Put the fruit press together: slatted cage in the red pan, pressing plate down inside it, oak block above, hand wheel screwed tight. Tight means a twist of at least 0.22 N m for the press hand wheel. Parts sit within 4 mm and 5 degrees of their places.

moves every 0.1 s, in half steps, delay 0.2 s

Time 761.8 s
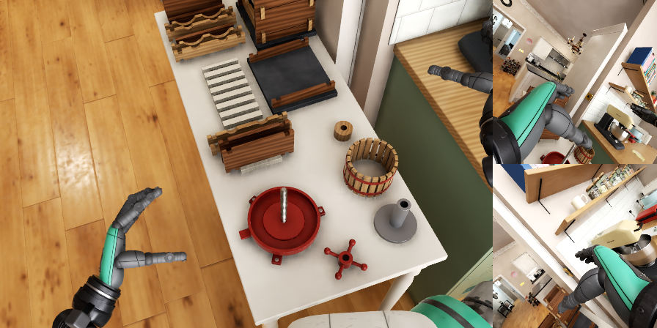C558 R584649394446507584581477554096t515488623i521606624m504606625r487607622l472604602e635725338 L457684334591508541534541415096t515512623i521394624m504394625r487393622l472396602e435764253

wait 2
Li501500500r500511501l500502501
Li502500500m501500500r500542494l502524507
Li502500500m502500500r502563467l506554496
Lr503551448l507561468
Ll505539455
Ll501511465
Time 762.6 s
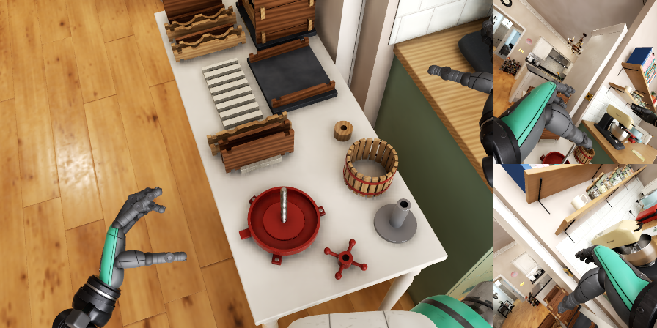C558 R584649394446507584581477554096t515488623i521606624m504606625r487607622l472604602e635725338 L457684334591508541534541415096t515512623i523395624m505394625r488449603l476437606e435764253

Ll500499483
Lr500500495
R499516504497496497500t500506501i500494501m500494500r500494500l500496502
R498544513491490492500t500511501i500489501m500488500r500488500l500491504
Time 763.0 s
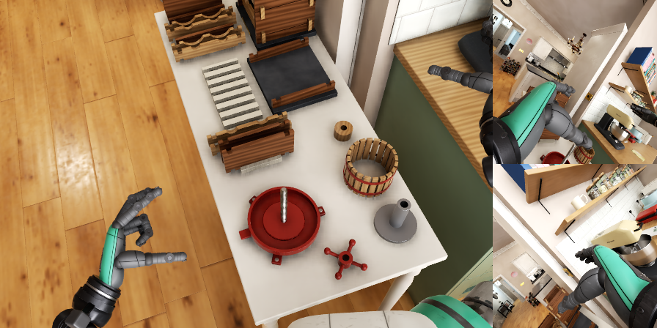C558 R584649394446507584581477554096t515488623i521606624m504606625r487607622l472604602e635725338 L457684334591508541534541415096t515512623i523394624m506394625r490460570l478461562e435764253

R496574525485486488500t500511501i500488501m500488500r500488500
R494592534483482487500t500512500i500488500m500488500r500488500
R493600536480480485500t500512500i500489500m500488500r500488500l501494503
R492602534480478484500t500512500i500489500m500488500r500488500l501490503
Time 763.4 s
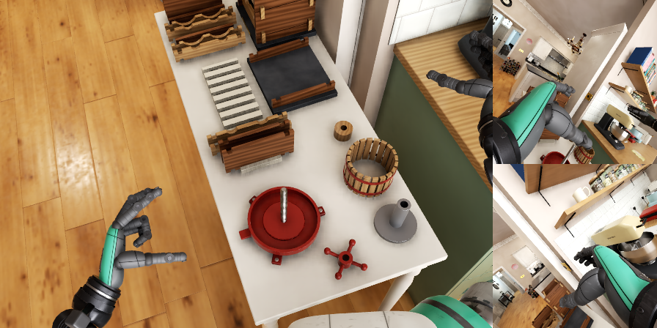C558 R583660398441517579575476562080t515499624i521593626m504594625r488595622l472596606e629739341 L457684334591508541534541415096t515512623i523394624m506394625r490460566l478461560e435764253

R492602534479478482500t500513500i500489500m500488500r500488500l501485502e478568480
R492602534480478484500t500501500i500498500m500496500r500495500l500490501e485560473
R492602534480478484500t500508499i500496499m500498499r500495500l500493500
R492602534482478483500t500501500i500497500m500497500l500498500
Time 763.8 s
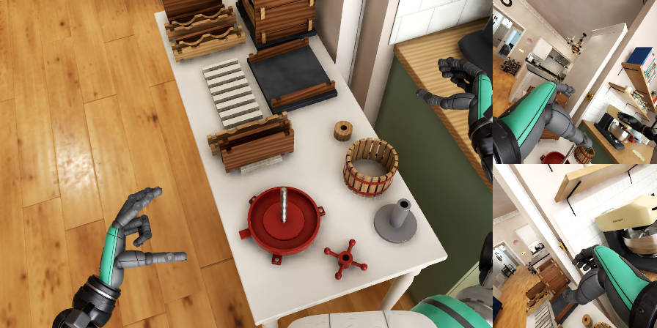C558 R581682405432534565561478576050t515514624i521579626m504580625r488580622l473582609e623754337 L457684334591508541534541415096t515512623i523394624m506394625r490460566l478461560e435764253

R491602537482480483500t500504500i500495500m500495500r500496500l500496500
R491602537480480484500t500503500
R491602535479478482500t501511499i500495500
R491602535480478484500t501521496i500490498m500496499
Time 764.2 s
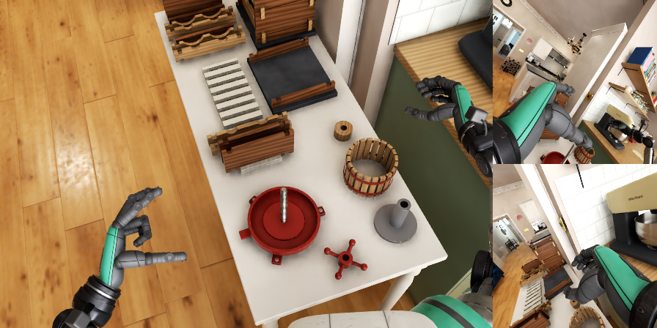C558 R579704412428550548546482587044t515517624i521576625m504576625r488576622l473578609e621762332 L457684334591508541534541415096t515512623i523394624m506394625r490460566l478461560e435764253

R491604535480478484500t500502500i500498500m500499500
R489604535480478484500t499493501i500503500
R489602535482480483500t499488502
R489602537482480483500m500501500
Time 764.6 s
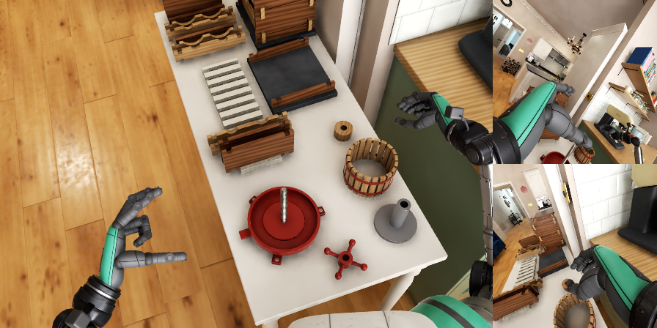C558 R577726418429565528530491595028t516529623i521570625m504573625r488575622l473577609e621764329 L457684334591508541534541415096t515512623i523394624m506394625r490460566l478461560e435764253

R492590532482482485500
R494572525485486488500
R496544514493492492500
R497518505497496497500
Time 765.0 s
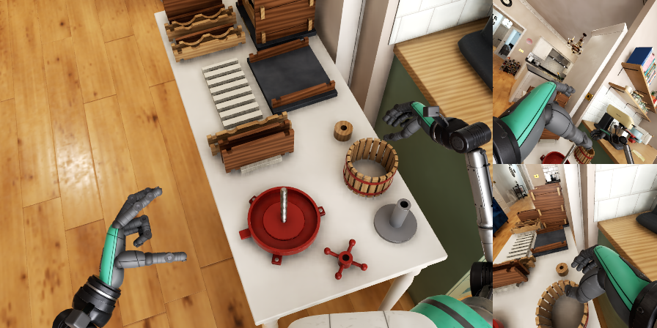C558 R575745424434574511517500599039t515520624i521574625m504574625r488575622l473577609e622763330 L457684334591508541534541415096t515512623i523394624m506394625r490460566l478461560e435764253

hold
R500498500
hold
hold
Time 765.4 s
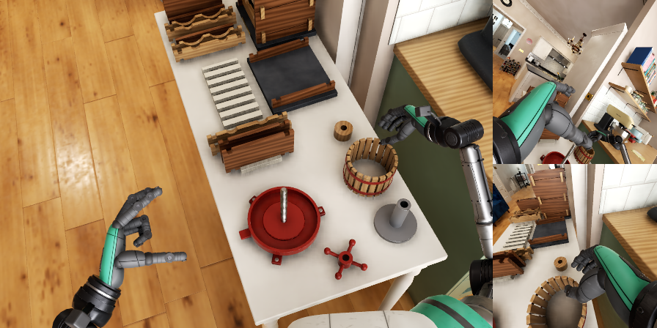C558 R574751426436577505512504599040t515520624i521574625m504574625r488575622l473577609e622762331 L457684334591508541534541415096t515512623i523394624m506394625r490460566l478461560e435764253

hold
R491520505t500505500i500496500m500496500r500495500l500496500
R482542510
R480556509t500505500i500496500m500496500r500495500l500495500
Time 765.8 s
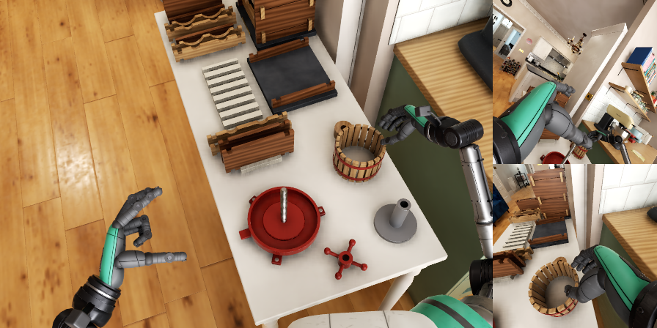C558 R574751426436577505513504599039t515520624i521574625m504574625r488575622l473577609e621763331 L457684334591508541534541415096t515512623i523394624m506394625r490460566l478461560e435764253

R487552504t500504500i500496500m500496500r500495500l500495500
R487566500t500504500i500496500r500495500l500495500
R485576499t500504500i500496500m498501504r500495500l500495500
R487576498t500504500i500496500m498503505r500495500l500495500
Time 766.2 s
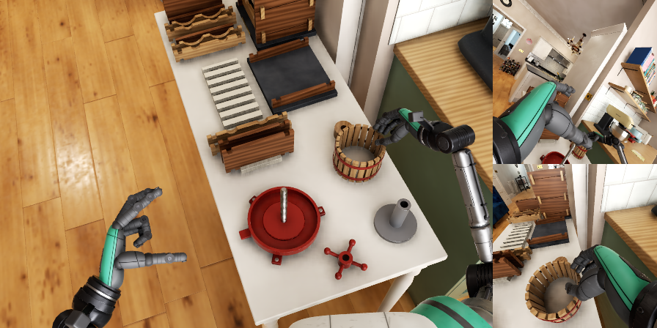C558 R572756428436576509513500599027t515526624i521568625m506567621r488568622l473570609e620766329 L457684333591508541534541416096t515512623i523394624m506394625r490460566l478461560e435764253

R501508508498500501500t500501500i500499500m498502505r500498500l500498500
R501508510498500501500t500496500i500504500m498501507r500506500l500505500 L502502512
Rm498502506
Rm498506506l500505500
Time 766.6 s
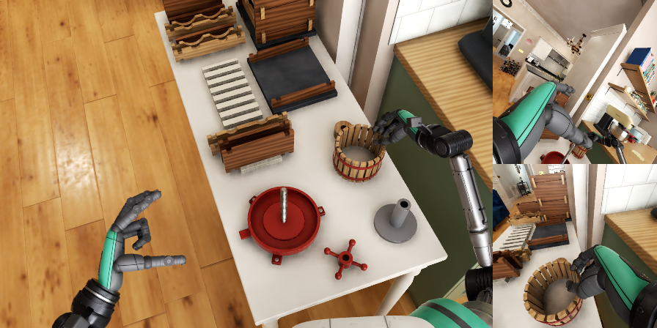C558 R572756429436576512513496599020t515529624i521565625m505564620r488563622l472565609e619766329 L457685333591508541534541416096t515512623i523394624m506394625r490460566l478461560e435765253

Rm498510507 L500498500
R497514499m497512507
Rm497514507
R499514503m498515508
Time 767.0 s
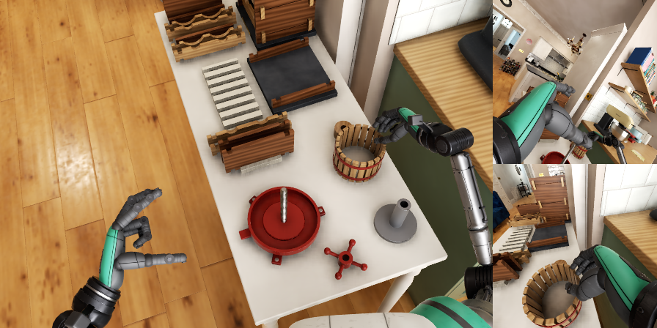C558 R572756430436576512514496599026t515525624i521569625m504562622r488570622l472571609e619766329 L457684333591508541534541416096t515512623i523394624m506394625r490460566l478461560e435764253

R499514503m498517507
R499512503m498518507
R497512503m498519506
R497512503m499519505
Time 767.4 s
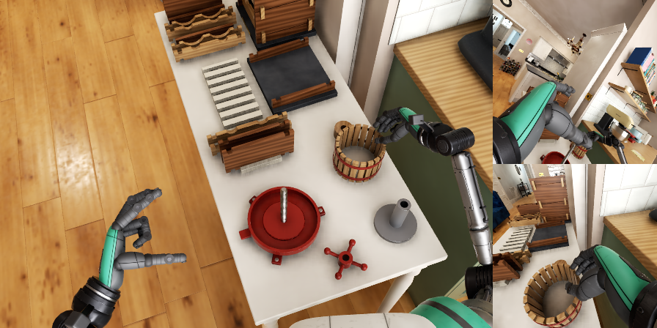C558 R572755429436576512514496599027t515525624i521569625m504564624r488570622l472571609e620766329 L457684334591508541534541416096t515512623i523394624m506394625r490460566l478461560e435764253

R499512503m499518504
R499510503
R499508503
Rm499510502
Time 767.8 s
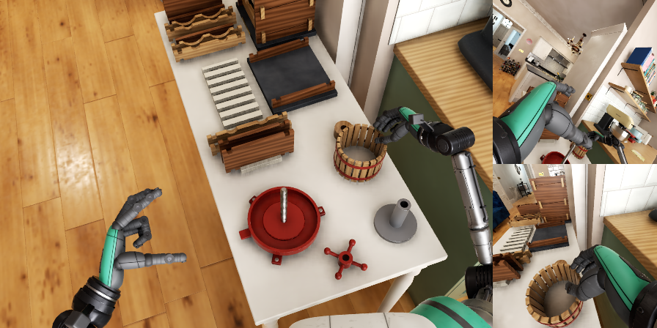C558 R572755429436576512514496599031t515525624i521569625m504572627r488570622l472571609e620766329 L457684334591508541534541416096t515512623i523394624m506394625r490460566l478461560e435764253

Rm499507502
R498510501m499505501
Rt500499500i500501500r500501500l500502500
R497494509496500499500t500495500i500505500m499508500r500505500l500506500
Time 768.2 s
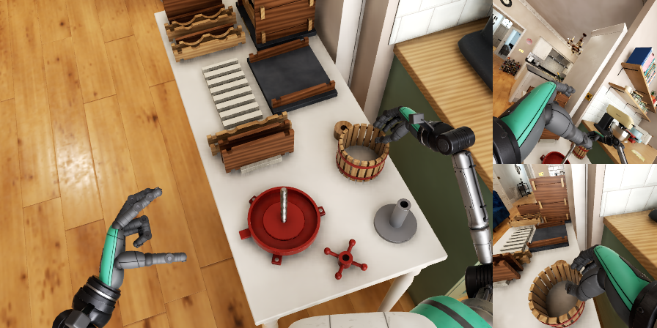C558 R572755429436576512514496599033t515525624i521569625m504576628r488570622l472571609e620766330 L457684334591508541534541416096t515512623i523394624m506394625r490460566l478461560e435764253

R494472521494498500500m499507499r500506499l500505500
R489462537489498499500m500503499r500504500
R487472549487498500500m501494498r500501500
R491488543491498499500m501492498r500499500
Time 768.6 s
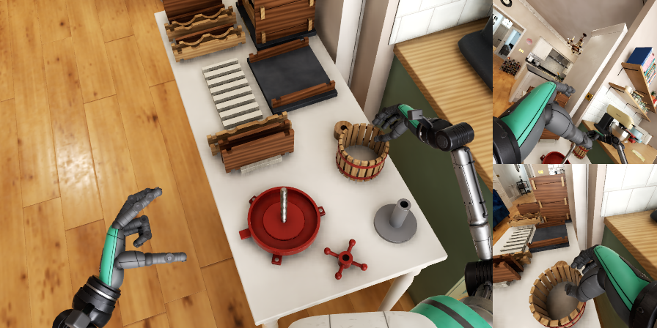C558 R571751432436576509513499599043t515520624i521574625m503583627r487575621l472576609e619761335 L457684334591508541534541415096t515512623i523394624m506394625r490460566l478461560e435764253

R497498522496500499500
R499500504
Rm500499500
hold
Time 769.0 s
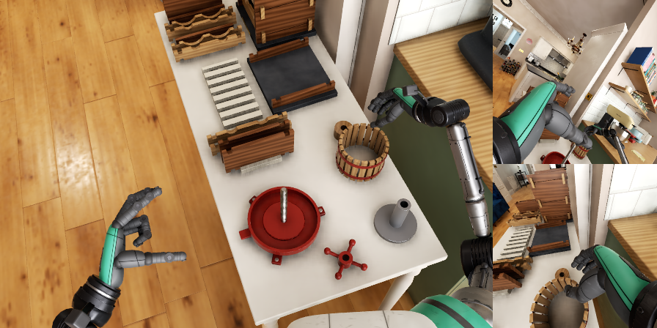C558 R570749439436577504512505599040t515520624i521574625m504575625r488575621l472577609e617755341 L457684334591508541534541415096t515512623i523394624m506394625r490460566l478461560e435764253

R498516501t500505500i500496500m500495500r500495500l500496500
R494542500
R491558499i500496500m500495500r500495500l500495500
R491560499t500504500i500496500m500495500r500495500l500495500
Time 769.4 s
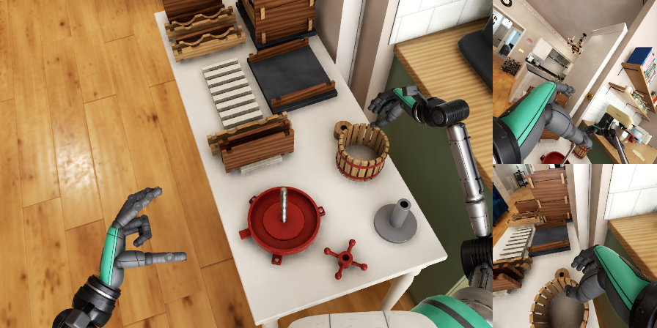C558 R569750438436577504513505599038t515520624i521574625m504574625r488574621l472576609e617756341 L457684334591508541534541415096t515512623i523394624m506394625r490460566l478461560e435764253

R492554501t500504500i500496500m500495500r500495500l500495500
R491550499t500504500i500496500m500495500r500495500l500495500
R493536498t500504500i500496500m500495500r500495500l500494500
R497516499t500504500i500496500m500495500r500495500l500494500
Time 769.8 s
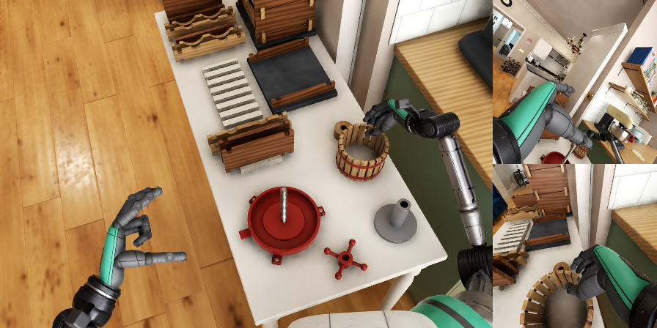C558 R568762439436577504512505599026t515526624i521568625m504567625r488567621l472569609e616761337 L457684334591508541534541415096t515512623i523394624m506394625r490460566l478461560e435764253

Rt500504500i500496500m500495500r500495500l500494500
Rt500504500i500496500m500495500r500495500l500494500
Rt500505500i500495500m500500499r500495500l501494500
Rt500505500i500495500m500502500r500495500l501494500
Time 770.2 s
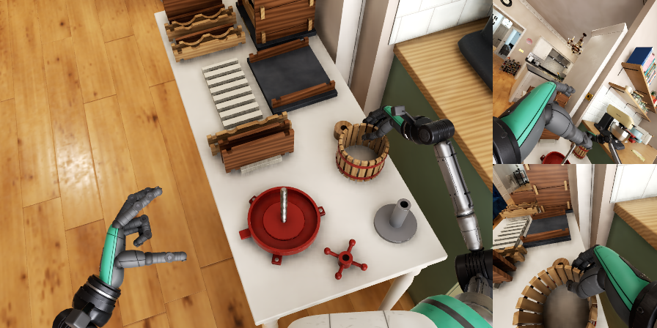C558 R567766439436577504512505599017t515531624i521563625m504562626r488561621l472562609e615763336 L457684334591508541534541415096t515512623i523394624m506394625r490460566l478461560e435764253

Rt500505500i500499500m500502500r500495500l500495500
Rt500505500i500501500r500495500
Rt500505500
R500500500t501508497i500494498m500498499r500501500l500503500
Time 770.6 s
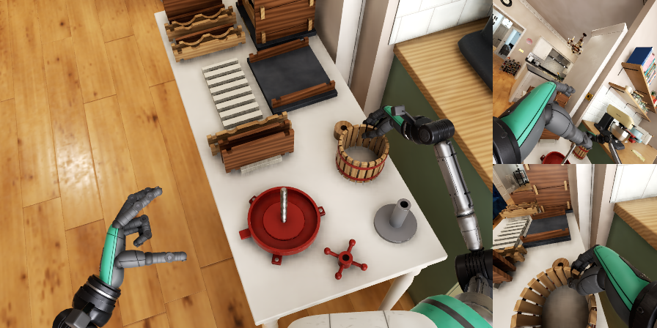C558 R567766439436577504512505599009t515537625i521560626m504562625r487554622l472554610e615763336 L457684334591508541534541415096t515512623i523394624m506394625r490460566l478461560e435764253

Rt502520491i499487496m500494498
Rt504531483i499481492m500491496
Rt504531484r501497498
Ri499480492m501493497r501493497l500499500
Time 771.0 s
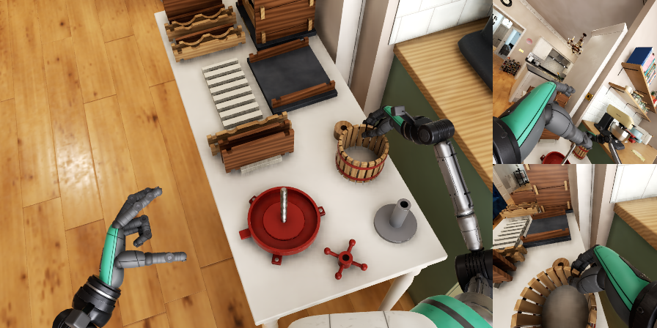C558 R567766438436577504512505599005t515539624i521559625m504560625r487554622l472556609e615763336 L457684334591508541534541415096t515512623i523394624m506394625r490460566l478461560e435764253

Rr501494497
R502498499
Ri498481492
hold
hold
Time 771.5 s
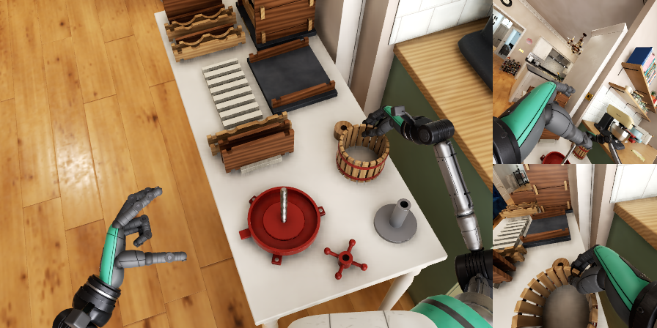C558 R567766439436577504512505599003t516540624i521558625m505558624r488554621l472555609e615763336 L457685334591508541534541415096t515512623i523394624m506394625r490460566l478461560e435764253

hold
R500494500r500496499
R497472499
R494448496
R477428482
R461418466
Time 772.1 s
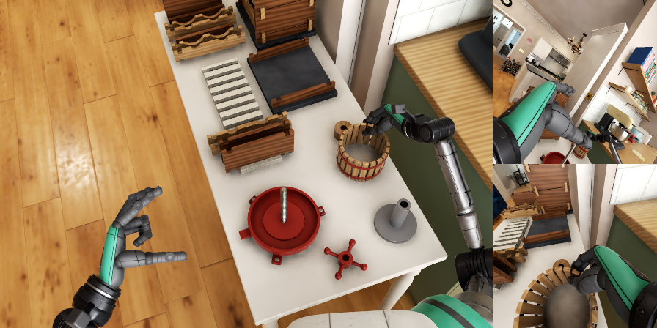C558 R566762438436577504512505599003t515540624i521558625m505558624r487554622l472555609e616761337 L457685335591508541534541415096t515512623i523394624m506394625r490460566l478461560e435764253

R447414454
R441416448
R438418447
R438418447
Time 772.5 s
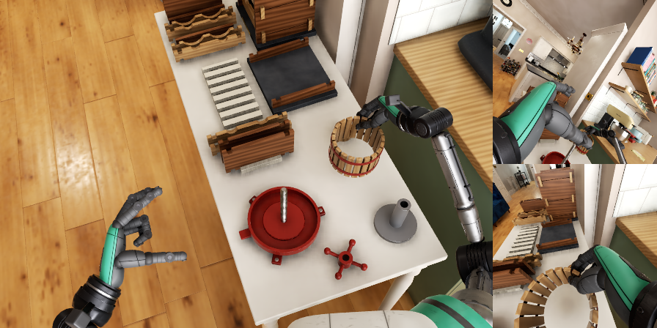C558 R556745430436577505513504599003t515540624i521558625m505558624r487555622l472555609e615758341 L457685334591508541534541415096t515512623i523394624m506394625r490460566l478461560e435764253

R437416449498498501500
R436418448
R438418447
R438418447
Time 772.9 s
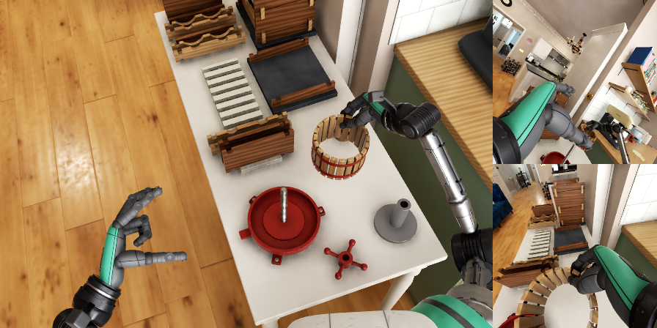C558 R545731421437577505513505599003t515540624i521558625m505558624r487555622l472555609e613754345 L457685334591508541534541415096t515512623i523394624m506394625r490460566l478461560e435764253

R438418447
R435422446
R429440439
R423462435e459468522
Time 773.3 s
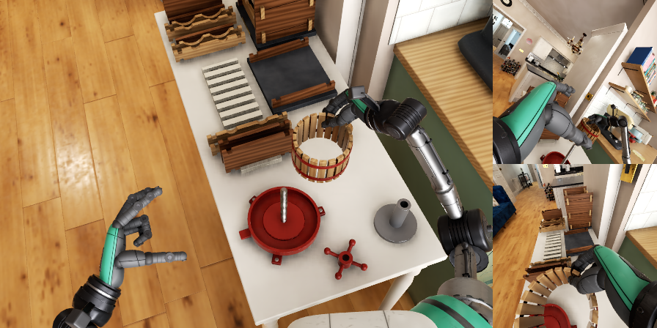C558 R531713408436577505513505599003t515540624i521558625m505558624r487555622l472555609e602744355 L457685334591508541534541415096t515512623i523394624m506394625r490460566l478461560e435764253

R426502436e484486508
R439538444e497510497
R465574465
R487592485
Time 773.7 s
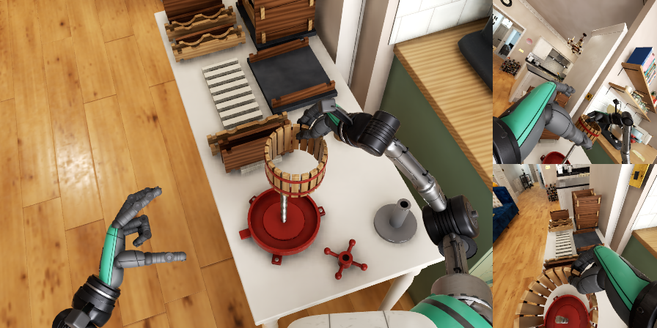C558 R517710397437577505513504599003t515540624i521558625m505558624r487555622l472555609e596740357 L457684334591508541534541415096t515512623i523394624m506394625r490460566l478461560e435764253

R501600497
R504600499
R503600497
R501596496e532546458
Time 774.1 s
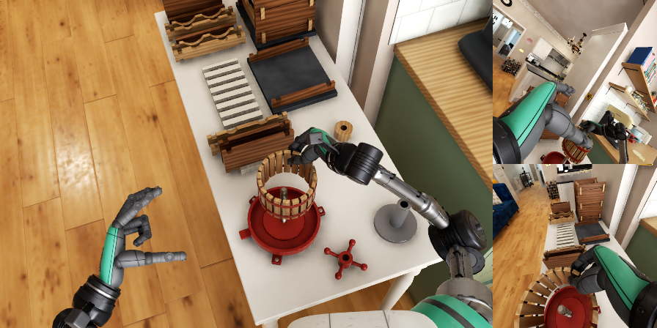C558 R514732394436577504513505599003t515540624i521558625m505558624r487555622l472555609e604752350 L457685335591508541534541415096t515512623i523394624m506394625r490460566l478461560e435764253

R501584497
R501566497
R502536499t505530485m500493497r501494497
hold
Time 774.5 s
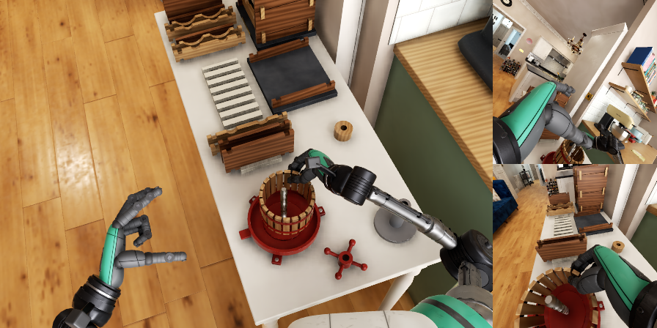C558 R514750394436577504512505599003t515540624i521558625m505558624r487555622l472555609e610759342 L457685334591508541534541415096t515512623i523394624m506394625r490460566l478461560e435764253

hold
hold
hold
R496512501494500500500
R491524503487500500500
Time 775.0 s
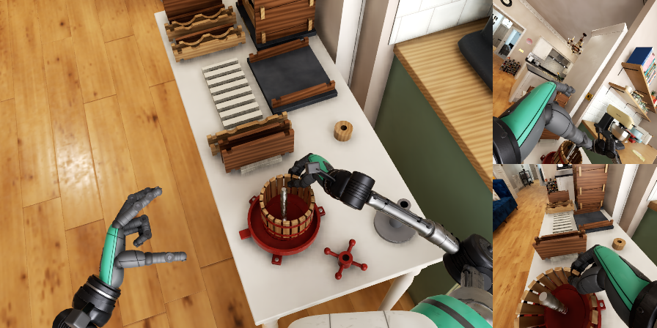C558 R514752394436577504512505599003t515540624i521558625m504558624r487554621l472555609e611760342 L457685334591508541534541415096t515512623i523394624m506394625r490460566l478461560e435764253

R491532503487500500500
R492530501490500501500
R497528499
R499522498
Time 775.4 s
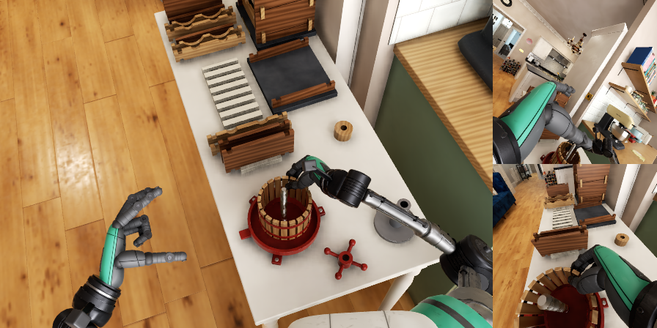C558 R512757394436577499512511599003t515540624i521558625m504558624r487554621l472555609e609762341 L457685334591508541534541415096t515512623i523394624m506394625r490460566l478461560e435764253

R502512499
hold
hold
R500500500t503523489i499486494m500495497r501496498
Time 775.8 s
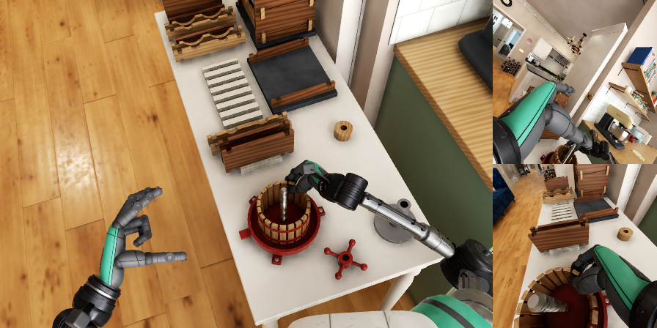C558 R512761394436577498512513598003t515540624i521558625m504558624r487554621l472555609e609763340 L457685334591508541534541415096t515512623i523394624m506394625r490460566l478461560e435764253

Rt501508497i500495498m500498499r500499499
Rt500499500i500501500m500501500r500501500l500501500
R502498499i500502500m500502500r500501500l500502500
Rt500499500i500502500m500502500r500502500l500503500
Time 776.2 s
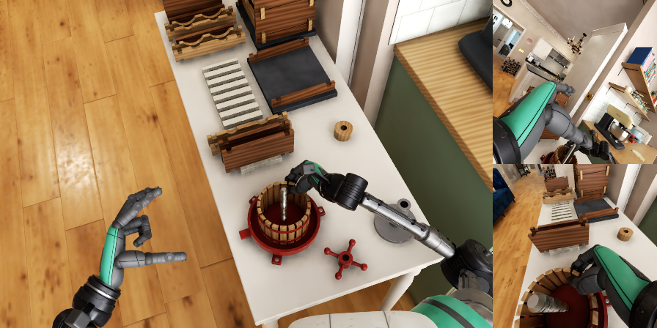C558 R512761394436577498512513598005t515538624i521558625m504559624r487555621l472556609e609763340 L457685334591508541534541415096t515512623i523394624m506394625r490460566l478461560e435764253

Rt500499499i500503500m500503500r500503500l500503500
Rt500493499i500505500m500506500r500507500l500507500
Rt500485500i500511500m500511501r501509500l500512500
Rt500483500i500515500m500515501r501512500l500516500
Rt500486501m500513501r500515500l500514500
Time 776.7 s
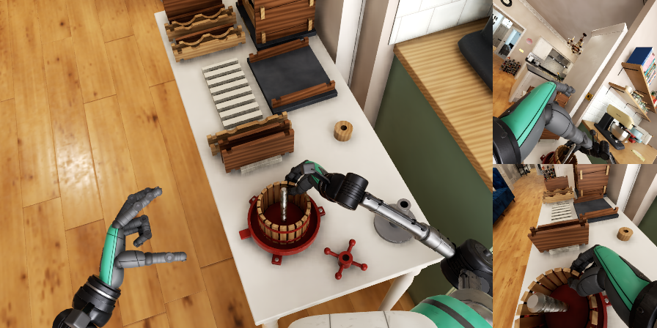C558 R512761394436577498512513598015t515533623i521563625m504564624r487560621l472562609e609763340 L457685334591508541534541415096t515512623i523394624m506394625r490460566l478461560e435764253

Rm500506500l501510500
Rm500501500
hold
hold
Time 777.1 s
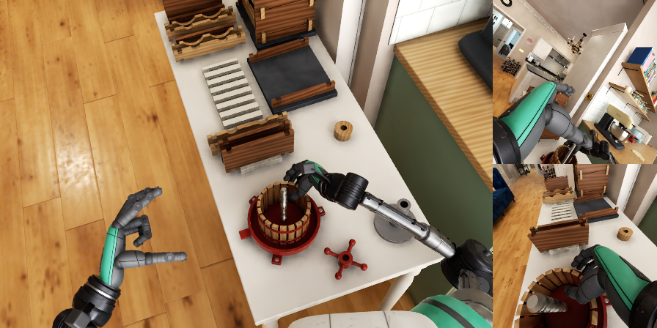C558 R512761394436577498512513598045t515517624i521576625m504578625r487576621l472578610e609763340 L457685334591508541534541415096t515512623i523394624m506394625r490460566l478461560e435764253

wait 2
R500498500
hold
R502494499
R510476499
R521456499
R530440501
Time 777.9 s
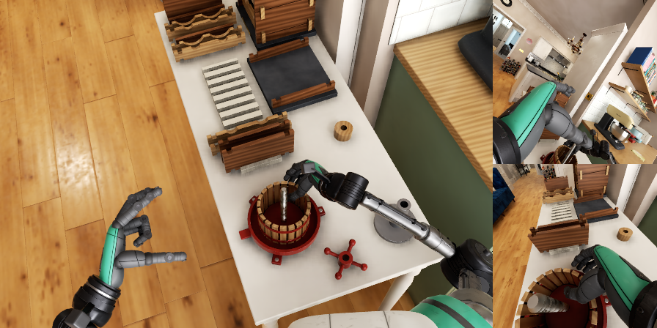C558 R513759394436577498512513598045t515516625i521577625m504577625r487577621l473579610e610762340 L457685334591508541534541415096t515512623i523394624m506394625r490460566l478461560e435764253

R534434501
R532438502
R525452500
R513472500
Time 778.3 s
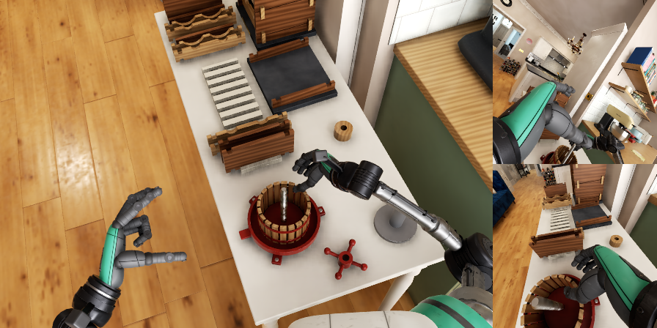C558 R519748394436577498512513598045t515516625i521577625m504577625r487577621l473579610e611759342 L457684334591508541534541415096t515512623i523394624m506394625r490460566l478461560e435764253

R504490501
hold
hold
hold
Rt500497500i500504501m500502500r500499500
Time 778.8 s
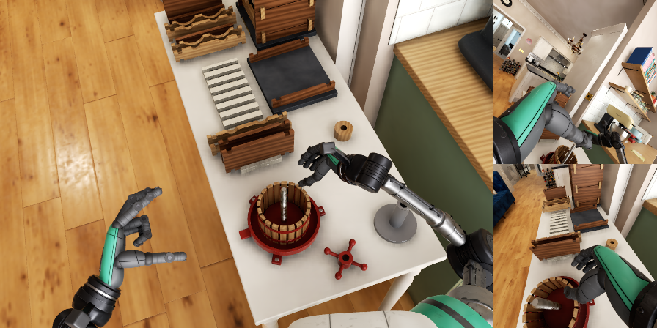C558 R521744394436577498512513598045t515516625i521577625m504577625r487577621l473579610e612756344 L457685334591508541534541415096t515512623i523394624m506394625r490460566l478461560e435764253

Rt500489501i501511502m500509501r501488496l500496500
Rt500479500i502521500m501519501r502468476l504473490
Rt500477499i502521499m502525500r502465456l506462472
Rt500482497m502520499r504479453l505469457
Ri501508498r501496472l503488463
Ri500504499r500500488l501498478
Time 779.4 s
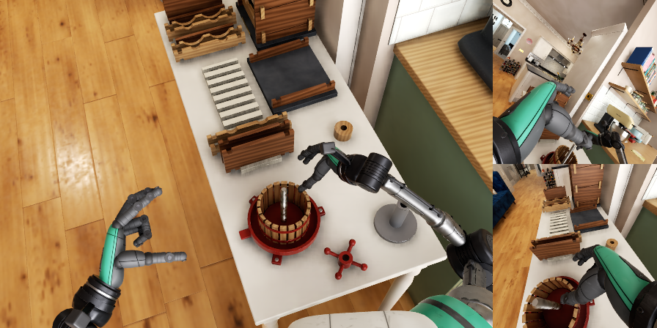C558 R521744394436577498512513598091t515494625i523600626m505599626r490541587l477545591e612756344 L457685334591508541534541415096t515512623i523394624m506394625r490460566l478461560e435764253

Rt500499500r500500496l501500492
Rl501500497
hold
R506498498502500499500t500508501i500497501m500497500l500500499
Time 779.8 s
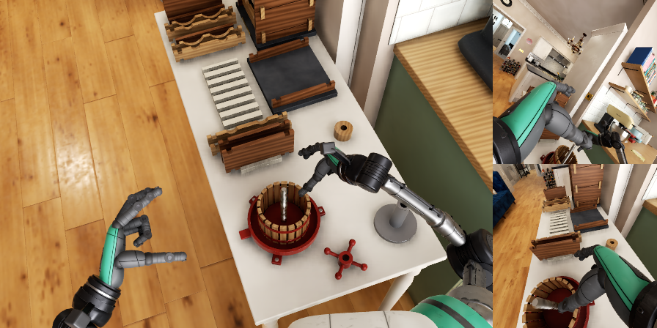C558 R521744394436577498512513598096t515488623i524606624m506606625r490540567l479539561e612756344 L457685334591508541534541415096t515512623i523394624m506394625r490460566l478461560e435764253

R531498492502496499500t500511501i500492501m500491500
R559498487504492499500t500511501i500489501m500488500
R587496482504488501500t500512500i500488500m500488500
R600496477504484501500t500511500i500489500m500488500
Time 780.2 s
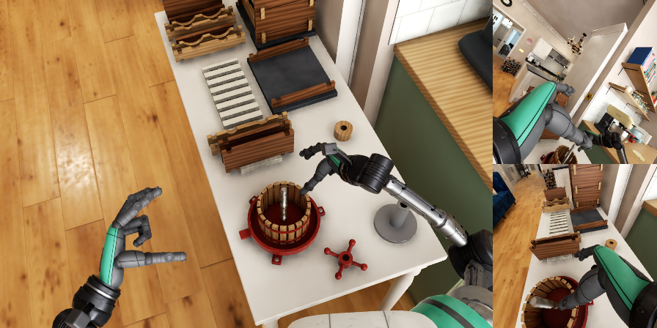C558 R525744393436577497511512599088t515497624i523599626m506600625r490540567l479539560e617756340 L457685334591508541534541415096t515512623i523394624m506394625r490460566l478461560e435764253

R606496475504484501500t500505500i500491500m500494500
R606498477506484498500t500504500i500496500m500495500
R606498477506484498500t500503500i500501500m500499500
R604498476504484499500t500509500i500499500m500497500r500500498l500500499
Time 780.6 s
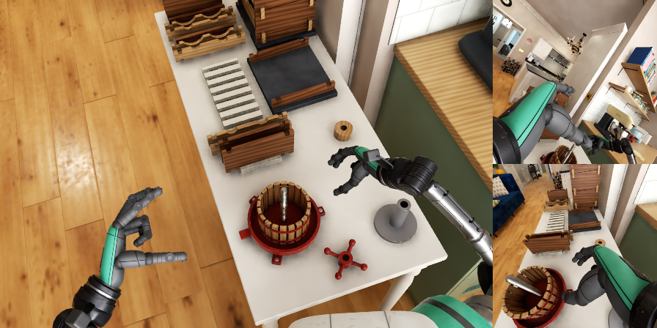C558 R545743389436577494500508600065t515507624i523586626m506588625r490540567l479539560e627762325 L457684334591508541534541415096t515512623i523394624m506394625r490460566l478461560e435764253

R606498475504484501500t500501500i500498500r500500499l500499500
R606500475504484501500t500505500i500496500m500496500l500500499
R604508476504484499500t500497500i500499500m500499500r500500501l500500501
R598516478504484499500
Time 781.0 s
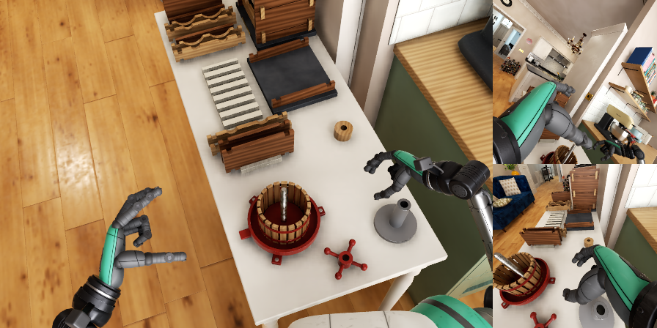C558 R566742384437577490489504599058t515512624i523585626m506585625r490540565l479539559e627770313 L457685334591508541534541415096t515512623i523394624m506394625r490460566l478461560e435764253

R580518482504486499500
R558518485502490499500t500498500e506504473
R531512492e509498482
R512504498500498500500
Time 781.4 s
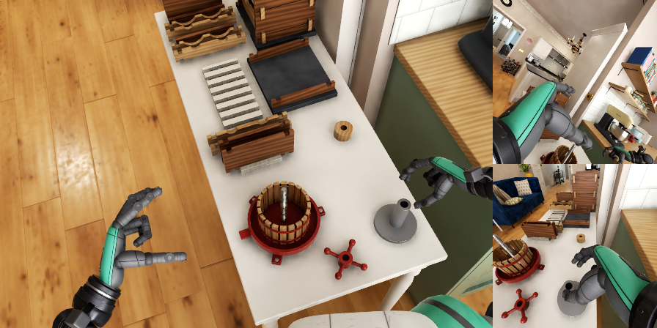C558 R585745379439578486479501598059t515510624i523584626m506584625r490540566l478539560e627773307 L457684334591508541534541415096t515512623i523394624m506394625r490460566l478461560e435764253

R500500500
R498500501
hold
Rt500501500m500499500
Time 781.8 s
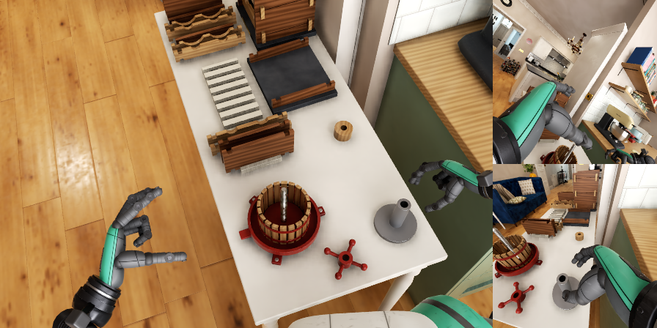C558 R587746379439578485478501597060t515510624i523584626m506584625r490540566l478539560e627772306 L457685334591508541534541415096t515512623i523394624m506394625r490460566l478461560e435764253

R493508498t500506500i500495500m500494500
R482524496t500512500i500489500m500488500
R475536494t500512500i500488500m500488500
R470540493t500511500i500488500m500488500
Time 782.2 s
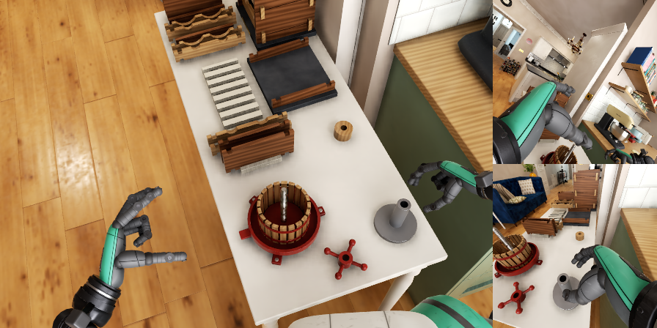C558 R586749378439578485478501598049t515515624i523579626m506578625r490540566l478539560e626774304 L457684334591508541534541415096t515512623i523394624m506394625r490460566l478461560e435764253

R472536492t500510500i500488500m500490500
R477530493t500508500i500494500m500495500
R484520495t500504500i500495500m500496500
Rt501505499i499495499m500497499l500500499
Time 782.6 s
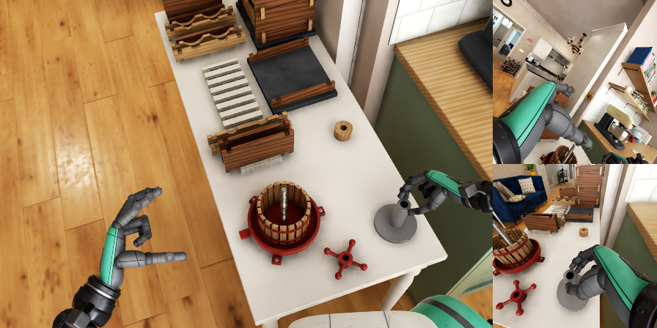C558 R580756377439578485478501598025t515526625i524567626m506566626r490540566l478539560e623777299 L457685334591508541534541415096t515512623i523394624m506394625r490460566l478461560e435764253

R497504499t502515496i499490497m500492497r500500497l501500497
Rt503523492i498487496m500489495
Rt502521493i499489496m500490496r500500497
Rt502519494i498490497m500491497r500500497l501500497
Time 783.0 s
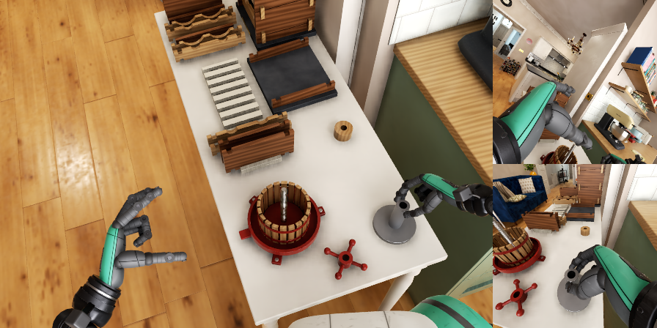C558 R579757377439578485478501597024t515526625i524565626m506565625r490540564l479539558e623778298 L457685334591508541534541415096t515512623i523394624m506394625r490460566l478461560e435764253

Rr500500497
Rt502515496i499493498m499493498r500500497
Rt502518495i499491497m499492497r500500497l500500498
Rt502520494i499490497m499491497l500500498
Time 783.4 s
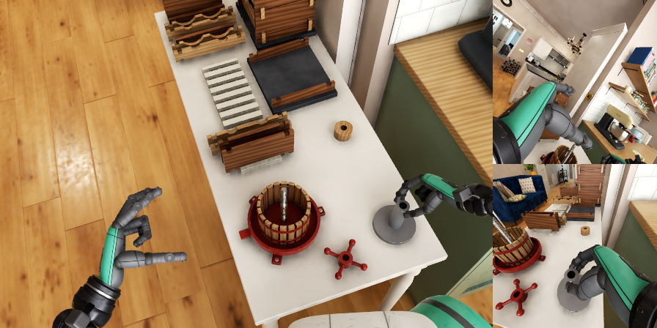C558 R579757377439578485478501597024t515526624i524565626m507565625r491540561l479539555e623778298 L457685334591508541534541415096t515512623i523394624m506394625r490460566l478461560e435764253

Rt503523493i498489497m500490496r500501497l500501498
R496482501
R491452503l500501499
R468424504t503520494i498490497m499491497r499501499l500501499
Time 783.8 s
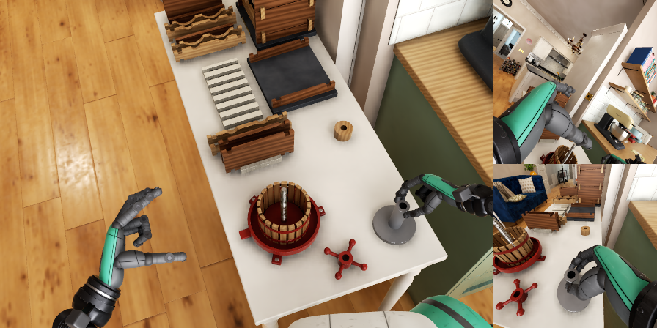C558 R579757377439578485478501597024t515526624i524565626m506565625r491541558l479540552e623777299 L457685334591508541534541415096t515512623i523394624m506394625r490460566l478461560e435764253

R443416506t503522493i498489496m499490496
R424416506t503521494i499489497r499501499l500501499
R418418508m500491497r500501499
R416420507i499489497
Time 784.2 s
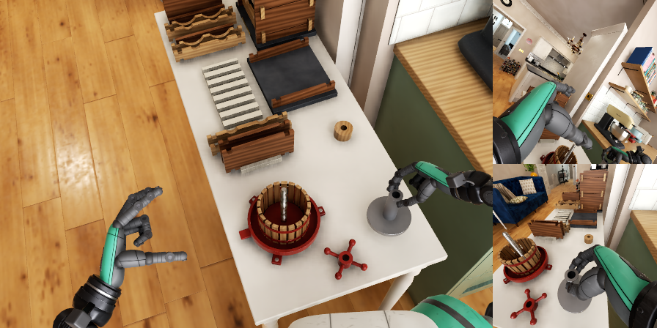C558 R571743378439578485478501598024t514526624i523565625m506565625r490541557l479541552e626772309 L457684334591508541534541415096t515512623i523394624m506394625r490460566l478461560e435764253

R416422507
R416420507501500502500t503519495i498490497r500501499
R414420508501498502500t503518495
R424428506m500492497
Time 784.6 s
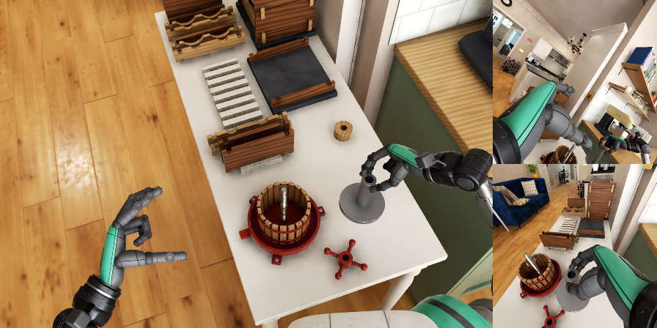C558 R551725379440578485478501597024t514527624i524565626m506565626r490542556l478541551e632752329 L457685334591508541534541415096t515512623i523394624m506394625r490460566l478461560e435764253

R439440506t503517495i499491497
R449450504
R453452505
R456452506
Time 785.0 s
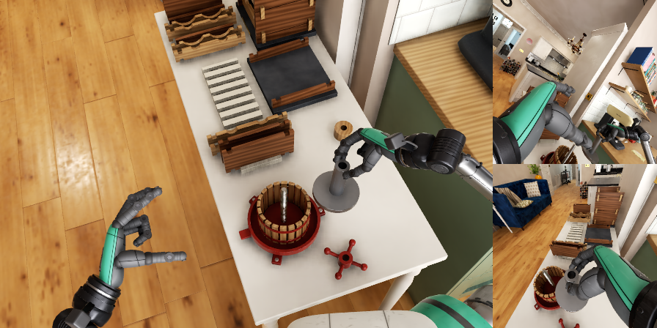C558 R538713381440579485477502597024t515526624i524565626m506565625r490543556l478541551e637725336 L457685334591508541534541415096t515512623i523394624m506394625r490460566l478461560e435764253

R458454506
R469470502t503518495
hold
R499494503
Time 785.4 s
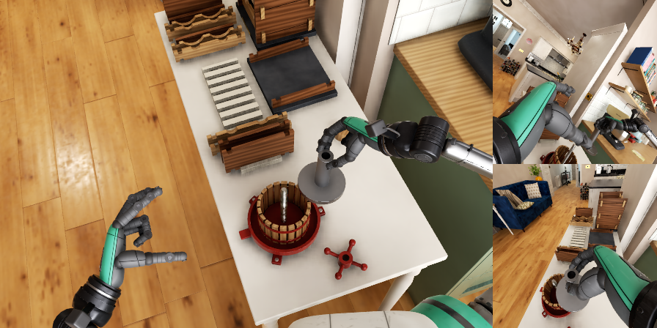C558 R529706381440579485478501597024t515526624i524565625m506565625r490543556l478541551e638695329 L457684334591508541534541415096t515512623i523394624m506394625r490460566l478461560e435764253

hold
hold
hold
hold
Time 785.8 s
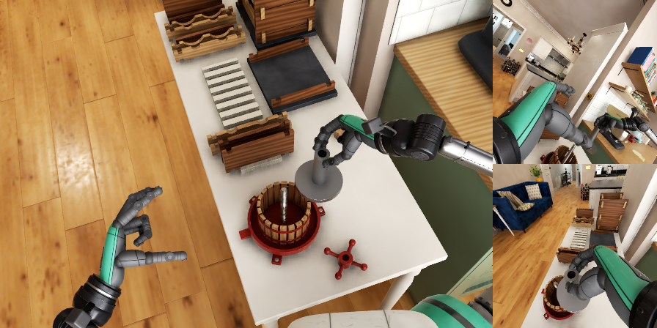C558 R529706382439578485478501597024t515526624i524565625m506565625r490543556l478541551e638695329 L457685334591508541534541415096t515512623i523394624m506394625r490460566l478461560e435764253

hold
R501496497
hold
hold
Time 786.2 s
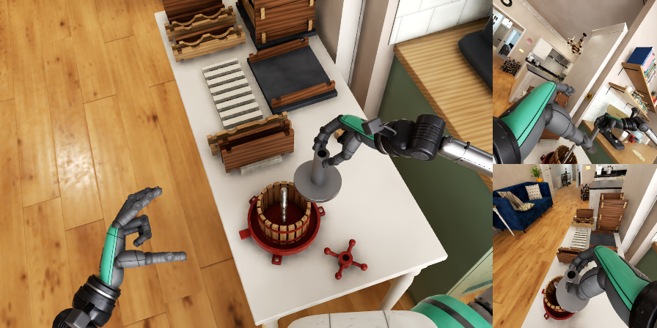C558 R529706382439578485478501597024t515526624i524565625m506565625r490543556l478541551e638695329 L457685334591508541534541415096t515512623i523394624m506394625r490460566l478461560e435764253

hold
R482498497
R463498497
R450498496
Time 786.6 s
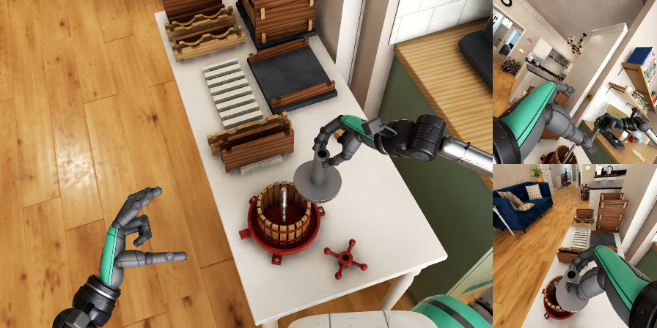C558 R528705381439578485478501597024t515526624i524565625m506565625r490543556l478541551e637693329 L457685334591508541534541415096t515512623i523394624m506394625r490460566l478461560e435764253

R446498495
R446498495t504519494i498490497m500491496
R449498494
R460502494
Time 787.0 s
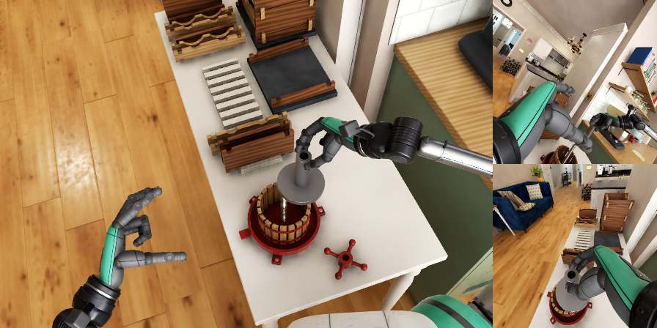C558 R517706381440578485477501597024t515526624i524565625m506565625r490543556l478541551e629681329 L457685334591508541534541415096t515512623i523394624m506394625r490460566l478461560e435764253

R473508496t503520494
Rt502521494i499489497
R499500498m499490496
hold
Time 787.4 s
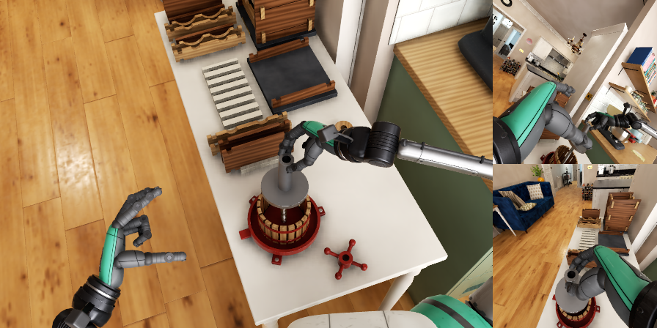C558 R511707380440578485477501597024t516526624i523565625m506565625r490543556l478541551e624676330 L457685334591508541534541415096t515512623i523394624m506394625r490460566l478461560e435764253

hold
R500496500498500501500m500491496
hold
R500500500
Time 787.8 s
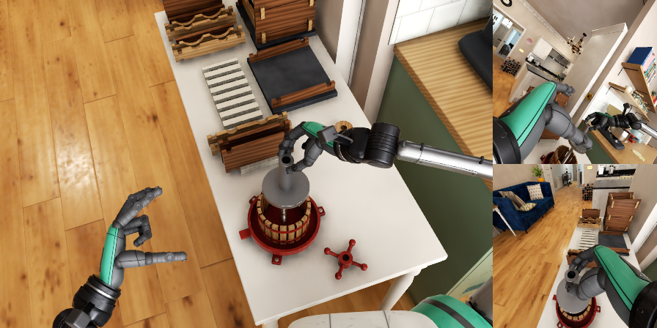C558 R511707380439578485477501597024t515526624i524565626m506565625r490543556l478541551e624676330 L457685334591508541534541415096t515512623i523394624m506394625r490460566l478461560e435764253

R498506501t503520494
R499514503
R500520500
R501530497
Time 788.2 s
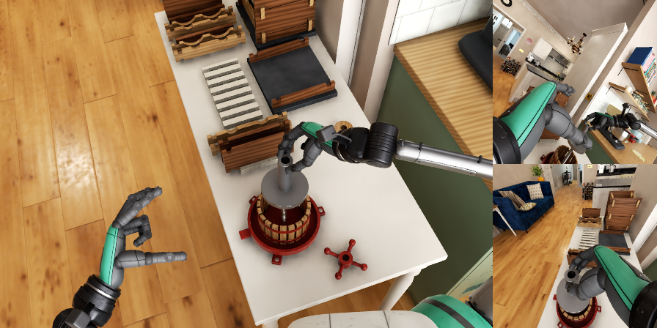C558 R510709380439578485477502597024t515526624i524565626m506565625r490543556l478541551e624676331 L457685334591508541534541415096t515512623i523394624m506394625r490460566l478461560e435764253

R501544496
R501560496
R501576496
R501586497
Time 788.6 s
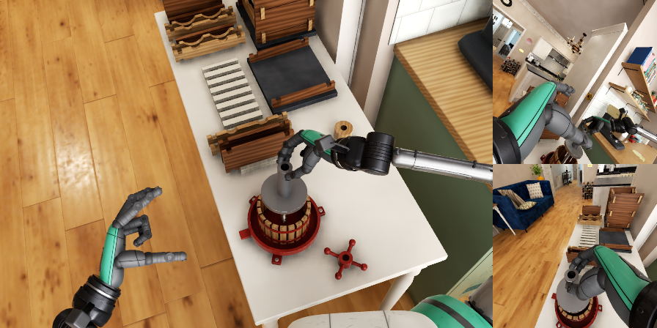C558 R510718380439578485477502597024t515526624i524565626m506565625r490543556l478541551e624677332 L457685334591508541534541415096t515512623i523394624m506394625r490460566l478461560e435764253

R501594497
R501594496
R501592496
R503576497
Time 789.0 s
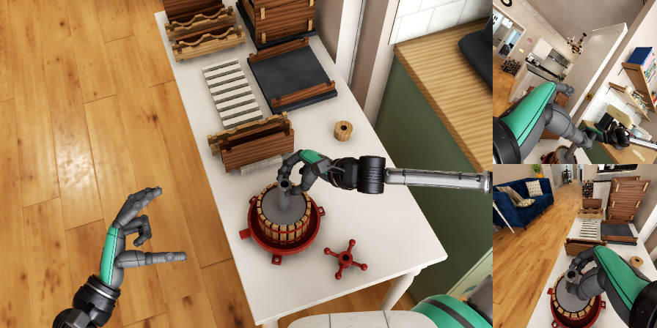C558 R510738380439578485477501597024t515526624i524565626m506565625r490543556l478541551e622679335 L457685334591508541534541415096t515512623i523394624m506394625r490460566l478461560e435764253

R503554497
R502528499
R502510499
hold
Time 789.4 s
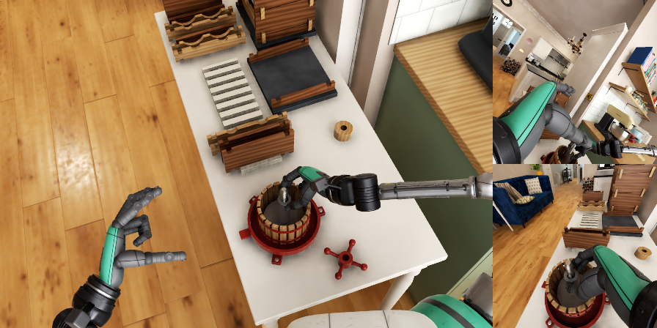C558 R510750380439578484477502597024t515527624i524565626m506565625r490543556l478541551e622685340 L457685335591508541534541415096t515512623i523394624m506394625r490460566l478461560e435764253

R502500499
hold
Rt501511497i499494498m500495498
Rt500501500i500500501m499500500
R502498499t500499500i500501500m500501500
Rt500498500i500501500m500502500
R509486503t500498500i500502499m500503500
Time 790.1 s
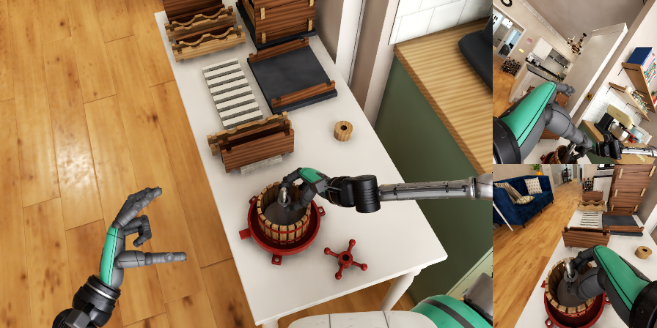C558 R510750380439578485477501597025t515526624i524567626m506566625r490543556l478541551e622685340 L457685334591508541534541415096t515512623i523394624m506394625r490460566l478461560e435764253

R526468508t500497500i500502500m500503500
R545454521500502500500t500492500i499510499m500508500r500499504l500500502
R558454542500506500500t500488500i500513500m500513500r500499503l500499503
R564466565501510502500t500484500i500516500m500517500r500498507l501498506e530502471
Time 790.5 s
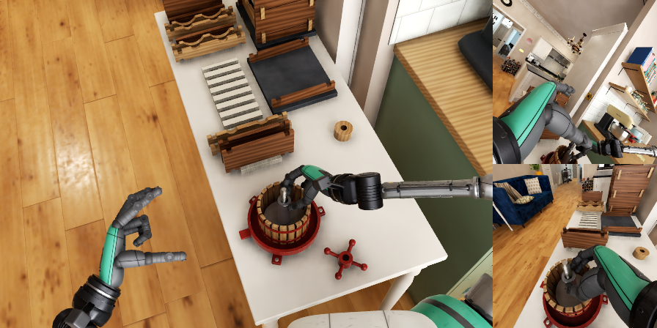C558 R514746381439578485477502597031t515523624i524569626m506569625r490543556l478541551e626683335 L457685334591508541534541415096t515512623i523394624m506394625r490460566l478461560e435764253

R564482584501512502500t500483500i500516500m500518500r500499504
R563498593500514500500t500487500i500513500m500514500l500500503
R563510593500514500500t500492500r500500502l500500502
R562520591500514500500m500503500l500500502
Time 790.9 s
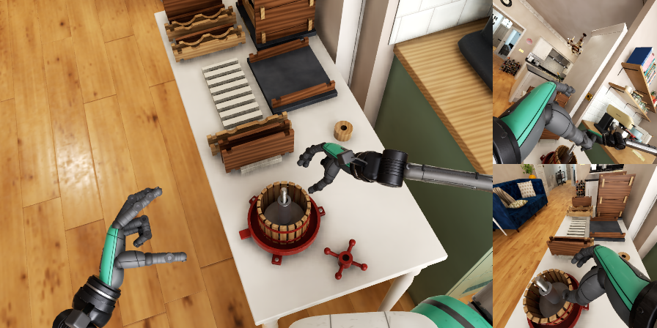C558 R527740395437577489485501599070t515505625i524589626m506589625r490541562l479539557e631686332 L457684334591508541534541415096t515512623i523394624m506394625r490460566l478461560e436764253

R561528589501516502500r500500502
R559538588503516501500r500500502e496528520
R558548586502514499500l500500501e491528524
R558554584500514500500e488532527
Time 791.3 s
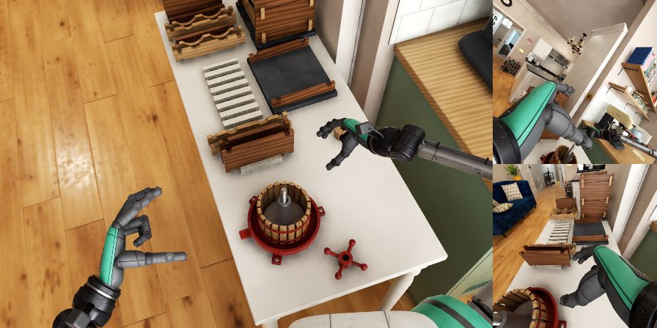C558 R539745414436576495495502600080t515499624i524594626m506594625r490541564l479540559e632694335 L457685334591508541534541415096t515512623i523394624m506394625r490460566l478461560e436764253

R557556582501514502500e484530528
R557554582501514502500
R557552582502514499500
R552548573502514499500
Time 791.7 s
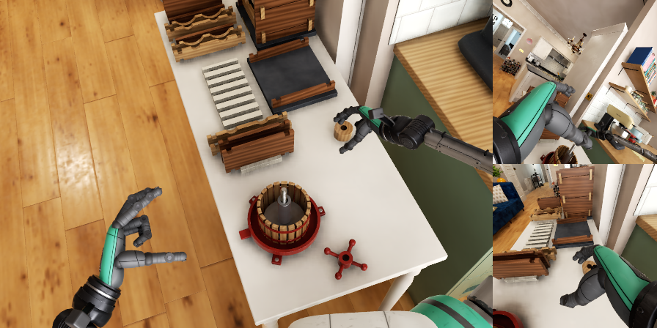C558 R551756432435576501504502600080t515499625i524594626m506594625r490541565l478540560e630701341 L457685334591508541534541415096t515512623i523394624m506394625r490460566l478461560e435764253

R541540560503510501500
R526526540501508502500
R513512519
hold
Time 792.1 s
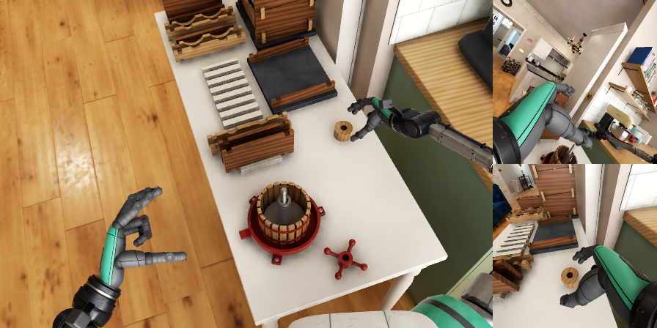C558 R560765446435576506511502599080t515499625i524594626m506594625r490541565l478540560e625706346 L457685334591508541534541415096t515512623i523394624m506394625r490460566l478461560e435764253

hold
hold
R488514502t500505500i500496500m500494500
R478528503t500511500i500490500m500489500
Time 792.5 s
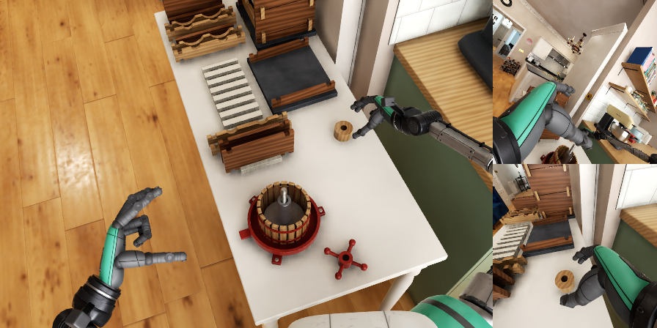C558 R561766447435575507513502599080t515499625i524594626m506594625r490541565l478540560e625706346 L457684334591508541534541415096t515512623i523394624m506394625r490460566l478461560e435764253

R473538503t500511500i500490500m500488500
R474536504t500511500i500490500m500488500
R478532503t500510500i500489500m500489500
R484528501t500510500i500490500m500495500
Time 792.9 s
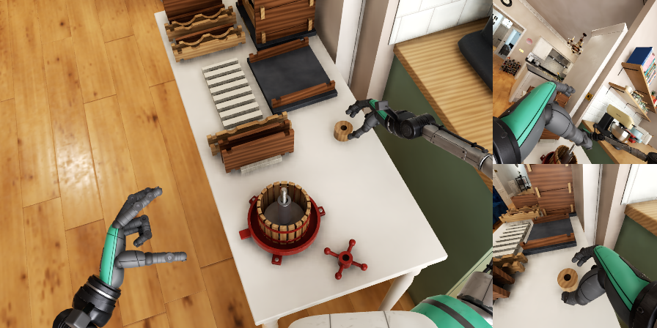C558 R557772448435576507512502599059t515509625i524584626m506583625r490541565l478540560e620707350 L457685334591508541534541415096t515512623i523394624m506394625r490460566l478461560e435764253

R491516499t500502500i500495500m500495500
R497506499t500502499i499497499m500497499
Rt501515497i499492498m500491498r500500498l501500498
Rt502528493i498487497m500488496r500500497
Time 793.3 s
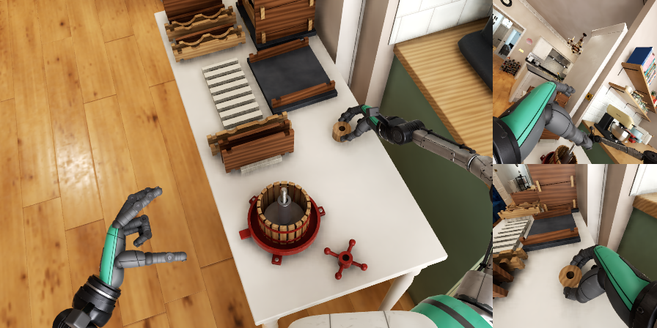C558 R554776448435575507513502599045t515516625i524576626m506576625r490541565l478540560e618708351 L457685334591508541534541415096t515512623i523394624m506394625r490460566l478461560e435764253

Rt502530493i499487497m500487496l501500497
Ri498485497m500486496r500500497
Rt501526494i499486497m500487496r500500497l500500498
Rt501523495i499488498m500488497l500500498
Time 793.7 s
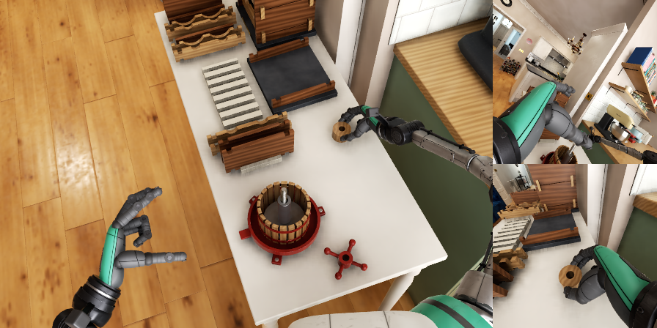C558 R554777448435575507513502599042t515517624i524574625m506574625r490541563l479540557e618708351 L457685334591508541534541415096t515512623i523394624m506394625r490460566l478461560e435764253

Rt501520496i499490499m500490498r500500497l500500498
Rt501517497i499491499m500491498l500501498
Rt501515497i499492498m500492498r500501497l500501498
Rt501513498i499493498m500493498l500501498
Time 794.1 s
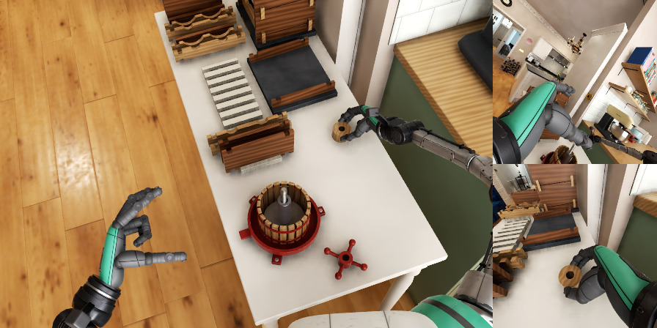C558 R554776448435575507513502599042t515517624i524574626m506574625r490540559l479540554e618708351 L457685334591508541534541415096t515512623i523394624m506394625r490460566l478461560e435764253

R500500500t500511499i499494499m500494499l500501498
R501500502t501512498r499501499
Rt501515497i499493499m500493498r499501499l500501499
Rt501516498
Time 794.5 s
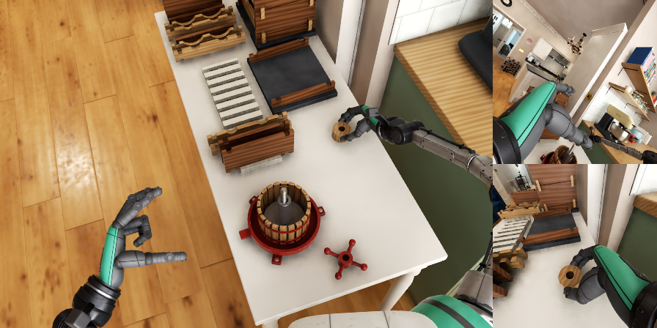C558 R554777448435575507513502599043t515516624i524574625m506574625r491541557l478541552e618708351 L457685334591508541534541415096t515512623i523394624m506394625r490460566l478461560e435764253

Rr500501499
Rt501516498i499492499
R499484496
R495456491500498500500
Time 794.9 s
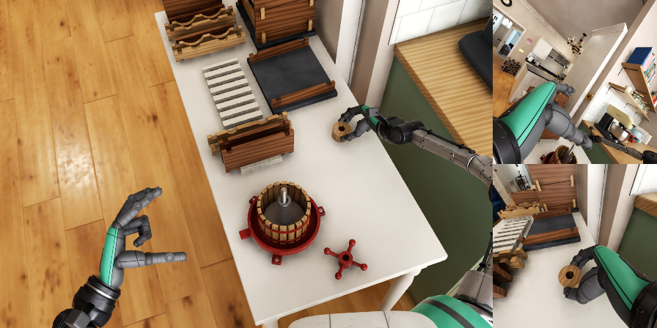C558 R554777449435575507512502599042t516516624i524574625m507574625r490542556l478542551e618708351 L457685334591508541534541415096t515512623i523394624m506394625r490460566l478461560e435764253

R478430473500494500500t500514498i499493499
R464424449500490500500t500513498m499494499
R449426429500486500500
R444432420500484500500t501512498i499494499e511438469
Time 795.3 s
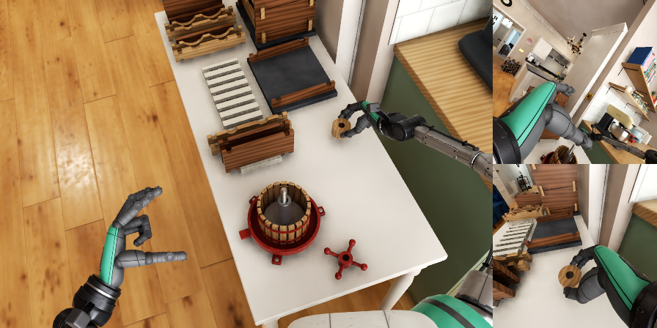C558 R551767445435576506510502599042t515516624i525574626m507574625r490543556l478542551e621700348 L457685334591508541534541415096t515512623i523394624m506394625r490460566l478461560e435764253

R443434418500484500500
R443434418500484500500
R443436418498484501500
R443434418498484501500
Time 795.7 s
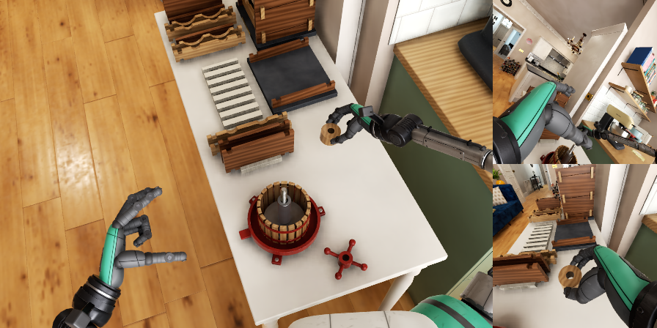C558 R541753429435576500500501600043t515516624i524574626m506573625r490543556l478542551e622687341 L457684334591508541534541415096t515512623i523394624m506394625r490460566l478461560e436764253

R446434419498484501500t501513498
R444432420500484500500e500462468
R443434418500484500500
R443434418500484500500
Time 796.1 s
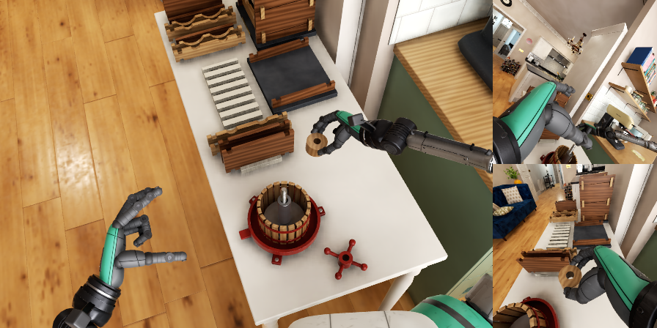C558 R530740412435575493490501599042t515516624i524574626m506573625r490543556l478542551e623679335 L457685334591508541534541415096t515512623i523394624m506394625r490460566l478461560e436764253

R450440426498486501500
R461452441498488501500
R474468460
R488484483500496500500
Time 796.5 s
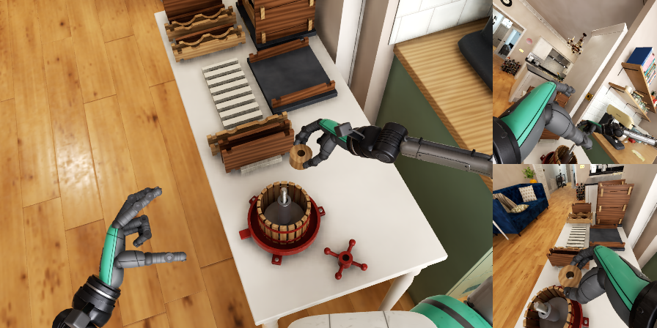C558 R519727396436576486480501598042t515516624i524574626m506573625r490543556l478542551e622674330 L457684334591508541534541415096t515512623i523394624m506394625r490460566l478461560e435764253

R496496495
hold
hold
R490502476499500498500
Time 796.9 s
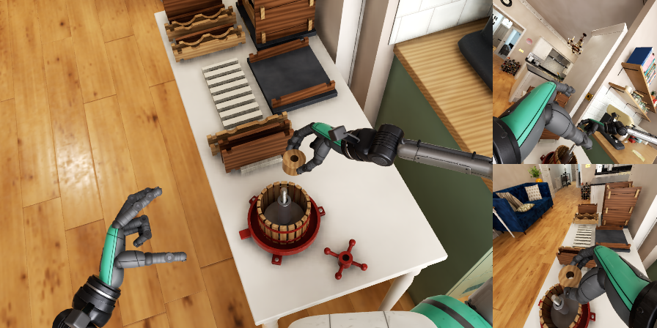C558 R517725392437576485478501598042t515516624i524574626m506573625r490543556l478542551e622673329 L457685334591508541534541415096t515512623i523394624m506394625r490460566l478461560e435764253

R478504453501500496500
R470506442500500494500e471458476
R472510446499498492500e479474488
R482516466e489490499
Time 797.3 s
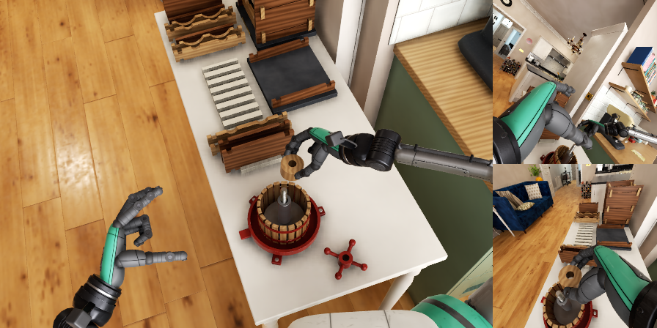C558 R515725388437576484478502598042t515516624i524574626m506573625r490543556l478542551e620669327 L457685335591508541534541415096t515512623i523394624m506394625r490460566l478461560e435764253

R496524487e494500506
R501528497e496504508
R502528499e495504510
R500538500e492504513
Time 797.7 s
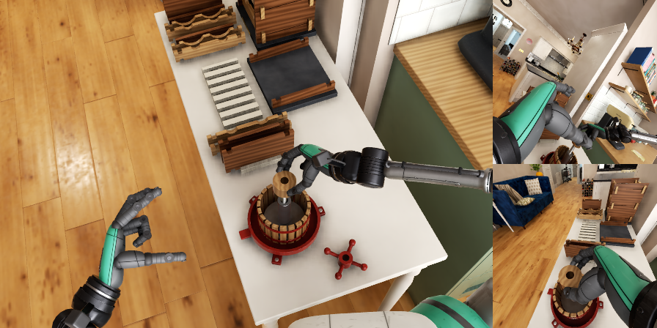C558 R511729380440579484477503597042t515516624i524574626m506573625r490543556l478542551e616666326 L457685334591508541534541415096t515512623i523394624m506394625r490460566l478461560e435764253

R499548498e492510520
R501552496e501522527
R501540497e514534529
R502520499
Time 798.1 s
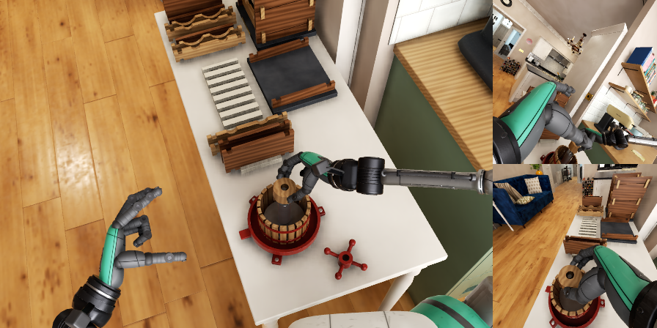C558 R511738380440579484477503597042t515517624i524575626m506574625r490543556l478542551e615668330 L457685334591508541534541415096t515512623i523394624m506394625r490460566l478461560e435764253

hold
hold
hold
R502500499t500509499i499494499m501495498 L532498506492500509500t500497501i500506501m500503500
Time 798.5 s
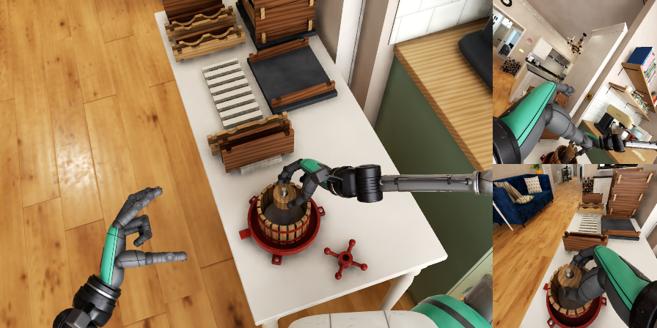C558 R511742380440578484477503597042t516517624i525575626m506574626r490543556l478542551e617671333 L457685334591508541534541415096t515512623i523394624m506394625r490460566l478461560e435764253

R502498499t500503500i500498500m500498500 L566496514485500518500t500492501i500511501m500508500
R502496499t500499500i500501500m500501500 L594498517480498523500t500488501i501514501m500512500
R504492501t500499500i500501500 L606508521477498527500t500488500i501512500m500512500
R518476504t500498500i500502500m500502500 L611522522475498527500t500489500i500510500m500512500
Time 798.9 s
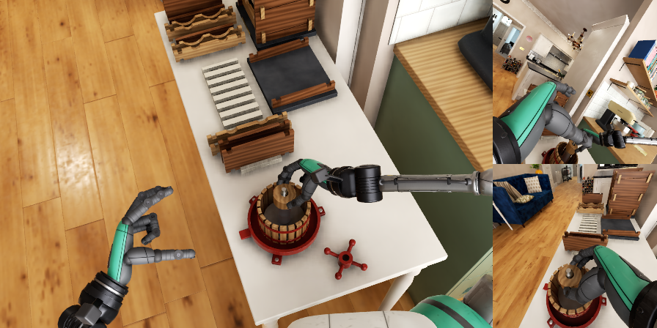C558 R511742380440579484477503597044t516516624i525575626m506574626r490543556l478542551e617671332 L465685336590518540531538413090t515507624i523403626m506399625r490460566l478461560e432759254

R536458513502500499500t500498500i500502500m500503500 L608534521475498527500t500494500i500504500m500510500
R554446524504498492500t500495500i500506500m500508500r500499501l500499501 L601550519477498527500t500493500i500503500m500505500
R568446534508494485500t500490500i499511500m500512500r500497503l500500503 L593562520479498526500t500496500m501500500l500500499
R571460544511488477500i499511500m500511500r500498506l500499504 L582576519482498521500t500488500i500506500m500503500r500499498l500500498
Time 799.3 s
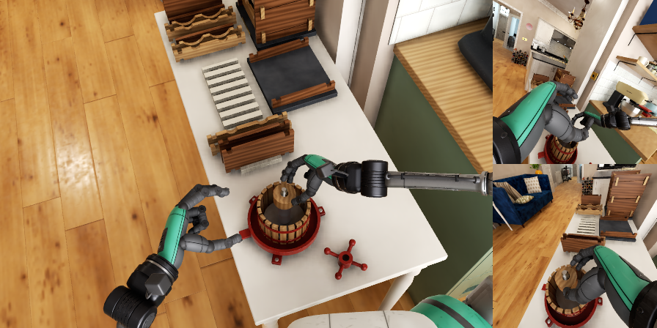C558 R516736382441579485477502597048t516514624i525578626m506577626r490543556l478542551e623673328 L487691340584541536526528407066t515495624i524414626m506414625r490460566l478461560e430750261

R570476552513484470500t499494500r500499504l501497504 L575586515483498518500t500498500i500501500m500502500r500499500l501500500
R569484555515484468500r500500503l501498504 L566592514485500518500t500501500
R568484553515484468500r500500502 L561594513487500517500r500500501l500500501
R559486546514488472500r500500502e500500500 L559596512486500515500
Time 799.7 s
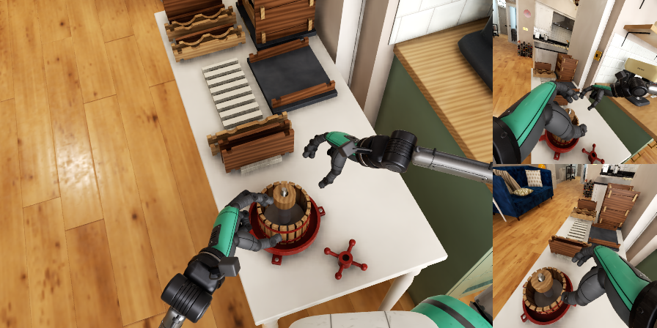C558 R531729392456589487470499595069t515505625i524589626m506589626r490540561l478540556e631682328 L504708344576558530524519405055t515487624i524417626m506416625r490460566l479461559e432750266

R545490534509490478500r500500502l500500502 L561598511486498515500
R523494518506494487500r500500502 L561598511486498515500
R508498506r500500502 L559596512486498515500
Rr500500502 L559596514487500517500
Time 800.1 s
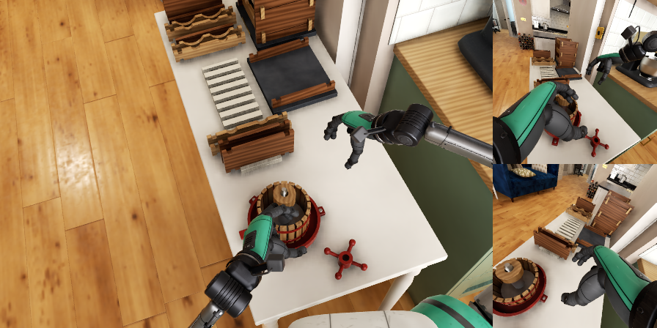C558 R543727400474596491461498592070t515504624i524590626m506589626r490540564l478539558e631682328 L516729346569569524522512403059t515490624i524416626m506416625r490460566l478461560e437754269

L559598514487500517500
L561598511488500515500
L559594512488498515500
L550580511489498512500
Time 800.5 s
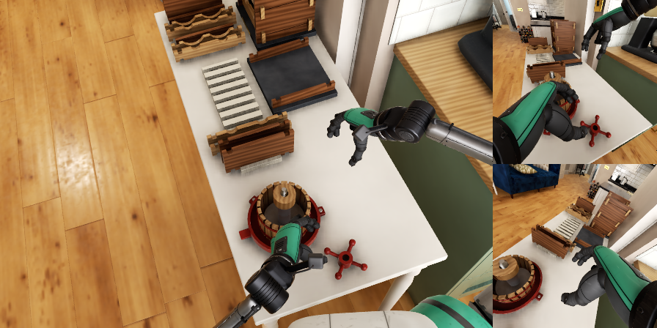C558 R543727400475596492461498592070t515504624i524590626m506589626r490540566l478539559e631682328 L527747349561577518522506403059t515490624i524416626m506416625r490460566l478461560e443757273

L536560507491498509500e527504516
L520534504496500506500
R500498500
hold
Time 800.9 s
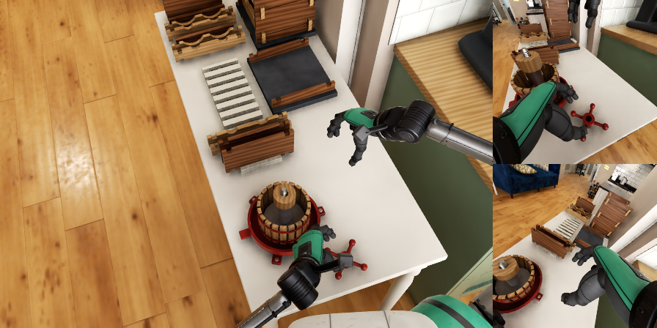C558 R543727400475596492461498592070t515504624i524590626m506589626r490540566l478539559e631682328 L537765351554584512522500403059t515490624i524416626m506416625r490460566l478461560e451760277

hold
hold
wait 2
L500498500
hold
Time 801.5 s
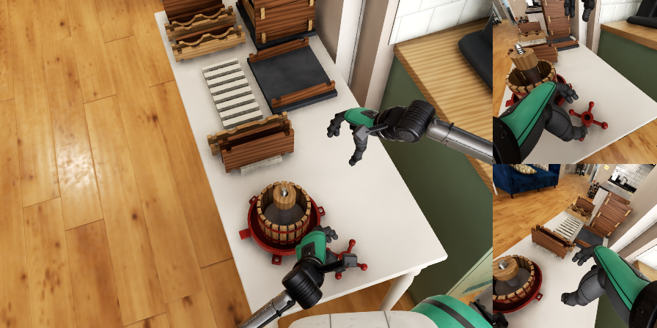C558 R543727400475596492461498592070t515504624i524590626m506589626r490540566l478539559e631682328 L538765351553584512522500402059t515490624i524416626m506416625r490460566l478461560e451760277

hold
Rt505503501i500503499m500501500
Rt531520499i501518496m500511500r500499505l500500501
Rt553545487i502533489m500528499r498509535l500499514 L499498498
Rt550567468i502543478m499549488r493551554l493521540
Rt518575455i501532480m498549478r493595531l483565537
Rt489559461i501517486m499534478r494589501l479578513
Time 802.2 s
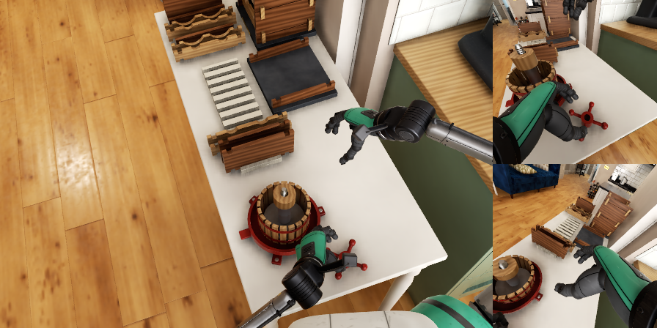C558 R543727400475596492461498592065t558532620i525615619m506609626r490541588l479538568e631682328 L537765351553584512522500402059t515490624i524416626m506416625r490460566l478461560e451760277

Rt482534476i500507493r499556478l486559489
Rt493511491i499499501m500504497r500516489l496523487
Rt497495504i494478517m499483512r500498502
Rt494479513i491445528m499429521r502457519l503481511
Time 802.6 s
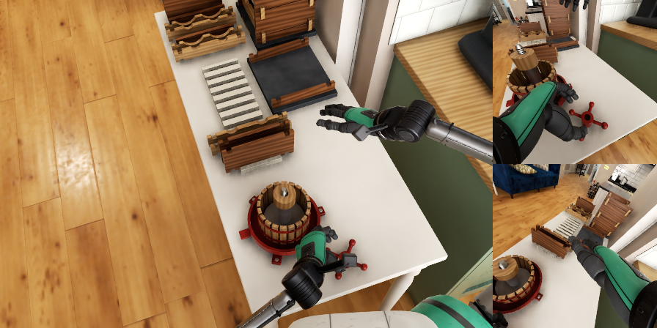C558 R543727400475596492461498592029t560602575i526640601m505652603r482640603l459616592e631682328 L537765351553584512522500402059t515490624i524416626m506416625r490460566l478461560e451760277

Rt482465513i492422520m501399488r505413501l512439508
Rt470456503i497431506m502417460r507412463l517424480
Rt471462494i500460497m503461456r506447446l513446460
Rt481476494i501485497r503485462l508480462
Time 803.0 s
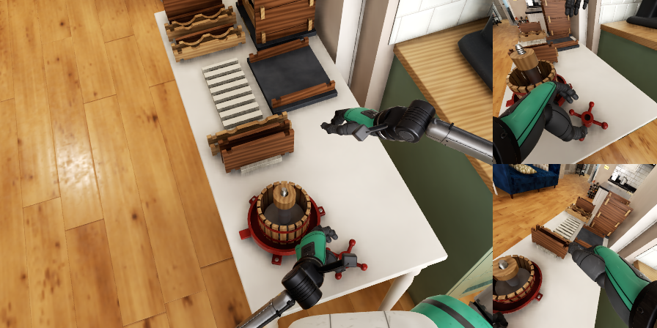C558 R543727400475596492461498592000t547577588i516575629m504563612r485572616l467576604e631682328 L537765351553584512522500402059t515490624i524416626m506416625r490460566l478461560e451760277

Rt490488497l503498483
Rt496498498i500498500m500500495r500500496
Rt497498499i500497499l501500498 L504510501t500494500i500505500m500506500
Rt499499498r500500499 L512526498t500488500i500511500m500511500
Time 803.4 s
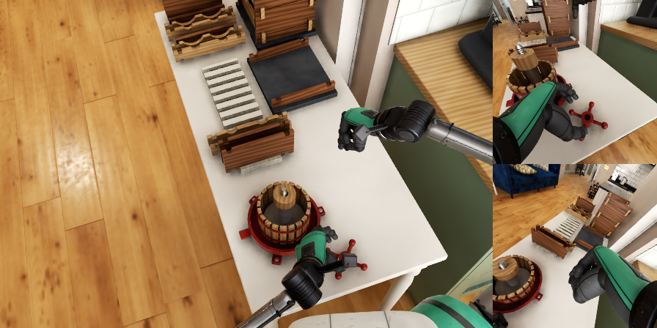C558 R543727400475596492461498592000t523545582i517550625m506543578r490540567l477538561e631682328 L537765351553584512522500402059t515490624i524416626m506416625r490460566l478461560e451760277

L518540498t500488500i500512500m500512500
L519544500t500489500i500512500m500512500
Ri500501500 L518542503t500490500i500508500m500511500
Rt499500500 L516536503t500492500i500506500m500505500
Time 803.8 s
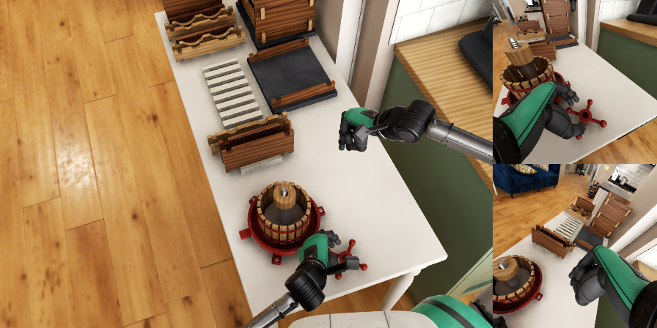C558 R543727400475596492461498592000t522544580i517547624m506544575r490540566l478538560e631682328 L540771351553584512522500402037t515480624i524427626m506427625r490460566l478461560e453763276

L511526503t500497500i500504500m500504500
Ri500502501 L506514500t500498499i500502499m500502499
Ri500502501 Lt501492498i499504499m500505499r500500498l501500498
Lt501490497m500505498r500500497
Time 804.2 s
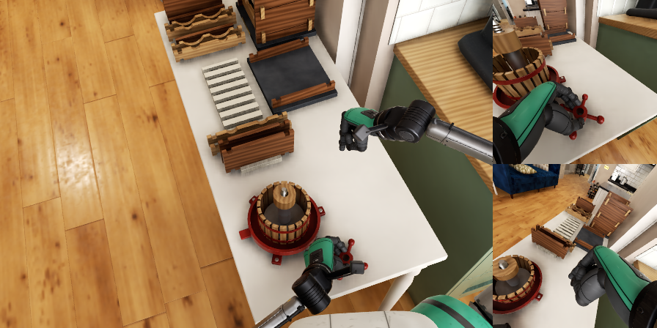C558 R543727400475596492461498592000t521544580i518546624m506544575r490540566l478538560e631682328 L543777351554583513522501402025t515474625i524434626m506434626r490460566l478461560e455765275

Lt501489497i499505499m499506498l501500497
Lt502488497i499506499r500500497
Lt502488497i499507498m499507498r500500497l500500498
Lt502487497r500500497l500500498
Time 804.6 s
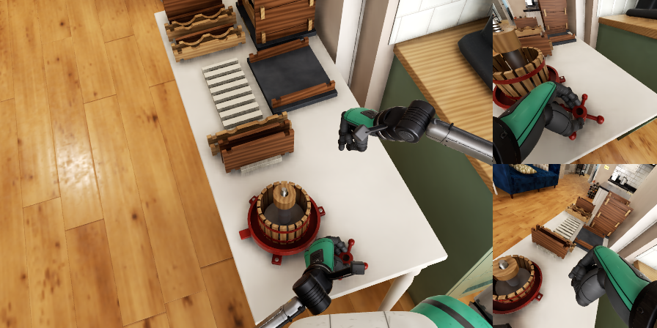C558 R543727400475596492461498592000t521544580i518548625m506544575r490540566l478538560e631682328 L543777351554583513522501402024t515473624i524434625m506434625r490460564l479461557e455765275

Lt502485496i499508498m500508497
L500492500t502484496r500499498l500499498
L500464500t503483495i498508498m500509497e497480518
L497430503t503482495i498508498m499510497r499499498
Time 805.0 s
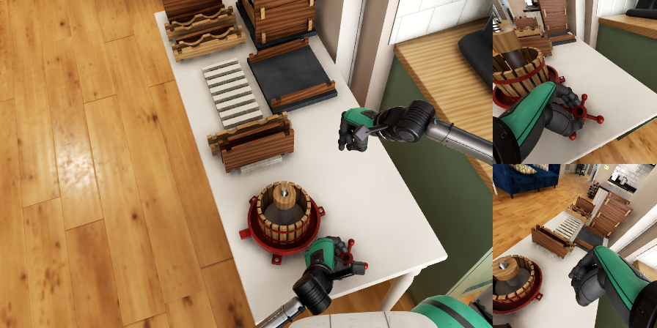C558 R543727400475596492461498592000t521544580i518548625m506544575r490540566l478538560e631682328 L543776351553584512522500402023t515473624i524435625m507434625r491460560l479461555e455765276

L492402507t502482495i499508498m499512496r499499498l500499498
L488390508
L487386511t501484495r500499498l500499498
L484388516t500487496m500511496r500499498e505444540
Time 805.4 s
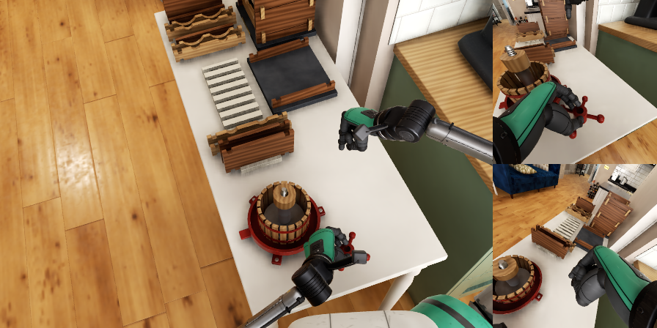C558 R543727400475596492461498592000t521544580i518548625m506544575r490540566l478538560e631682328 L542759352553584512522500402018t516470624i524438625m506435626r490458558l478459553e455758282

L481394519t498511503i501493502m501494502r500502509l501502508e504440537
L473402526r500502509l501502508
L460410537
L445426550l500500502e477434514
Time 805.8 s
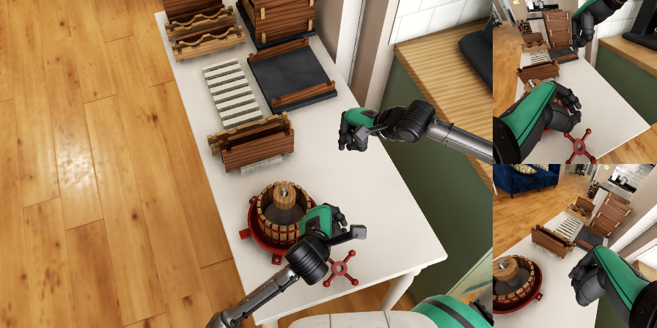C558 R543727400475596492461498592000t521544580i518548625m506544575r490540566l478538560e631682328 L537737356553584512522500402013t515466623i524438625m506438624r490460564l479461558e456746290

L432444561e468438506
L422464568e475460500
L420484571e487482498
L419496573
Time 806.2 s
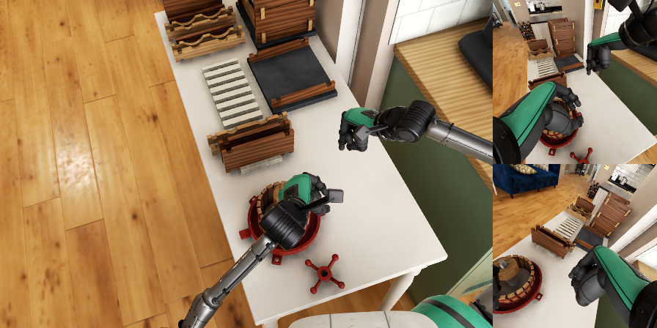C558 R543727400475596492461498592000t521544580i518548625m506544575r490540566l478538560e631682328 L524725368553584511522500402019t515470624i524436625m507436625r490460566l479461560e452735292

L419502573
L427502566
L442502553
L463502534
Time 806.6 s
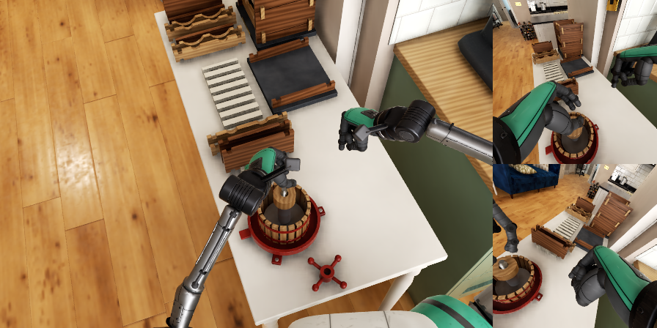C558 R543727400475596492461498592000t521544580i518548625m506544575r490540566l478538560e631682328 L508725383554584511521499402019t515471624i524436625m507436625r490460566l479461560e451732292

L484502514
hold
hold
hold
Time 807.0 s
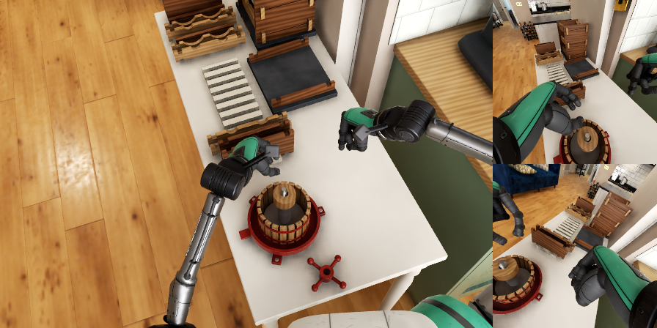C558 R543727400475596492461498592000t521544580i518548625m506544575r490540566l478538560e631682328 L503725388554584512521500402019t515471624i524436625m507436625r490460566l479461560e452731292

hold
hold
hold
L500500500
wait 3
L515498470500504500500t500506500i500494500m500494500
L532498439500508500500t500512500i500488500m500488500
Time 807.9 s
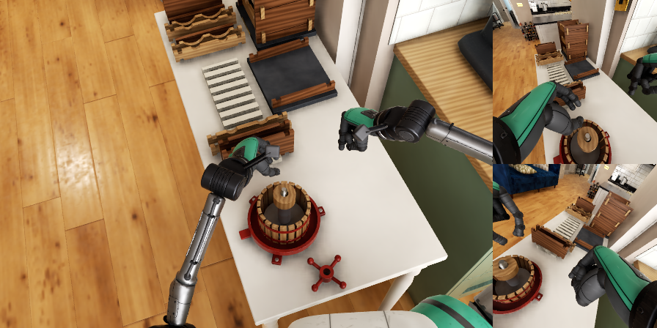C558 R543727400475596492461498592000t521544580i518548625m506544575r490540566l478538560e631682328 L503726388553584512522500402019t515471624i524436625m507436625r490460566l479461560e452731292

L545498413501512502500t500516500i500484500m500484500
L550502403499516503500t500515500i500485500m500485500e465512472
L552514398499516503500e458506468
L549530401498516501500e463520466
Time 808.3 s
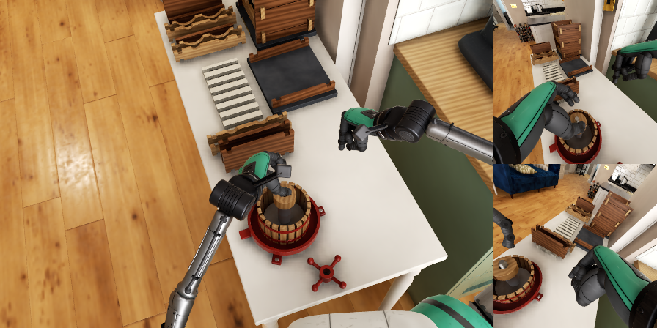C558 R543727400475596492461498592000t521544580i518548625m506544575r490540566l478538560e631682328 L511726372553584508514501401051t515486624i524420625m507420625r490460566l479461560e447735288

L546556409498516501500e476544466
L541574421498514501500e491562465
L533592436498510501500e495572460
L525602449498508501500
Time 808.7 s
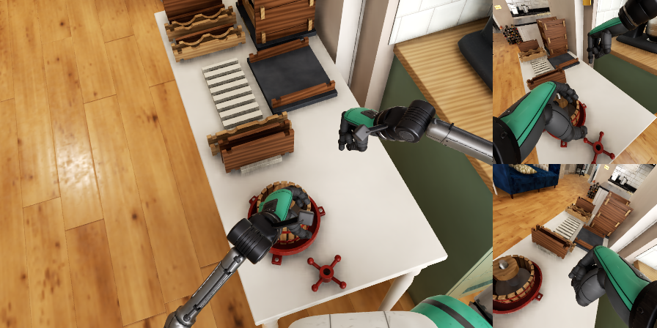C558 R543727400475596492461498592000t521544580i518548625m506544575r490540566l478538560e631682328 L520734355553585504506501400060t515490624i524416625m507416625r490460566l479461560e442739283

L518610465498506501500
L511610475500506500500
L507596483500504500500
L506574487
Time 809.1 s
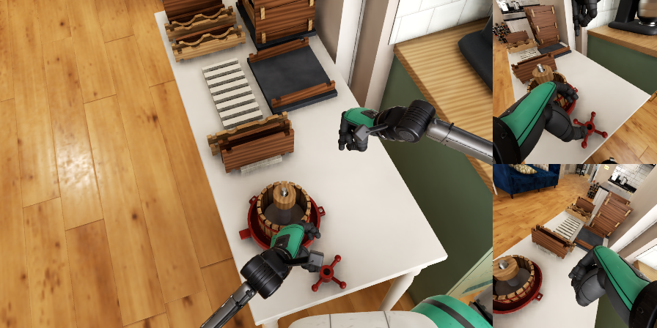C558 R543727400475596492461498592000t521544580i518548625m506544575r490540566l478538560e631682328 L525758345553585500500500400060t515491624i524416625m507416625r490460566l479461560e441756271

L504540492
L501514497
hold
hold
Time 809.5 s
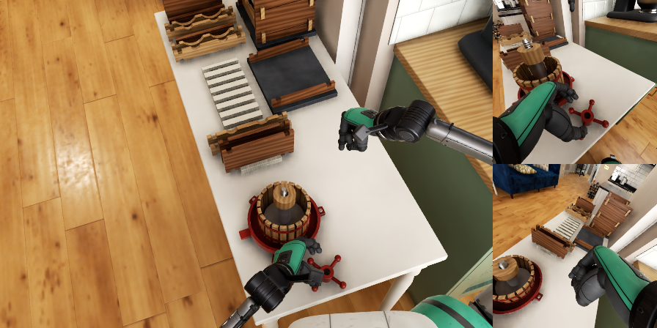C558 R543727400475596492461498592000t521544580i518548625m506544575r490540566l478538560e631682328 L525768344553585500499500400060t515491624i524416625m507416625r490460566l479461560e441761266

L509516501t500495500i500503500m500503500
L517536501t500490500i500509500m500508500
L523546501t500487500i500512500m500512500
L522544501t500489500i500512500m500512500
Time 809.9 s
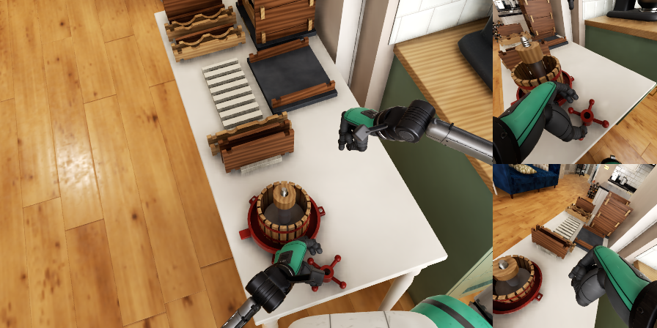C558 R543727400475596492461498592000t521544580i518548625m506544575r490540566l478538560e631682328 L527771344553585499499500400052t515486624i524419625m507419625r490460566l479461560e442762266

L519540500t500490500i500512500m500512500
L515532499t500492500i500505500m500505500
L508520499t500503500i500505500m499500500
Lt501493498i499505499m499503499r500500499l500500499
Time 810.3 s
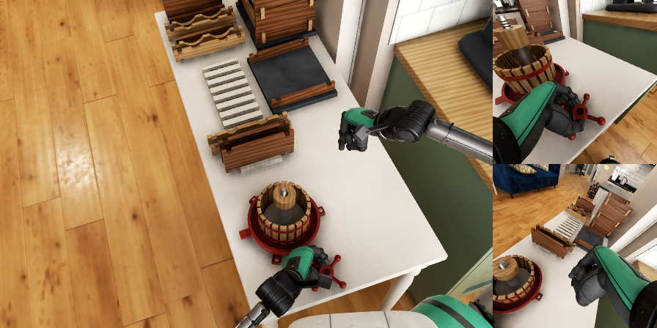C558 R543727400475596492461498592000t521544580i518548625m506544575r490540566l478538560e631682328 L531779344553585500499500400028t515476625i524432626m507432625r490460566l479461560e445766265

Lt502483495i498510497m500508497r500500497l500500497
Lt502480495m500509497l501500497
Lt502484495m500504498r500500497
Lt502483495i499510497m500505498r500500497l501499497
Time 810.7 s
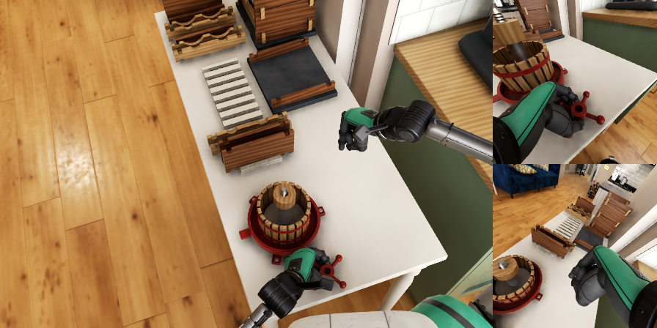C558 R543727400475596492461498592000t521544580i518548625m506544575r490540566l478538560e631682328 L531780344553585500499500400026t515475624i524433625m506435624r490460564l479461558e445766265

Lt502481495m500506498
Lt502480495i498512497m500508498r500500497
L500494500r500499497l500500498e496492506
L498470501l500500498
L495440504
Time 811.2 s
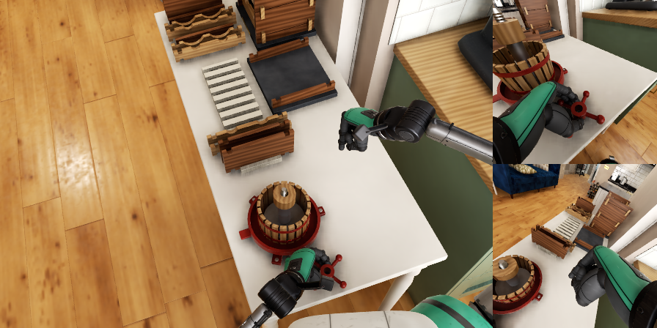C558 R543727400475596492461498592000t521544580i518548625m506544575r490540566l478538560e631682328 L531780344553585500499500400025t515474624i524433625m506435624r490460560l479460554e445766264

L489414510t503478493i498514496m499509497r500499498l500499498
L482400516t503476492m499510496
L475394521t503474491i498516495
L472394522500498500500i498515495r500499499l500499499
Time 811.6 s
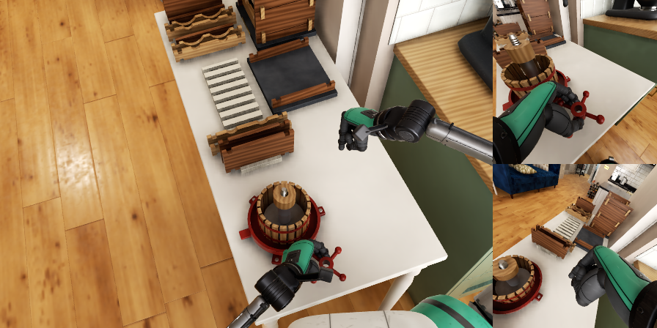C558 R543727400475596492461498592000t521544580i518548625m506544575r490540566l478538560e631682328 L529765346553585500499500400025t515474624i523433625m506435625r490459557l478459552e444760271

L468398525t503476492e493444536
L465400528r499499499
L457406535500498500500t503477493i499514496
L447418543t503478493m500509497
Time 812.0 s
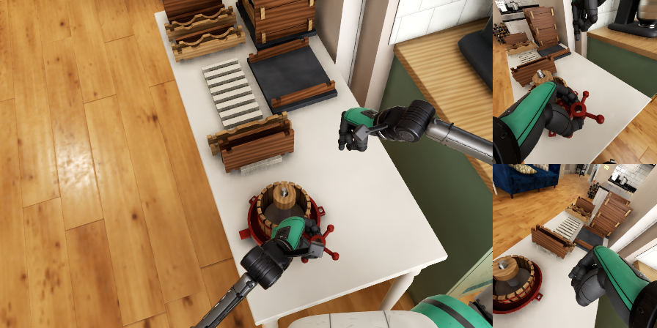C558 R543727401475596492461498592000t521544580i518548625m506544575r490540566l478538560e631682328 L523744351553585500500500400024t514474624i523433625m506435625r490458556l478458551e442749278

L436434553500496500500t503479493m500508497r500499500
L427450560t503479494i498513496
L422468564500496500500t503480494
L422482564502496499500i498512496m500507497
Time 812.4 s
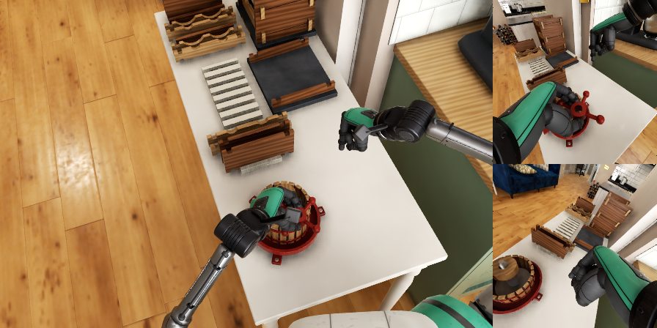C558 R543727401475596492461498592000t521544580i518548625m506544575r490540566l478538560e631682328 L510730362553585501502500400024t514474624i524434625m506435625r490457556l478458551e442740283

L434494554502496499500t503481494
L450498540
L472500522t503480494i498513496
L490498508500498500500t504478493i498514496m500508497
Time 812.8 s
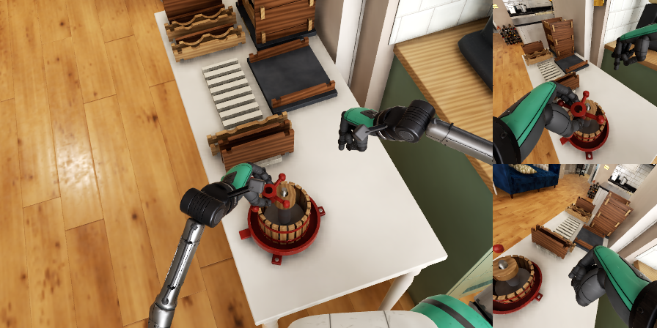C558 R543727401475596492461498592000t521544580i518548625m506544575r490540566l478538560e631682328 L498729373553585502504500400025t514474624i524433625m506435625r490457556l478458551e442737284

Lt504476493m500509497
hold
hold
Lt503478493
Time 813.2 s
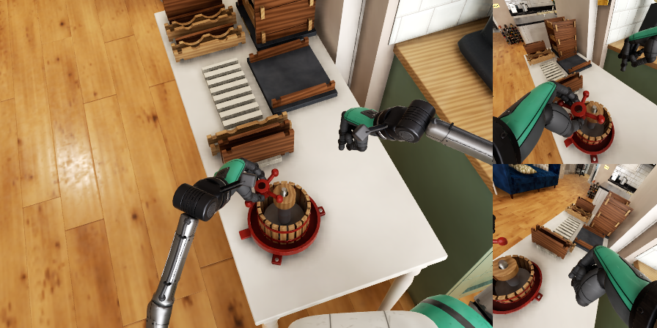C558 R543727401475596492461498592000t521544580i518548625m506544575r490540566l478538560e631682328 L495729375553585502505500400024t515474624i524433625m506435625r490457556l478458551e442736284

L513500502t503479494i498514496m500508497
L535502509t503480494i498513496
L554504516
L557506519t503481494m499507497
L544510513
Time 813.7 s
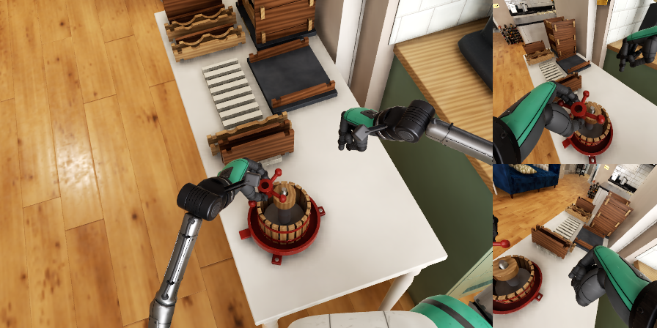C558 R543727400475596492461498592000t521544580i518548625m506544575r490540566l478538560e631682328 L500729376553585502505500400025t515474624i524433625m506435625r490457556l478458551e445736287

L523514505
L506518500
L499516498t503478493i498514496m500508497
L497512499502502499500
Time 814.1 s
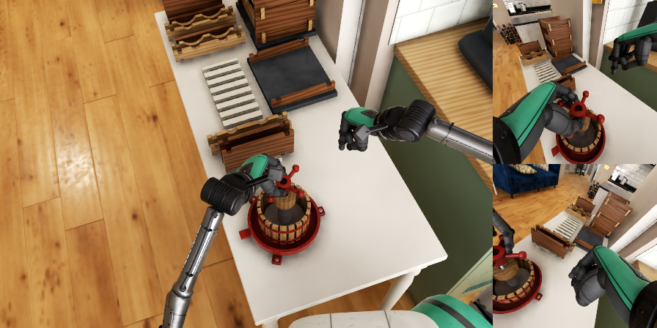C558 R543727401475596492461498592000t521544580i518548625m506544575r490540566l478538560e631682328 L507732378553585502505499400025t515474624i524433625m506435625r490457556l478458551e448737288

L500506500500504500500t503478493
L500506500500514500500m500509497
L499506503498526501500
L499506503498534501500
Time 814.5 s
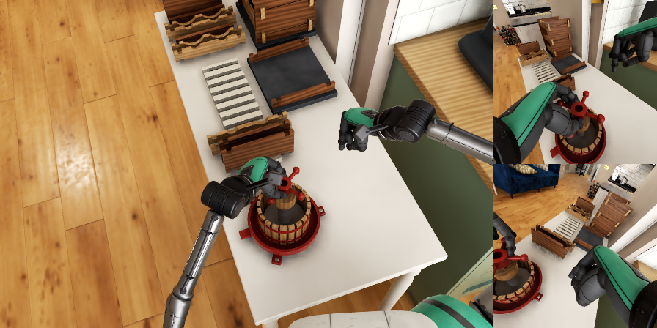C558 R543727400475596492461498592000t521544580i518548625m506544575r490540566l478538560e631682328 L507734378553585502503500400025t516474624i524433625m506435625r490457556l478458551e448737288

L499506504498536501500
L501504502500530500500
L500504500500516500500
hold
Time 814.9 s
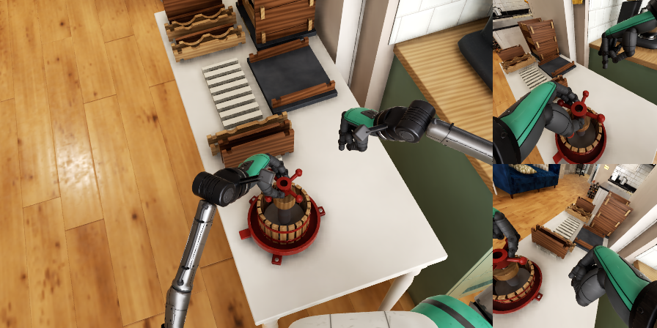C558 R543727400475596492461498592000t521544580i518548625m506544575r490540566l478538560e631682328 L507734379552585491483500402025t516474624i524433625m506435625r490457556l478458551e451735290

hold
Lt500483495i499511497m500507498
R495498497 L499500498t500494499i500504499m500502499
R478490486 Lt500501500i500499500m500499500
R460480473 L497494499498502501500t500501500
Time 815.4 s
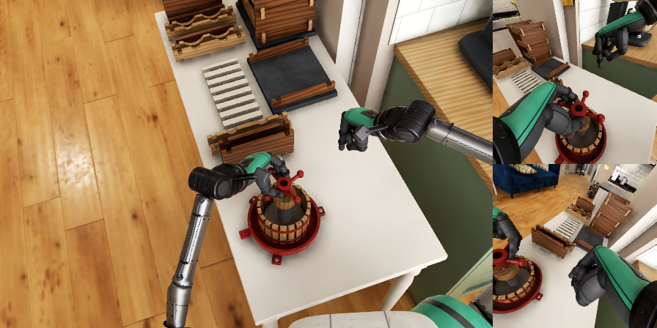C558 R543727400475596492461498592000t521544580i518548625m506544575r490540566l478538560e631682328 L507734379552585488476501403025t516474624i524433626m506435625r490457556l478458551e452735291

R438470460 L490474501t500502500i499498500m500498500e497474505
R424468449 L479452501t500502500i500498500m500497500
R418474445 L451444493499498498500t500505500i500495500m500495499r500501501l500501501
R418484445 L425456483498498494500t499511500i500490500m500489499r500500503
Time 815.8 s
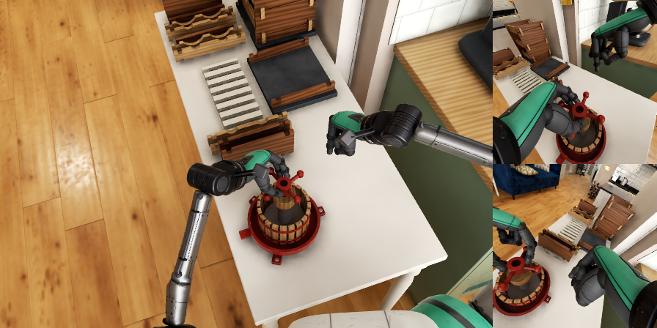C558 R532722393475596492461498592000t521544580i518548625m506544575r490540566l478538560e625674328 L506729379551585486475500403031t516477624i524430626m506431625r490457556l478458551e452730292

R432494453 L405486475499500490500t499512500i500488500m500486500r500501505l501502505
R449500466e471486508 L395512470498500488500r500503505l501501503
R473502484e489500510 L391526465496500489500r500502506l501501506
R492500494 L398526465496500489500
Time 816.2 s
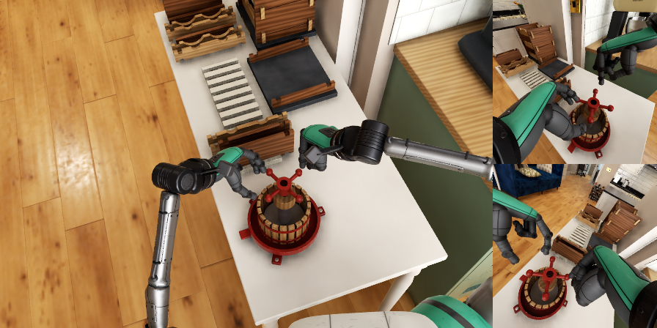C558 R519720384475596492461497592000t521544580i518548625m506544575r490540566l478538560e617667327 L490724375555582486476500403053t515487624i524419626m506419625r490458560l478460554e447729289

L414520470497502491500l500501504
L433516476497500492500r500500502l500500502
L462508487499500496500
hold
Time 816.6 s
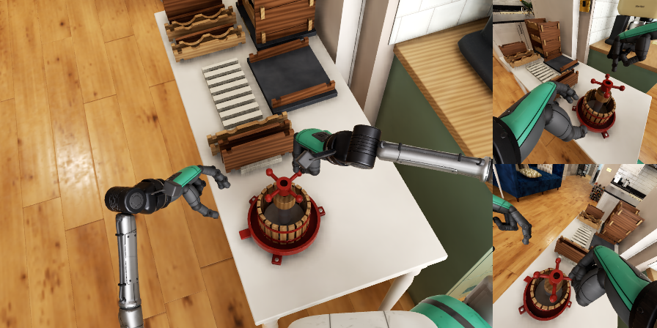C558 R516720383475596492461497592000t521544580i518548625m506544575r490540566l478538560e616667328 L469729368562577485476500403058t515490624i524417626m506416625r490460565l478461559e438735280

hold
hold
hold
hold
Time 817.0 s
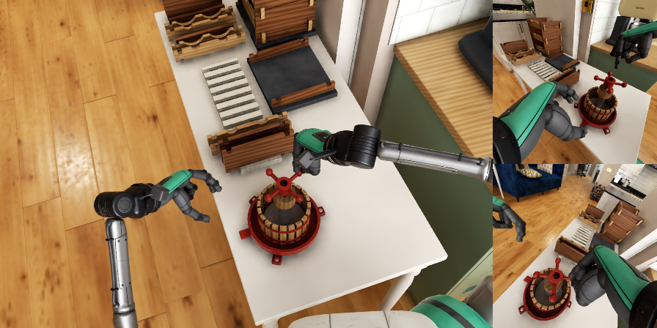C558 R516720383474596492461497592000t521544580i518548625m506544575r490540566l478538560e616667328 L468730368562577484476500403058t515490624i524417626m506416625r490460566l478461559e437736280

R507520483
R511540469
R509550472
R504546482e507510508
R497532478e506514513
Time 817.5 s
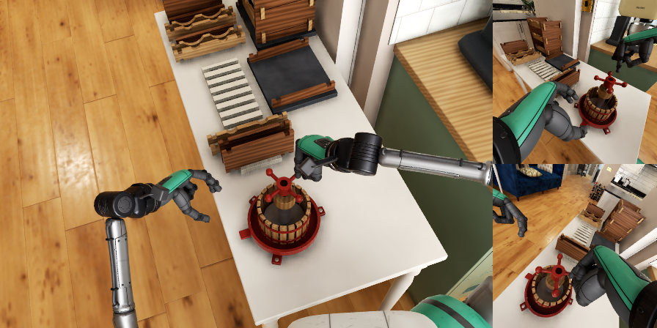C558 R518725379474596492461497592000t521544580i518548625m506544575r490540566l478538560e617667327 L468730368562577484476500403058t515490624i524417626m506416625r490460566l478461559e437736280

R489514468e501504504
R474502460e486492503
R458496461e473492513
R439498480i500499500e453498535
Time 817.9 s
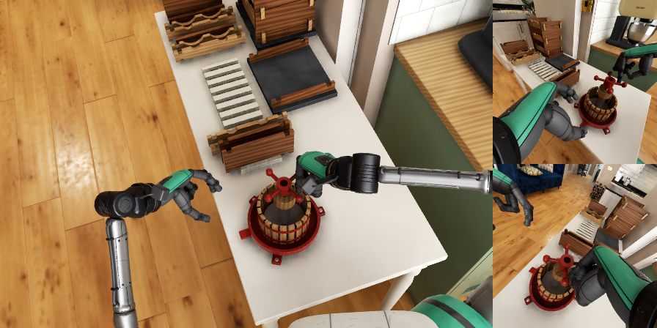C558 R517731375474596492461497592000t521544580i518548625m506544575r490540566l478538560e618669328 L468730368562577484476500403058t515490624i524417626m506416625r490460566l478461559e437736280

R428502505e441506549
R437504540i499500500e447520556
R461504566e465536554
R501502578i499503501e496540539
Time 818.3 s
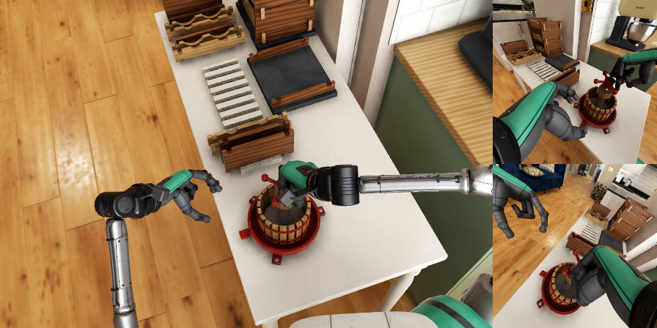C558 R504731372475597492461497592000t521544580i518546624m506544575r490540566l478538560e607669337 L468730368562577484476500403058t515490624i524417626m506416625r490460566l478461559e437735280

R535502573e523538520
R564500546i499504501
R578502514
R571498474
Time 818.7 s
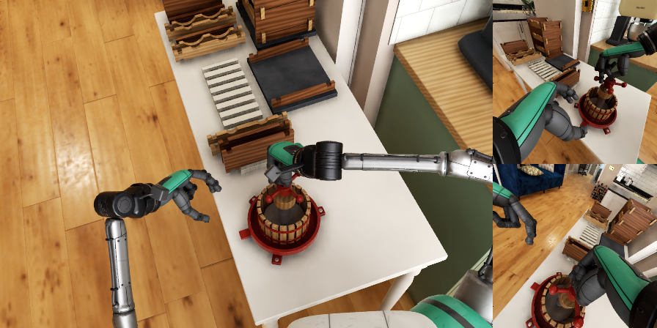C558 R505732386475596492461498592000t521544580i517547624m506544575r490540566l478538560e610677342 L468730368562577484476500403058t515490624i524417626m506416625r490460566l478461559e437736280

R555500444i499503501
R521500423499500498500i499504501
R487500422i499503501
R451498441i499500500
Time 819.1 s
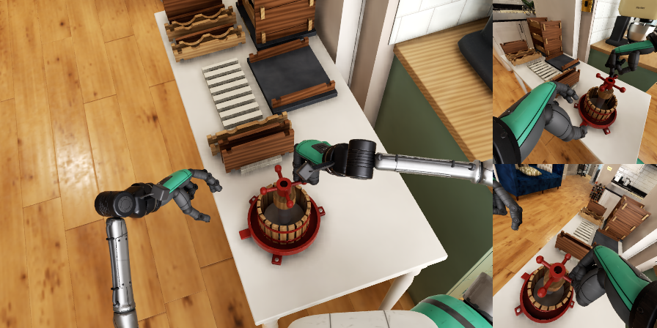C558 R518732380474596492461497592000t521544580i517549625m506544575r490540566l478538560e623683337 L468730368562577484476500403058t515490624i524417626m506416625r490460566l478461559e437736280

R430500467
R423502503i500499500
R432502535i500498499
R460502564
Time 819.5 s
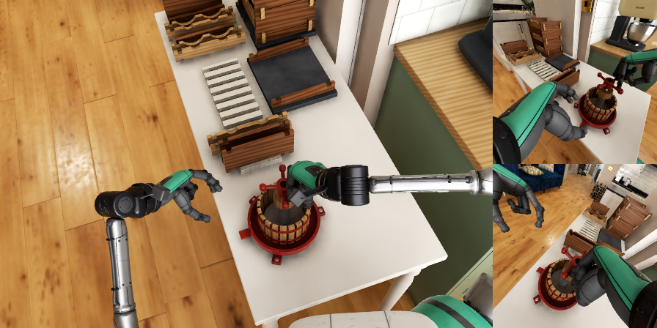C558 R508732370475597492461498592000t521544580i517550625m506544575r490540566l478538560e612673338 L468730368562577484476500403058t515490624i524417626m506416625r490460566l478461559e437736280

R494504578i500499500
R532502571
R562502553i500501500
R579500516i499502501
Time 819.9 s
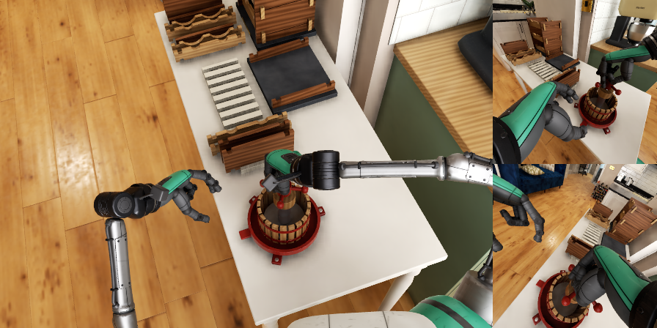C558 R502733383475597491461498592000t521544580i518546624m506544575r490540566l478538560e607675342 L468730368562577484476500403058t515490624i524417626m506416625r490460566l478461559e437736280

R577500478i499501501
R555498444i499501500
R525498424i499500500
R485500423
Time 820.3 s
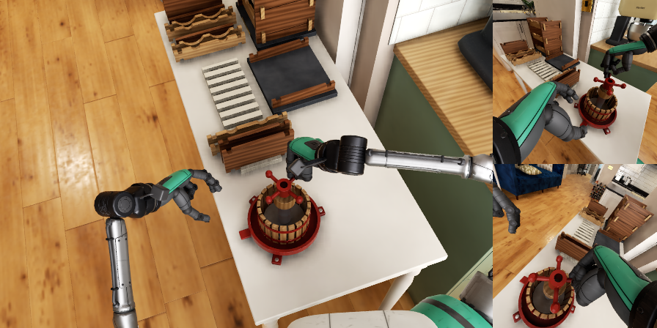C558 R517733384474596492461498592000t521544580i517549625m506544575r490540566l478538560e622683339 L468730368562577484476500403058t515490624i524417626m506416625r490460566l478461559e437736280

R454500437i499502501e465464501
R430500467
R422502499i500499500
R432502537
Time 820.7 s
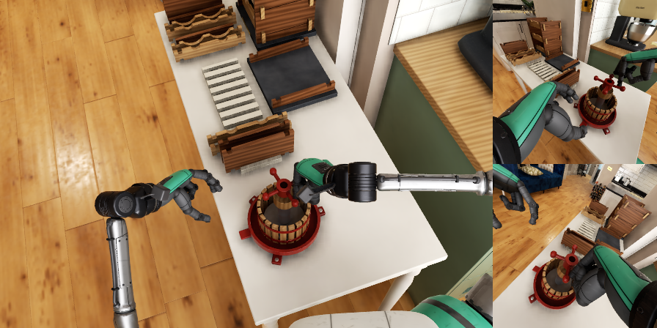C558 R513733370475596492461497592000t521544580i517549625m506544575r490540566l478538560e616677338 L468730368562577484476500403058t515490624i524417626m506416625r490460566l478461559e437736280

R456502563
R494502578
R529502575i499502501
R563502551
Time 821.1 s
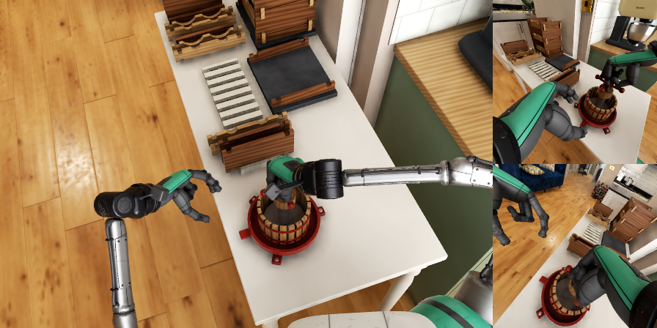C558 R500733379475597491461498592000t521544580i517546624m506544575r490540566l478538560e605674342 L468730368562577484476500403058t515490624i524417626m506416625r490460566l478461559e437736280

R578502518i499502501
R575500479
R558498447
R526498426
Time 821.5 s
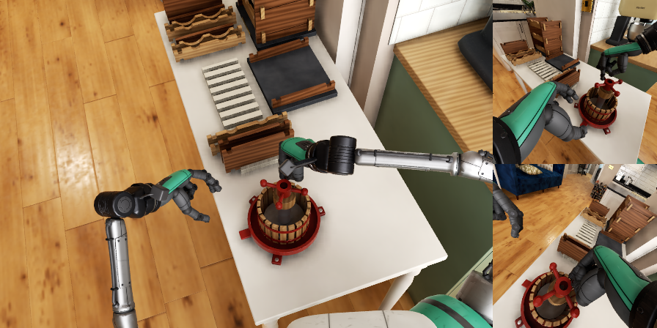C558 R513734387475596491461498592000t521544580i517549625m506544575r490540566l478538560e618682341 L468730368562577484476500403058t515490624i524417626m506416625r490460566l478461559e437736280

R490500421i500499500
R454500437
R430500462
R422502501i500497499
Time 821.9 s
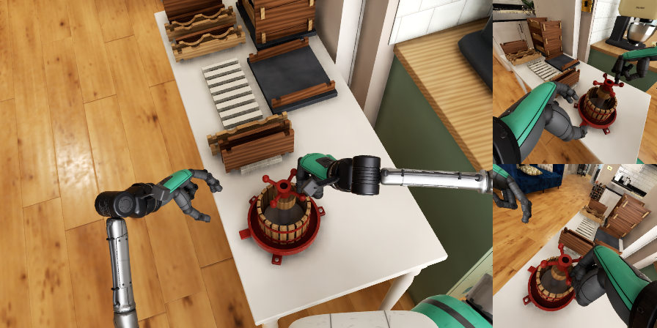C558 R516734373474596492461497592000t521544580i517551626m506544575r490540566l478538560e621680338 L468730368562577484476500403058t515490624i524417626m506416625r490460566l478461559e437736280

R429502534i500498499
R458502563
R490502577i500501500
R530502572i500501501
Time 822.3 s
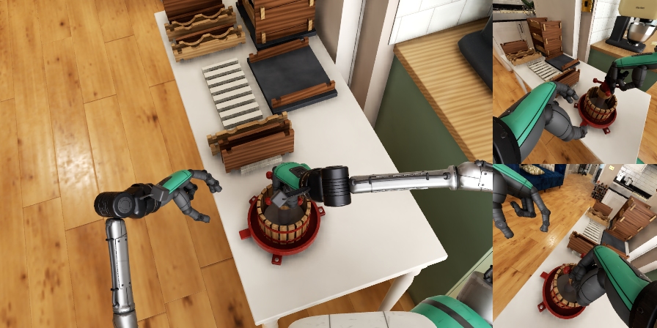C558 R501734374475597492461498592000t521544580i518545624m506544575r490540566l478538560e606673341 L468730368562577484476500403058t515490624i524417626m506416625r490460566l478461559e437736280

R560502554i499502501
R578502518i499503501
R577500489i499505502
R549500482i499504501
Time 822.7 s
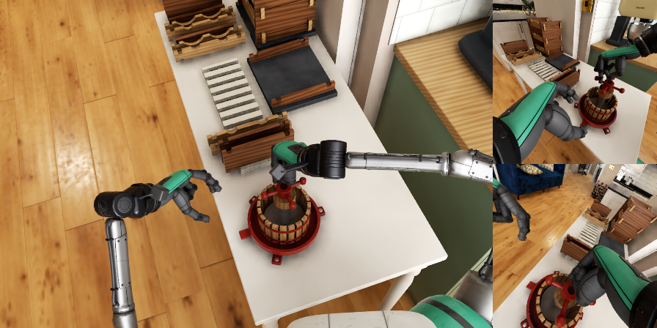C558 R508735387475596491461498592000t521544580i518545624m506544575r490540566l478538560e614679342 L468730368562577484476500403058t515490624i524417626m506416625r490460566l478461559e437736280

hold
hold
R498500501i499503501
hold
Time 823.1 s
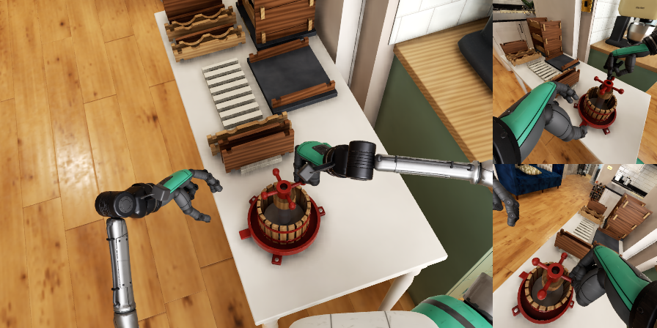C558 R517735385475596492461498592000t521544580i517548624m506544575r490540566l478538560e620683340 L468730368562577484476500403058t515490624i524417626m506416625r490460566l478461559e437736280

Ri500502501
Ri500499500
R499498498i500498499
hold
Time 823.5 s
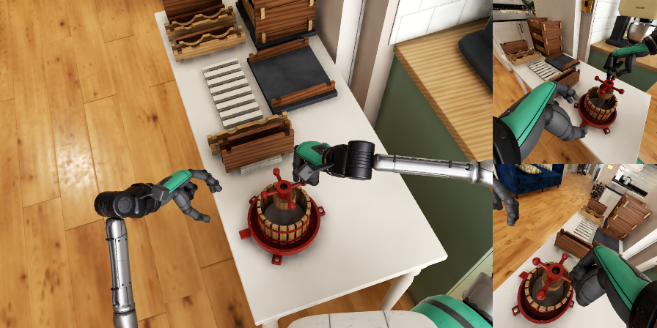C558 R517735385475596492461498592000t521544580i517550625m506544575r490540566l478538560e620683340 L468730368562577484476500403058t515490624i524417626m506416625r490460566l478461559e437736280

hold
Ri500502501
hold
R506498485
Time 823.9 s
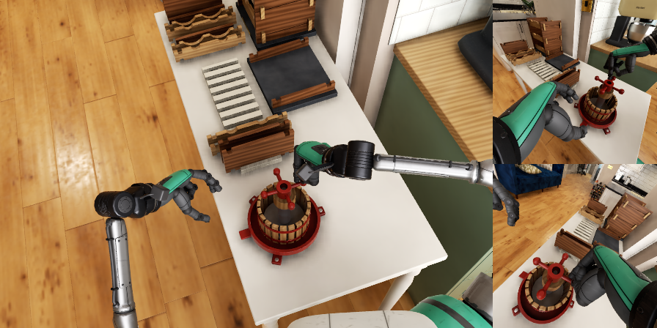C558 R517735385475596492461498592000t521544580i517547624m506544575r490540566l478538560e620683340 L468730368562577484476500403058t515490624i524417626m506416625r490460566l478461559e437736280

R512498460i500501500
R511500444i500499500e524514490
R499500446i500498499e511504494
R489498460
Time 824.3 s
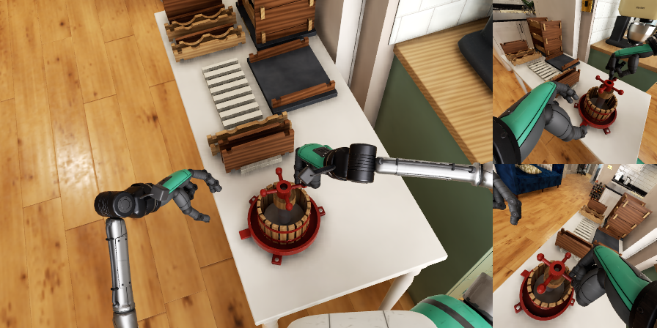C558 R518735380475596492461498592000t521544580i517549625m506544575r490540566l478538560e623685338 L468730368562577484476500403058t515490624i524417626m506416625r490460566l478461559e437736280

R484500472i500499500
R487500481i500497499
R489500487
Ri501492498
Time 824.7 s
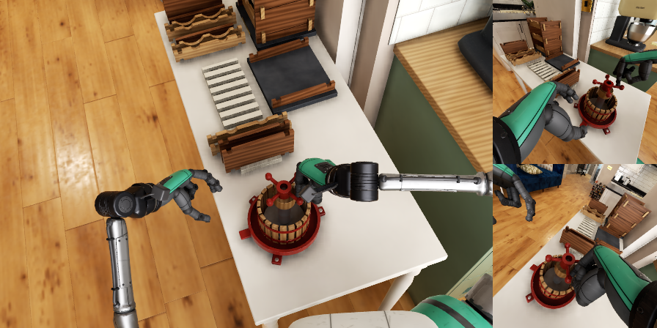C558 R517734374475597492462497592000t521544580i516553626m506544575r490540566l478538560e623683338 L468730368562577484475500403058t515490624i524417626m506416625r490460566l478461559e437736280

Ri501491497
hold
R496502499
R504500513i501492497
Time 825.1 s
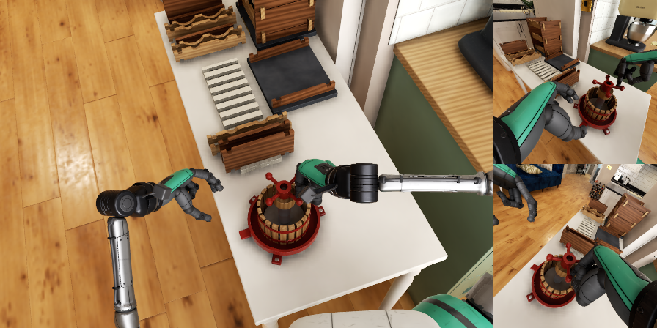C558 R517734373475597492462497592000t521544580i516552626m506544575r490540566l478538560e623683338 L469730368562577484475500403058t515490624i524417626m506416625r490460566l478461559e437736280

R507486521i501493498
R506460523i501495498
R492452532i500499499
R471470546i499503501
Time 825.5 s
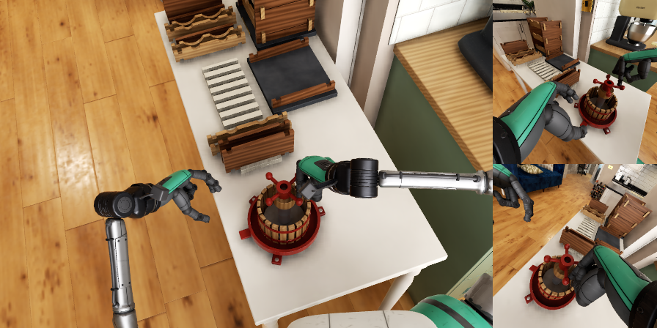C558 R518733376475596492461498592000t521544580i518544623m506544575r490540566l478538560e623684338 L467730368562577484476500403058t515490624i524417626m506416625r490460566l478461559e437736280

R460498549
R461518542i499505502
R478530528
R494536513
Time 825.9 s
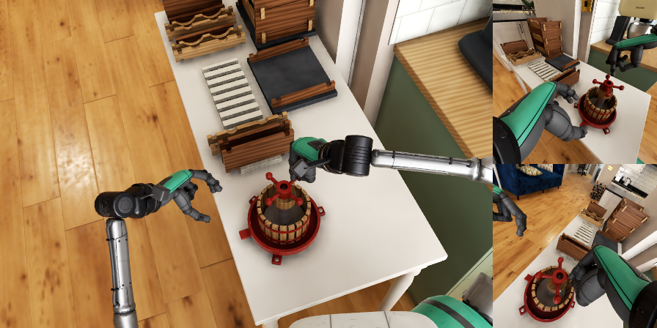C558 R513728384475596491461498592000t521544580i518546624m506544575r490540566l478538560e617679340 L468730368562577484476500403058t515490624i524417626m506416625r490460566l478461559e437736280

R510530499
R526514489
R530502488
R522498491
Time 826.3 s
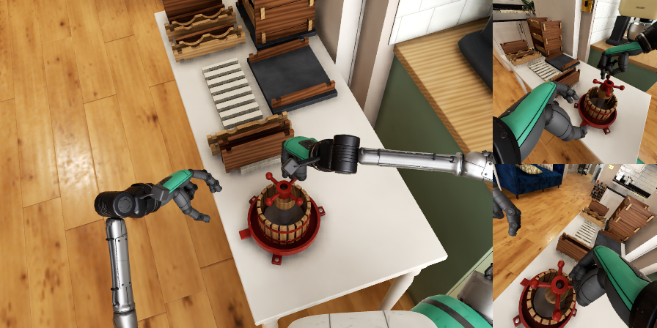C558 R511735387475596491461498592000t521544580i517548624m506544575r490540566l478538560e615680341 L468730368562577484476500403058t515490624i524417626m506416625r490460566l478461559e437736280

R514500491i500500501
R511502490i501496499
R510502492i501494498
Ri501494498
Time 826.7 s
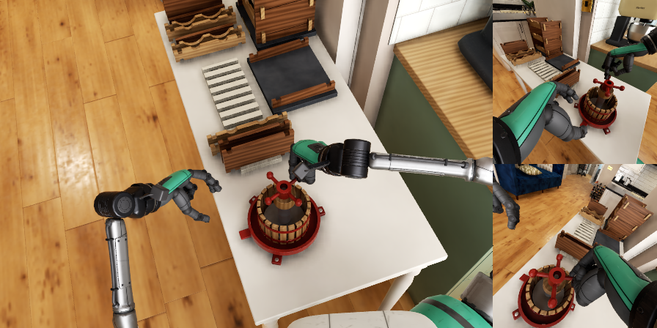C558 R515734385474596492461497592000t521544580i516553626m506544575r490540566l478538560e619682340 L468730368562577484476500403058t515490624i524417626m506416625r490460566l478461559e437736280

hold
Ri501492497
Ri501492498
R504500494
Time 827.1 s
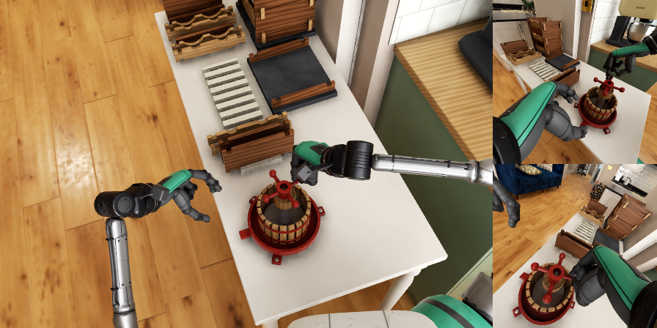C558 R516734385475596492461498592000t521544580i517552626m506544575r490540566l478538560e620683340 L468730368562577484476500403058t515490624i524417626m506416625r490460566l478461559e437736280

R508500491i501492497
R509502489
R510502486i501492497
R509502484i501492497
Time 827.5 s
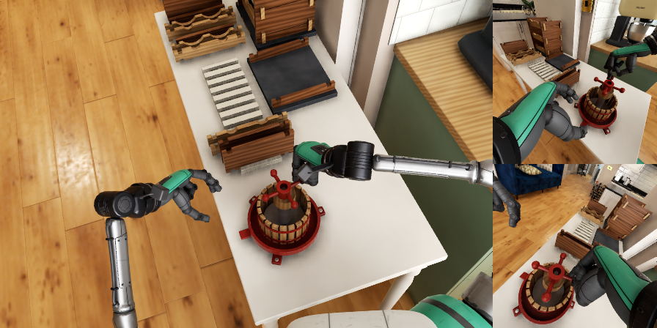C558 R516734384474596492461497592000t521544580i517550625m506544575r490540566l478538560e620683340 L468730368562577484476500403058t515490624i524417626m506416625r490460566l478461559e437736280

Ri501491497
hold
Ri502489496
Ri502488496
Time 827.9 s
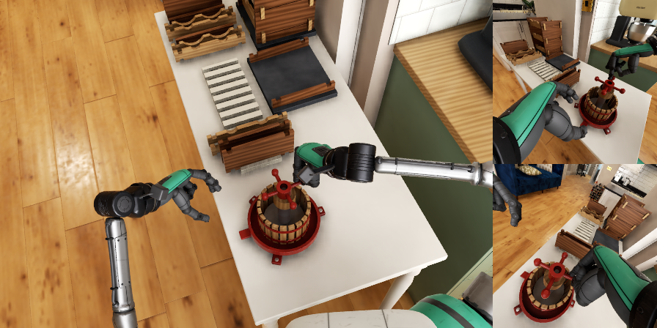C558 R517734384474596492461497592000t521544580i516552626m506544575r490540566l478538560e621683339 L468730368562576484476500403058t515490624i524417626m506416625r490460566l478461559e437736280

R501494497
R495478504i503484494
R500458513
R517440520i500496498
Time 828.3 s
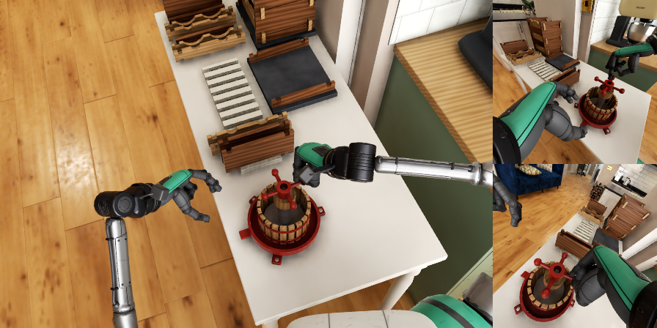C558 R517732384475596492461498592000t521544580i518544623m506544575r490540566l478538560e620682339 L468730368562577484476500403058t515490624i524417626m506416625r490460566l478461559e437736280

R542438530i499503501
R565452544i499505502
R578464552i499505502
R583470552
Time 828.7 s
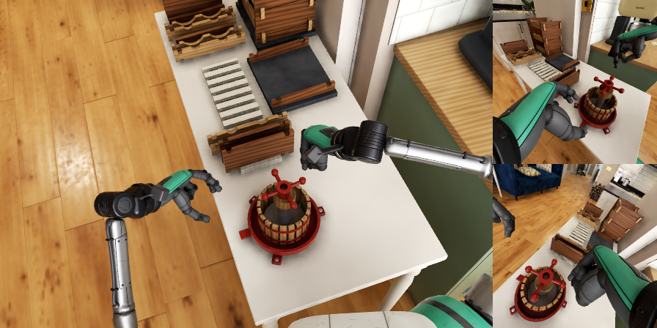C558 R524721390475596492461498592000t521544580i518542622m506544575r490540566l478538560e624685337 L468730368562577484476500403058t515490624i524417626m506416625r490460566l478461559e437736280

R575474547
R557478538
R535484524
R516492509
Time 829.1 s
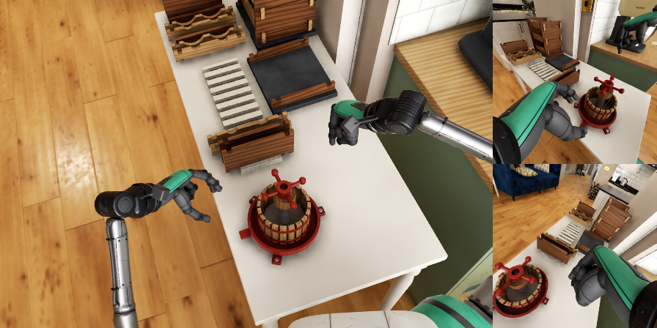C558 R539716400474596491461498592000t521544580i518545623m506544575r490540566l478538560e630692336 L468730368562577484476500403058t515490624i524417626m506416625r490460566l478461559e437736280

hold
hold
hold
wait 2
R498500501
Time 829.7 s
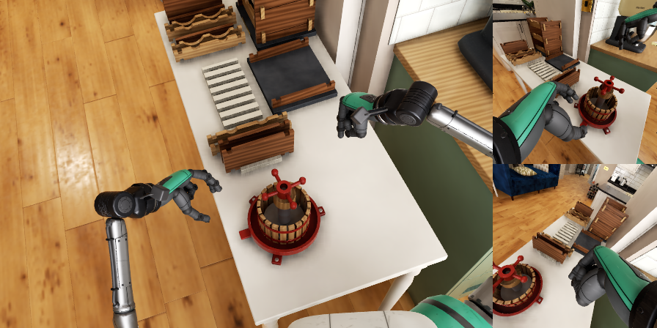C558 R541715401475596491461498592000t521544580i518545623m506544575r490540566l478538560e631693336 L468730368562577484476500403058t515490624i524417626m506416625r490460566l478461559e437736280

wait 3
Rt500501502i499504501
Rt499498518i499518505m500501511r500499505l500500501
Rt497481538i500535505m498514534r499502526l501497514
Rt496458540i501545501m498537546r497528551l498510539
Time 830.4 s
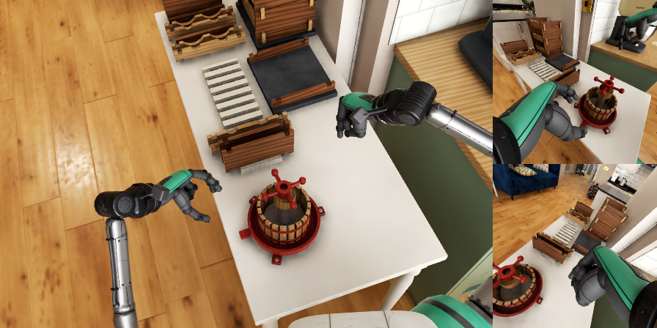C558 R541715401475596491461498592000t521544582i517548624m506544575r490540566l478538560e631692336 L468730368562577484476500403058t515490624i524417626m506416625r490460566l478461559e437736280

Rt496448524i504538497m498557537r496557549l495544546
Rt498463507i504526496m500542517r498558528l493566527
Rt499481499i503517496m500524502r500541505l496550506
Rt499493498m500512499r501516498l499526493
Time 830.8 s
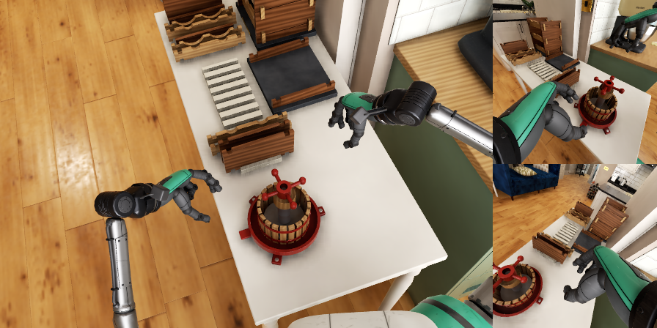C558 R541715401475596491461498592060t516508625i518588628m504577623r487564617l476549599e631692336 L468730368562577484476500403058t515490624i524417626m506416625r490460566l478461559e437736280

Rr500508499l500509495
Rl500506497
Rt500499500l500502499
hold
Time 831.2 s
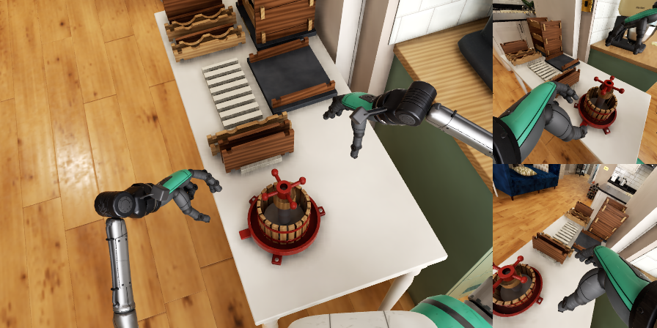C558 R541715401475596491461498592096t515489623i521604625m504606625r487606622l472603603e631692336 L468730368562577484476500403058t515490624i524417626m506416625r490460566l478461559e437736280

Rl501500500
Rl500501500
hold
hold
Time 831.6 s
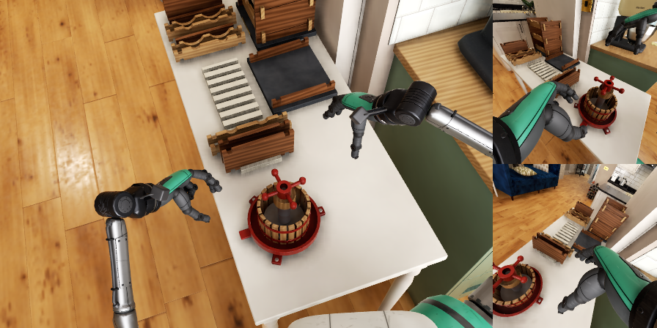C558 R541715401475596491461498592096t515488623i521605625m504606625r487607622l472604602e631692336 L468730368562577484476500403058t515490624i524417626m506416625r490460566l478461559e437736280

hold
hold
hold
hold
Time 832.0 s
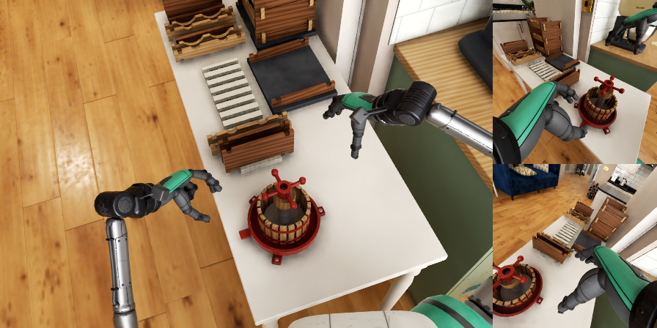C558 R541715401475596491461498592096t515488623i521605625m504606625r487607622l472603603e631692336 L468730368562577484476500403058t515490624i524417626m506416625r490460566l478461559e437736280

hold
hold
hold
hold
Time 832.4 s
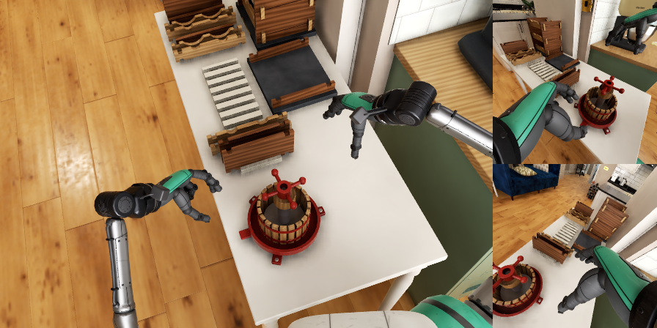C558 R541715401475596491461498592096t515488623i521605625m504606625r487607622l472603603e631692336 L468730368562577484476500403058t515490624i524417626m506416625r490460566l478461559e437736280

hold
hold
hold
hold
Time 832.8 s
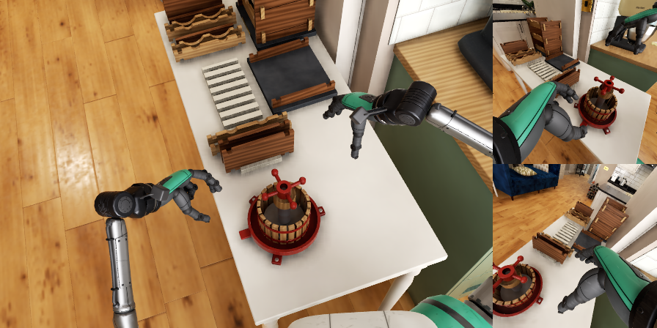C558 R541715401475596491461498592096t515488623i521605625m504606625r487607622l472603603e631692336 L468730368562577484476500403058t515490624i524417626m506416625r490460566l478461559e437736280

done
